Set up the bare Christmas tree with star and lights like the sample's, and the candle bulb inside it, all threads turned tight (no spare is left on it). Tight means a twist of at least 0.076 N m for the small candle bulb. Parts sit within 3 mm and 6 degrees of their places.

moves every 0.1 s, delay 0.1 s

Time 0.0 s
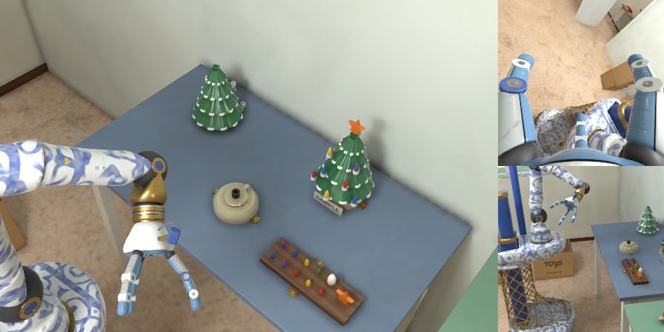C550 R459725358505546411401491489142t500418647i571541647m429541647e395659376

hold
B502501500
B509503500
B518507500
B527510501
B534513501
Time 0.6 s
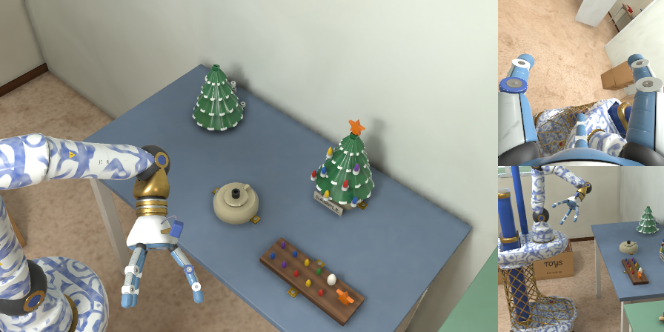C550 R461725366505546411401491489142t500418647i571541647m429541647e397659384

B539514501
B543516501
B545517501
B545517501
B543516501
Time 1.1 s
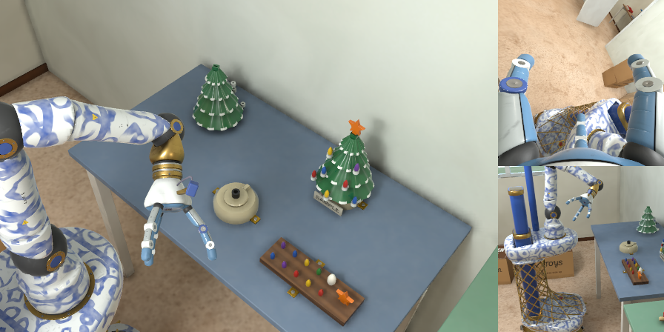C550 R467725389506546411401491489142t500418647i571541647m429541647e402659407

B539515501
B533512500
B527510500
B518507500
B509503500
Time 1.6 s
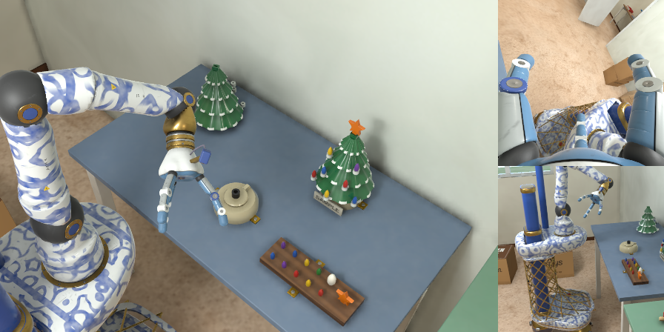C550 R471725406506546411401491489142t500418647i571541647m429541647e407659424

hold
hold
hold
R504501501501500498500t500502500i499499500m501499500
R510503500503500495500t500507500i494497500m506497500
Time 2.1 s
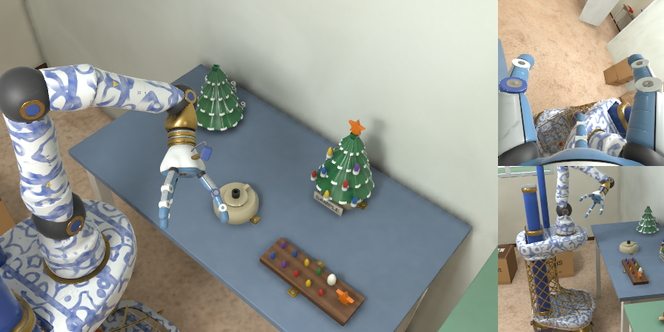C550 R472726407506546412401492489142t500419647i570541647m430541647e407659424

R519506501507501492500t500512500i490494500m510494500
R526510502510502488500t500511500i490495500m510495500
R535514503513503484500t500508499i491495499m509495499
R542517504516503481500t500506500i491495500m509495500
R546519504519504480500t500505500i491494500m509494500
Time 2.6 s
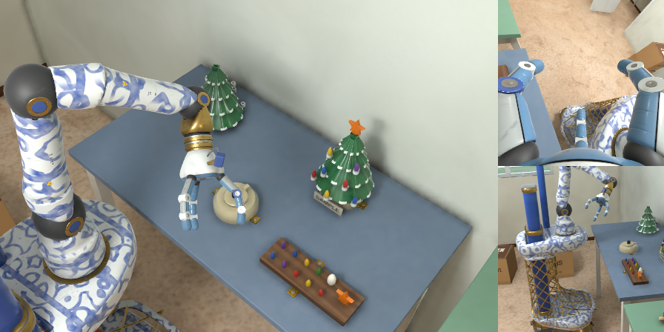C550 R487732408515560421402517495114t500434647i556532647m444532647e411659428

R547520503521505480500t500506500i490494500m510494500
R546521503522506481500t500507500i490494500m510494500
R546523504523507482500t500508500i490494500m510494500
R545525504524508484500t500508500i490494500m510494500
R545526503524509486500t500508500i490494500m510494500
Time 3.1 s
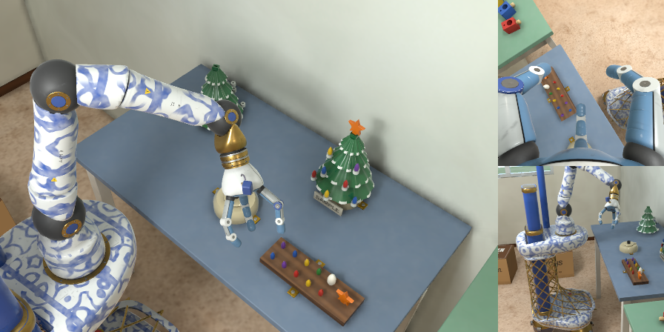C550 R512745411528579445413545521084t500445647i541524647m459524647e422662434

R544527503525510488500t500508500i489494500m511494500
R543529503525512490500t500508500i489494500m511494500
R542531503525514493500t500511500i489494500m511494500
R541533504525514495500t500512500i490494500m510494500
R540536504524515498500t500512500i495497500m505497500
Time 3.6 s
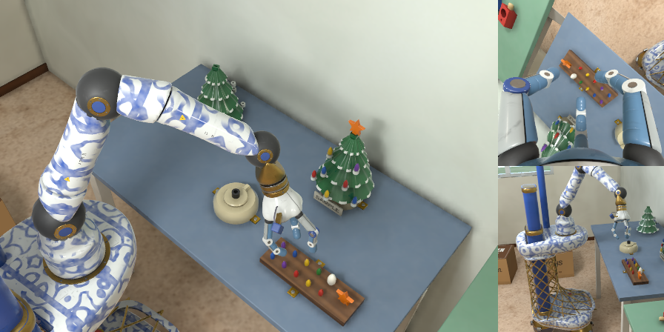C550 R535761413531592476430539559050t500460647i525515647m475515647e442670434

R538538503522516502500t500512500i496498500m504498500
R536541504517511507500t500507500
R532544503513503510500t500506498i490494496m510494496
R527542503507492512500t500502500i499500500m501500500
R522538501503484513500t500503499i497498499m503498499
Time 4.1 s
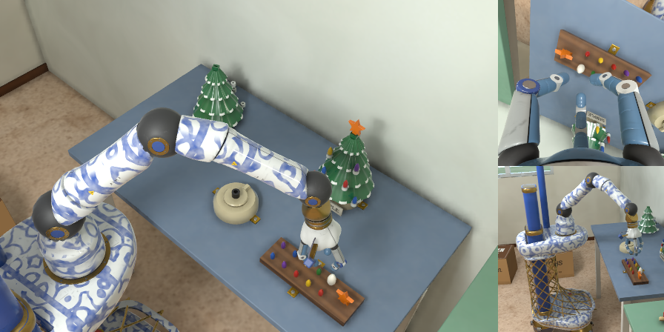C550 R552782415515599497434512574030t500472646i518510645m482510645e468691426

R516532501501482511500t500509497i492495496m508495496
R511524500500484508500t500503501i503502501m497501501
R506515500500489505500i505503502m495503502
R503509500500493503500t500497502
R502504500
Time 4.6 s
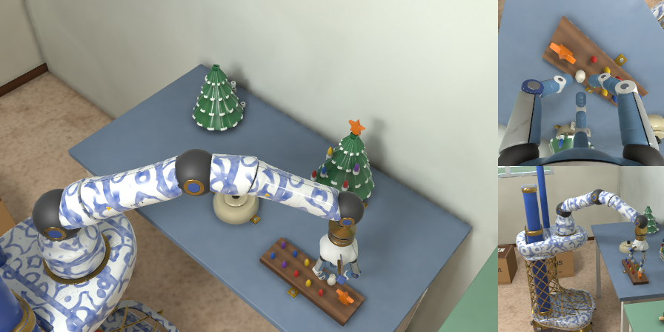C550 R557794415500600500417501556032t500476647i520512646m480512646e479710422

hold
R500500500501500500500
hold
hold
hold
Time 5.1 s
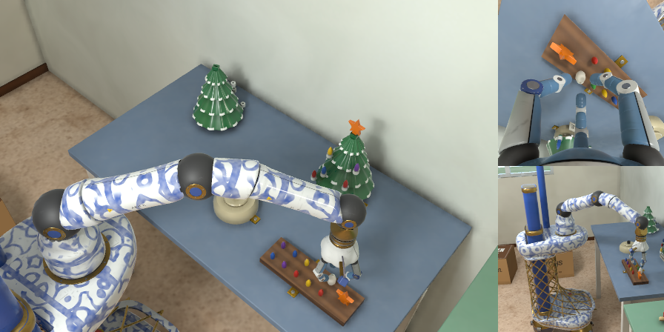C550 R557794416500600500417500555034t500475647i521512647m479512647e479711422

R500503502
R500507504
R500514507
R500520508499499500500
R501522506
R500520503500500500500
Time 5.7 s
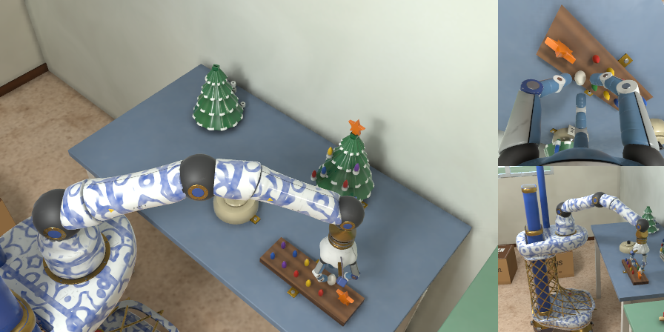C550 R558801418500600500416500554034t500475647i521512647m479512647e480715423

R500515501
R500509500
R500504500
Rt500503500i497498500m503498500
R500501500t500505500i495497500m505497500
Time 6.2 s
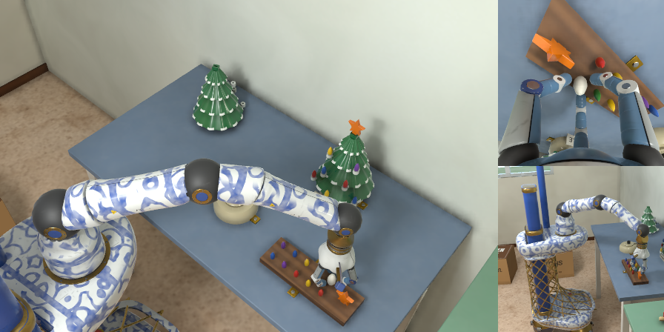C550 R558807419500600500416500555034t500475647i521512647m479512647e481717423

Rt500505500
Rt500505500i495497500m505497500
Rt500505500i495497500m505497500
Rt500505500i495497500m505497500
Rt500501499i498499499m502499499
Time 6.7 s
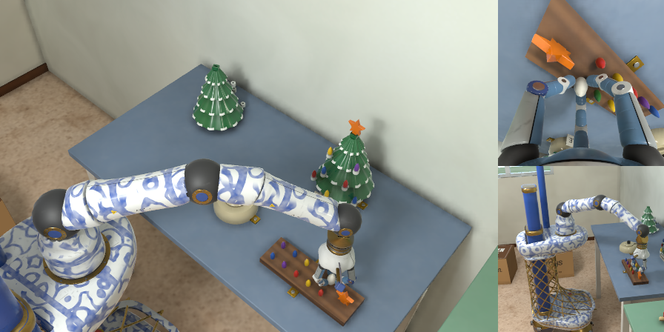C550 R558807419500600500416500555019t500482647i515509647m485509647e481717423

Rt500505497i493496496m507496496
R500496500t500509495i488493493m512493493
R500491500t500511495i486492492m514492492
R500484500
R499479500
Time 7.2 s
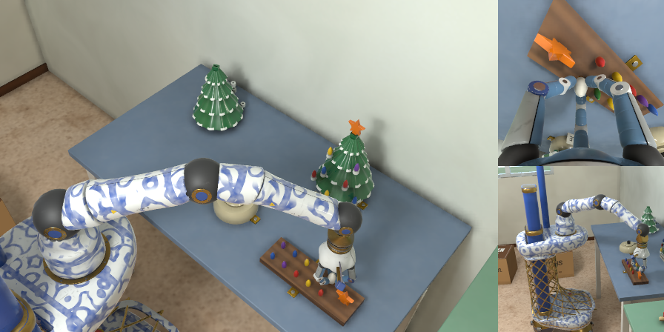C550 R558805419500600500416500555016t500483646i514508646m486508646e481715423

R497471502500499500500
R494466506500497500500e491478506
R488466513500494500500e487472510
R482471519500491500500
R474479526500487501500
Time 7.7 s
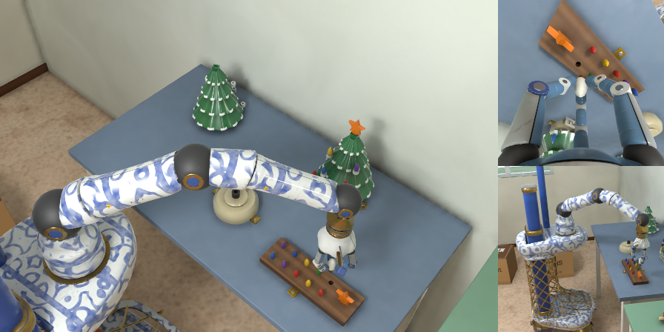C550 R554789423501600500413501549016t500483646i514508646m486508646e475702427

R468486533500483501500
R466492537500482501500
R464494538500482501500
R464495539500481501500
R464495539500481501500
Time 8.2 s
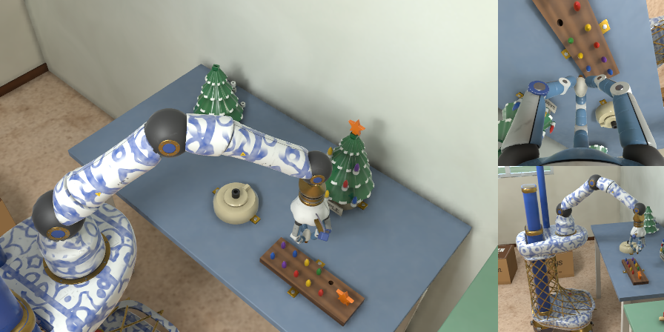C550 R537783441501600500402501520016t500483646i514508646m486508646e462686434

R464496539500481501500e480481504
R464496538500482501500e482483498
R464495538500482501500e483486500
R464495538500481501500e483488504
R464496539500482501500e486490503
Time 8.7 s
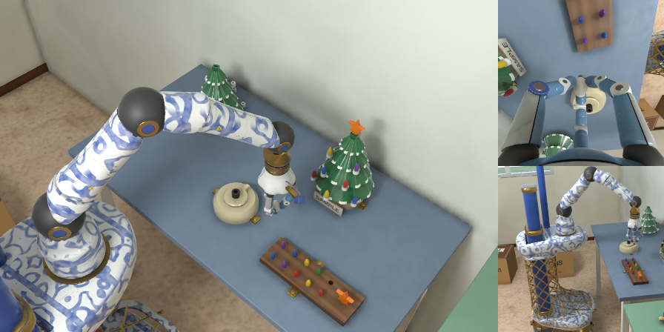C550 R518781462501600500401501486016t500483646i514508646m486508646e451677436

R465498538501483501500
R468502534501486501500
R471506531500489501500
R476509525500492501500
R483510518
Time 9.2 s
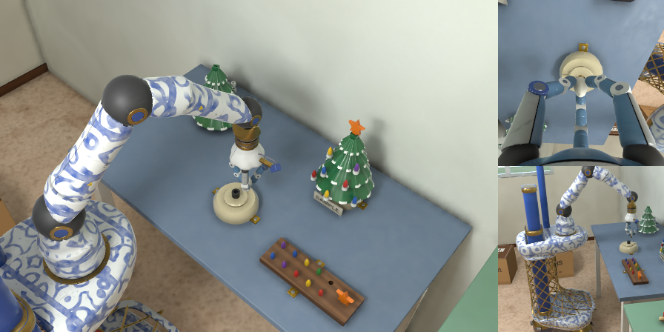C550 R501782480500600500408500460016t500483646i514508646m486508646e447674440

R489509512501498500500
R494506507
R497503502
hold
hold
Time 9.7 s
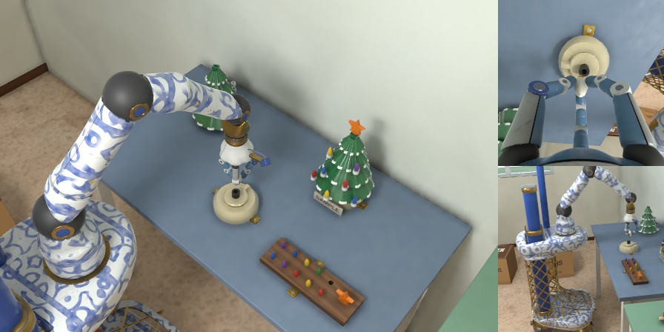C550 R496785485500600500410500457016t500483646i514508646m486508646e447675442

hold
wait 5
R499502500i487491493
R499505499
R498506499
R498507498
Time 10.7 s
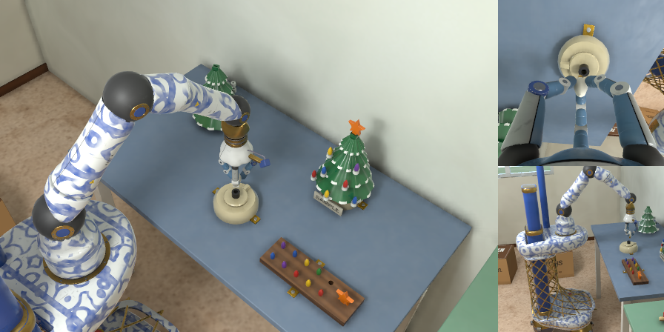C550 R496787484500600500410500457016t500483646i514508646m487508646e447675442

R498507498
R498508498
R498507499
R498506499
R499506499
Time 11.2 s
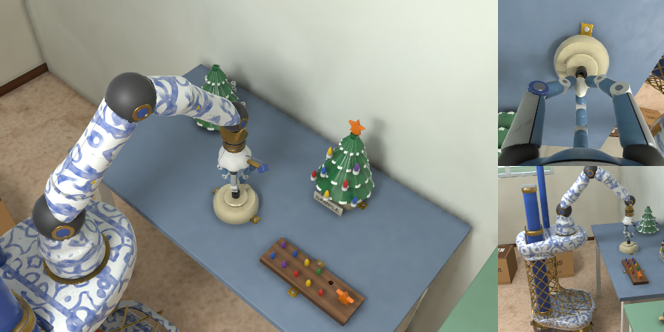C550 R495790484500600500410500457016t500483646i514508646m487508646e448676442

R500505500
R500504500
R500503500
R500502500
R500501500
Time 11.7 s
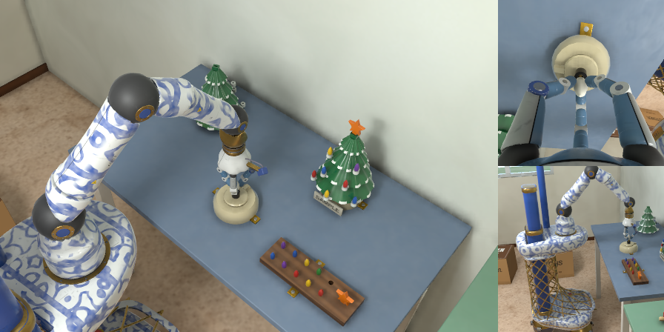C550 R495793483500600500410500457016t500483646i514508646m487508646e449677443

hold
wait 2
R500501500t500511495i485490491m515491491
R500502500500504500500t500512495
R500502500500524500500i484490490
R500501500500546500500t500512494
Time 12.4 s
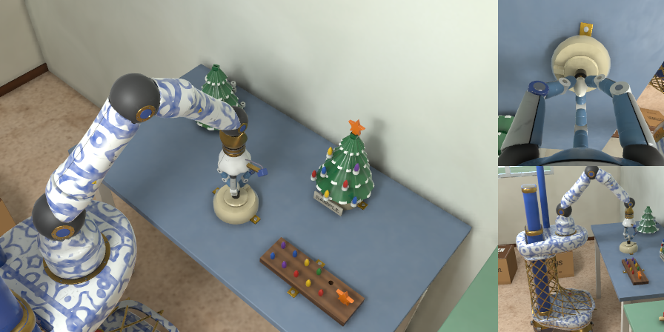C550 R495794483500600500407500463016t500483646i514507646m487507646e449677444

R500501500500557500500
R500501500500560500500
R500501500500560500500
R500500499501560500500
R500500499501560500500
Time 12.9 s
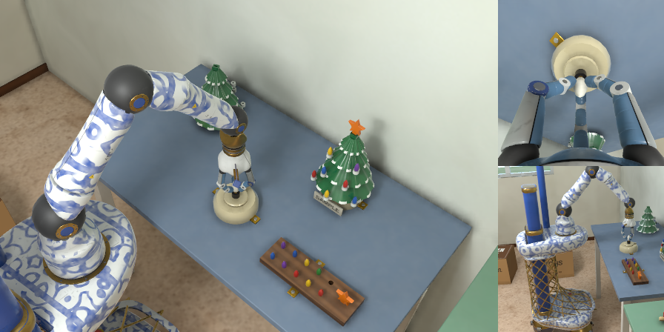C550 R495794484500600500421500562016t500483646i514507646m487507646e444677451

R500500499500559500500
R500500499500559500500
R500500499501559500500e489502517
R499500499501559500500
R499500499500559500500
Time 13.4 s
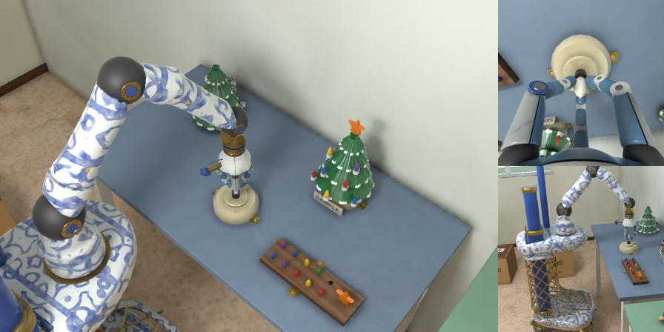C550 R495794484500600501518499598016t500483646i513508646m486508646e440678459

R499500499500559500500
R499500499501559500500
R499500499501559500500
R499500499500559500500
R499499500500559500500
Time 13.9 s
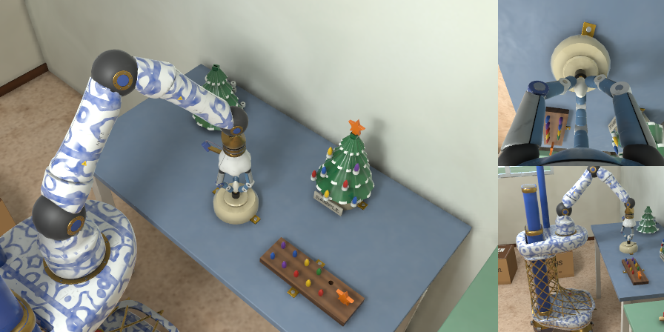C550 R495794483500600500596500529016t500484646i514508646m487508646e435680466

R499499500501559500500
R499499500501559499500
R499499500501559499500e487509519
R499499500501559500500m515489491
R499499500501559500500
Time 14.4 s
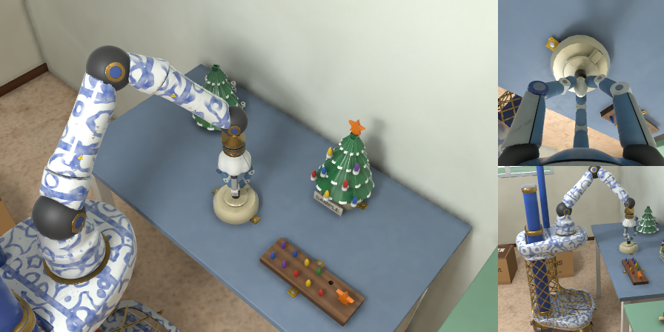C550 R495794483500600500570500429016t500484646i514508646m487508646e430684475

R499499501501559500500
R499499501500559500500
R499499501500560499500
R499499501501559499500
R499498501501559499500
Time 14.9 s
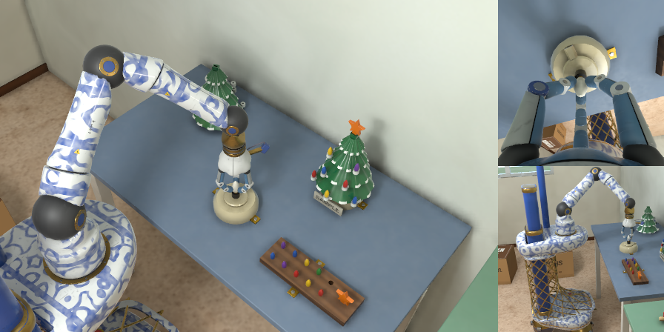C550 R495795483500600500469500405016t500484646i514508646m487508646e425691484

R500498501501559500500e490517516
R500499501501559500500
R500499501501555500500
R500498501500535500500
R500498500500513500500
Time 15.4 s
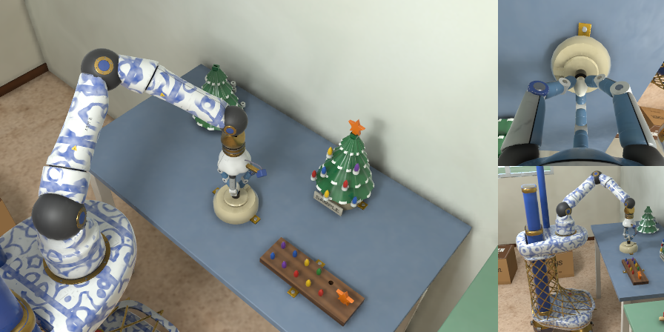C550 R495795483500600500403500477016t500483646i514507646m487507646e422699491

hold
hold
Rt500506498i491496496m507495496
R500497500t500501500i500499500m501500500
Rt500499500i501500500m499500500
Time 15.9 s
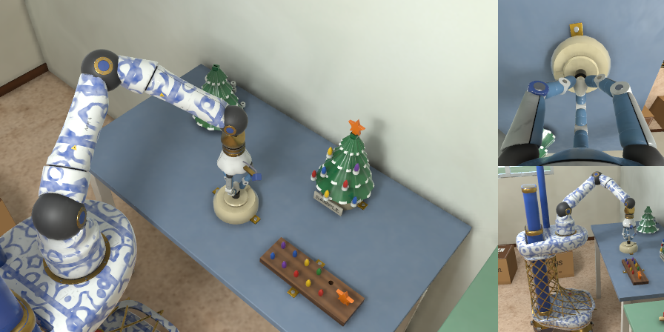C550 R495795483500600500402500482018t500482647i515508647m486508647e422698490

Rt500499499i501501499m499501499
Rt500498499i501501499m498501499
R500500500500496500500t500497500i502501500
R500500500500477500500t500497500i502501500m498501500
R500500500499457500500t500499500
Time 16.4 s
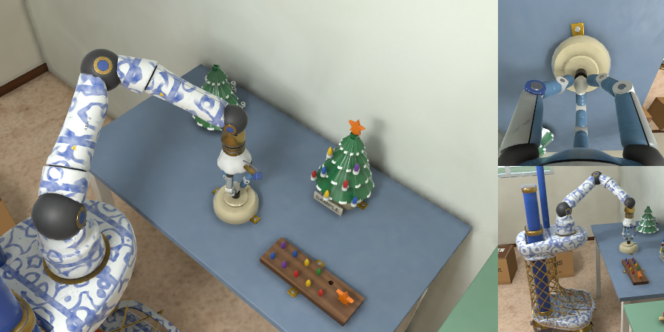C550 R495794484500600500405500469024t500479646i518509647m484509646e422697489

R500500499499447500500i502502500m497502500e505487490
R500500500499444500500
R500499500499443500500t500499500
R500499499499443500500m499501501
R500500499499444501500
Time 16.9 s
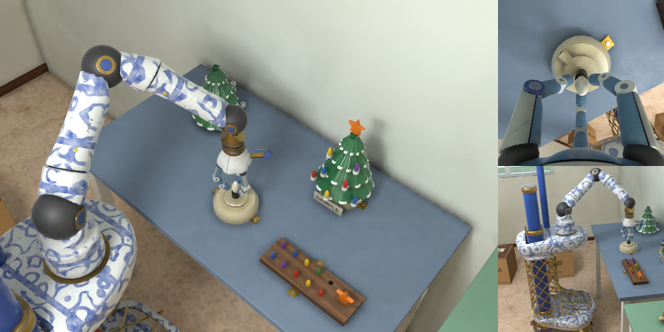C550 R495794483500600500477500403028t500478646i519511647m481511646e425689482

R500500500499445501500
R500500500500444500500e508490486
R500499500500444500500
R500500499499444500500
R500500499499444500500
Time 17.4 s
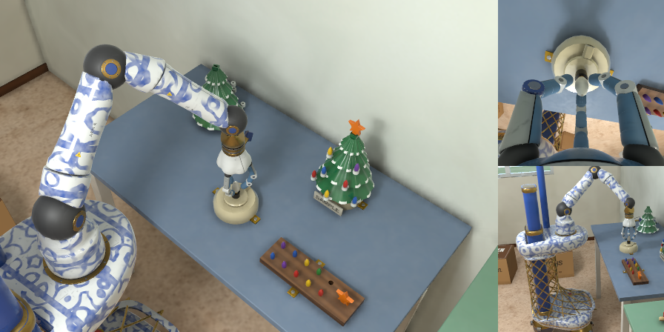C550 R495794483501600500572500430029t500477646i520511647m481512647e430684474

R500500500499444501500
R500500500499444501500
R500500500499445501500
R500499500499445500500
R500500500499444500500
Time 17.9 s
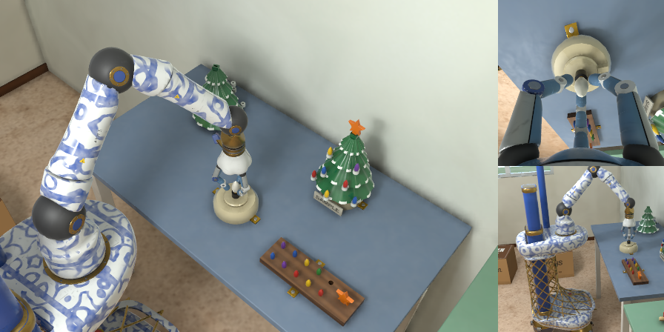C550 R495794483500600500597500526029t500477646i520511647m481512647e435680466

R500500500500444501500
R500500500500444501500e508497488
R500500500499444500500
R500500500499444500500
R500500500499444501500
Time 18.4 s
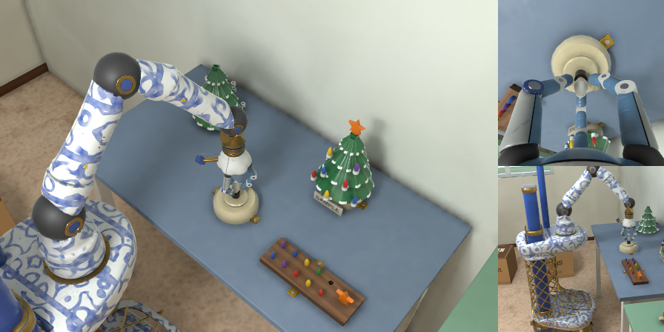C550 R495794484500600500526500596029t500477646i520511647m481512647e439678459

R500500499499444501500
R500500500500444500500
R500500500500444500500
R500500500499444500500
R500500500499445500500
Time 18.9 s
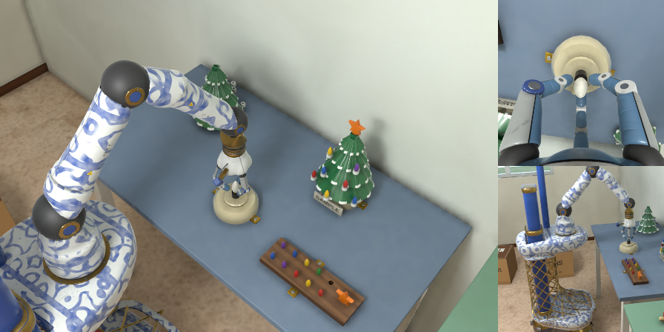C550 R495794483500600500430500572029t500477646i520511647m481512647e444677451

R500500500500445500500
R500500500500444501500
R499500500499444500500e507501490
R499500500499444500500
R499500500500448500500t500502501i497499500m503498500e511502484
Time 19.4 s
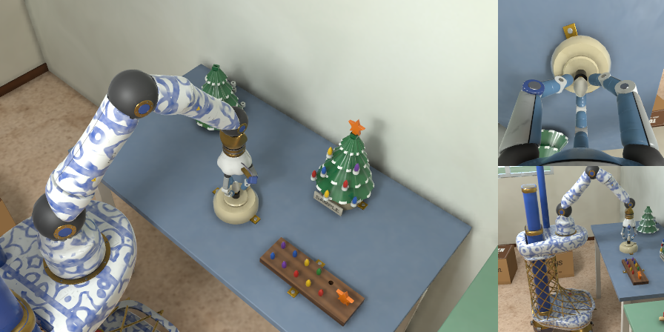C550 R495794484500600499403500477029t500477646i520511647m481512647e449677445

R501500499500469500500t500504501i495498500m505497500
R501500499500491500500t500504500m505497500
Rt500506500i495497500m505497500
Rt500504500i496497500m505497500
Rt500502499i498499499m502498499
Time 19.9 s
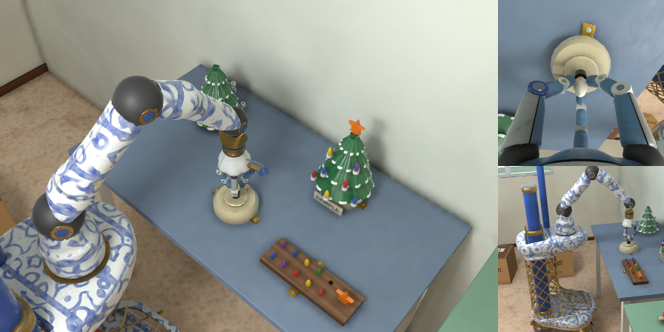C550 R495794483500600500412500452019t500482648i515509648m486509648e451678442

Rt500506497i493495496m508495495
R500500500500504500500t500511494i487492492m514491491
R500500500501525500500t500514493i484490490m517490489
R500500500501546500500m516490490
R500500500500557500500i484491491
R500500500500559500500i484492491
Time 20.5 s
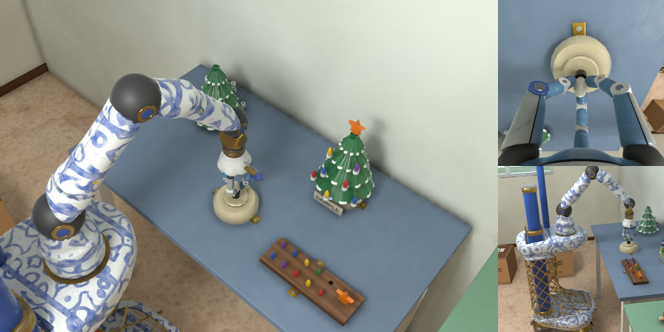C550 R495795484500600500400500496016t500483646i514507646m488509646e449677445

R500500500501559500500m515489491
R500500499501559500500
R500500499500559500500
R500499499500559500500
R500499499500559500500
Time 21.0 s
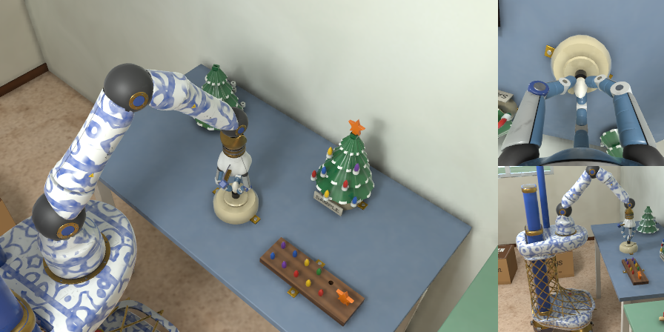C550 R495795484500600500450500587016t500483646i513508646m487509647e444677452

R499500499501559500500
R499499499501559500500t500512494m515488490
R499499499500559500500
R499499499500559500500
R499499499501559500500
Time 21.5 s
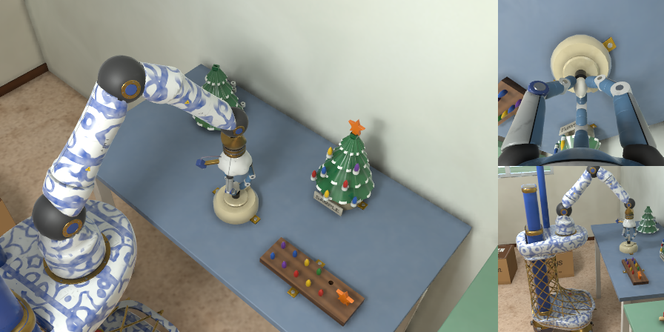C550 R495795484500600500554500584016t500483646i513508646m487509647e440678460

R499499499501559500500e488504517
R499499500500559500500
R499499500500559500500
R499499500501559500500
R499499500501559499500
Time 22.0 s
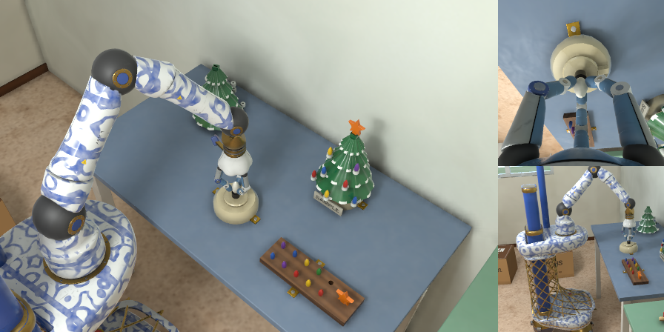C550 R495795483500600500600500491016t500483646i514508646m487509647e435681468

R499498500501558499500
R499498500501559500500
R499498500501559500500i484492491m515487490
R499498501500559500500
R499498501500559499500
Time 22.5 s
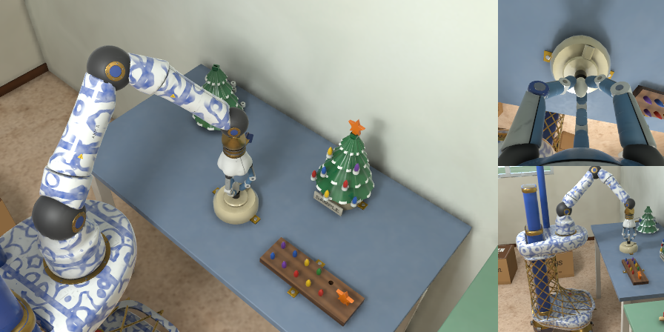C550 R495795483500600500538500407016t500483646i514508646m487509647e430686477

R499498501501559499500e487513518
R499498501501559499500
R500498501501559500500
R500498501501559500500
R500498501501558499500
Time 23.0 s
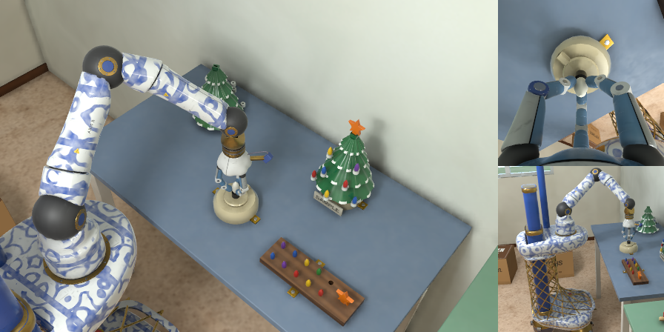C550 R495796483500600500435500424017t500483646i514508646m487509647e425693485

R500498501500555499500
R500498500500535500500
R500498500500513500500
hold
hold
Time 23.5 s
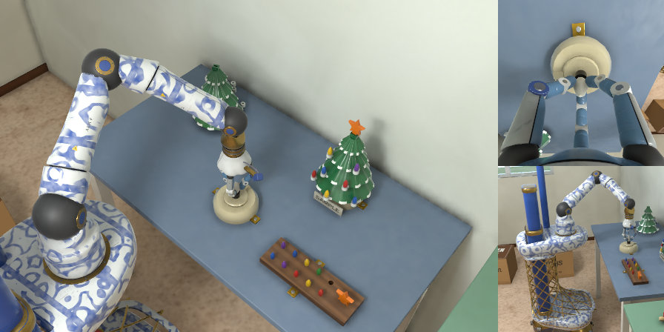C550 R495796483500600500403500477016t500483646i514508646m487508647e422697489

R500497500t500509496i487494494m511490493
R500496500t500503499i496498498m504496498
Rt500499500i501500500m499500500
Ri501501500m499501500
Rt500498499i501501499m499501499
R500499500500496500500t500498499i501501499m498501499
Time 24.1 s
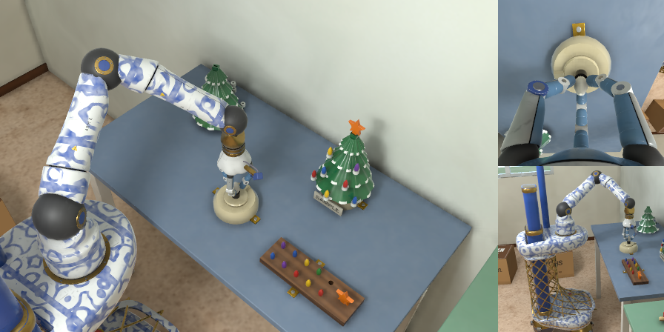C550 R495795483500600500403500477021t500481647i516509647m486510647e422696489

R500500500500476500500t500496500i503501500m497502500
R500500499499454501500t500498500i502501500e505490491
R500500499499443501500i502501500m498501500
R500500500499441500500m497501500
R500500500500442500500m498500500
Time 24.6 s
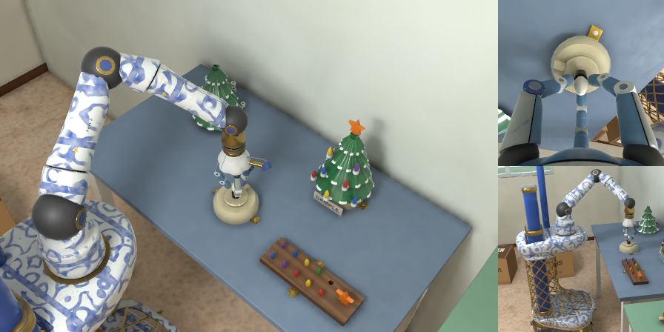C550 R495795484500600500438500422027t500478646i519511647m483511647e425691484

R500500500499441501500
R500500499499441500500
R500500500499441500500e508489486
R500499500499442501500t500499501
R500500500499441501500
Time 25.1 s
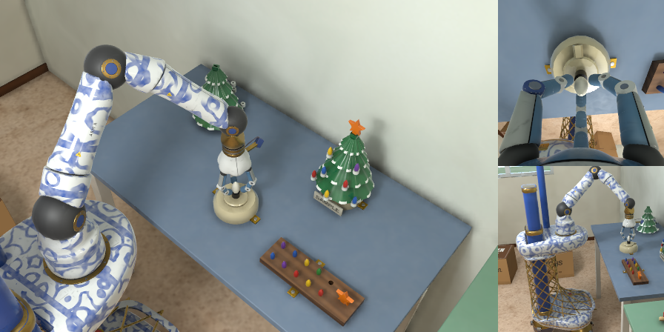C550 R495795483500600500541499409028t500478646i519511647m481511647e430684475

R500500499500441501500
R500500500500441500500
R500500500499441500500
R500500500499442500500
R500499500499442501500
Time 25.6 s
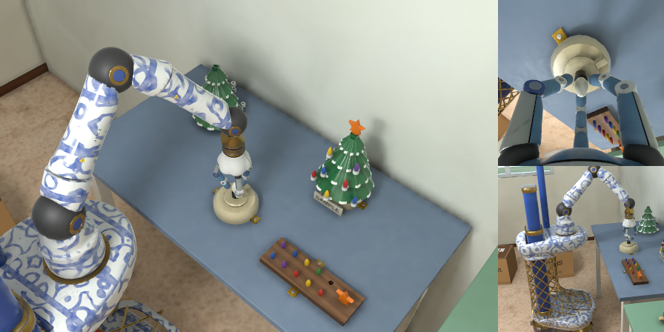C550 R495795484501600500600499494029t500477647i519511647m481511647e435680466

R500500500499441501500e509496487
R500500500499441501500
R500500499499442501500
R500500499500442500500
R500500500500441500500
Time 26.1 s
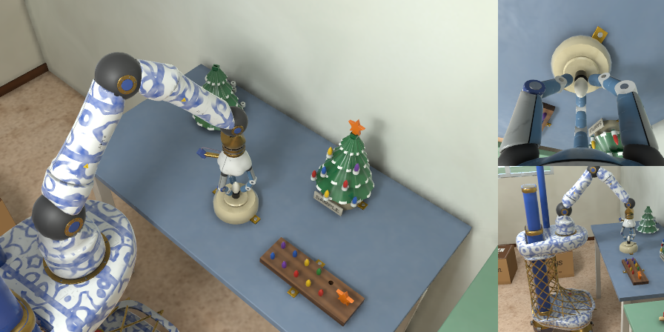C550 R495795483500600500552500585029t500477647i519511647m481511647e440678458

R500500500499441501500
R500500500499442501500
R500500500500441500500
R500500500500441500500e507499489
R500500500499441500500
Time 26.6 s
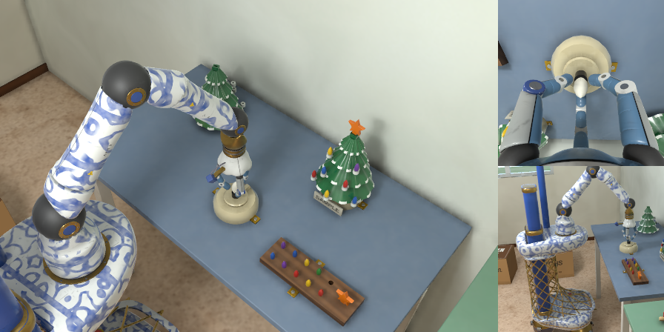C550 R495795483500600500448500586029t500477647i519511647m481511647e445677451

R499500501499442500500
R499500500500442500500
R500500499500441500500
R500500499499441500500
R500500500499445500500t500504500i498499500m502498500
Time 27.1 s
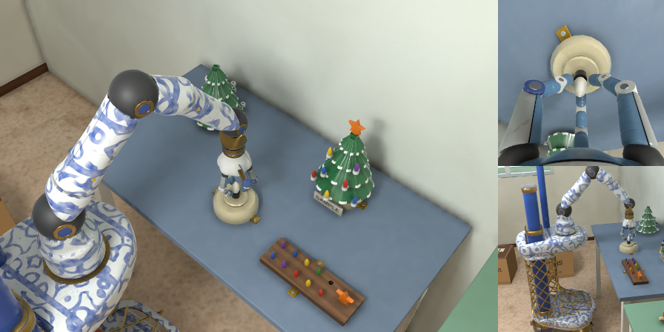C550 R495795483500600500400500494029t500477647i519511647m481511647e450678444

R500500500500468500500t500506500i496498500m504497500
Rt500506500m505497500
R500500500500501500500t500506500i496497500m505497500
Rt500501499i496497500m505497500
R499500500t500503499i499499500m502499499
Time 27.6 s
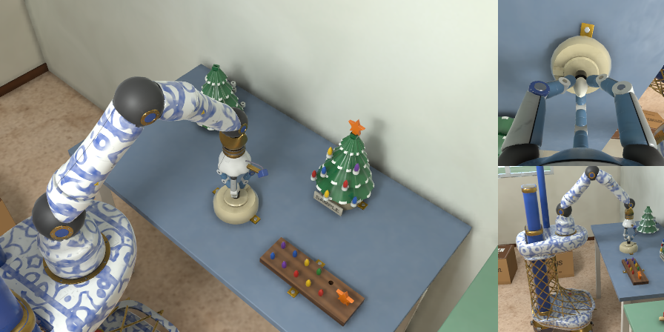C550 R495795483500600500410500457019t500483648i515509647m485509647e451678442

Rt500508497i493496497m507496496
R500500500500504500500t500513494i488494492m513493492
R500500500501524500500t500516492i483491490m517490490
R500501500501545500500m516490490
R499500500500556500500
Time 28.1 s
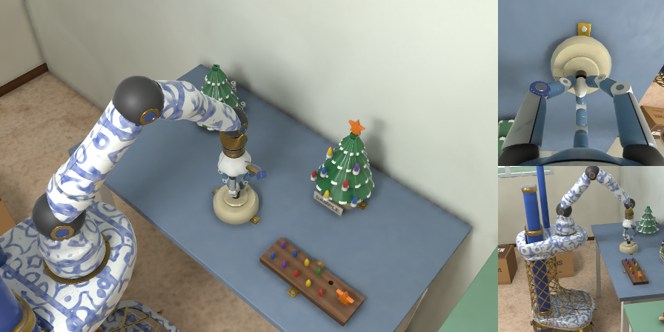C550 R495795484500600500402501480016t500484647i514508646m487508646e450678444

R499500500500558500500t500514493i485491491
R499500500501558500500
R499500499501558500500
R500500499500558500500e489500517
R499499500500558500500
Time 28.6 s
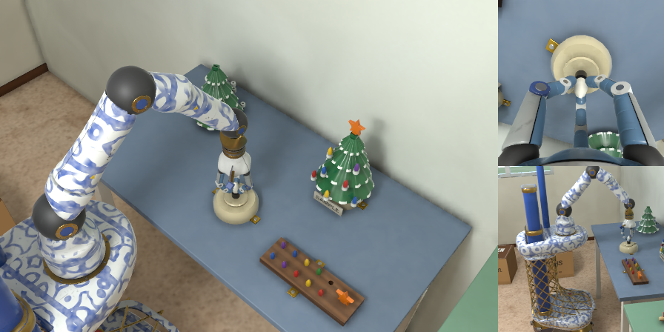C550 R495795483500600500435500576016t500484647i514508646m486508646e445677451

R499499500501558500500
R499499500501558500500
R499499500501558500500
R499499500500558500500
R499499500501558500500
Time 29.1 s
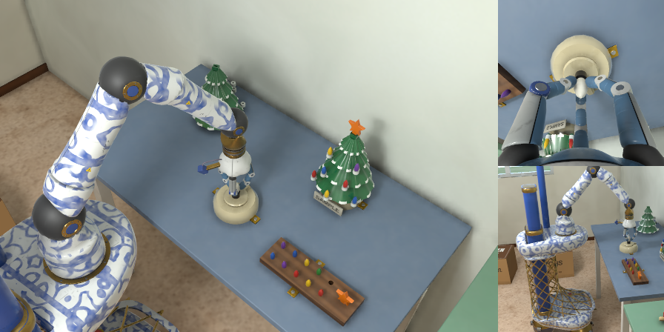C550 R495796483500600500535500594016t500484647i513509646m486508646e440678459

R499499500501558500500
R499499500501558500500
R500499500501558500500
R500498500501558500500e488506518
R499498500500558500500
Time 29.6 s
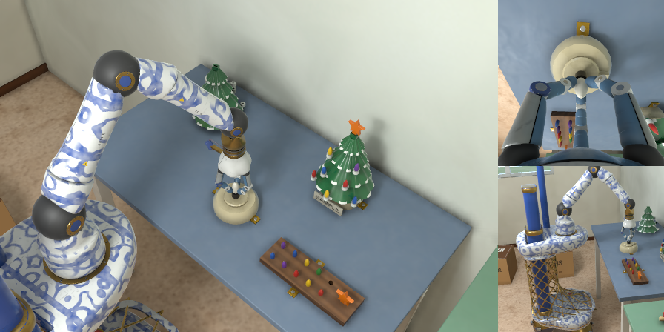C550 R495796483500600500599500513016t500484647i514509646m486508646e436680467

R499498500500558499500
R500498500501558499500
R500498500501558499500
R500498500501558500500
R499498500501558500500
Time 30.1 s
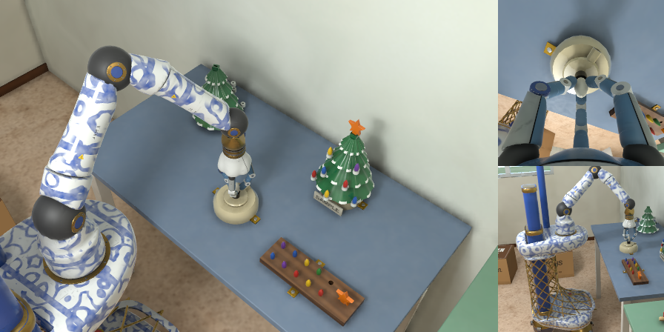C550 R495796483500600500559500419016t500484646i514509646m487508646e431685475

R499498500500558499500
R499498500500557499500
R499498500501558499500
R500498500501558500500
R500497500501556500500e490516516
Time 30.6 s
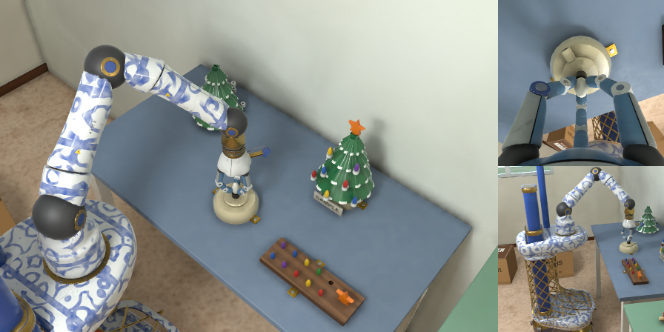C550 R495796483500600500457500410016t500484647i515508646m487509646e426691484

R500497500500546499500t500511495i485492492m512489492
R500497500500537499500t500510495i486495493m509488493
R500498499500532500500t500509496i485497493m506487494
R500498499501529500500t500510496i483498493m507486494
R499498499500518500500t500511495i481498492m508485493
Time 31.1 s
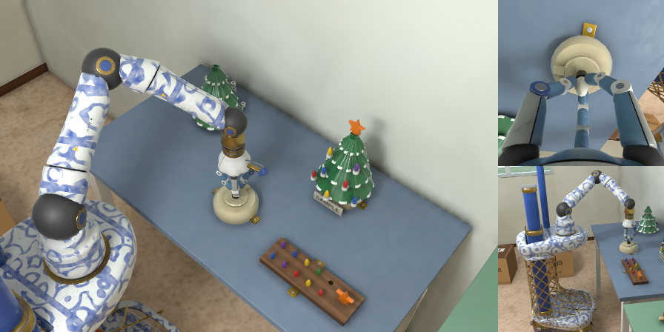C550 R495796484500600500407500463017t500484647i517505646m489511646e423697489

Rt500513494i479498490m509483491
Ri478499490m510483491
Rm509483491
Rt500510495i485496493m509491494
Rt500504499i494500498m502495498
R500497499t500499500i500501500m499500500
Rt500499500i501501500m499500500
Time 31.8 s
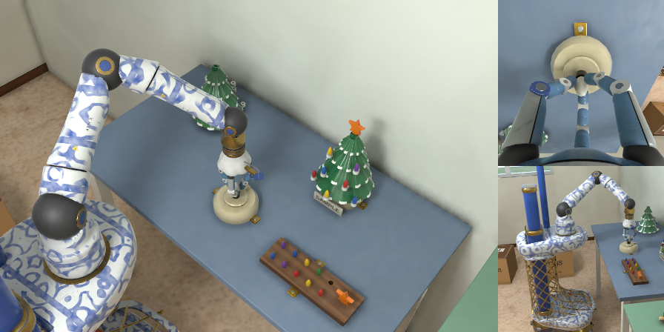C550 R495796484500600500404500473018t500483647i518504647m489511646e422697489

Rt500498500i501501500m498501500
Rt500498499i502501499
R499499500t500495499i504504500m495502500
R499495500t500493499i505506500m492502500
R500490500i503506500
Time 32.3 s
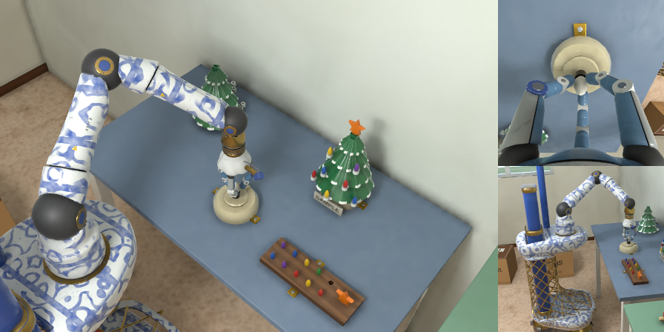C550 R495795483500600500404500473026t500478647i520507646m485512646e422697489

R500481500t500497500m495501500
R500475502501498500500t500498500i501503500m496501500
R499475507503491501500t500493500i506505500m492503500
R498480512506482501500t500488500i511507500m488506500
R498484517508475501500t500484500i514508500m485508500
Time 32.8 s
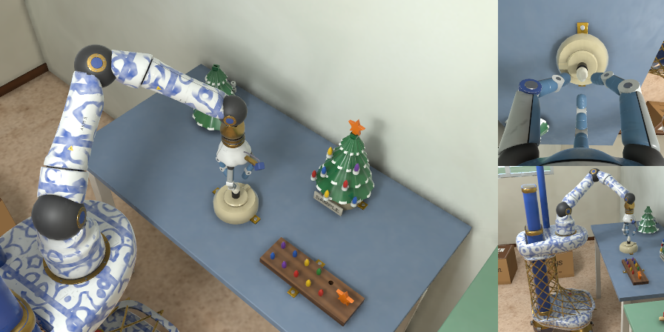C550 R495784486499600503406501465043t500470646i525515646m475515646e420690484

R497486520510471500500t500483500i516509500m484509500
R497487522510468499500t500485500i514508500m486508500e506486485
R497488523511468498500e506489487
R497489523511468497500
R498489523511468496500
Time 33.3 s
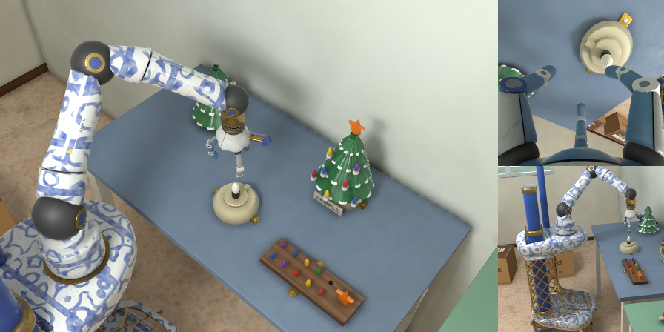C550 R493777497495598520439513422087t500448647i545526647m455526647e423683477

R498488523511468496500
R497489523511468495500
R497490523512469493500
R497490523512469492500
R498490523512469492500
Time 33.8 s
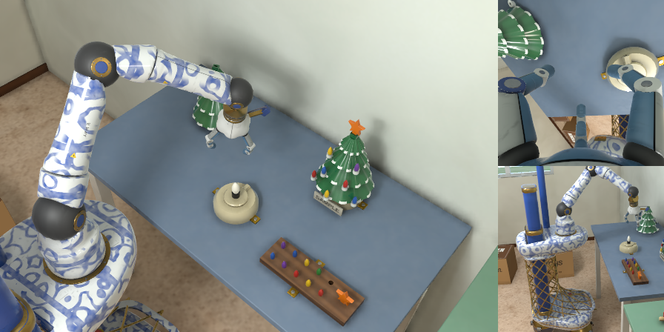C550 R492772510489593535495535406089t500448647i545526646m455527646e427679471

R498491524512469492500
R498491524512469490500e508503499
R498492524512470489500
R498492524512470489500
R498493524512470489500
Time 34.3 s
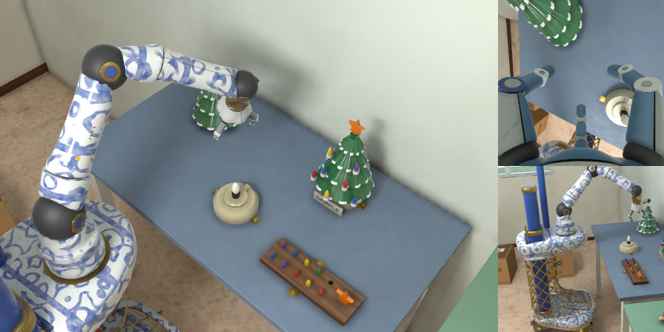C550 R491767524482587547551549429089t500448647i545526646m455527646e432681470

R498493524512470488500
R498493525513471487500
R498494525513472487500
R498494524513472487500
R498494524513471487500
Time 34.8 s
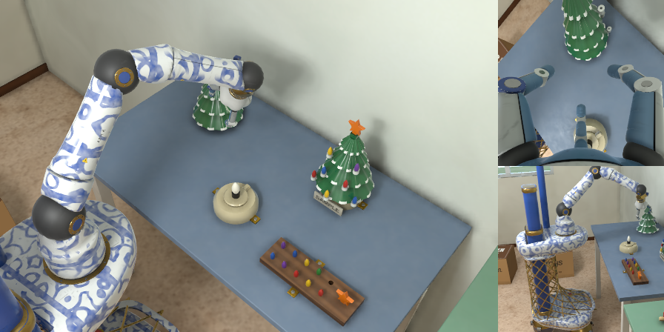C550 R490763537475580554588542479089t500448647i545526646m455527646e438685470

R499495525513471486500
R499495525514472485500e511514508
R498496525514473486500
R498496526514473486500
R499497526514472485500
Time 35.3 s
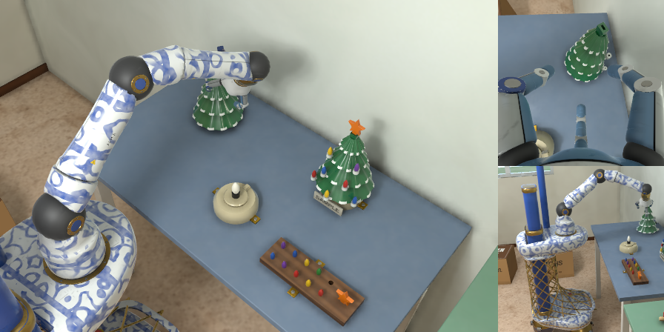C550 R489760551466575557592515535089t500448647i545526646m455527646e444693474

R498497526514472485500
R499497525514474486500
R499497524514476487500
R499498521512478488500
R498499517510482490500
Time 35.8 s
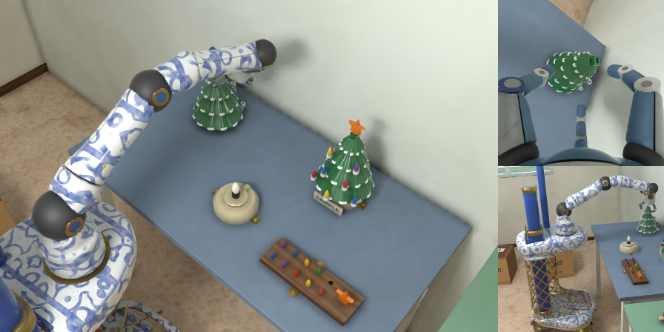C550 R488758564458571557564479574089t500448647i545526646m455527646e452707478

R499500513508487493500
R500499509506491495500
R500499507504493497500
R499500504503496498500
hold
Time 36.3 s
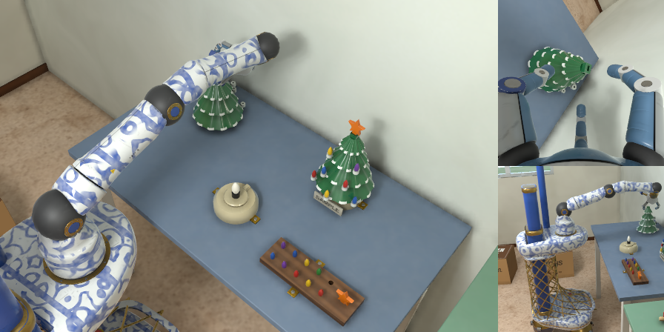C550 R488758569454570555545465582089t500448647i545526646m455527646e457717480

hold
hold
hold
R499502502
R497505504
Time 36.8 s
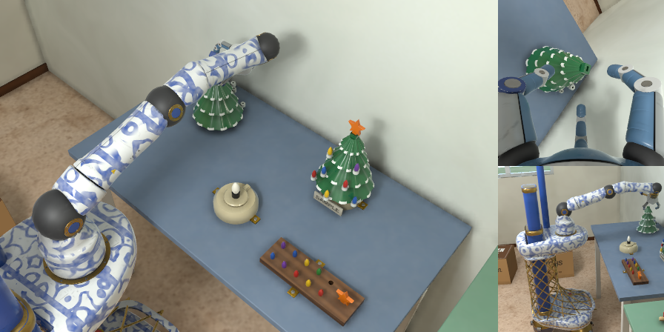C550 R488758569455569556545463582089t500448647i545526646m455527646e456717480

R494511507
R491516509
R488521511
R488523512
R489520511499501500500
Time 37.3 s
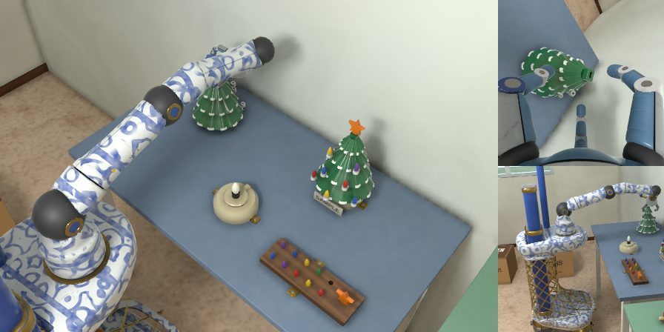C550 R483766574454569556545464582089t500448647i545526646m455527646e454719483

R491516509
R494511506
R496507504t500503500i497499500m502498500
Rt500509500i492496500m507495500
R499501500t500512500i489494500m510494500
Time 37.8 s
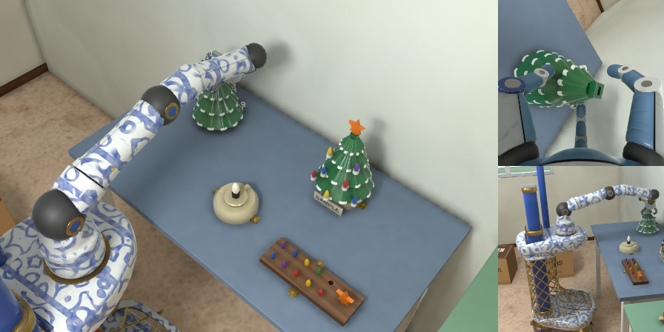C550 R480773578455570556545464582087t500449647i544526646m455526646e452720485

R500501500t500511500i490494500m511494500
R500501500t500504499i495497499m506497499
Rt500508498i490494497m512493497
Rt500514497i484490495m519489495
Rt500515496i484490495m520488494
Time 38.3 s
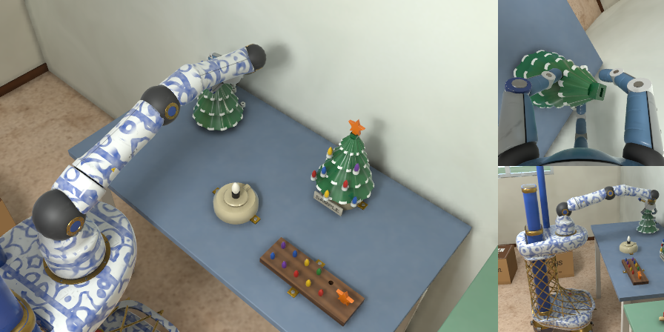C550 R480773578455570556546464582062t500460646i530517645m464521646e452721485

Rt500519495i485491495m522486493
Rm521486493
hold
hold
hold
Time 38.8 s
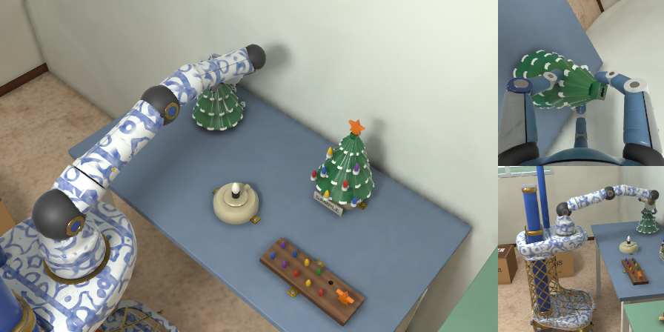C550 R480774578455570556546464582058t500461646i527516644m465520646e452721485

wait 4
R501497499
hold
R500497498
hold
hold
R500494500
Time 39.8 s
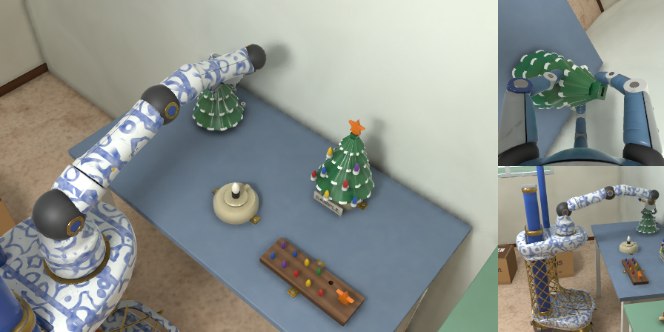C550 R480773578455570556545464582058t500461646i527516645m465520646e452720485

R500489500
R500483499
R501476497500501501500
R502469495499504502500
R503464493499508502500i486490495m521486494
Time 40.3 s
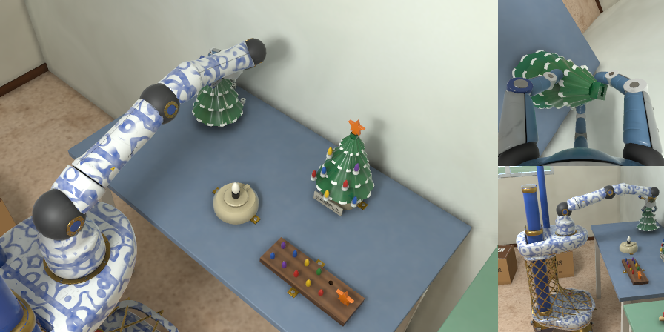C550 R480766577455570556547465581058t500461646i527516645m465520646e452716483

R505467489498513503500e484460491
R506473485498516503500
R507480484498518503500
R506484484499519502500i485488494m519491494
R506488485499520501500
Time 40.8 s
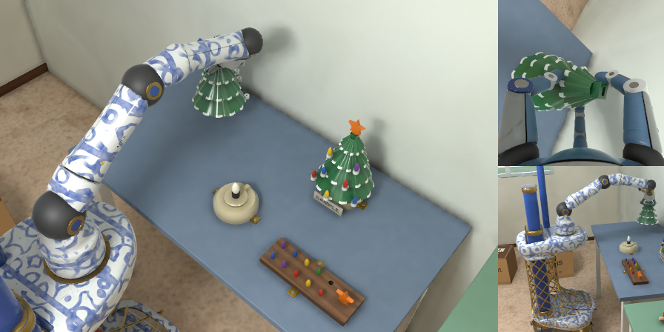C550 R483752571467569564569471567055t500462646i527517645m467516646e442695477

R505490485499519500500
R505491485500519500500
R505491485500519500500
R504491485500519499500i486487493m519492494
R504491485500520499500
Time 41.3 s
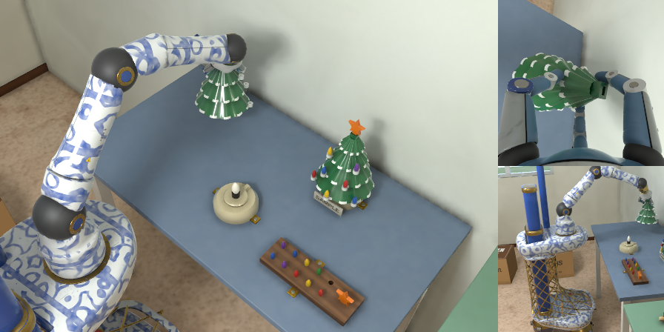C550 R486749564491569572588471538055t500462646i528516645m467516646e430680469

R503491486500519499500
R503492486499519498500
R503492486499519498500
R502492486500519498500
R502493486500520498500
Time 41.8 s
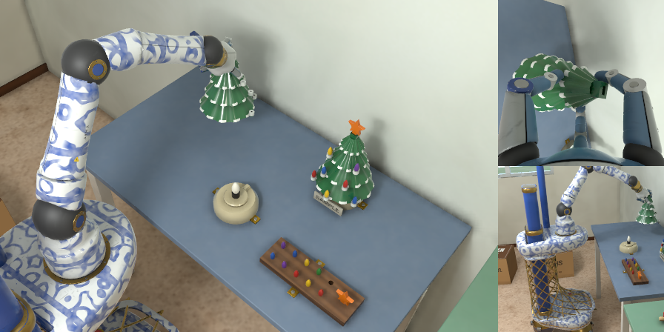C550 R489745557519569570595469506055t500462646i528516645m468517646e419672463

R502493487499520498500
R502493487499519499500
R502493487499519499500
R502494487499519499500
R502494488499519498500t500517496i485486493m518493494e463509518
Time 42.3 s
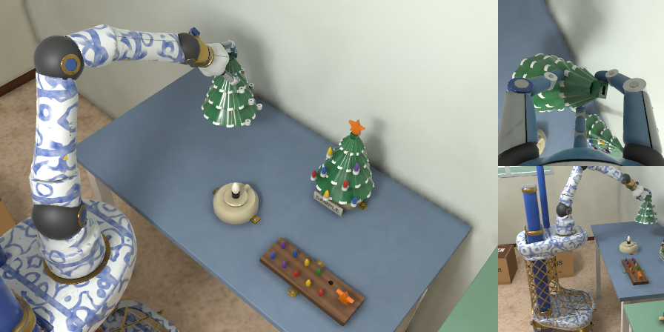C550 R491743549543570557590467473055t500462646i528516645m468517646e406670464

R502494488499520498500e460515523
R501493487499520498500e460519525
R501493487499519498500e462524526
R501494487499519498500
R501495487499520499500
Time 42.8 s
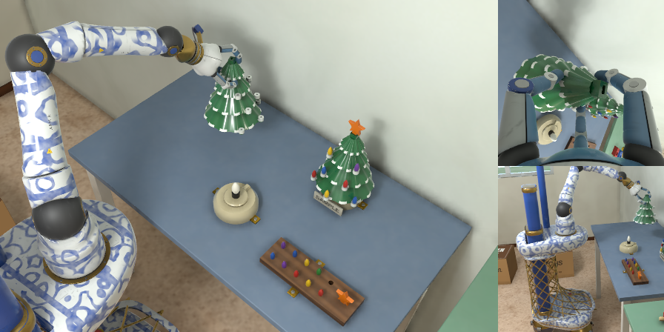C550 R493742541561570538575466444055t500462646i529515645m469518646e387679476

R501494488499520499500
R501495488498519498500
R501496487498519498500
R501497487498520499500
R501497487498520499500
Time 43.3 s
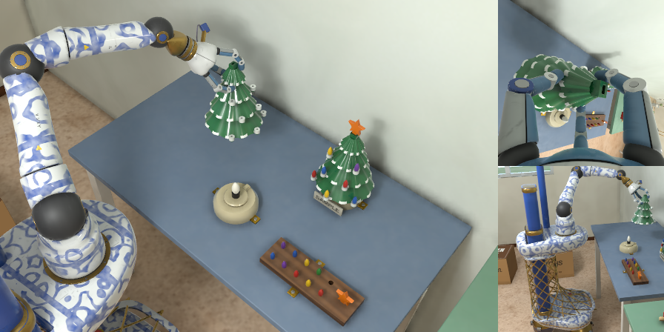C550 R494740533571570513550464421055t500462646i529515645m469518646e378695488

R502497486497519499500
R502497486497519500500
R502498486497520500500i484486492m516492495
R501499486497520500500
R501499486498519500500
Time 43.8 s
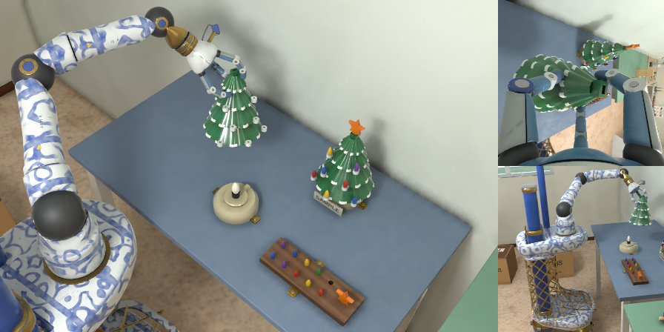C550 R495740525570570484520460410055t500462646i529515645m469517646e381708496

R502498485498519500500
R502498485498520501500
R502499485498520501500
R502500484498519501500
R502500484498519501500
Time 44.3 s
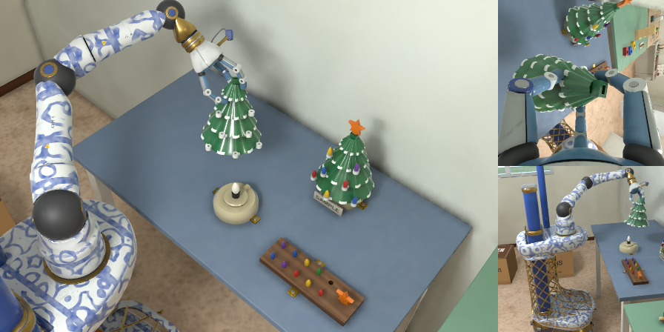C550 R495739517559570459487458410055t500462646i529515645m469517646e392714501

R502499484499519501500t501517495i483486491m515494495
R502500484500519500500
R502500483500520500500
R501500482500520500500
R501500482501519499500
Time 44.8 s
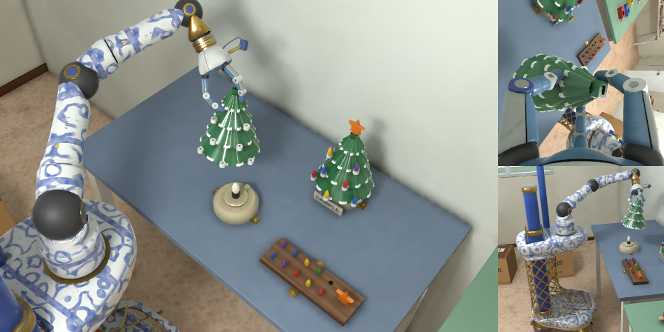C550 R496740508540569440457457421055t500462646i529515645m468517646e406717502

R501500481501519498500
R501501479501518498500e517507500
R501502476501517497500
R500502474501515496500t501517495m515494496
R500503472501512497500
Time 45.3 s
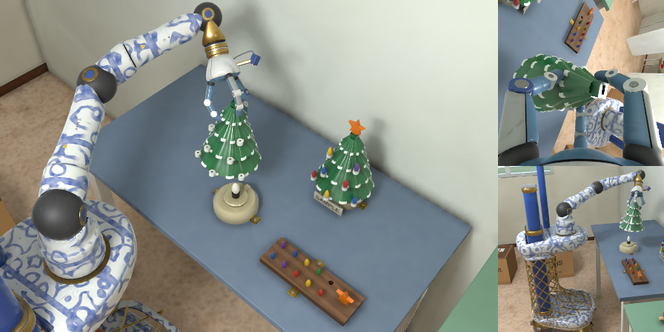C550 R496741496522569431431461438055t500462646i528515645m468517646e413719502

R499503473501508498500
R499502477
R499501485
R500500491
R500499496500500500500t501516496i483485491m514494497
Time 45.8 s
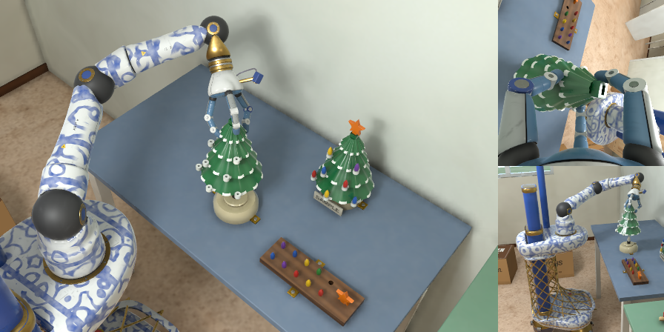C550 R495744485517570430425463445055t500462646i528515645m468517646e410720502

hold
hold
Rt501517495m514494496
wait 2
R499500501
hold
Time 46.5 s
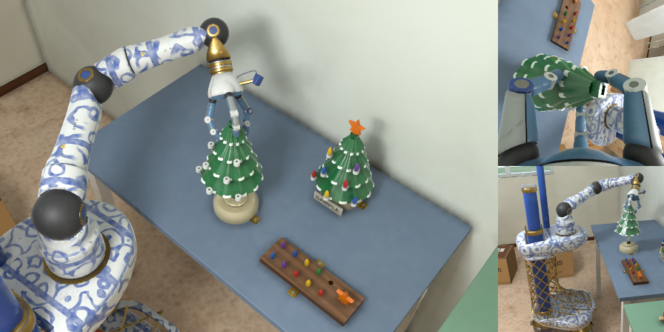C550 R495744484517570430425464445055t500462646i528515645m468517647e409720503

hold
hold
hold
R500498500
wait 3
R500502499
R501507499500501499500
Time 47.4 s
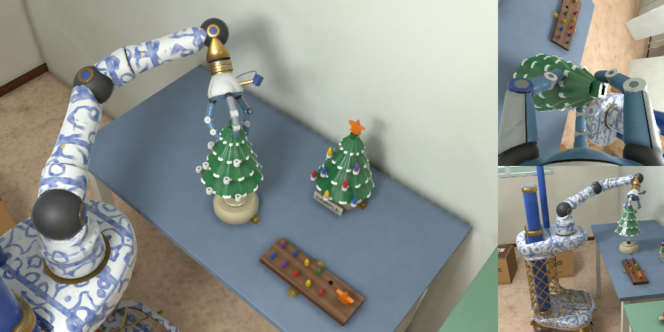C550 R495744484517570430425464445055t500462646i528515645m468517647e409720503

R502514499499502498500
R502521498499502498500
R502525498500501498500
R501525499
R500521499
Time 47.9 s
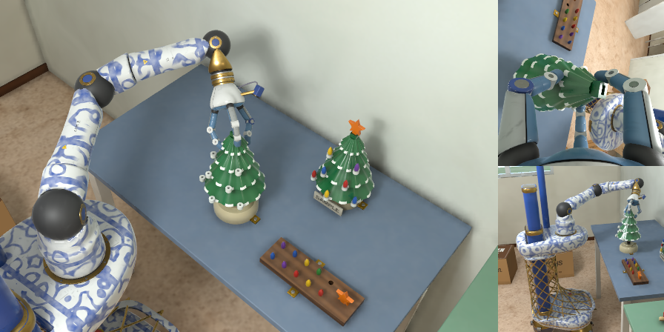C550 R496755483518569429422466447055t500462646i528515645m468517647e408727504

R500517500e497513502
R500513500500500500500
R500509501
R499506500
R499504500
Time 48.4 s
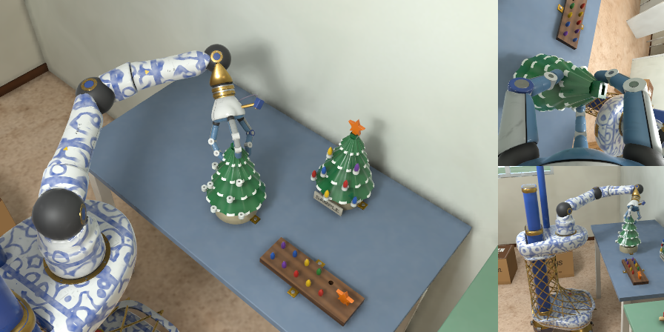C550 R496763483518568429422466447055t500462646i528515645m468517647e408731505

hold
hold
hold
hold
hold
R499500501
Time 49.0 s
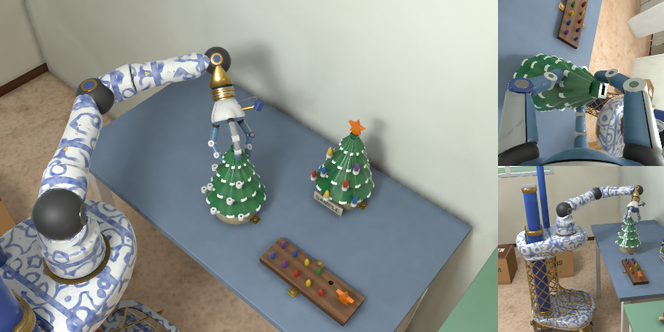C550 R496764483518568429422466447055t500462646i528515645m468517647e408732505

R499501501
R499502500
R500503499t501513497i487489493m511496497
Rt500504499i495496498m504498499
R500500500t500499500i500500501m499500500
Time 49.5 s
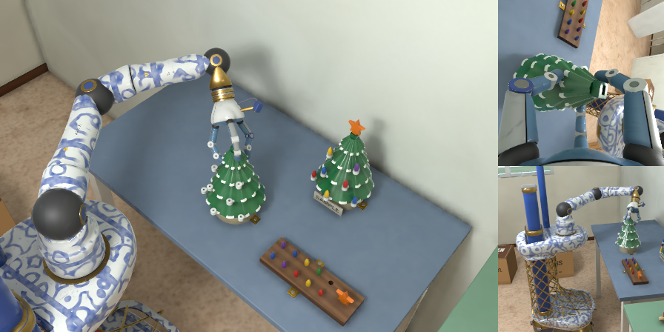C550 R496765483518568429422466447057t500461646i530516645m468518647e407732505

Rt500498500i501500500m498500500
Rt500498500i501500500m498501500
Rt500498500i501501500m498501500
Rt500494500i506504500m494504500
Rt500490500i512508501m491506500
R500499500t500490500i513508501m490507500
R500496502t500494500i509506501
R499491506
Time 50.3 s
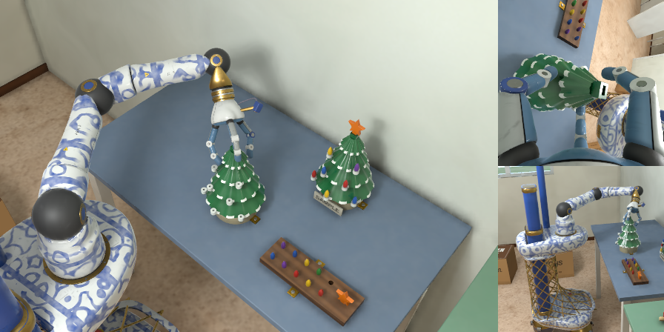C550 R496765483518568429422466447083t500449646i542523646m457524647e407732505

R497482511m499501500
R495475516i501501500
R495471518500499501500
R497470516500497502500t500503500i497499500m502499500
R503474508500493506500t500509500i492496500m507496500
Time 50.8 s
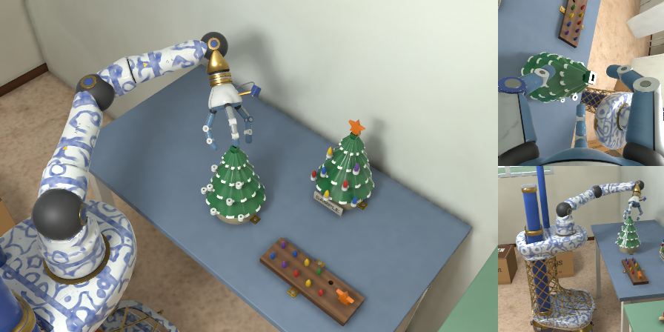C550 R494754491518569430423465446088t500448646i545526647m455526647e410725504

R509480499500487511500t500512500i490494500m510494500
R515485491500482514500t500512500i490494500m510494500
R517488487499479516500t500512500i490494500m511494500
R517491486499477516500t500512500i489494500m511494500
R517495486499476515500t500512500i489494500m511494500e499481493
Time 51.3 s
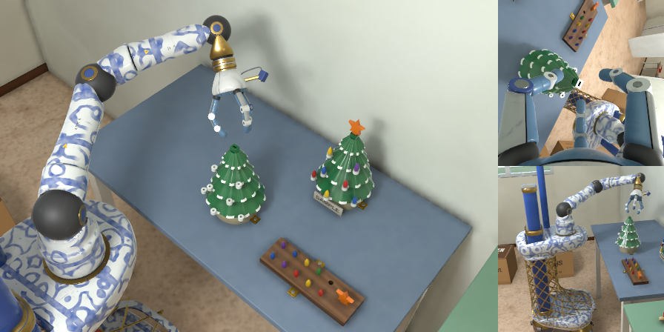C550 R501745489522573436452451428056t500465647i531518647m468518647e413713500

R516497486499475514500t500512500i489494500m511494500e498482493
R516499487499475513500t500511500i489494500m511494500e498481492
R516500487499475512500t500503499i496497498m504497498
R516502487499475511500t500508497i489493495m511494495
R515504486499474511500t500502500i498498500m503498500
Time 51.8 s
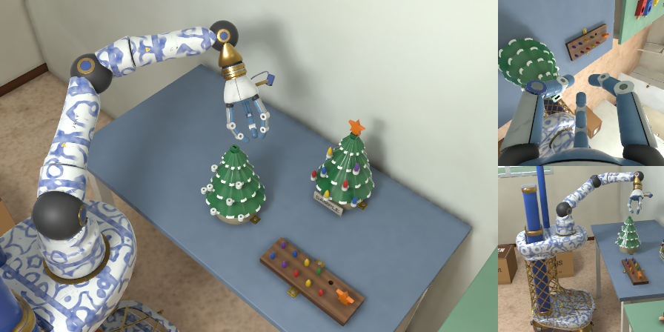C550 R509744482530579447502444417025t500480646i517510646m482510646e412703495

R514506486499474510500t500505499i494497499m506497499
R514508487499473509500t500508496i490494495m510494495
R514509487500473508500t500499500i500500501m499500500
R515510487500473507500t500496503i505503503m495503503
R514512487500473507500
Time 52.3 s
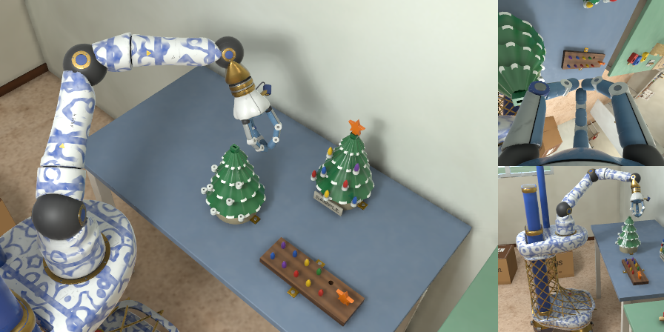C550 R517749475537585463550448431009t500486644i510505644m490506643e414690486

R514513487500473506500m497502502e510477477
R514514486500472506500e513477475
R513516486500472506500
R513517486501473505500
R512516488501474505500
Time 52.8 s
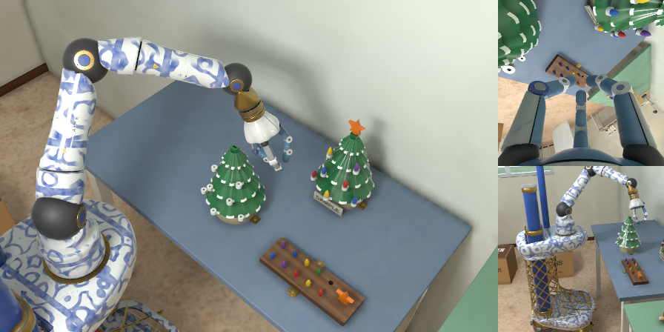C550 R525757469541590484583456465020t500482647i515509647m485509646e422679473

R511514489500476504500
R509512491500480503500
R507510493500485503500
R505507495500490503500
R503504497500494502500
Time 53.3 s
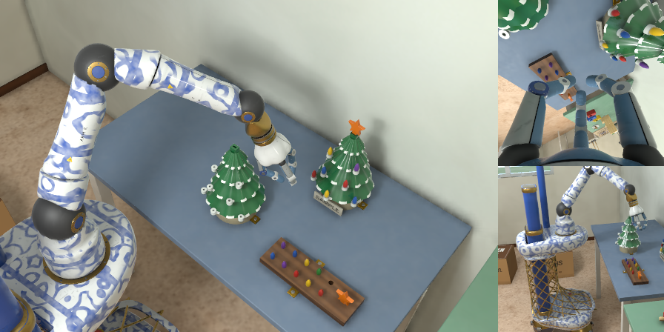C550 R529764465538592499592462497020t500482647i515509647m485509646e431675462

hold
R500500500500499500500
hold
hold
hold
B497496500
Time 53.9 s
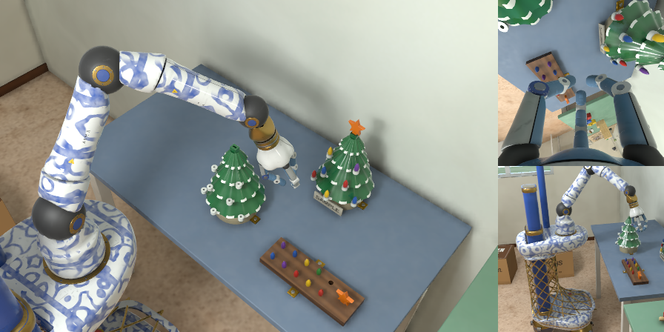C550 R530764464537593500593463501020t500482647i515509647m485509646e432675461

B491489500
B484482500
B478475499
B474470499
B472467500
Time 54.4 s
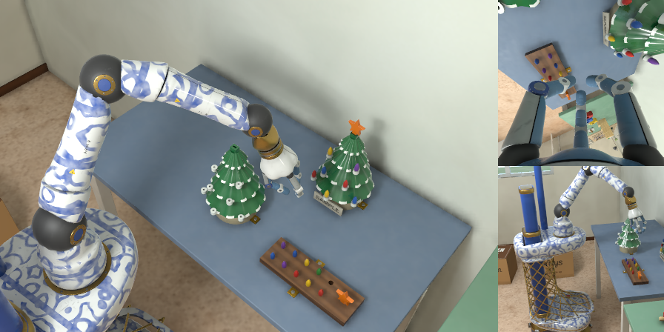C550 R533764453537593500593463501020t500482647i515509647m485509646e435675448

B471466500
B471467499
B473469499
B477473500
B482479500
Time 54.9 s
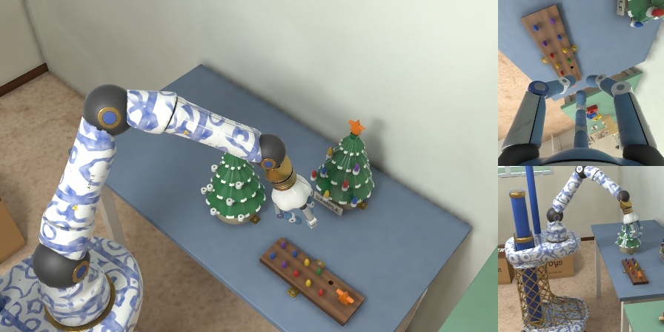C550 R539764431537593500593463501020t500482647i515509647m485509646e441675426

B489487499
hold
hold
hold
hold
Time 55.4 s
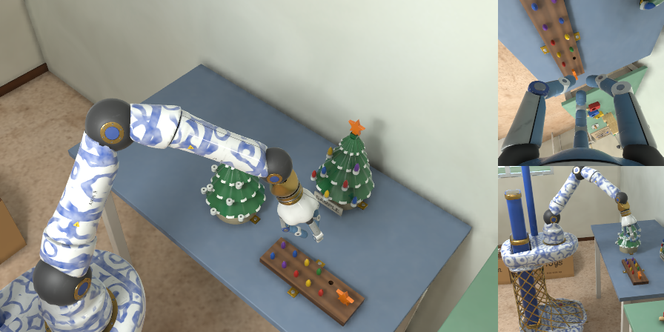C550 R540765425537593500593463501020t500482647i515509647m485509646e442675422

hold
hold
R499504500
R498509499
R496518499
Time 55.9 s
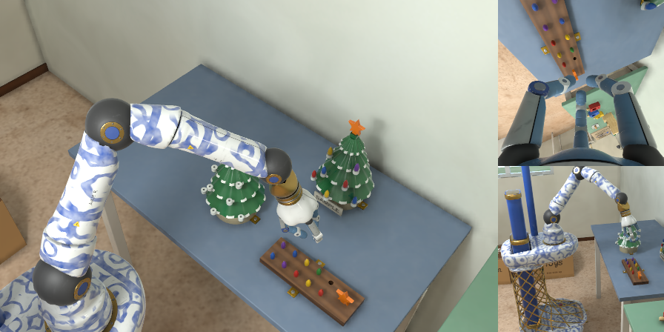C550 R540766425537593500593463501020t500482647i515509647m485509646e442675422

R494527499
R493537498
R491545498
R491545498
R492541499
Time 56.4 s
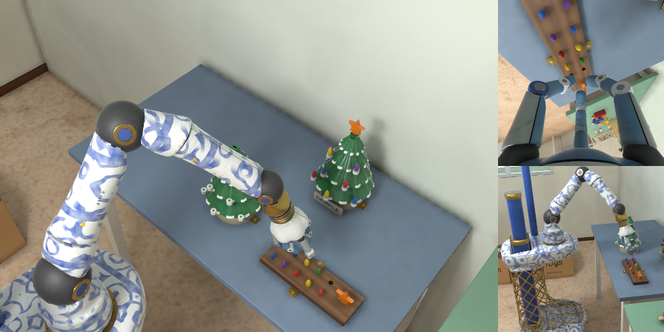C550 R536786424537593500593463500020t500482647i515509647m485509646e448679424

R495534499
R497526499
R498517499
R499511500
hold
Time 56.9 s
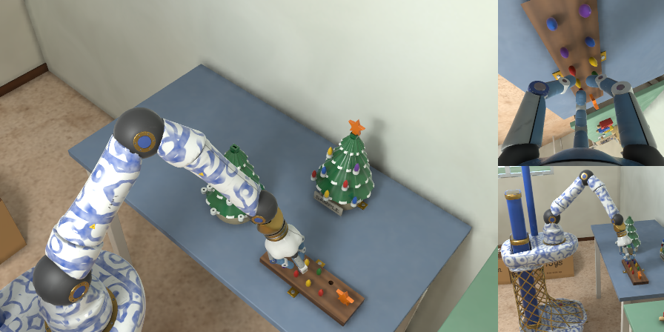C550 R534799424537593500593463500020t500482647i515509647m485509646e454683424

hold
hold
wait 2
R499504499
R499509498
R499515498
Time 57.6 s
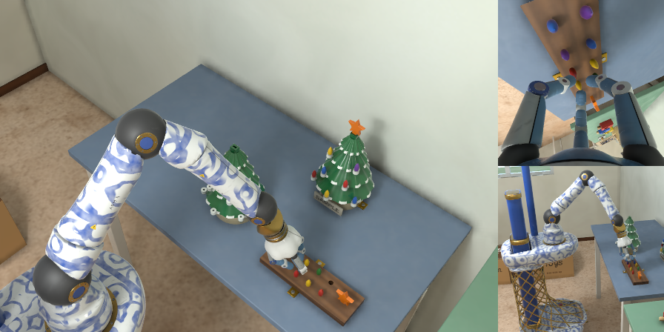C550 R534800424537593500593463500020t500482647i515509647m485509646e455684424

R498519499500499500500
R498516499
R499510499
R499505500
Rt500504499i497499500m502499500
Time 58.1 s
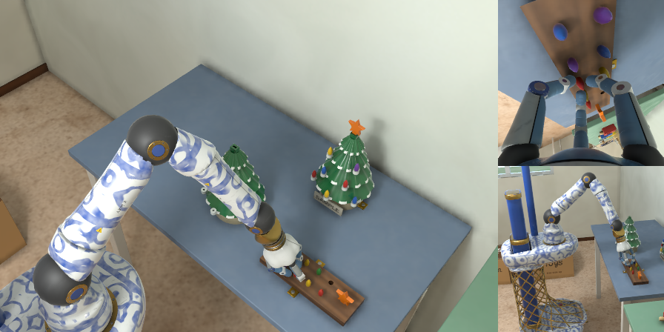C550 R534807423538593500593462501020t500482647i515509647m485509646e459686423

R500501500t500506500i496497500m504498500
Ri495497500
Rt500505500i495497500m504498500
R500500500t500506500i495497500m504497500
Rt500502499i497498498m502499499
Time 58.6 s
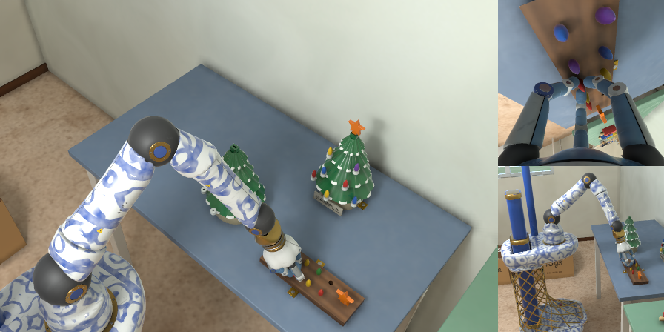C550 R534808423538593500593462501010t500489647i511506647m488507647e460686423

Rt500505497i492495495m507496496
R500500500t500509494i487492491m512493492
R500496500t500511494i486492491m514492491
R500490500
R500482500500501500500i486493492m512493493
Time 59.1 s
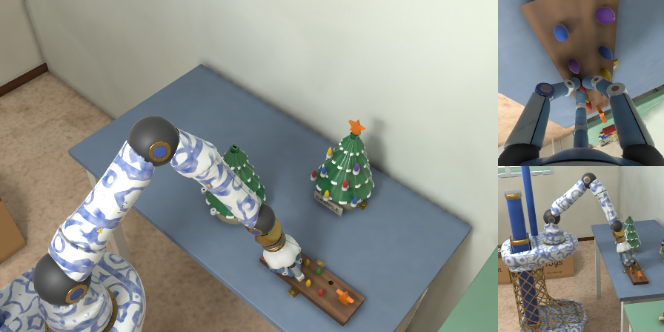C550 R534807424537593500593463501007t500490646i510505646m489506646e459685423

R499475500500502500500
R493472503500503500500
R486472505500503500500
R476478509500503500500e466488511
R467485513500504500500
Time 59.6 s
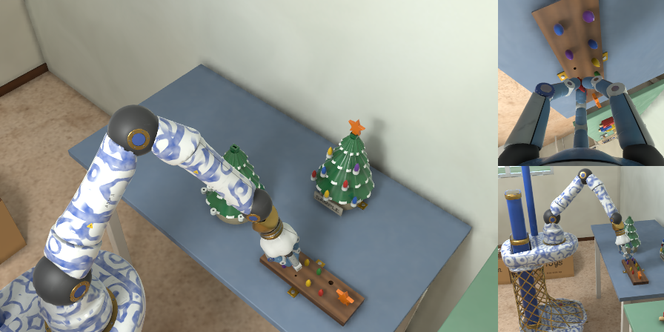C550 R529794425538593499593462498006t500490646i510505646m489506646e446679426

R458489518500504500500
R453491520500504500500
R451492523500504500500
R450492526499505500500
R451492528499505500500
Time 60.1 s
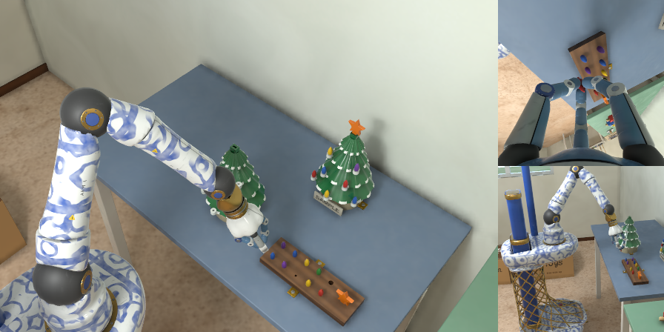C550 R506788435538593497592462491006t500490646i510505646m489506646e421675432

R452493531500505500500
R454494533500505500500
R456495536500505501500i486494492
R459496540500505501500
R463497543500505500500
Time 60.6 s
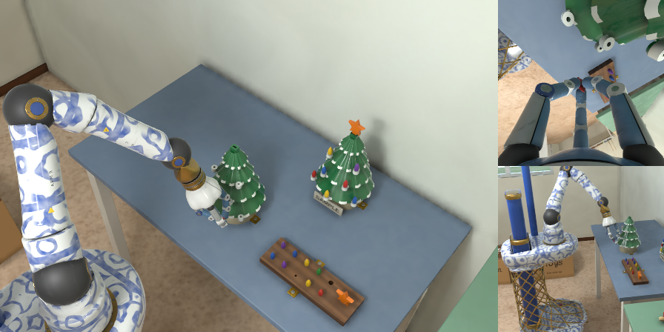C550 R482785452537593493591462482006t500490646i510505646m489506646e394680437

R468499547500504500500
R473500548500504501500e475527516
R480501547500504501500e484527518
R486503543500504500500
R493505536501503500500
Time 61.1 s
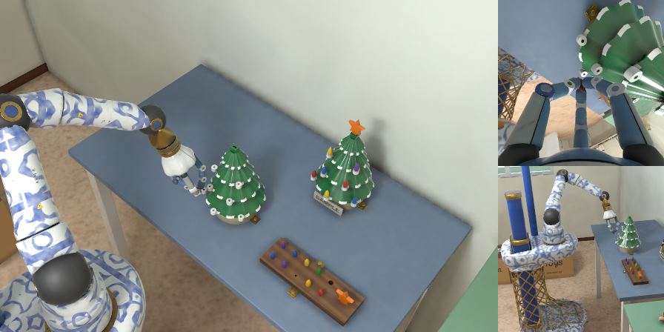C550 R468784476537592489589462475006t500490646i510505646m489506646e382694446

R499507528501502501500
R507511517
R512515508
R511513502
R507509500
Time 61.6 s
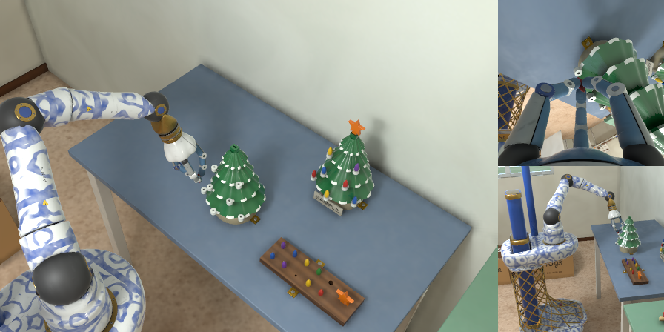C550 R470790487536593488589463472006t500490646i510505646m489506646e386701452

hold
R502501500
hold
hold
Ri485495492
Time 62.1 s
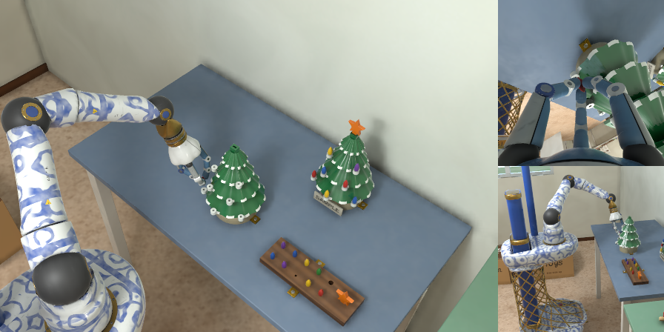C550 R471792487536593489589463472006t500490646i510505646m489506646e387701452

hold
hold
R500501498t500508496i488496493m511494494
R500502496t500506497i490497495m509495496
R500504495
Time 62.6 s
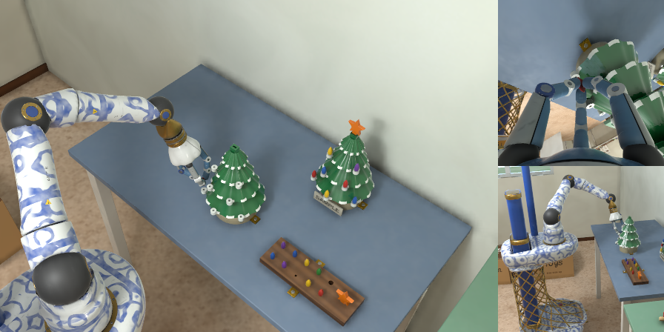C550 R471792486536593489589463473007t500490646i510506646m489507646e387701452

R500505495m509495495
R500505496
R500504498
R500504499
R500503500
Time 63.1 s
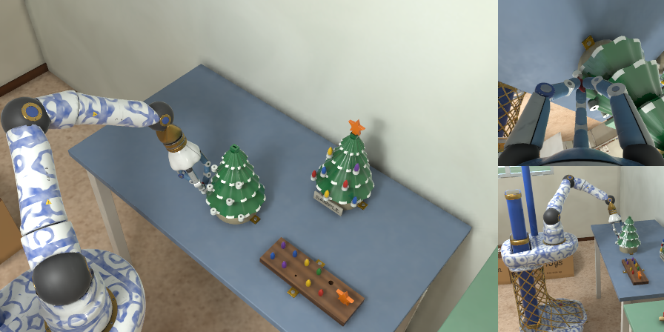C550 R471795484536593489589463473007t500490646i510506646m489507646e387701452

R500502500
hold
hold
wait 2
R500502500
R500504500t500504498i492497496m508496496
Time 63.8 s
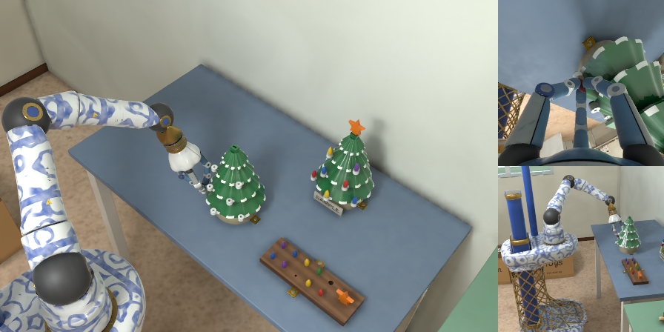C550 R471795484536593489589463472007t500490646i510506646m489507646e387701453

Rt500501499i497499499m503499499
R500502500t500499500i501500500m499500500
Rt500499500i501501500m499501500
Rt500498500i501501500m498501500
Rt500497500i502501500m498501500
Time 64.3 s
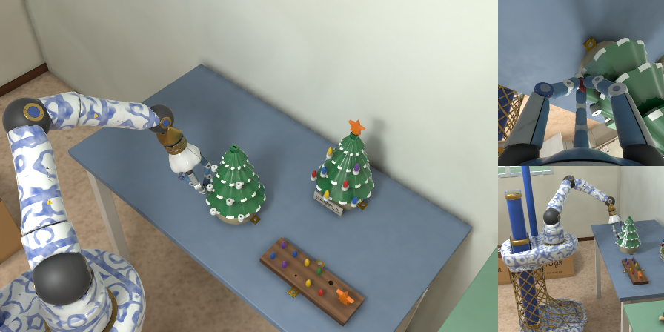C550 R471797484536593489589463472011t500489646i512507647m488508647e387702453

Rt500496500i503502500m497502500
Ri503502499m498501500
R500499500t500498500i501501500m499500500
R499496500t500498500
R497491501t500498500i501500500
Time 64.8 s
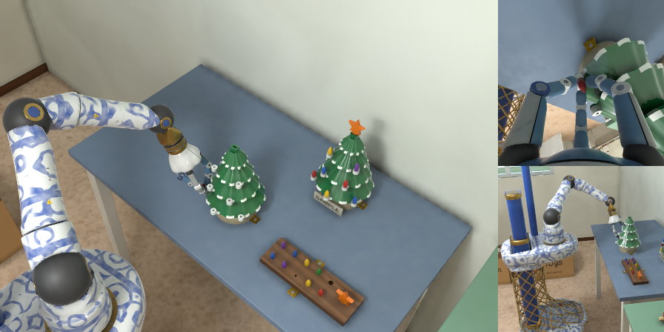C550 R471797484536593489589463472018t500484646i514509647m485509647e387702453

R492486502500498500500t500498500
R488482503500496500500
R487480500499495500500
R489480495499494500500
R497484488500494500500
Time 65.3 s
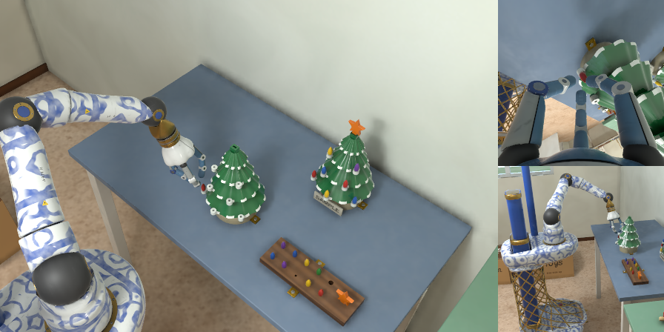C550 R466788485536593491590463478019t500482646i515509646m485509647e383695447

R505488480500494500500
R513489470499492500500e505479483
R519488462499490500500e511474480
R525489458499489500500
R530491456499488500500
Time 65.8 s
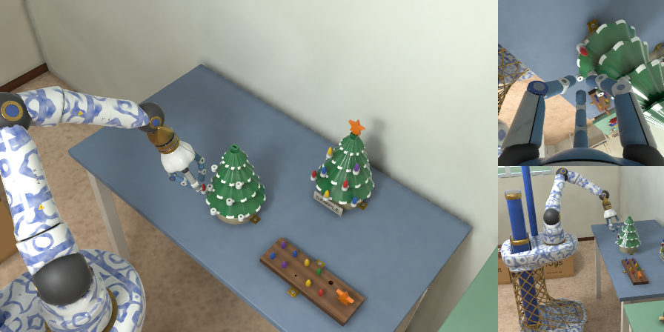C550 R471781471537593497592463492020t500482646i515509646m485509647e388682437

R533495457499488500500
R535498458500488499500
R538501460500487499500
R540503462499487500500
R542505465499488500500
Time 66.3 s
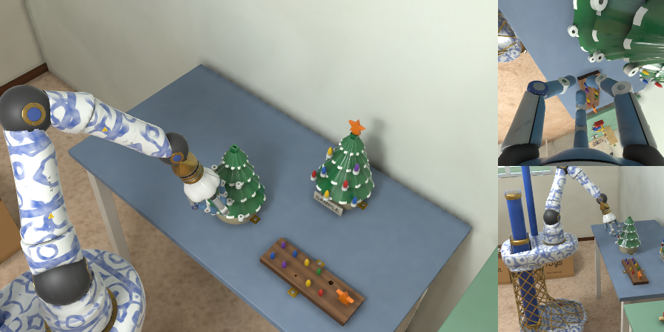C550 R489780449537593506592463514020t500482646i515509646m485509647e411668423

R543507466500488500500
R543509467500488500500
R544510468500488500500e550503480
R545511470500488500500e548507483
R545512471500488500500
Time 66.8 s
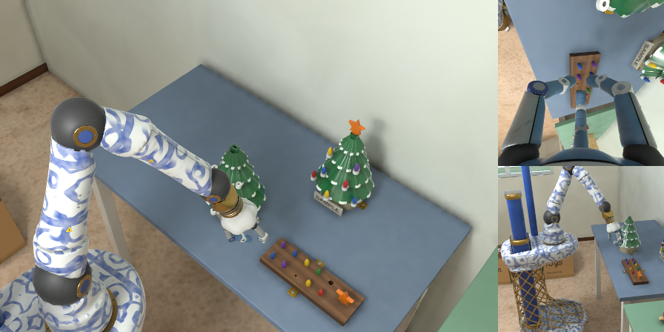C550 R512785432535593514586463535020t500482646i515509646m485509647e438668411

R546514472500488500500
R545515474500489500500
R542516477500490500500
R536517481500491500500
R525519486500493500500
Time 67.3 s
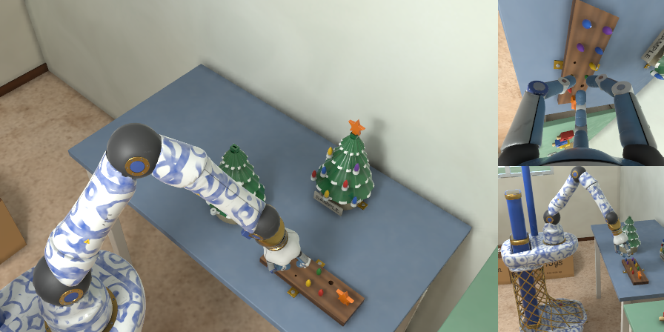C550 R535792419531593521577463552020t500482646i515509646m485509647e461677403

R515520492500496499500
R508516496
R503510498
R500505499500500500500
hold
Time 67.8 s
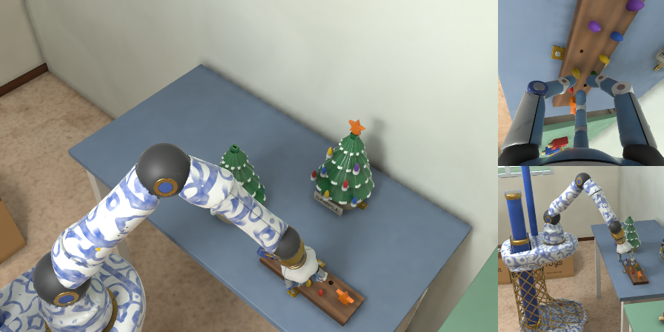C550 R541800416530593522574462556020t500482646i515509646m485509647e467682401

hold
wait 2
R501503501
R501508501
R501513501
R501515501
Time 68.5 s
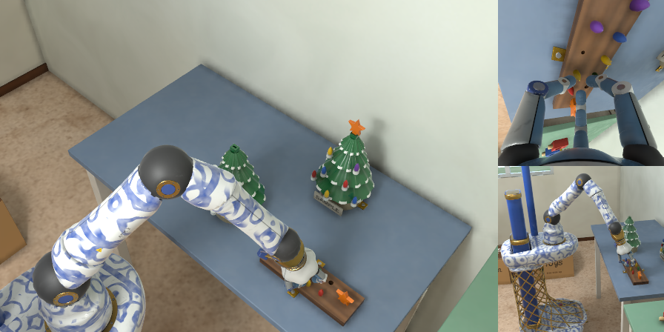C550 R541802416530593522574463556020t500482646i515509646m485509647e469684400

R501513501
R500509500
hold
Rt500502500i498499500m502499500
R500500500t500505500i496498500m504498500
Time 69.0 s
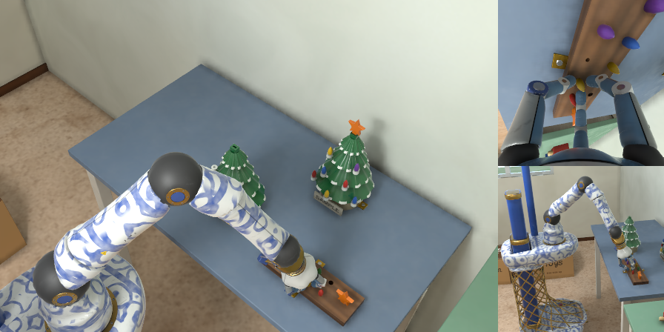C550 R541807417530593522574463556019t500482646i515509646m485509647e472686399

R500501500m504498500
Rt500505500i496498500m505497500
Rt500505500i496497500m505497500
Rt500499500i496497500m501500500
Rt500503498i495497497m505497496
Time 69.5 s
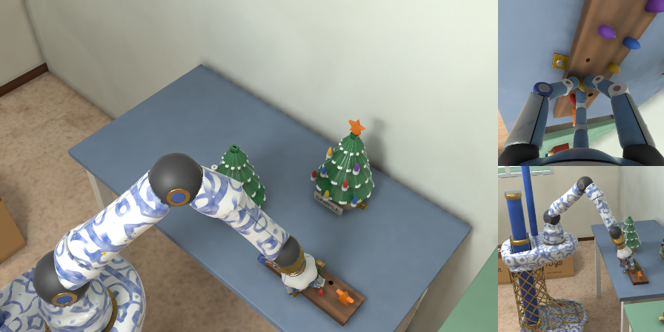C550 R541807417530593522574462556009t500488647i511507647m489506648e472686399

Rt500507496i491495494m510494493
R500496500t500508496m511494494
R500490500m510495495
R499483500e490492506
R498477501500499500500i491496495e486489507
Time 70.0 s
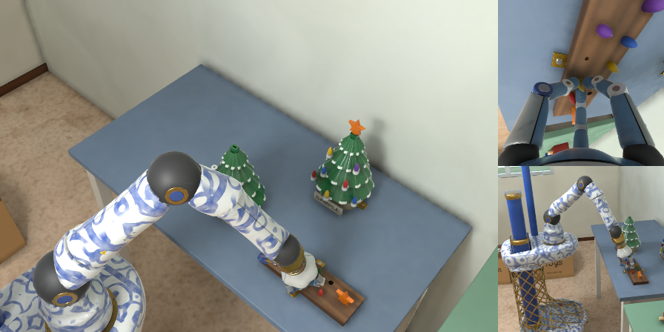C550 R541805417530593522574462556008t500488646i510506646m490506646e469684400

R494474505500498500500
R488474508500498500500
R479479514500498500500
R470486519500497500500t500508496i489495494m511493494
R462492525500497501500t500509496i488494493m512492493
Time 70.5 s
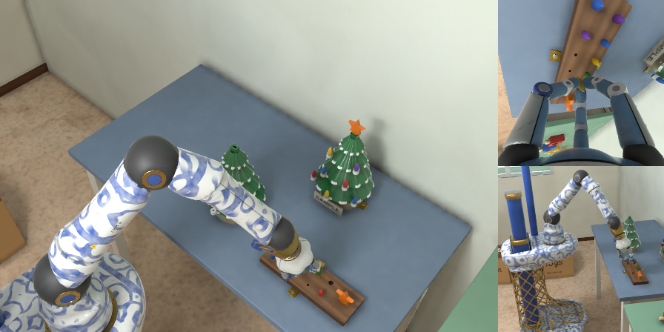C550 R535793421530592523572462558007t500489646i510506646m490506646e458675403

R457495528500497501500t500508496i489495494m511493494
R455495530500497500500t500509496i488494493m512493493
R454495530500497500500t500508496i489495494m511493494
R454495530500497501500t500509496i488494493m512493493
R455495529500496501500t500506497i491496495m509494495
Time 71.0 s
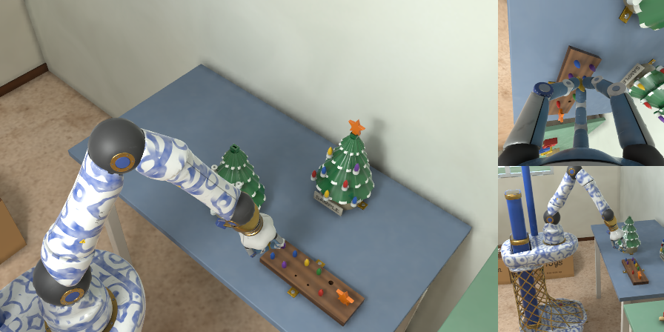C550 R511790436529592525569462562007t500489646i510506646m490506646e443668405

R455495529500496501500t500507496i490496494m510494494
R455495529500497501500i490496495
R455495530500497501500t500506497i491496495m509495495
R457496529501497500500
R463499527501497500500
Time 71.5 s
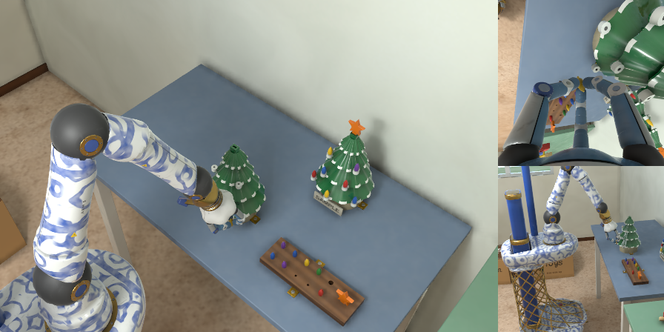C550 R487787452527593526565462566007t500489646i510506646m490506646e428664409

R471501525
R482507522500498501500
R493511519
R500511513t500507497i490496495m510494494
R502507507i491497496m509494495
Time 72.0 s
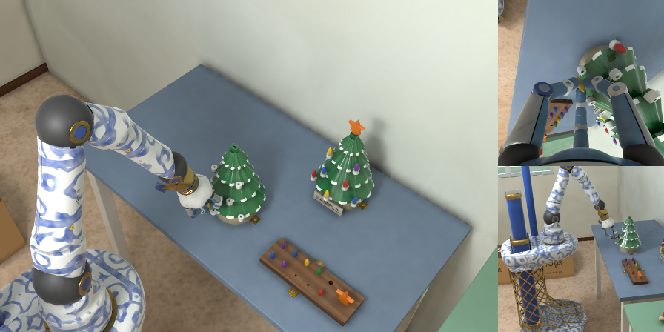C550 R477790464526593527563462568007t500489646i510506646m490506646e426667416

R502503503
hold
hold
hold
hold
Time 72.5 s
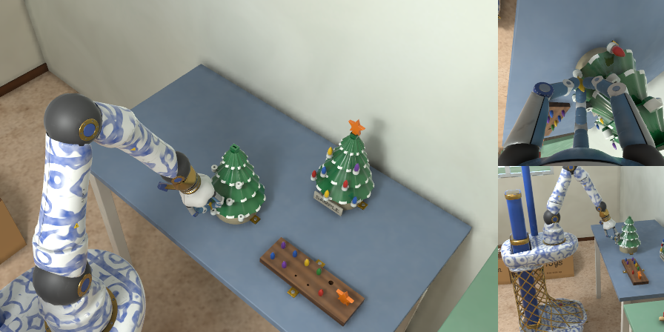C550 R478792465526593528563462568007t500489646i510506646m490506647e427667417

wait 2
R502501500
R504502501
R504504501
R502505500
R501504500
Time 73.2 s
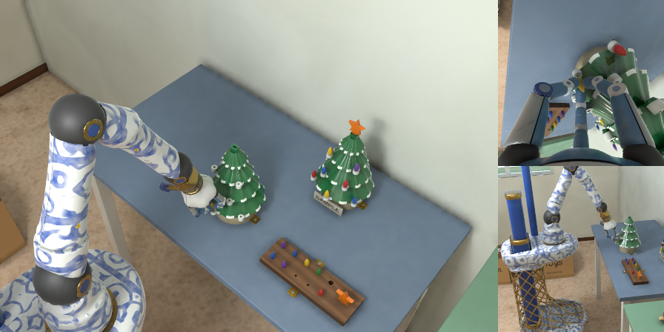C550 R479793465526593528563462568007t500489646i510506646m490506647e430668418

R501504500
hold
hold
hold
hold
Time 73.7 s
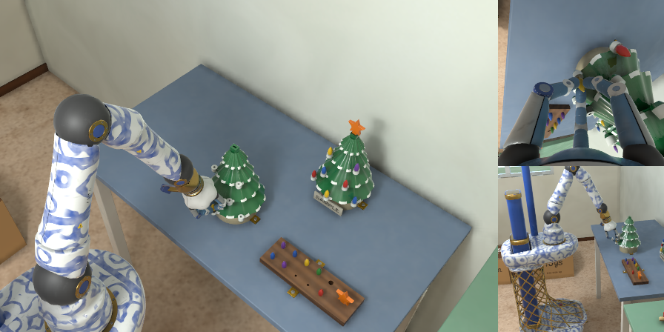C550 R479794465526593528563462568007t500489646i510506646m490506647e431668418

hold
R500502500
R500504500t500505498i493497496m507496496
R500504500t500502499i498499499m502499499
Rt500499500i501500500m499500500
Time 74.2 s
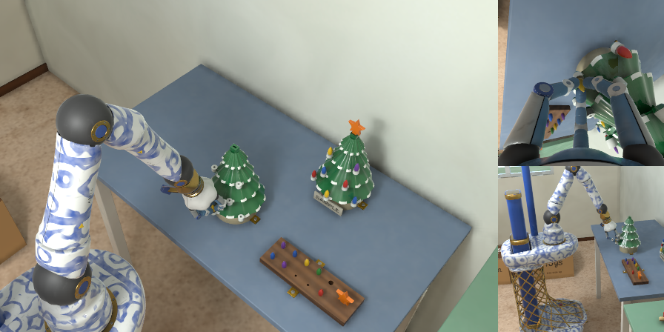C550 R479796465526593528563462568008t500489646i511506646m490506647e432669418

Rt500499500i501501500m499500500
Rt500498500i501501500m498500500
Rt500497500i502501500m498501500
Rt500497500i503501500m498501500
Ri502501500
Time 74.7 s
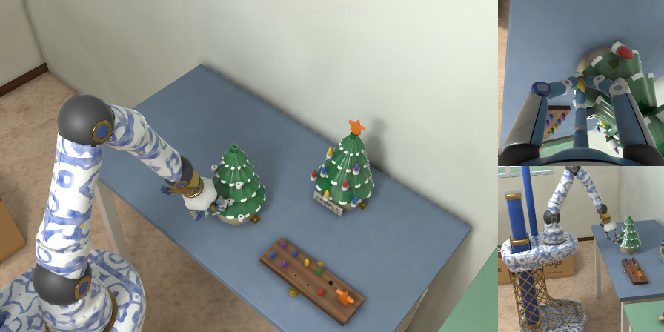C550 R479796465526593528563462568014t500485646i513508646m487507647e432669418

Rm498501500
R499496499t500499500
R498492498t500498500i501501500m498501500
R495488494500499500500
R493485491
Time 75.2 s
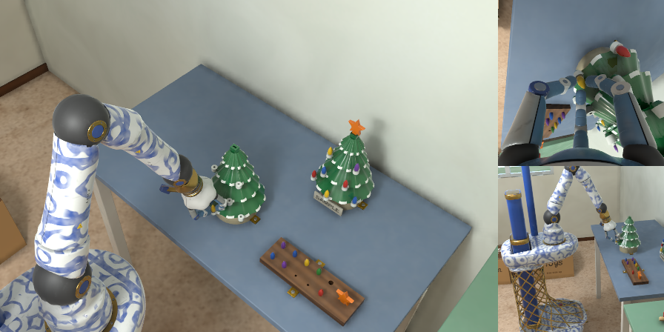C550 R478793464525593528563462568019t500483646i515509646m485508647e429667416

R495484487500498500500
R500486485499497500500
R511491484
R521497483499498500500
R532503481500497500500e522503494
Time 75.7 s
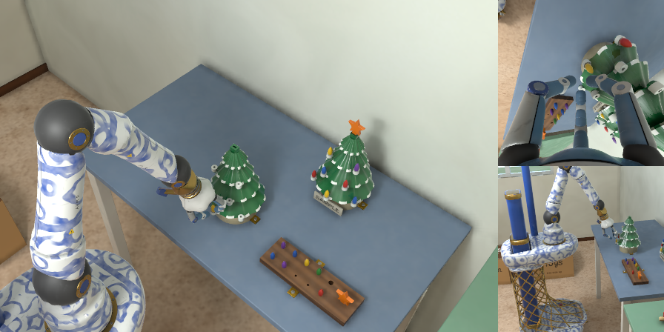C550 R481787456525593528560462571020t500482646i515509646m484509647e428664408

R539506479500496500500e529506496
R544506478500496500500e532508495
R545507477500497500500e533509494
R545507477500497500500e532511494
R544507478499496500500e531512494
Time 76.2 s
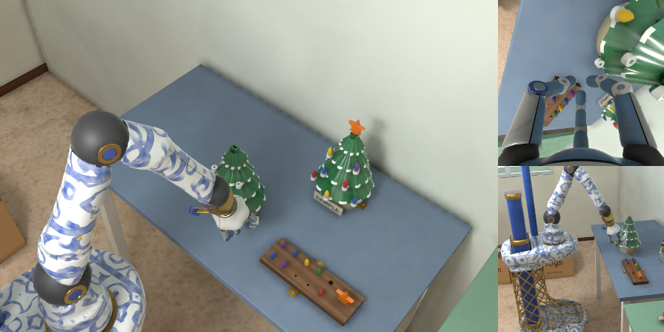C550 R503790445522593530555463575020t500482646i515509646m484509647e444668405

R539508480499496500500e528513495
R533510483500497499500e526513496
R524514488e523512496
R515516492
R508513497500500500500
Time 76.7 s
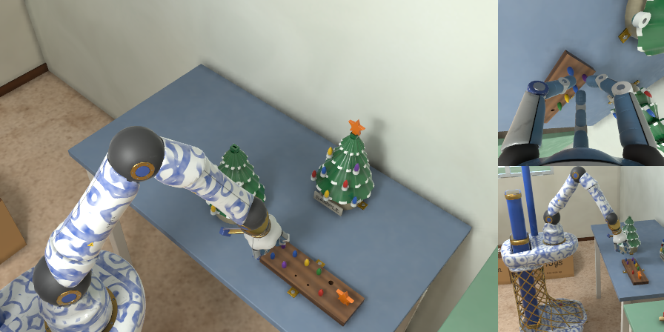C550 R519797437521593531551463577020t500482646i515509646m484509647e458675403

R503508499
R500504500
hold
hold
R500500500
hold
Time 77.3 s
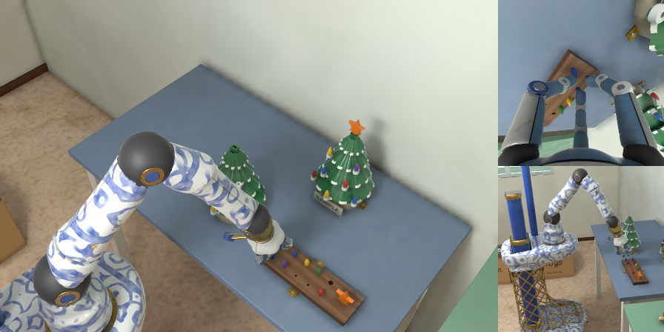C550 R520799437521593531552463577020t500482646i515509646m484509647e460677403

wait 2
R500503499
R499508499500499500500
R499514499
R499518499
R499515499
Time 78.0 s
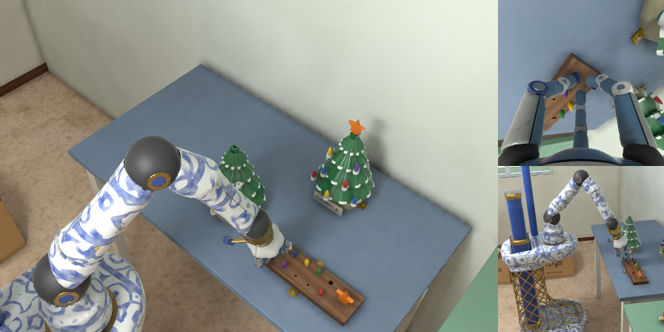C550 R519805437520593531551463578020t500482646i515509646m484509647e464679401

R500510499
hold
R500501500t500502500i498498500m503498499
Rt500504500i496497500m505497499
R500501500t500504500m505498500
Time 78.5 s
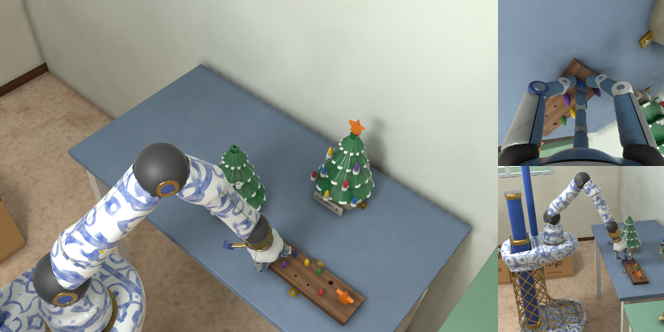C550 R519807436521593531551463578016t500484646i514508647m486507646e466681400

R500501500t500504500i496498500m504498500
Rt500504500i496498500m504498500
Rt500504500i499500500m500500499
Rt500503498i495497497m505497497
R500500500t500506496i490494494m511494494
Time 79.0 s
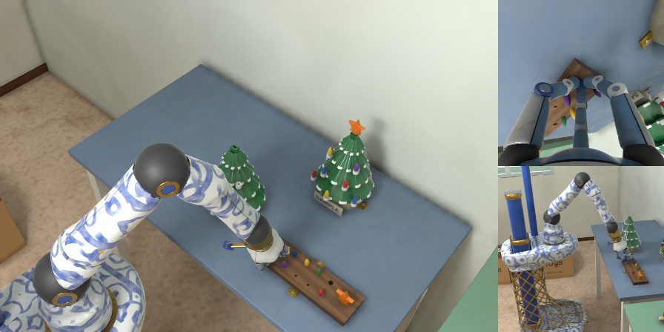C550 R519807436520593531551463578010t500488647i511507647m489507647e466681400

R500496500t500509494i486491491m515491491
R500491500m514493492
R500487500500496499500i487493492
R500484500500492499500
R499480501500487500500
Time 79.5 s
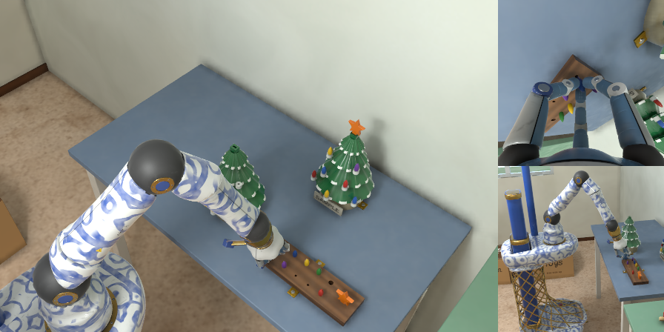C550 R519803436520593533546462580007t500489645i510506646m490505646e463678400

R497477503499482500500
R493477506499478500500
R489478511500475501500
R484483516500475501500
R480487520500474501500
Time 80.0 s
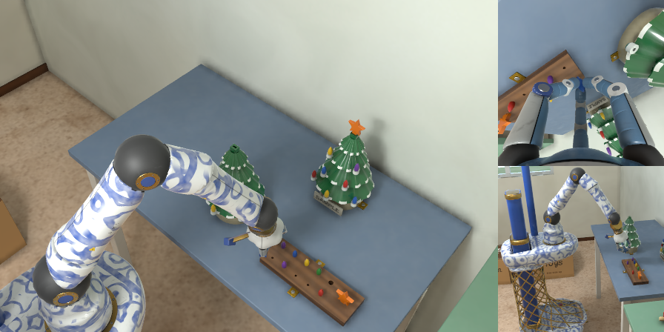C550 R514791441505593537511463592007t500489645i510506646m490505646e458674399

R478489523500475501500
R477491523500476502500
R478495523500478501500
R480500523500481500500e499503512
R483505521500486500500
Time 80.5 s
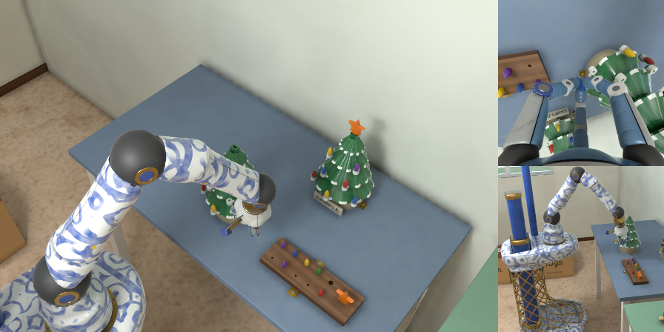C550 R502788453489593535472463589007t500489645i510506646m490505646e457674403

R488508518500492500500
R493508513501496500500
R496506507
R498503503
hold
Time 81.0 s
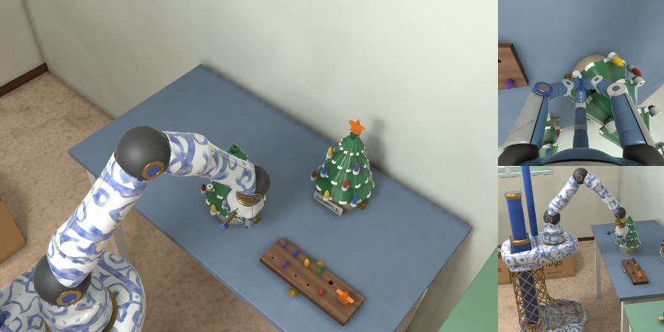C550 R498791459486593535465462586007t500489645i510506646m490505646e458676406

R500500500
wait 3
Rm514495493
hold
hold
R501501503
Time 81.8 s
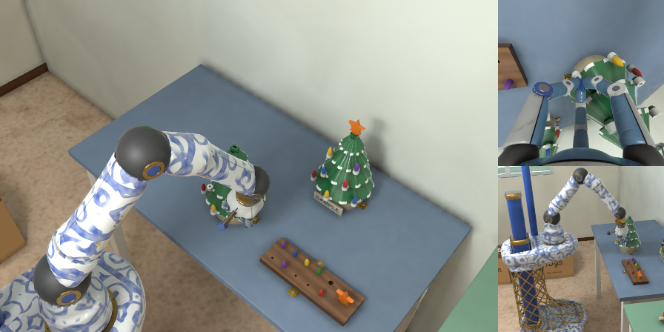C550 R498791459486593535466462586007t500489645i510506646m490505646e458676406

R503502505
R502504504
R501505502
R501505501
R501504501
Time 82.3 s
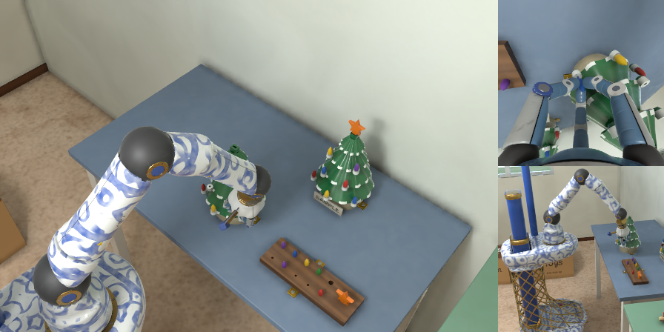C550 R499793461486593535466462586007t500489645i510506646m490505646e460678407

R500503500
hold
hold
R500499500
hold
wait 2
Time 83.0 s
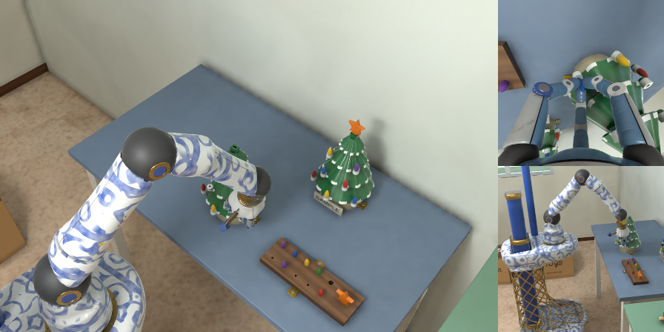C550 R499794461486593535466462586007t500489645i510506646m490505646e460678407

R500502500
R500504500t500506497i490495494m511496494
R500504500t500502499i496498498m504499498
Rt500499500i501500500m499500500
Rt500499500i501501500m499501500
Rt500498500i501501500m499501500
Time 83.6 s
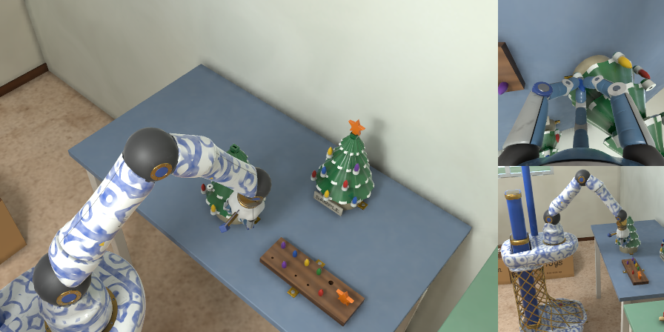C550 R499795461486593535466462586010t500487646i512506646m489506647e461679408

Rt500498500i502501500m498501500
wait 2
Rt500499500i501501500m498501500
R501496499t500498500
R501492497499502500500t500497501i502501500m498502500
R502489494499507501500
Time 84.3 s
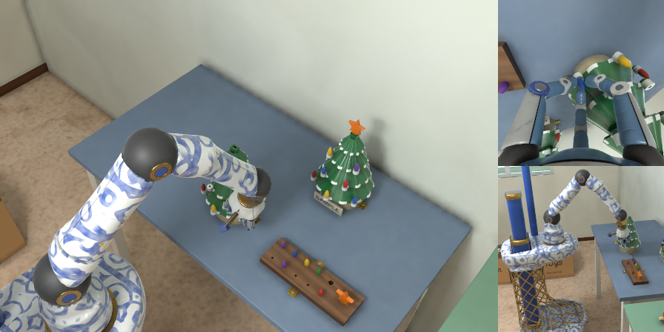C550 R500794460487593535466463586017t500484646i514508646m485508647e460678407

R503487491500512502500i501501500m499501500
R506486488500518502500
R509486486500523501500
R512490486500525501500
R516494486500527500500
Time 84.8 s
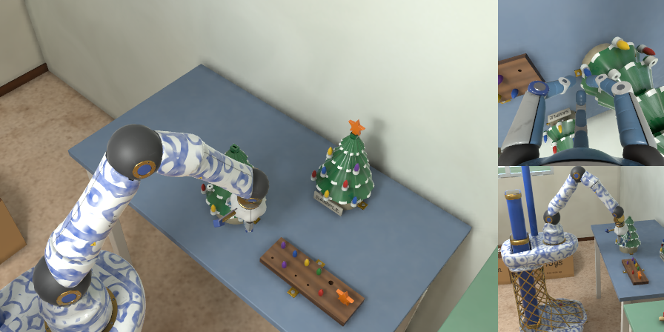C550 R504787454497593538499462593020t500482647i515509647m484509647e454673404

R519499487500527499500
R521502488500527498500
R522504489499528497500
R523505489499528497500
R523506489499528497500
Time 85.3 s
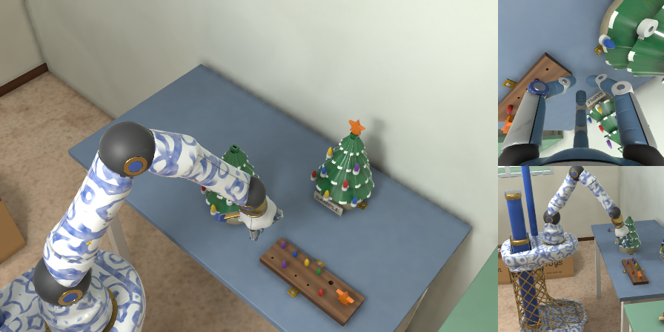C550 R515789447518593533543462582020t500482647i515509647m484509647e452672405

R524506489499527498500
R524505490499527498500
R524506490499527499500
R522508490500525500500
R520510492501523500500
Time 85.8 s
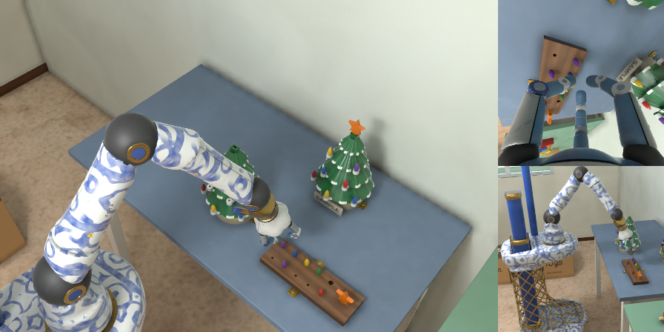C550 R528792441532593519577463552020t500482647i515509647m484509647e453677416

R516513493501518500500
R512516495501513500500
R507514497501508500500
R503510498
R500505500500501499500
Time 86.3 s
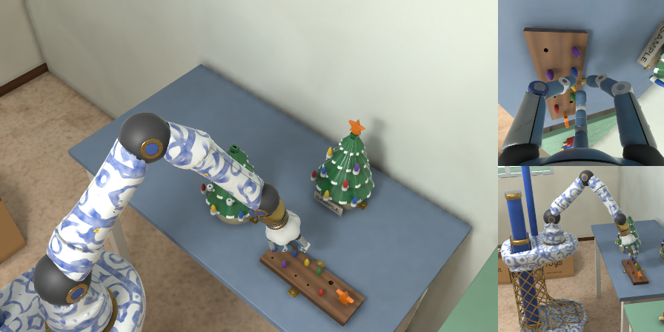C550 R534799438534593513587463533020t500482647i515509647m484509647e457683421

hold
hold
hold
hold
R500504499
R500508499
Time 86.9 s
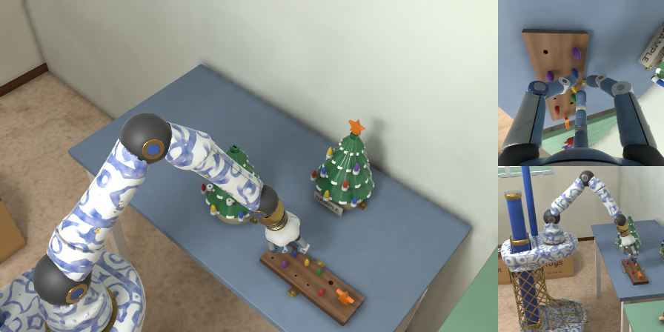C550 R534800438535593513586462533020t500482647i515509647m484509647e457683421

R500513499
R499516500
R500515500
R500510500
hold
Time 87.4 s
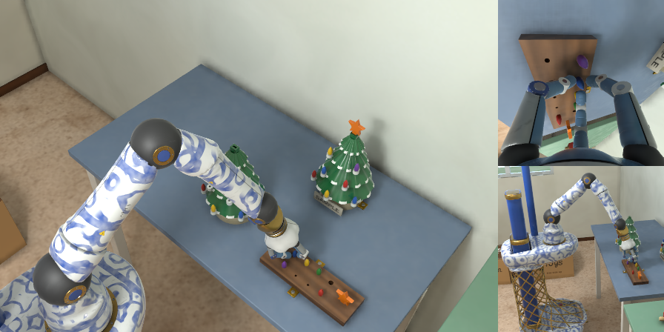C550 R534807438535593513586462533020t500482647i515509647m484509647e462686421

Rt500503500i498499500m502499500
R500501500t500505500i496497500m504497500
Rt500505500
Rt500505500i496497500m504497500
Rt500505500i495498500m505498500
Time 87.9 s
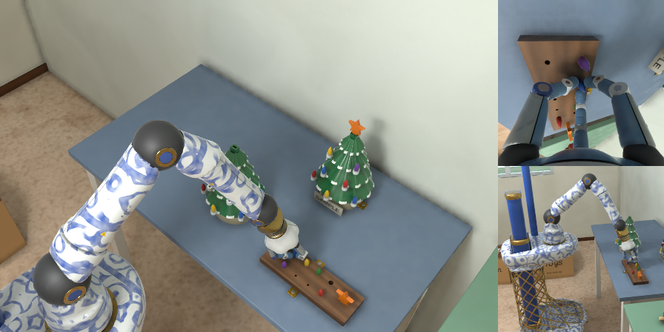C550 R534808438535593513586462533011t500488647i512507647m488507647e462687420

Rt500501499i499500499m501500499
Rt500504497i494496496m506496496
Rt500508495i489493493m511493493
R500496500t500511495i486492492m514492492
R500490500t500510495
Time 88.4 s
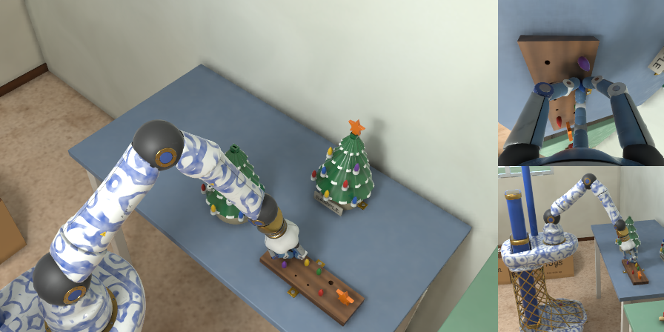C550 R534807438535593513586462533007t500490646i510506646m489505646e462686420

R499483500500499500500m513494492
R499477500e485490503
R495471501500499500500e479487503
R490469503500498500500
R481474506
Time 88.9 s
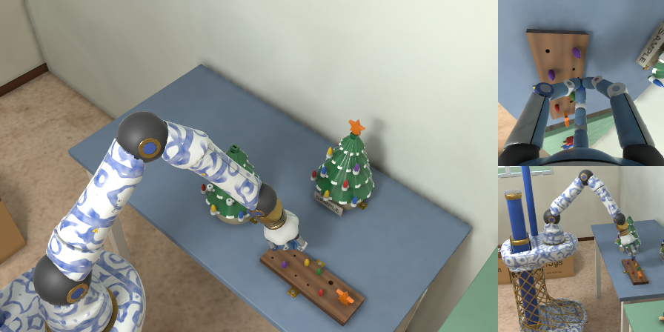C550 R532795439535593514586462535007t500490646i510506646m489505646e453680421

R473481508500498501500
R464484512500498501500
R458483514500498500500
R454482516500497500500
R453482518
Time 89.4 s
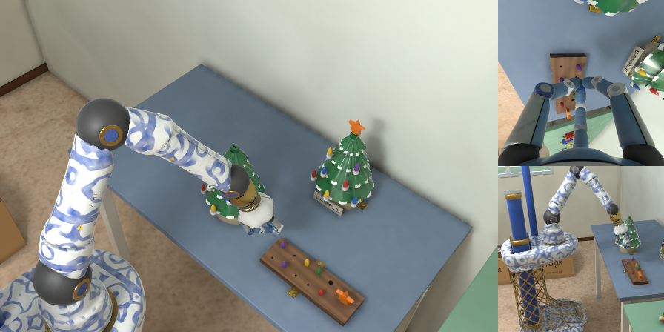C550 R512785445535592516584462539007t500490646i510506646m489505646e435670418

R453483520499498501500
R453484523499497500500
R454484525500497500500
R456485527500497500500
R459486530500497501500
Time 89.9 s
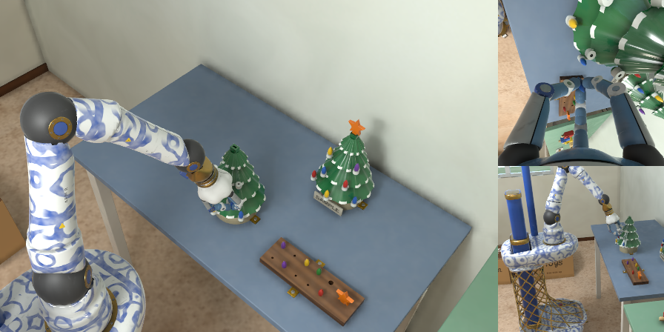C550 R488776457534592518582462543007t500490646i510506646m489505646e415665415

R461488531500498501500e470501502
R468491529500498500500e475503506
R476494527500498500500
R485498523
R492502519500499500500
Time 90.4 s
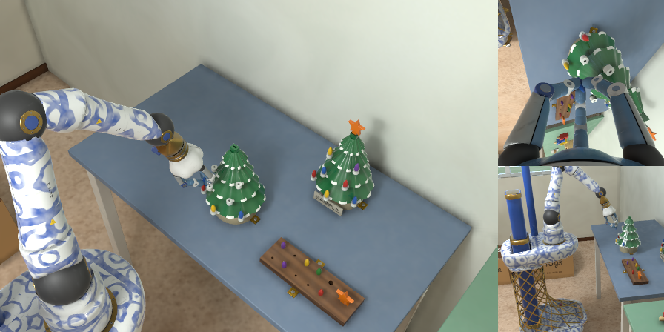C550 R473772472533593518581462545007t500490646i510506646m489505646e403666418

R500508516
R507513513500499500500
R508512508m513495493
R506508504
R503503501
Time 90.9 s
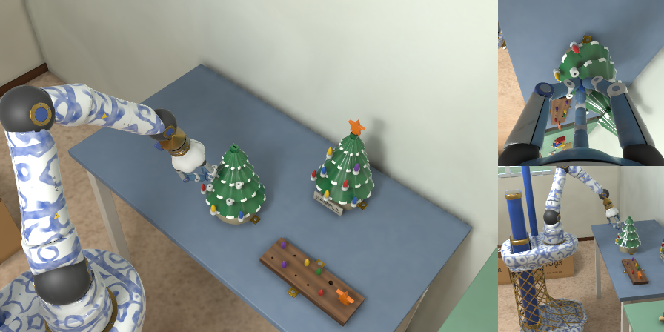C550 R475777478533593518580462546007t500490646i510506646m490506646e405670425

hold
hold
R500500500
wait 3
R500502499
R501505498
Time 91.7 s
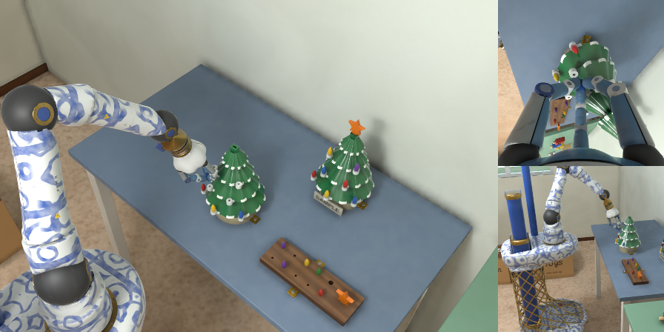C550 R476778478533593518580462546007t500490646i510506646m490506646e406670426

R502507497
R502508497
R501507498
R501506499
R500505499
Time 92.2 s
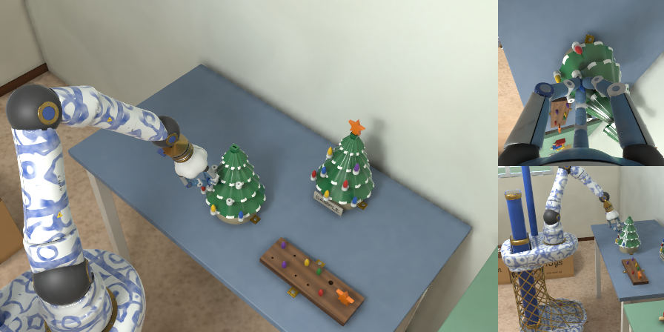C550 R476782477533593518580462546007t500490646i510506646m490506646e407671427

R500504500
R500502500
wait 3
R500500500
hold
hold
R500502500
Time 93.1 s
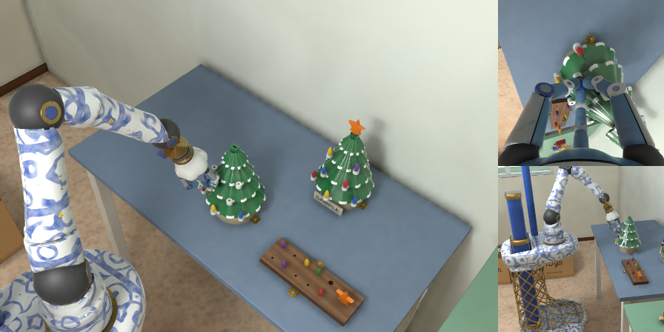C550 R476783477533593519580462546007t500490646i510506646m490506646e408671428

R500504500t500507496i490494494m510496495
Rt500502499i496498498m503499499
R500502500t500499500i501500500m499500500
Rt500499500i501500500m499500500
Rt500498500i502500500m499501500
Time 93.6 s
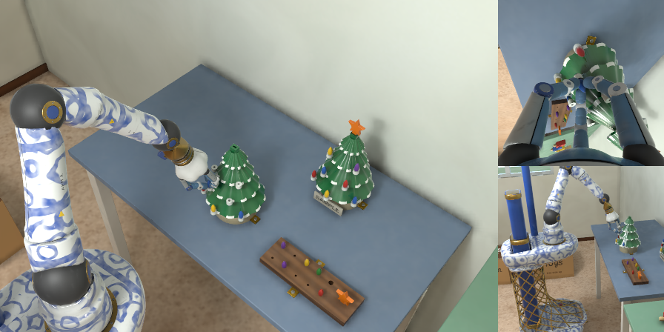C550 R476784477533593519580462546010t500489646i512507646m488507646e408671428

Rt500497500i502501500m498501500
Rt500497500i502501499m498501499
Ri502501500
R500499500t500498500i501501500
R499496499t500498500m500500501
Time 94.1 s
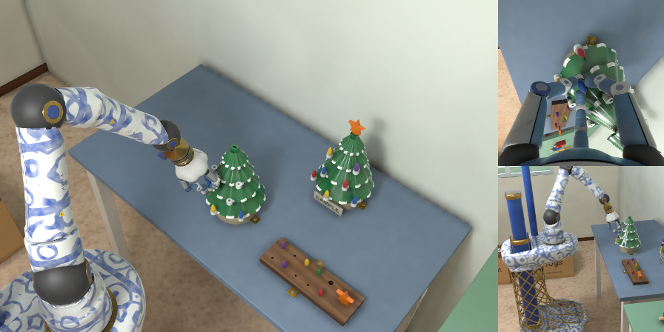C550 R476784477533593518580462546015t500485646i514508646m486508645e408671428

R497492498t500497500i501501500m499501501
R493486495
R490483492500499500500
R492484488
R499487485500499500500
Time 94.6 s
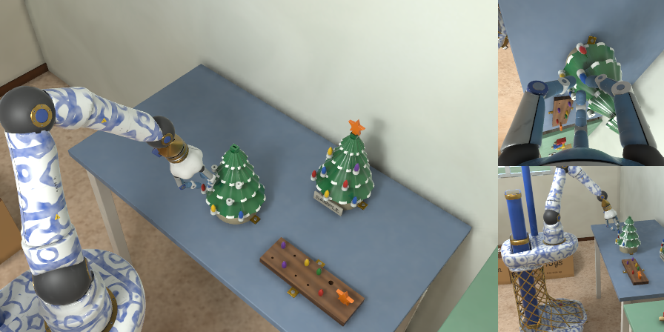C550 R473778473533593519580462547019t500482646i515509646m485509646e405667421

R511494482500499500500
R521501478
R531506474499498500500
R537508471
R541510467499498500500
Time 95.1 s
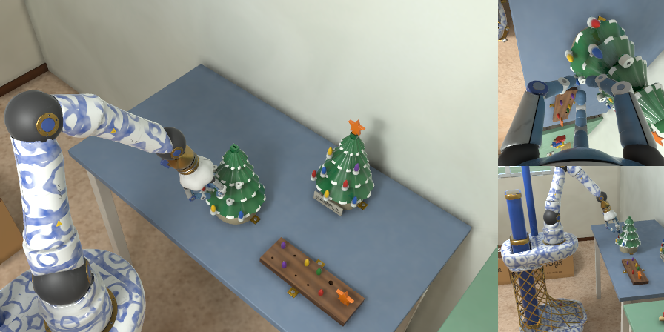C550 R485778461532593520578462550019t500482646i515509646m485509646e415665415

R542510466500498500500e534502495
R542510466500498500500
R541510466
R542511466500498500500
R542510466500498500500
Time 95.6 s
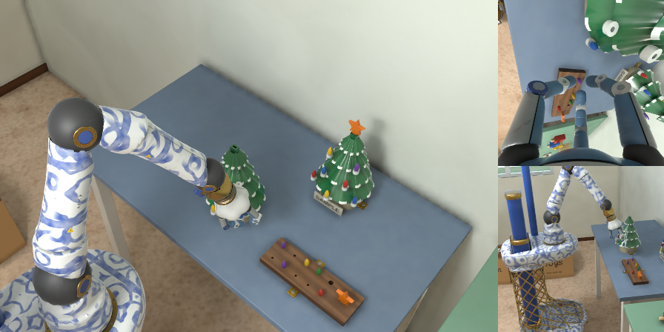C550 R506784444531593521577462552019t500482646i515509646m485509646e434667412

R542510465500498500500
R541510465499498500500
R541510466499498500500
R541510467500498500500e533515492
R541510466
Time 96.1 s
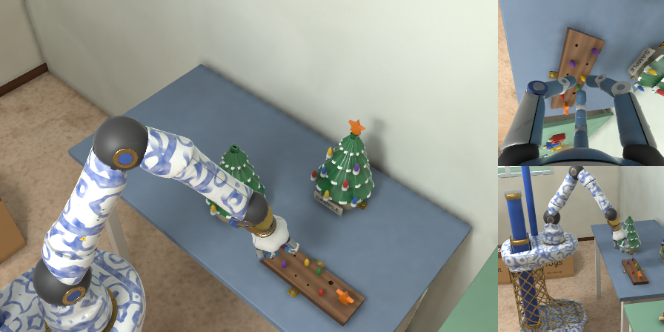C550 R528789426529593522575463555019t500482646i515509646m485509646e453673407

R541510467500498499500
R537511470500498499500
R532513474
R523515481500499499500
R515517488
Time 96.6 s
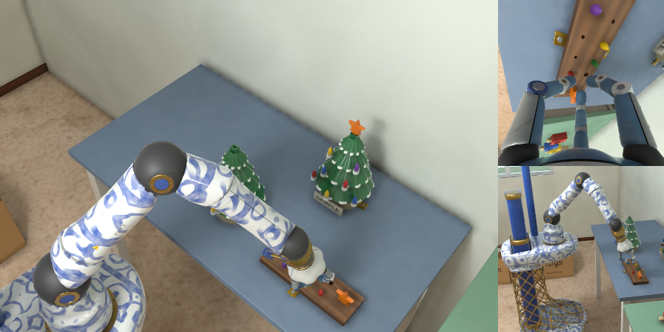C550 R546796411529593523573463557019t500482646i515509646m485509646e468683401

R508515494
R502510498
R500504499
R500501500500500500500
hold
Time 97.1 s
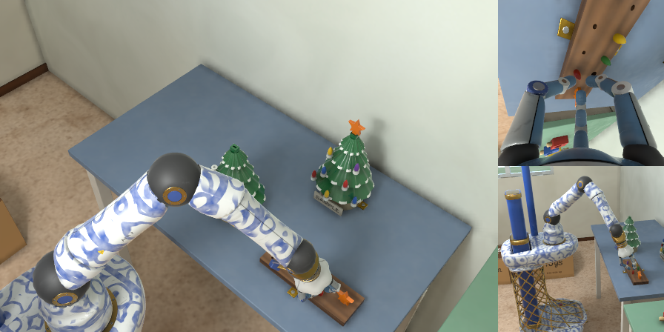C550 R548800409530593523573462558019t500482646i515509646m485509646e472686399

hold
hold
R500503501
R501507502
R502512502
R501515501
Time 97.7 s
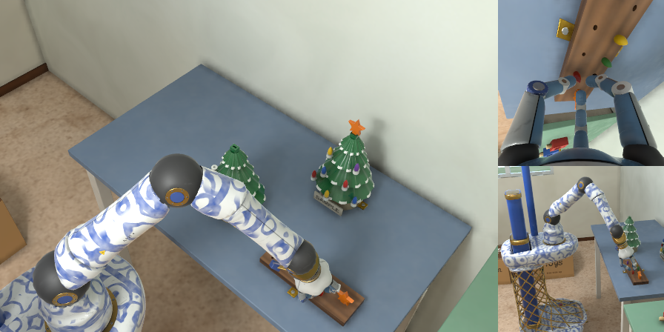C550 R549803410529593523573462558019t500482646i515509646m485509646e473688399

R500513500
R500509500
hold
R500501500t500502500i499499500m502499500
Rt500504500i497498500m504498500
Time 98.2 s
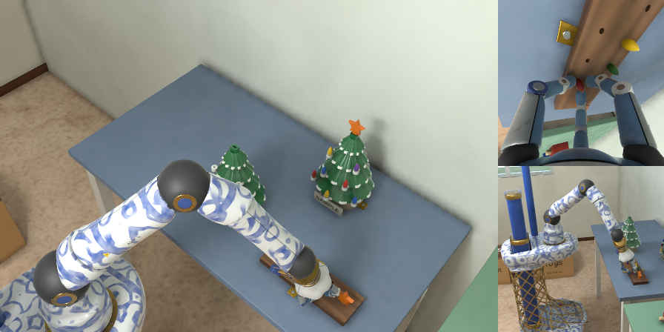C550 R549807410529593523573462558019t500483646i515509646m485509646e475690398

R500501500
Rt500504500i496498500m504497500
Rt500504500i496498500m504497500
Rt500499501m500499500
Rt500500499i499500500m502499499
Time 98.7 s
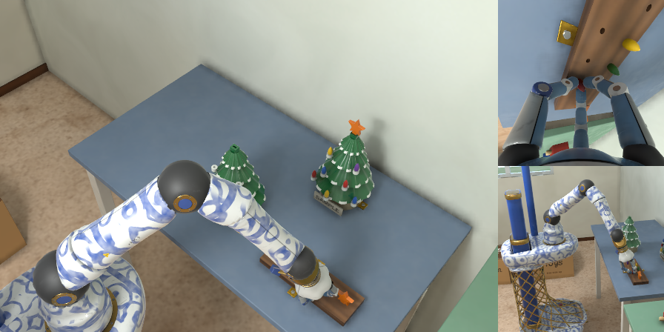C550 R549808410530593523573462557010t500487647i511506647m488507648e475690398

R499500500t500504498i495497497m508496496
R499496500t500509496i491494494m512493493
R500491500t500509496i489494493m513492492
R500483500500499500500t500507497i491496495m510494494
R499477501500497500500m509494495
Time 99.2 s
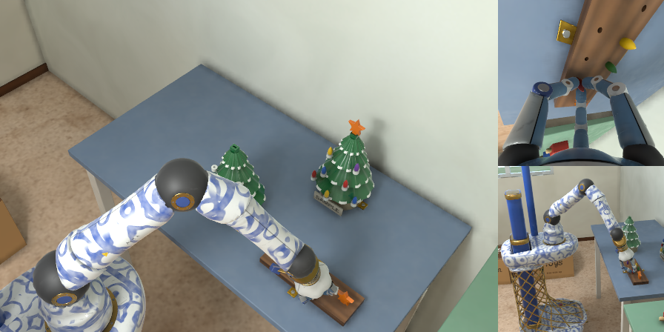C550 R549804410529593524572462558008t500488646i510505646m490506646e473688399

R494472504500495500500
R489471508500494500500e481483506
R480475516500494500500e478481508
R472481523500493500500t500508496i490495494m511493493
R465484528500493500500t500509495i489495493m513492492
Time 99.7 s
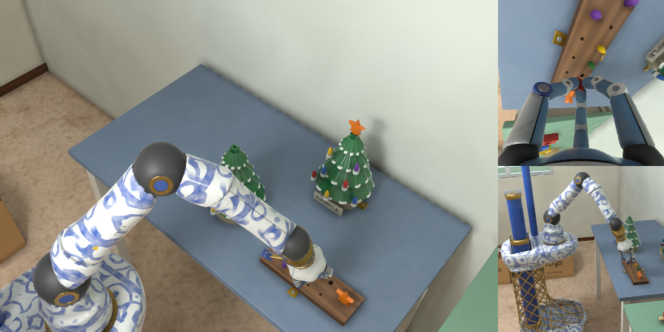C550 R541791417528592527565462565008t500488646i510505646m490506646e463678401

R461486530500492501500t500510495i488494493m513491492
R459487532500492501500
R459487532500492501500
R459487532500492501500
R459487532500492501500
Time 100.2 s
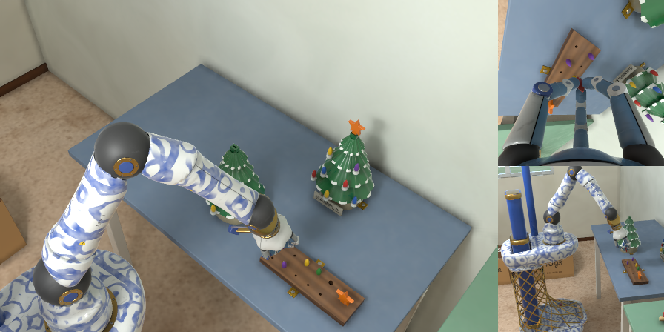C550 R519783434523592530555462574007t500488646i510505645m490506646e448669403

R459487532500492501500
R459487532500491501500
R459487532500491501500t500508496i490496495m511492493
R461488532500492501500t500509495i489495494m512492492
R466491530500493500500t500508496i490496495m511492493
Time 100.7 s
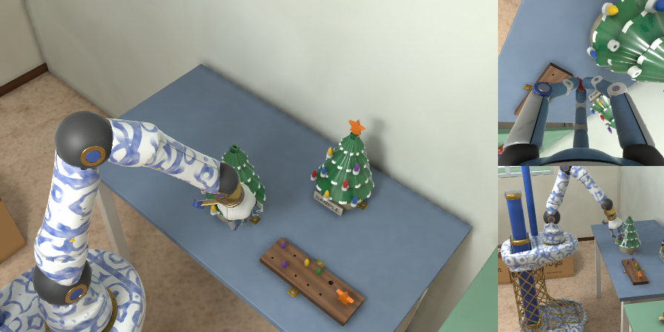C550 R497777451518593533544463582007t500488646i510505645m490506646e434663402

R472496528500494500500t500507497i491496496m510493495
R482503525500496501500t500506497i492497496m509494495
R491508522500497501500
R498509515
R501507508
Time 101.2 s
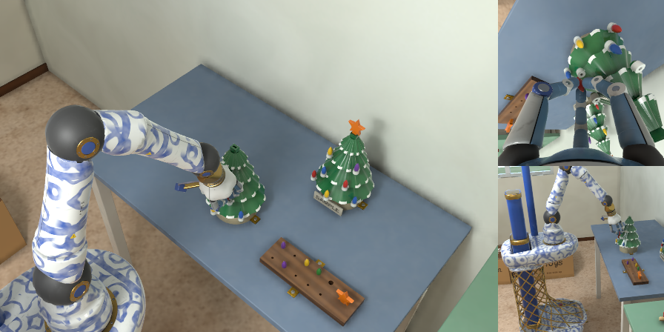C550 R489779463515593533538463585008t500488646i510505646m490506647e432664407

R501503503501500500500
hold
hold
R500500500
hold
hold
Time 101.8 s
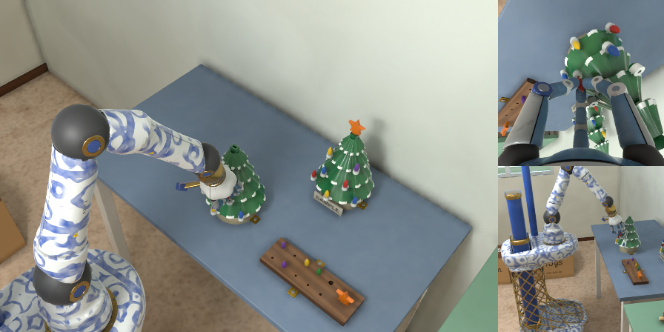C550 R489779464515593534538462584008t500488646i510505646m490506647e433665407

hold
R502501501
R504502503
R504504503
R502505501
R501504500
R500504500
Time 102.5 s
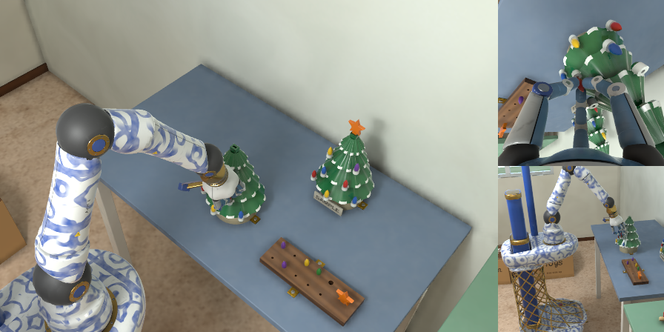C550 R491781465515593534538463584008t500488646i510505646m490506647e435666409

hold
R500501500
hold
hold
hold
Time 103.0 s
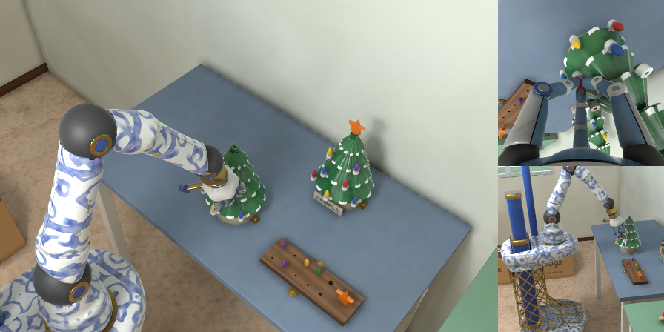C550 R491782465515593534538462584008t500488646i510505646m490506647e436666409

R500502500
R500504500t500505498i494498497m507494496
R500503500t500502499i498499499m502498499
R500502500t500499500i501500500m499500500
Ri501501500m499501500
Rt500498500i502501500m499501500
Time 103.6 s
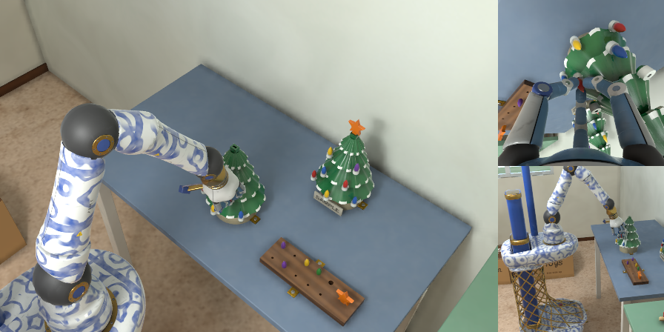C550 R491783465515593534538462584010t500487646i511506646m488507647e436667410

Rt500497500i502501500m498501500
hold
Rt500499500m499500499
R500499500t500499500i501501500m498501499
R500496499i501501500
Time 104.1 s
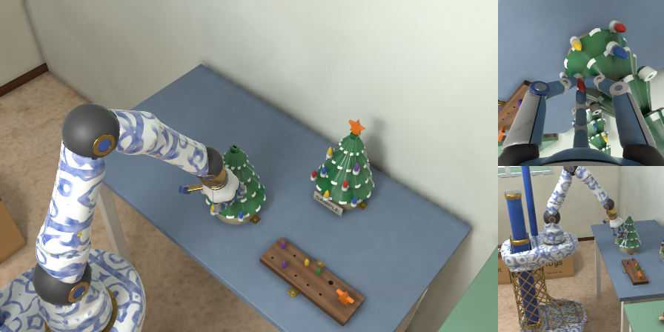C550 R491784465515593534538462584015t500484646i513508646m486508646e436667410

R499492497t500498500i502501500m498501500
R497487493500503500500
R496484489500506500500
R499484485500508500500
R504488483500510500500
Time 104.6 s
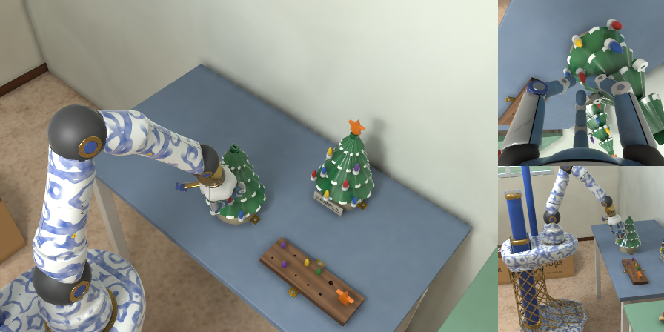C550 R490777460518593533544462581019t500482646i515508646m485509646e431663405

R514495483500511500500
R523503483500512500500
R532510483500514500500
R539514481499515500500
R543515480499516500500
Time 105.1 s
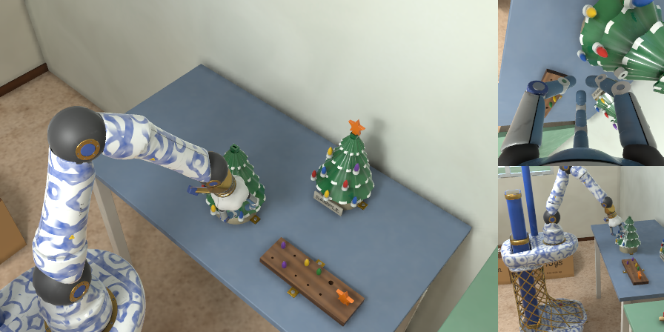C550 R503779451525593528563463568019t500482646i515509646m485509646e435665407

R543515480500516499500e522514517
R543515480500516499500
R543515481500516499500
R543515480500516499500
R542515480500516499500
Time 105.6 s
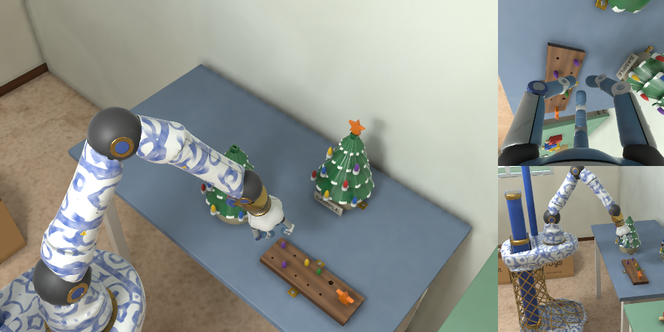C550 R526787440532593519580463547019t500482646i515508646m485509646e448674415

R538516483500514499500
R532517486500512499500
R523518490500508499500
R514518494500505499500
R507515497
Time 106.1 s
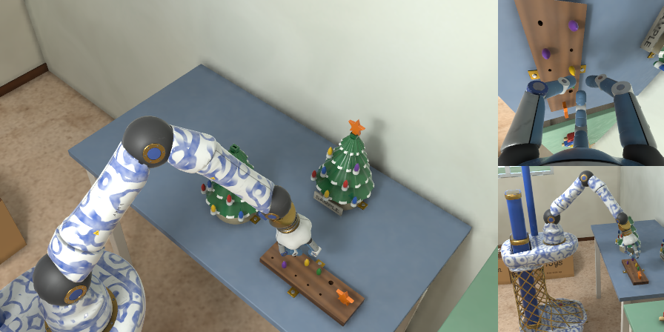C550 R541797432535593512587463532019t500482646i515508646m485509646e460684419

R502509499
R500504500
hold
hold
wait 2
R499504499500501500500
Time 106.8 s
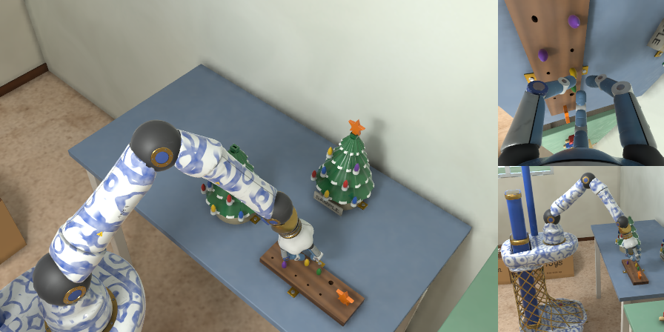C550 R542799432536593512587462531019t500482646i515508646m485509646e461685419

R499509498
R499514498
R499517499
R499515499
R499510500
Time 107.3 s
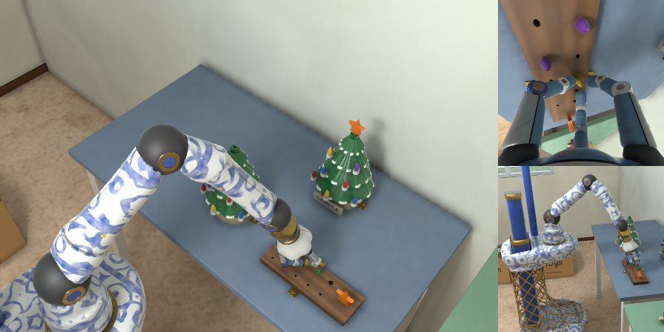C550 R541806432536593512588462530019t500482646i515508646m485509646e465688418

hold
R500501500t500501500i498499500m502499500
R500501500t500504500i496498500m504498500
hold
Rt500504500i496498500m504498500
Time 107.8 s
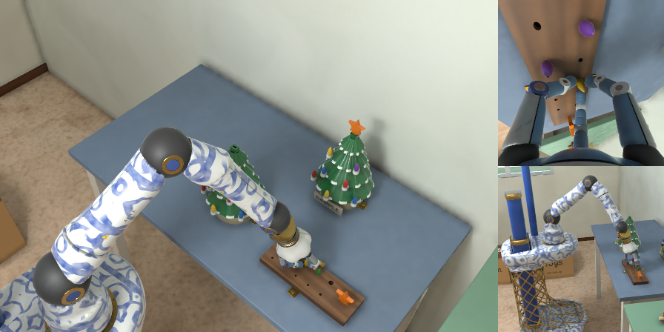C550 R541808432536593512588462530013t500485646i512507646m487507647e466689418

R500500500t500504500i496498500m504497500
Rt500504501i501500500m500499500
Rt500502501i501500500
R500500500t500502499i494497497m506497497
R500496500t500505496i489494494m512493493
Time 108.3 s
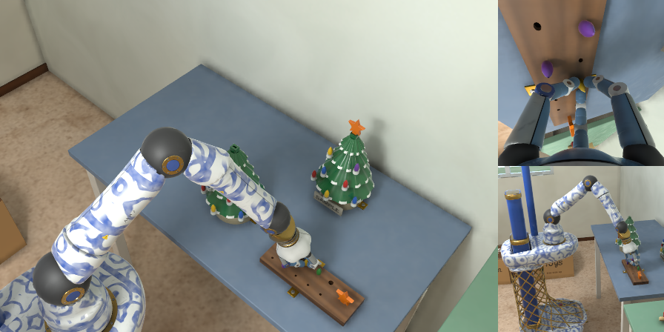C550 R541808432536593512588462530010t500489647i511506647m488507647e466689418

R500490500
R500483500500501500500t500506496i491495495m511495494
R499476501i491496496
R494470502500502500500
R488467504500503500500i490496495
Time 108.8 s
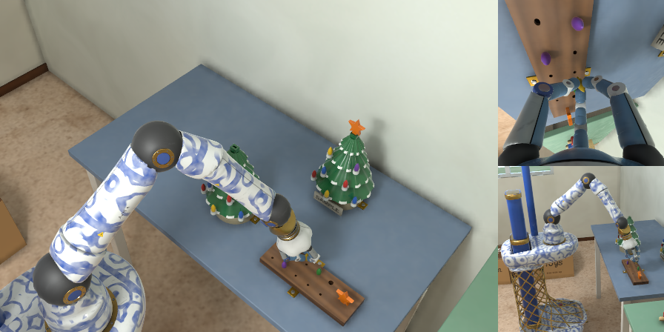C550 R540798432536593512588462529007t500489645i510505646m489506646e459684419

R479470508500504500500m511495494
R470475511500504500500t500507496i488495493m513494493
R462477514500504501500t500509496i487494493m514493493
R457477517500504501500
R455477520500504500500m514493492
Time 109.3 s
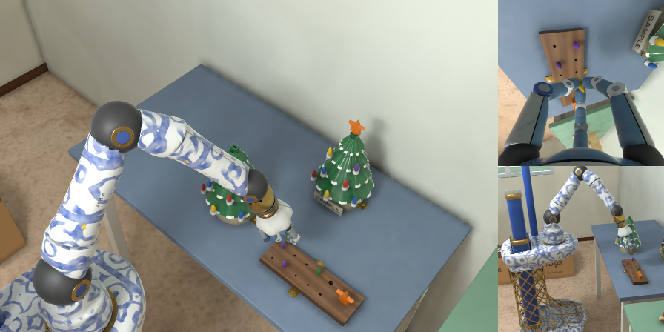C550 R524784438536593510590462523007t500490646i510505646m489505646e440673421

R455476522500505500500e449488507
R456477524500505500500
R456478526499505500500
R457479528499505500500
R458479531500504501500
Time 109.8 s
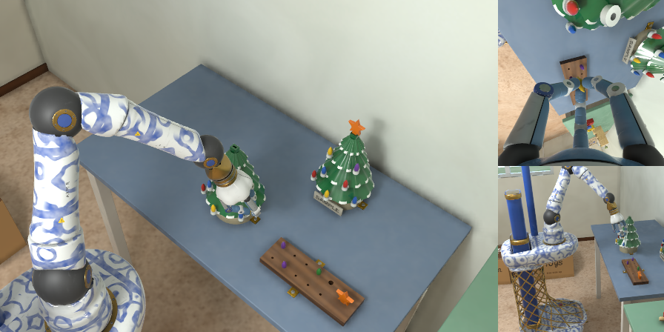C550 R501772451538592506591462515007t500490646i510505646m489505646e414668423

R460480534500504501500
R461482536500505500500
R464484539500505500500
R467486540500504500500
R473489538500504500500
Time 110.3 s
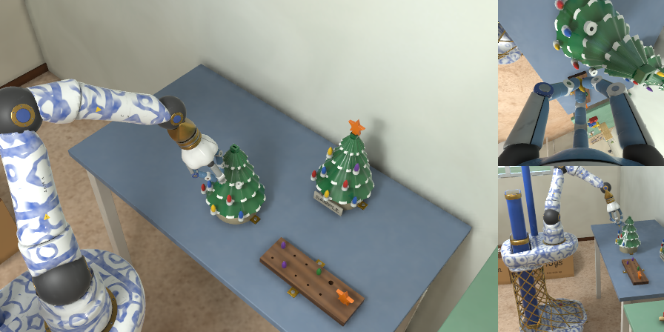C550 R481763470538593503592462507007t500490646i510505646m489505646e396672426

R479492536500503500500
R487497530500502501500
R493501523500502501500i486495493m514494492
R502507515
R508512510
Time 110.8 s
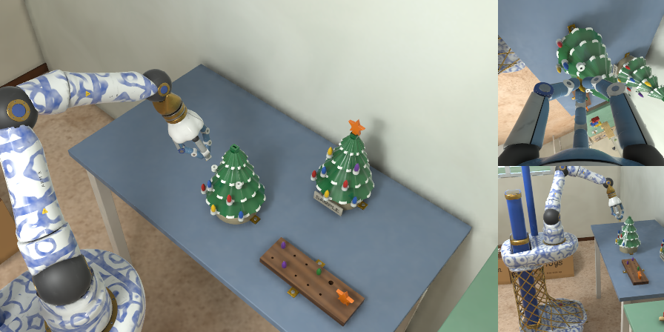C550 R476762484537593501593463503006t500490646i510505646m489505646e393678434

R511512505
R508508502e502506508
R503504500e499504504
Re499501501
hold
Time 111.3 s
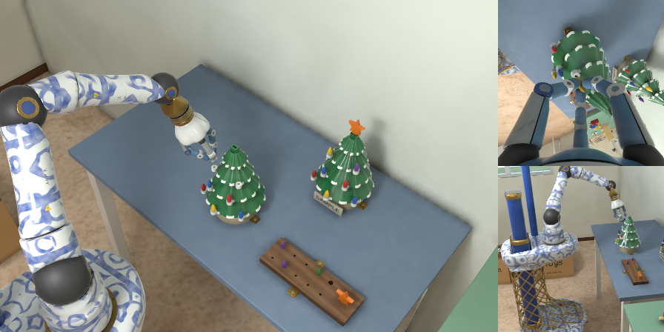C550 R479766485537593501593463503006t500490646i510505646m489505646e395681438

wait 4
R502501499
R503503497
R503505496
R503506496
R502506498
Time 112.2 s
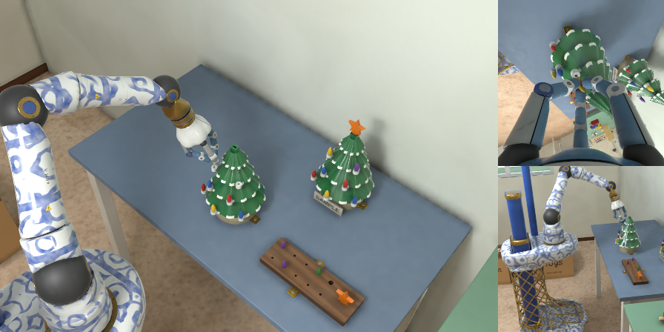C550 R480768484537593501593463503006t500490646i510505646m489505646e395681438

R501505499
R500505499
R500504499
R500502500
hold
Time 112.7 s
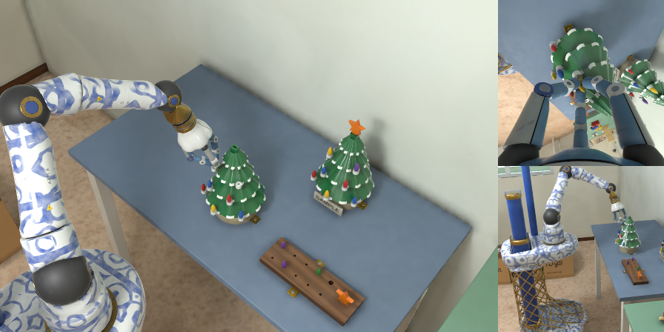C550 R480770484537593501593463503006t500490646i510505646m489505646e396681439

hold
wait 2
R500502500
R500504500t499506497i490496495m511496495
R501504500t500502499i496499498m504499498
Rt500499500i501500500m499500500
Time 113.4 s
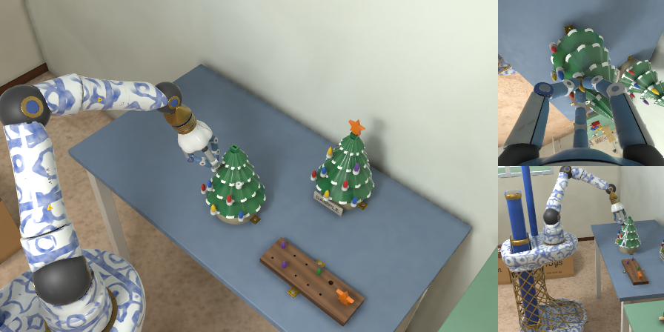C550 R480772484537593501593463503007t500489646i510506646m489506647e396682440

Rt500499500i501501500m499500500
Rt500498500i501501500m499501500
Rt500498500i502501500m498501500
Rt500497500i502502500m497502500
hold
R499499500t500498500i502501500m499501500
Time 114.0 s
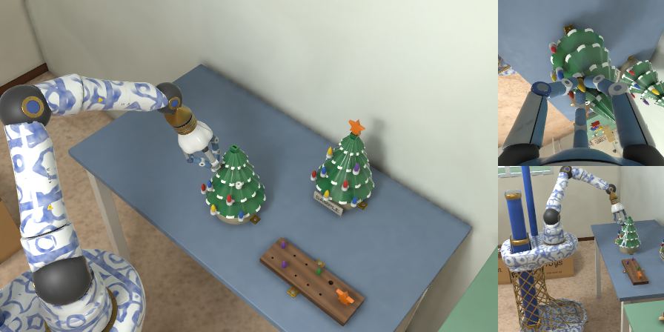C550 R480772484537593501593463503014t500486646i513507647m486508647e396682440

R498496500
R496492500t500497501i502501500m499501500
R492487499500498500500
R487483498500495500500
R486482496499493500500
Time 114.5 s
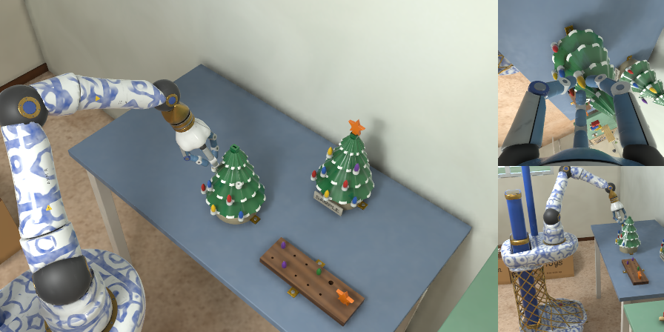C550 R478768484537593502593463505020t500482647i515509647m484509647e394679435

R489485493499493500500
R496492488499494500500
R504499483500494500500
R512505476500492500500
R518510468499490500500
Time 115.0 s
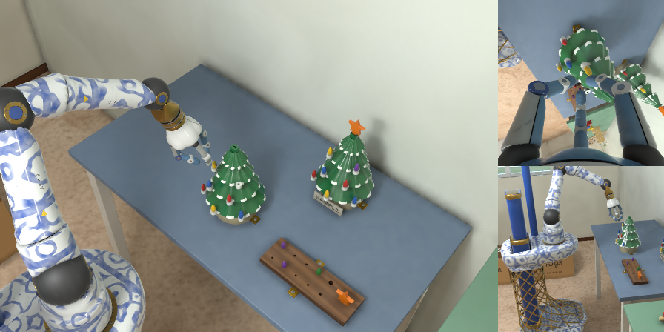C550 R475763478537593507591463517020t500482647i516509647m484509647e395671426

R524514462499488500500
R530516459500486500500
R534518460500486500500
R535520462500486500500
R536521464499485500500
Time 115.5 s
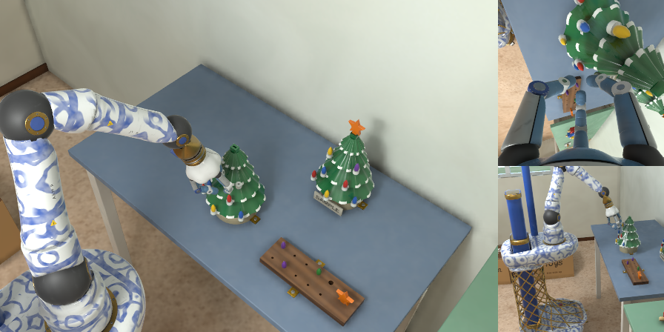C550 R489771458534593516584463539020t500482647i516509647m484509647e415664414

R538521465500485500500
R540523466500485500500e547506492
R541523468500486500500
R541524470499486500500
R541524471500486500500
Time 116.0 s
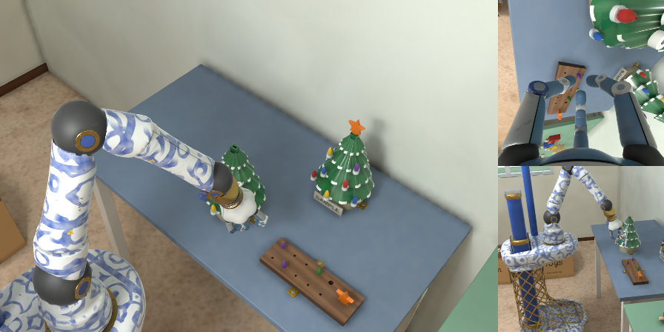C550 R509783441529593524571463560020t500482647i516509647m484509647e440668410

R538523474500487500500
R532523479500489500500
R522523485500492500500
R514523491500495500500
R507517496e515511500
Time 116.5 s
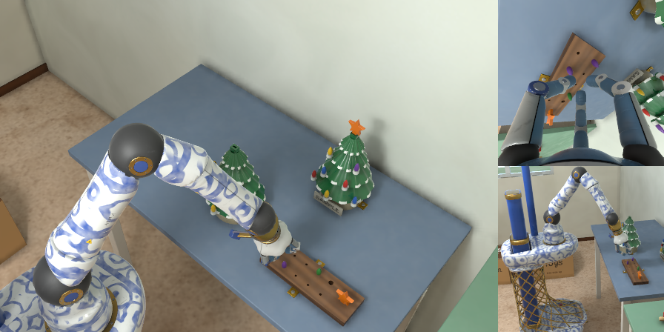C550 R525796430523593529558463573020t500482647i516509647m484509647e459677405

R502511498e507506502
R500505499500500499500
hold
R500500500
hold
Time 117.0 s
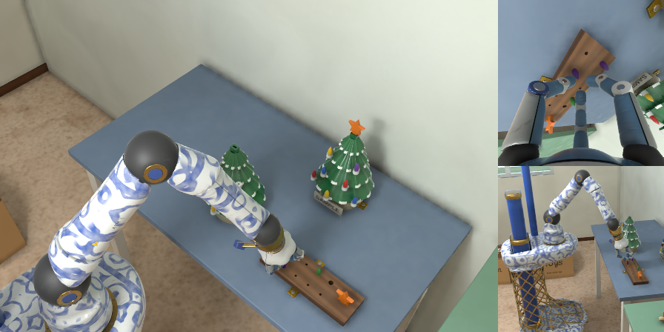C550 R527800430523593530557462573020t500482647i516509647m484509647e461679406

hold
hold
R500503500
R500507500
R500513501
R499516500
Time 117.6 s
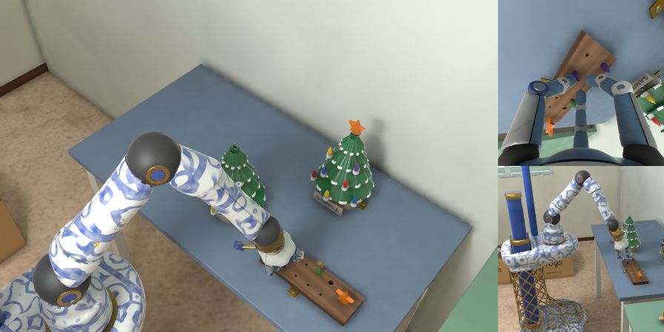C550 R527803430523593530557462573020t500482647i516509647m484509647e463680405

R500513500
R500509500
R500504500
Rt500503500i497499500m503498500
Rt500505500i495498500m505497500
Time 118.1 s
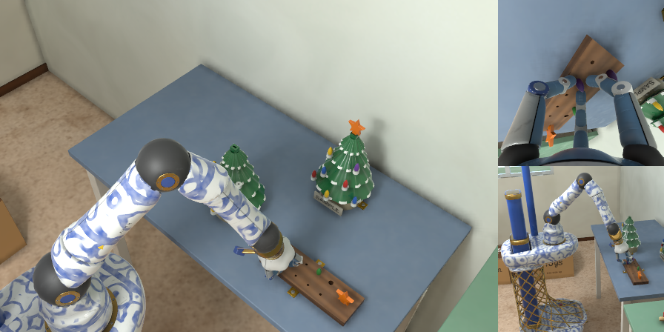C550 R527807430523593530557462573019t500483647i515509647m485509647e466682404

R500501500t500505500i495497500m505497500
Rt500505500i495497500m505497500
Ri495497500m501499500
Rt500502499i498499499m503498498
Rt500505497i493496496m508495495
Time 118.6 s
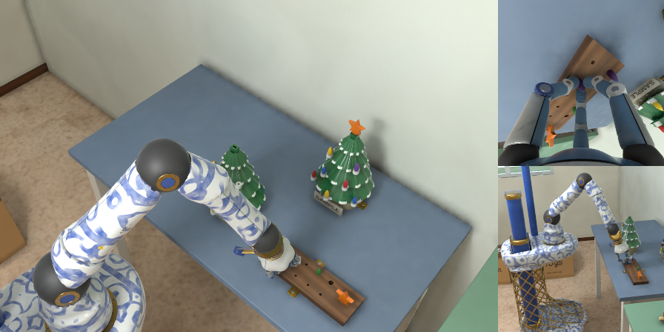C550 R527807430523593530557462573010t500488647i510506648m488507648e466683404

R500500500t500508495i490494493m512493493
R500496500t500508496
R500491500500499500500
R500485500500497500500i491495495
R500479501500495500500
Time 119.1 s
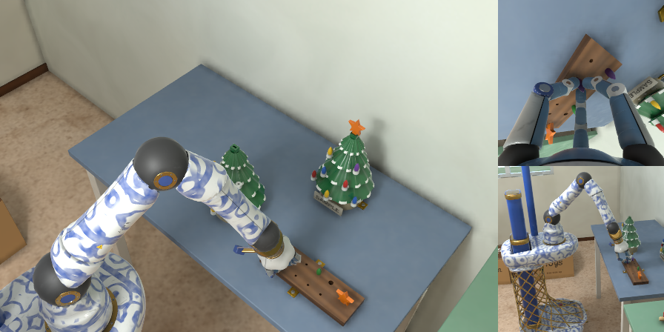C550 R527804430523593530555462574008t500488646i510506646m489506647e464681405

R497472503500491500500
R493465508500487500500
R486464515500485500500
R480466522500484501500t500509496i489494494m513493493
R476468526499483501500t500510495i488493493m514492492
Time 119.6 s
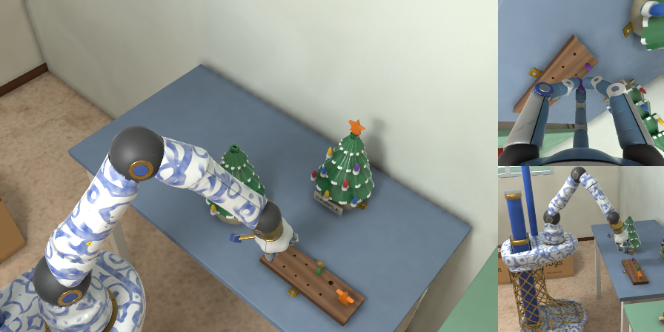C550 R521787436516593535537462585007t500489646i509506646m489506647e453673404

R474470529500483501500i487493492m515492492
R473470530500483501500
R473470530500483501500
R473470530500483500500
R474472529500484500500
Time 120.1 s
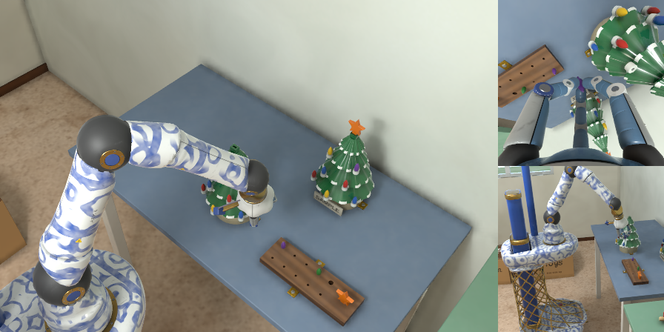C550 R506771452504593537509463592007t500489646i509506646m490506647e442667404

R476478528500486501500
R480486527500488501500
R486496524501491500500
R491504521501495500500
R496507514
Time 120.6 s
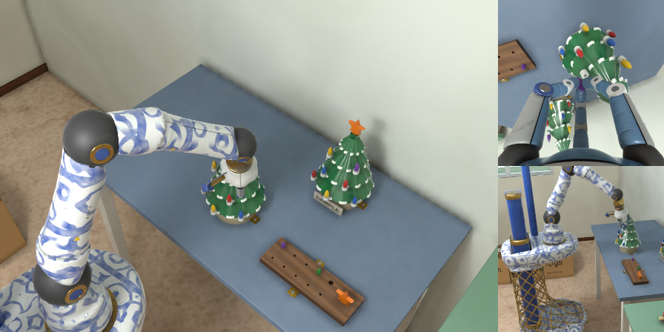C550 R497765465497593537492463592007t500489646i509506646m490506647e439666406

R498506508500499500500
R499502503
hold
hold
R500500500
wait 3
R502500503
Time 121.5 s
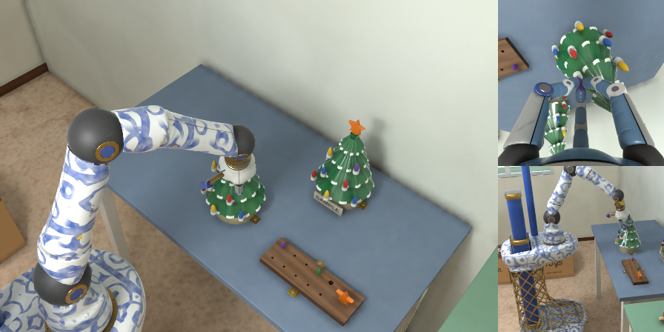C550 R496767467497593537491463592007t500489646i509506646m490506647e439667407

R503501505
R502503505
R501505503
R501505501
R501504500
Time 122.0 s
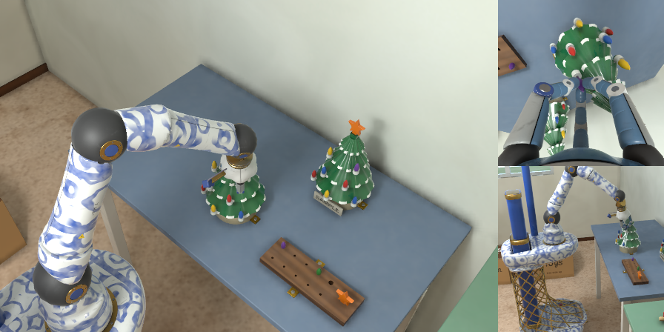C550 R497768469497593537491463592007t500489646i509506646m490506647e441668409

hold
R499501500
hold
R500500500
hold
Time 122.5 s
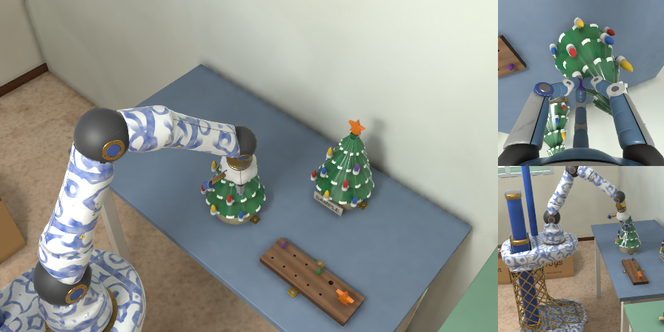C550 R497769469497593537491463592007t500489646i509506646m490506647e441668409

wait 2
R500502500
R500504500t500508496i490494494m511494494
R500504500t500503499i497498498m504498498
Rt500499500i501500500m499500500
Rt500498500i501501500m499500500
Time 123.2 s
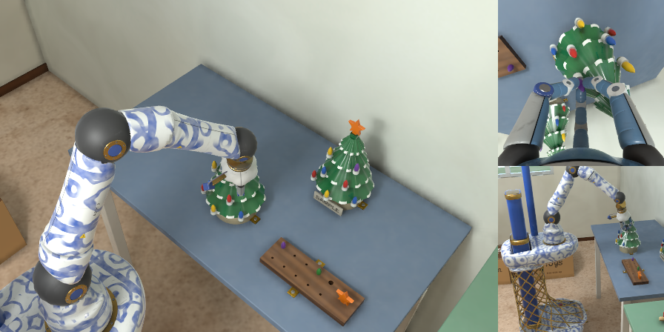C550 R497771469497593537491463592009t500488647i511506647m489507647e442669409

R500501500t500498500i501501500m499500500
Rt500497500i502501500m498501500
Rt500497500i503501500m497501500
hold
R500499500
R500496498t500499500i501501500m499501499
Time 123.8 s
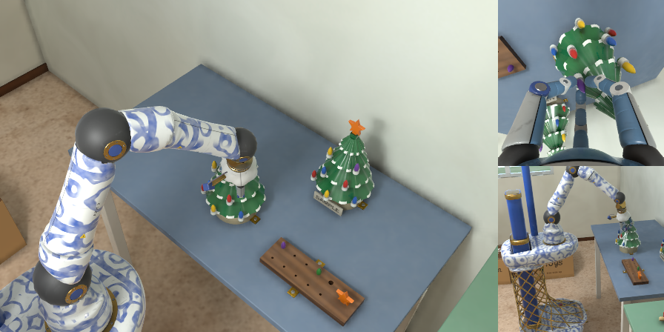C550 R497771469497593537491463592017t500484647i514508647m485508647e442669409

R501492496t500498500i501501500
R501487492499502501500i501501500
R502483487498505502500t500498500i502501500m498501500
R507484481497507502500t500493500i507504500m493504500
R513488477496508503500m494504500
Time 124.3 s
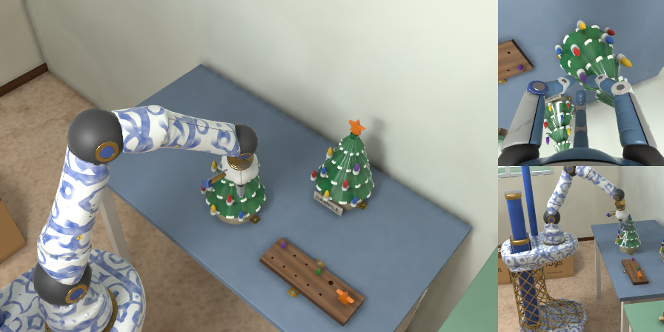C550 R499764463497594535497465594023t500480647i517510647m483510646e439666406

R521497475495509503500t500495500
R528506473494510503500e513508508
R534513471494511503500e519511511
R537515470494512503500
R538516469493512502500
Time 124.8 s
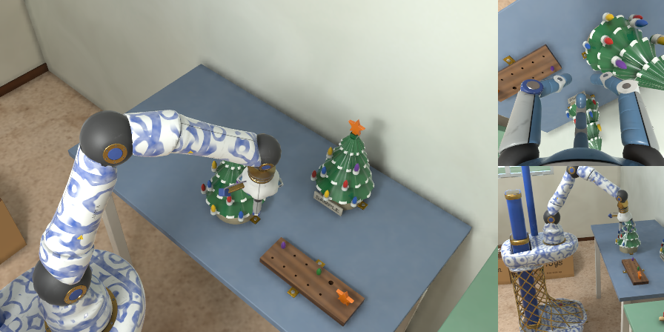C550 R514767448497596526518475595034t500475647i522513647m479513646e447671409

R538516469493512502500
R538515470494512501500
R538515470494512501500
R538516469494512500500
R537516469494512500500
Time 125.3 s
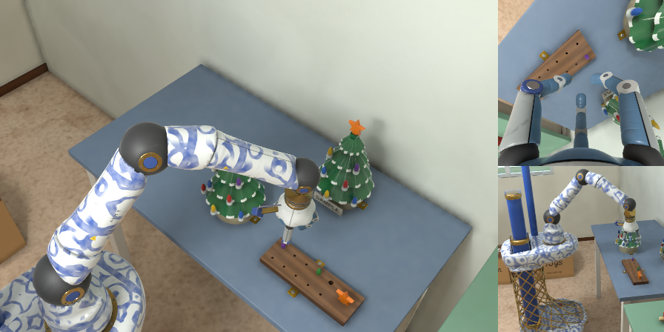C550 R534776431498599515539487591034t500475647i522513647m479513646e462681411

R537515469494513500500
R537515470494513500500
R538516470494512500500
R537516470495512499500
R534517473495511499500
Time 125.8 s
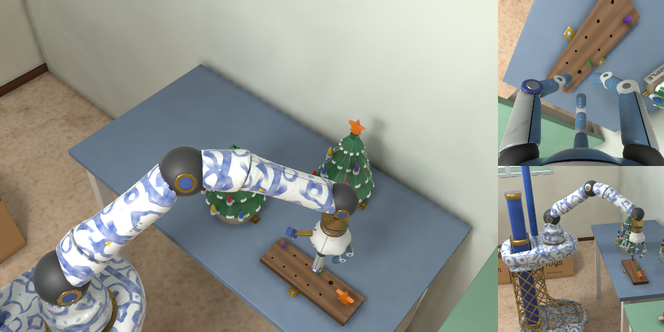C550 R554784414499600505559497581034t500475647i522513647m479513646e477697409

R529518477496510499500
R521519484497507499500
R513519490498504498500e510520500
R507515495
R503510499
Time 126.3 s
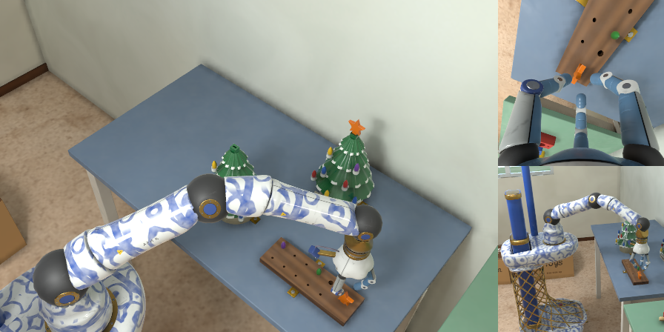C550 R564794406500600500568500574034t500475647i522513647m479513646e485711407

R501505500
hold
hold
R499499500
hold
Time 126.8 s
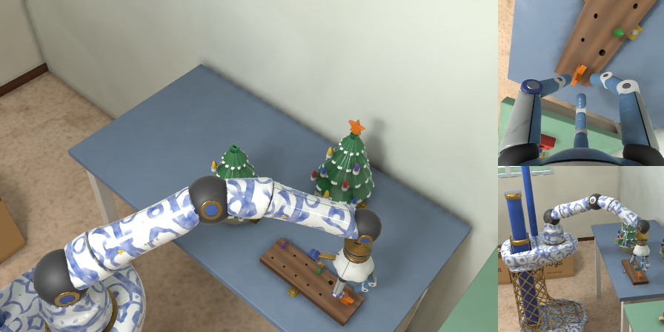C550 R564795406500600500568500574034t500475647i522513647m479513646e485711407

hold
hold
R501504499500501501500
R501510499
R502516499500501500500
R501519500500501500500
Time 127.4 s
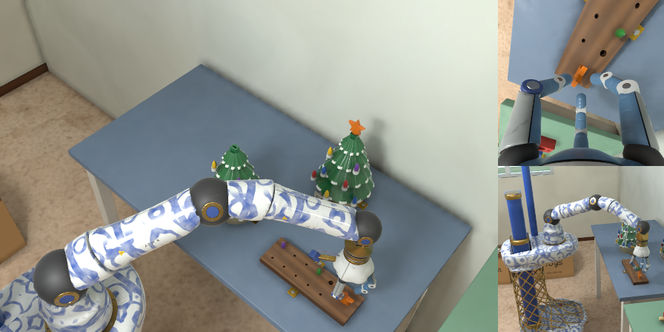C550 R564798406500600500568500573034t500475647i522513647m479513646e487714407

R500517500
R500511499
R500505499
Rt500503500i497498500m502499500
R500500500t500505500i495497500m504498500
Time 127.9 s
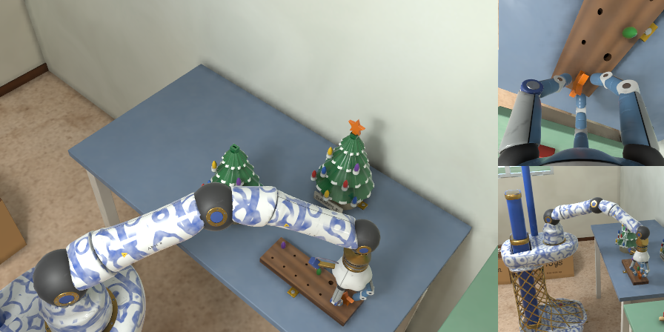C550 R565804406499600500569500573034t500475647i522513647m479513646e488717407

R500501500t500505500
Rt500505500i495497500m504497500
Rt500505500i495497500m504497500
Rt500505500i495497500m504497500
Rt500505500i495497500m504498500
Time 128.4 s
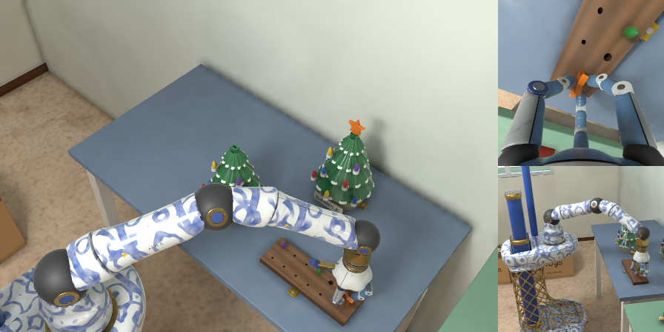C550 R565805406499600500569500573019t500483647i515508647m484509647e488717407

R500499500t500501500i495497500m504498500
R500495500i499499500m505497500
R500490500i500500499m505497500
R499483500t500500499i501500499m505496499
R498477501m506496499
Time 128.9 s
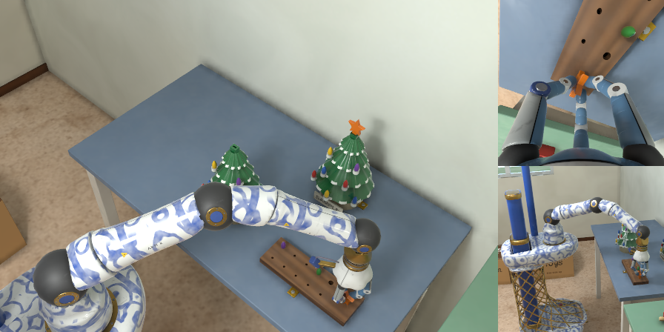C550 R565802406499600500569500573014t500483647i512508647m489507648e487715407

R495469505500500499500t500505498i495497498m504497497
R490463511501500498500t500509497i491494496m506496496
R482461520503500496500t500512495i488493493m509494493
R475464526504500495500i491493495m508493494
R471467531504500494500i495494496m507492495e462457515
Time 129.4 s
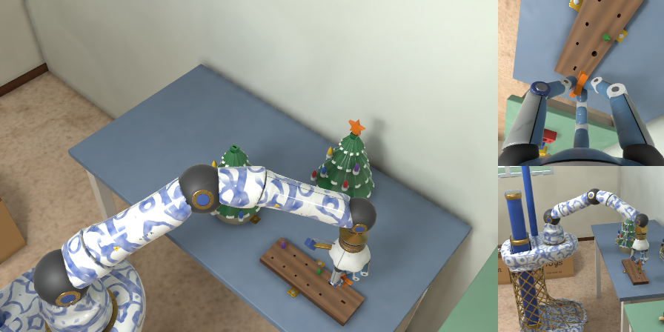C550 R559784412504600503569495573007t500485647i507506645m493506645e476697410

R469468532505500493500i495493497m506492496e459459513
R469469533505499493500
R468469533504499494500
R469470534504499495500
R469470534504500496500i495493496m505491496
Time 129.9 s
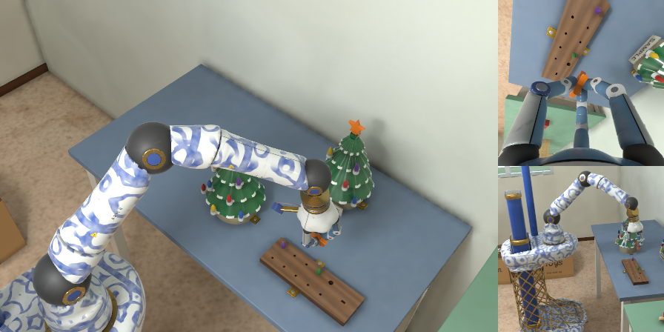C550 R543768430518598511566480572006t500485647i507506645m493506646e454677415

R468471535503500497500
R468472536502499497500
R468473536501499498500i493494495m508494494
R468474536501500499500
R468475537500500500500
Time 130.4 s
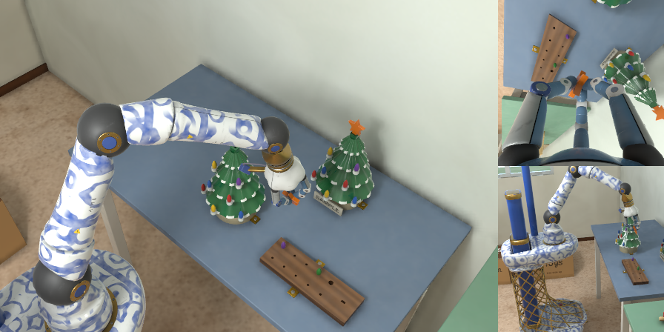C550 R526753449524596515564473572006t500485647i507506645m494506645e437669414

R467476538499499502500
R468478537497500505500
R470481536494500508500
R473485534492500512500
R476488532491500514500
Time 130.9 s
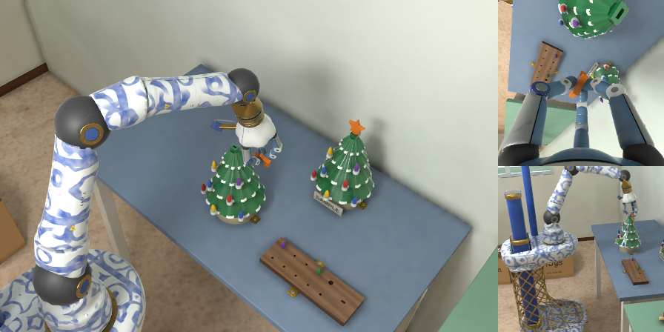C550 R510741468516598509566483573006t500485647i507506645m494506645e433670420

R478491528491500514500
R478494527492500513500
R481501523494500510500
R486508519496499506500
R491510512498499504500
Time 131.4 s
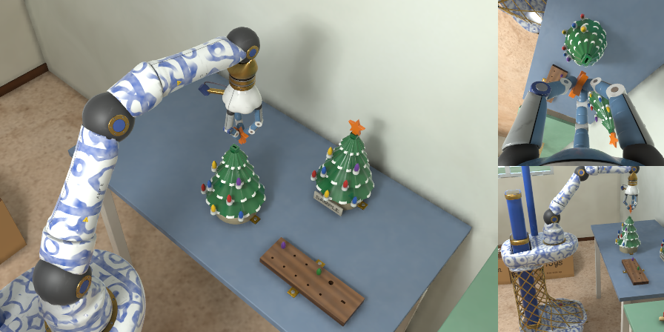C550 R498738482495600495567507574006t500485647i507506645m494506645e440681433

R494508506
R498504502
hold
R500500500
hold
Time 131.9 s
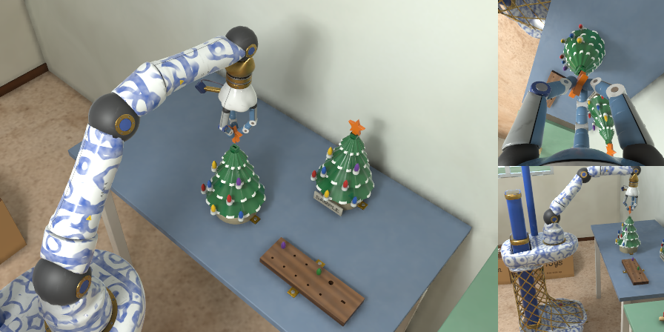C550 R496741484493600494566509574006t500485647i507506645m494506645e440682434

hold
Ri493494495m507493495
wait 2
R500502500499501499500
R500505500498502499500
R500507500497502499500
R501507500497501499500
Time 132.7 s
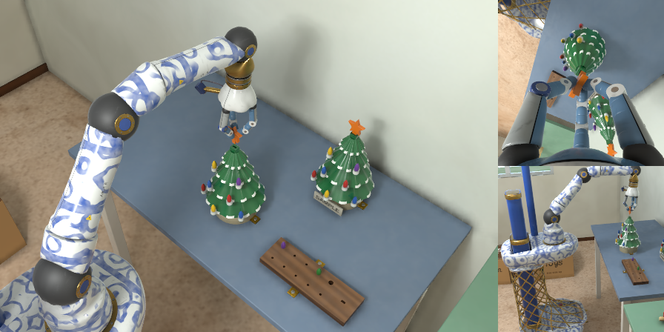C550 R496742484494600492568510573006t500485647i507506645m494506645e440683435

R501506500498501499500
R500505500
R500505500
R500504500e497501503
hold
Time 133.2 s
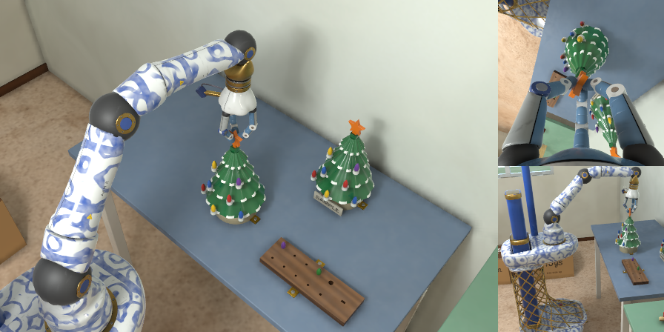C550 R496745484495599490569511572006t500485647i507506645m494506645e439684436

hold
R500500500
hold
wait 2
R500502499m506493495
R500504499t500508497i495495497m505494497
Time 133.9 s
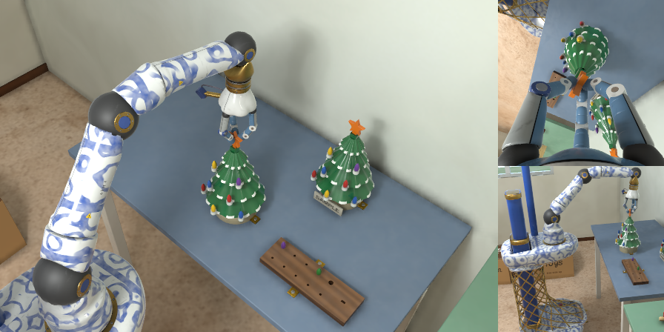C550 R496746484495599490569511572006t500485647i507506645m494506645e439684437

R500504500t500503499i498498499m502498499
Rt500499500i501500500m500501500
R500501500i501501500m499501500
Rt500498500i502501500m498501500
Rt500498500i502501500m498501500
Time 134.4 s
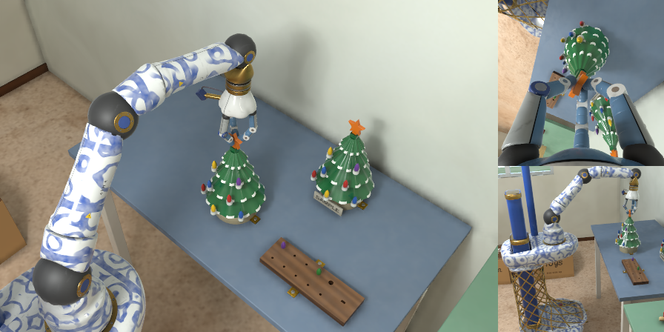C550 R496747484495599490569511572009t500483647i508507645m493507646e439684437

Rt500495499i507503500m493503500
Rt500493500i510504501m490504501
R500499500t500496500i509504501m491504501
R500495500t500499500i506502501m494502501
R500490500
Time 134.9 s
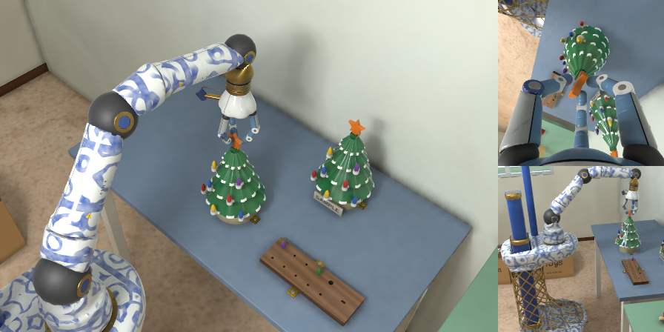C550 R496747484495599490569511572027t500476647i517511646m483511646e439684437

R500483500m498500500
R499477499t500498500i503502500m497501500
R497477496503500498500t500495500i505503500m495503500
R494480492507500495500t500496500
R490481487510500492500
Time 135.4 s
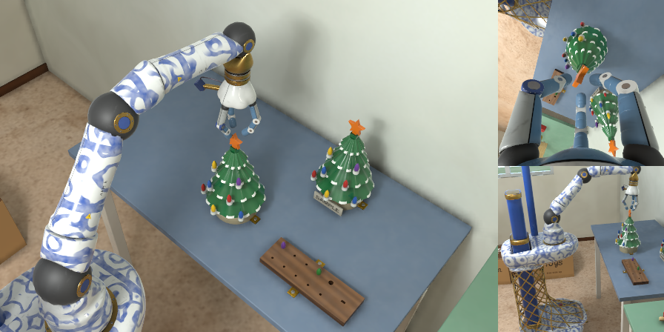C550 R496737484497600493569507572036t500473647i522513646m478513647e436679432

R488481485512500490500
R490485487514500489500m499500500
R492488489514500488500
R490487488514499488500
R487483485514499489500
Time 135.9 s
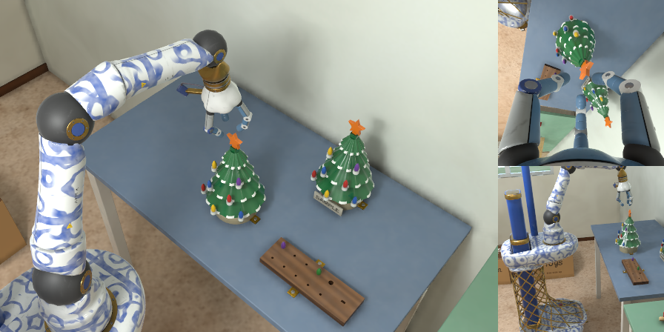C550 R491730478517597516567477570040t500472647i524514646m476514647e421663408

R485480481514500491500
R485479481513500492500
R486481483510500493500
R489484487507500495500
R493490492504500497500
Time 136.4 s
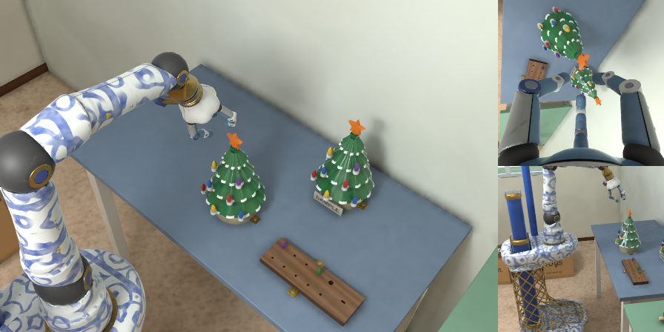C550 R483720469532587537561451562040t500472647i524514646m476514647e416658379

R496494495502500498500
R498497497501500499500
hold
hold
hold
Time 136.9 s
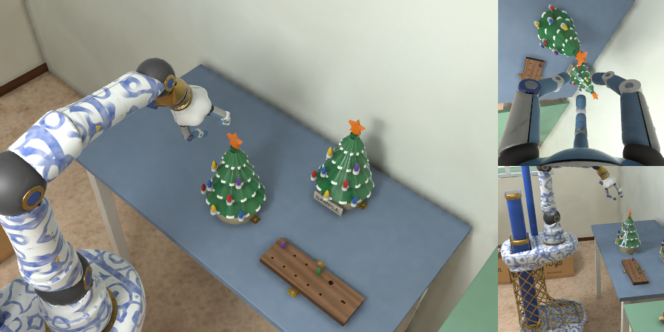C550 R482717467535585540559447561040t500472647i524514646m476514647e415659375

hold
R500500500
hold
hold
hold
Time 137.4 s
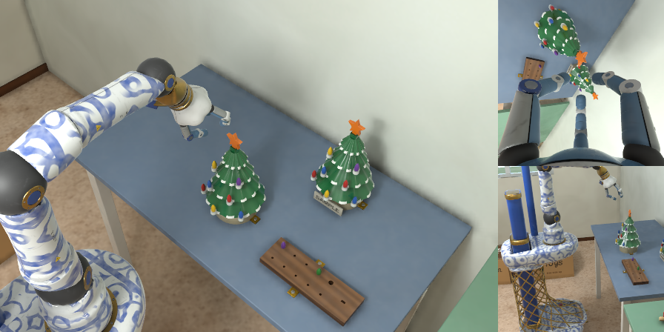C550 R482717468535585540559447561040t500472647i524514646m476514647e415659375

hold
hold
hold
hold
hold
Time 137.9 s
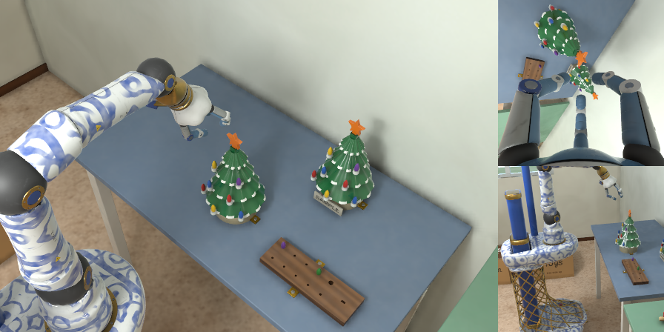C550 R482717468535585540559447561040t500472647i524514646m476514647e415659375

done
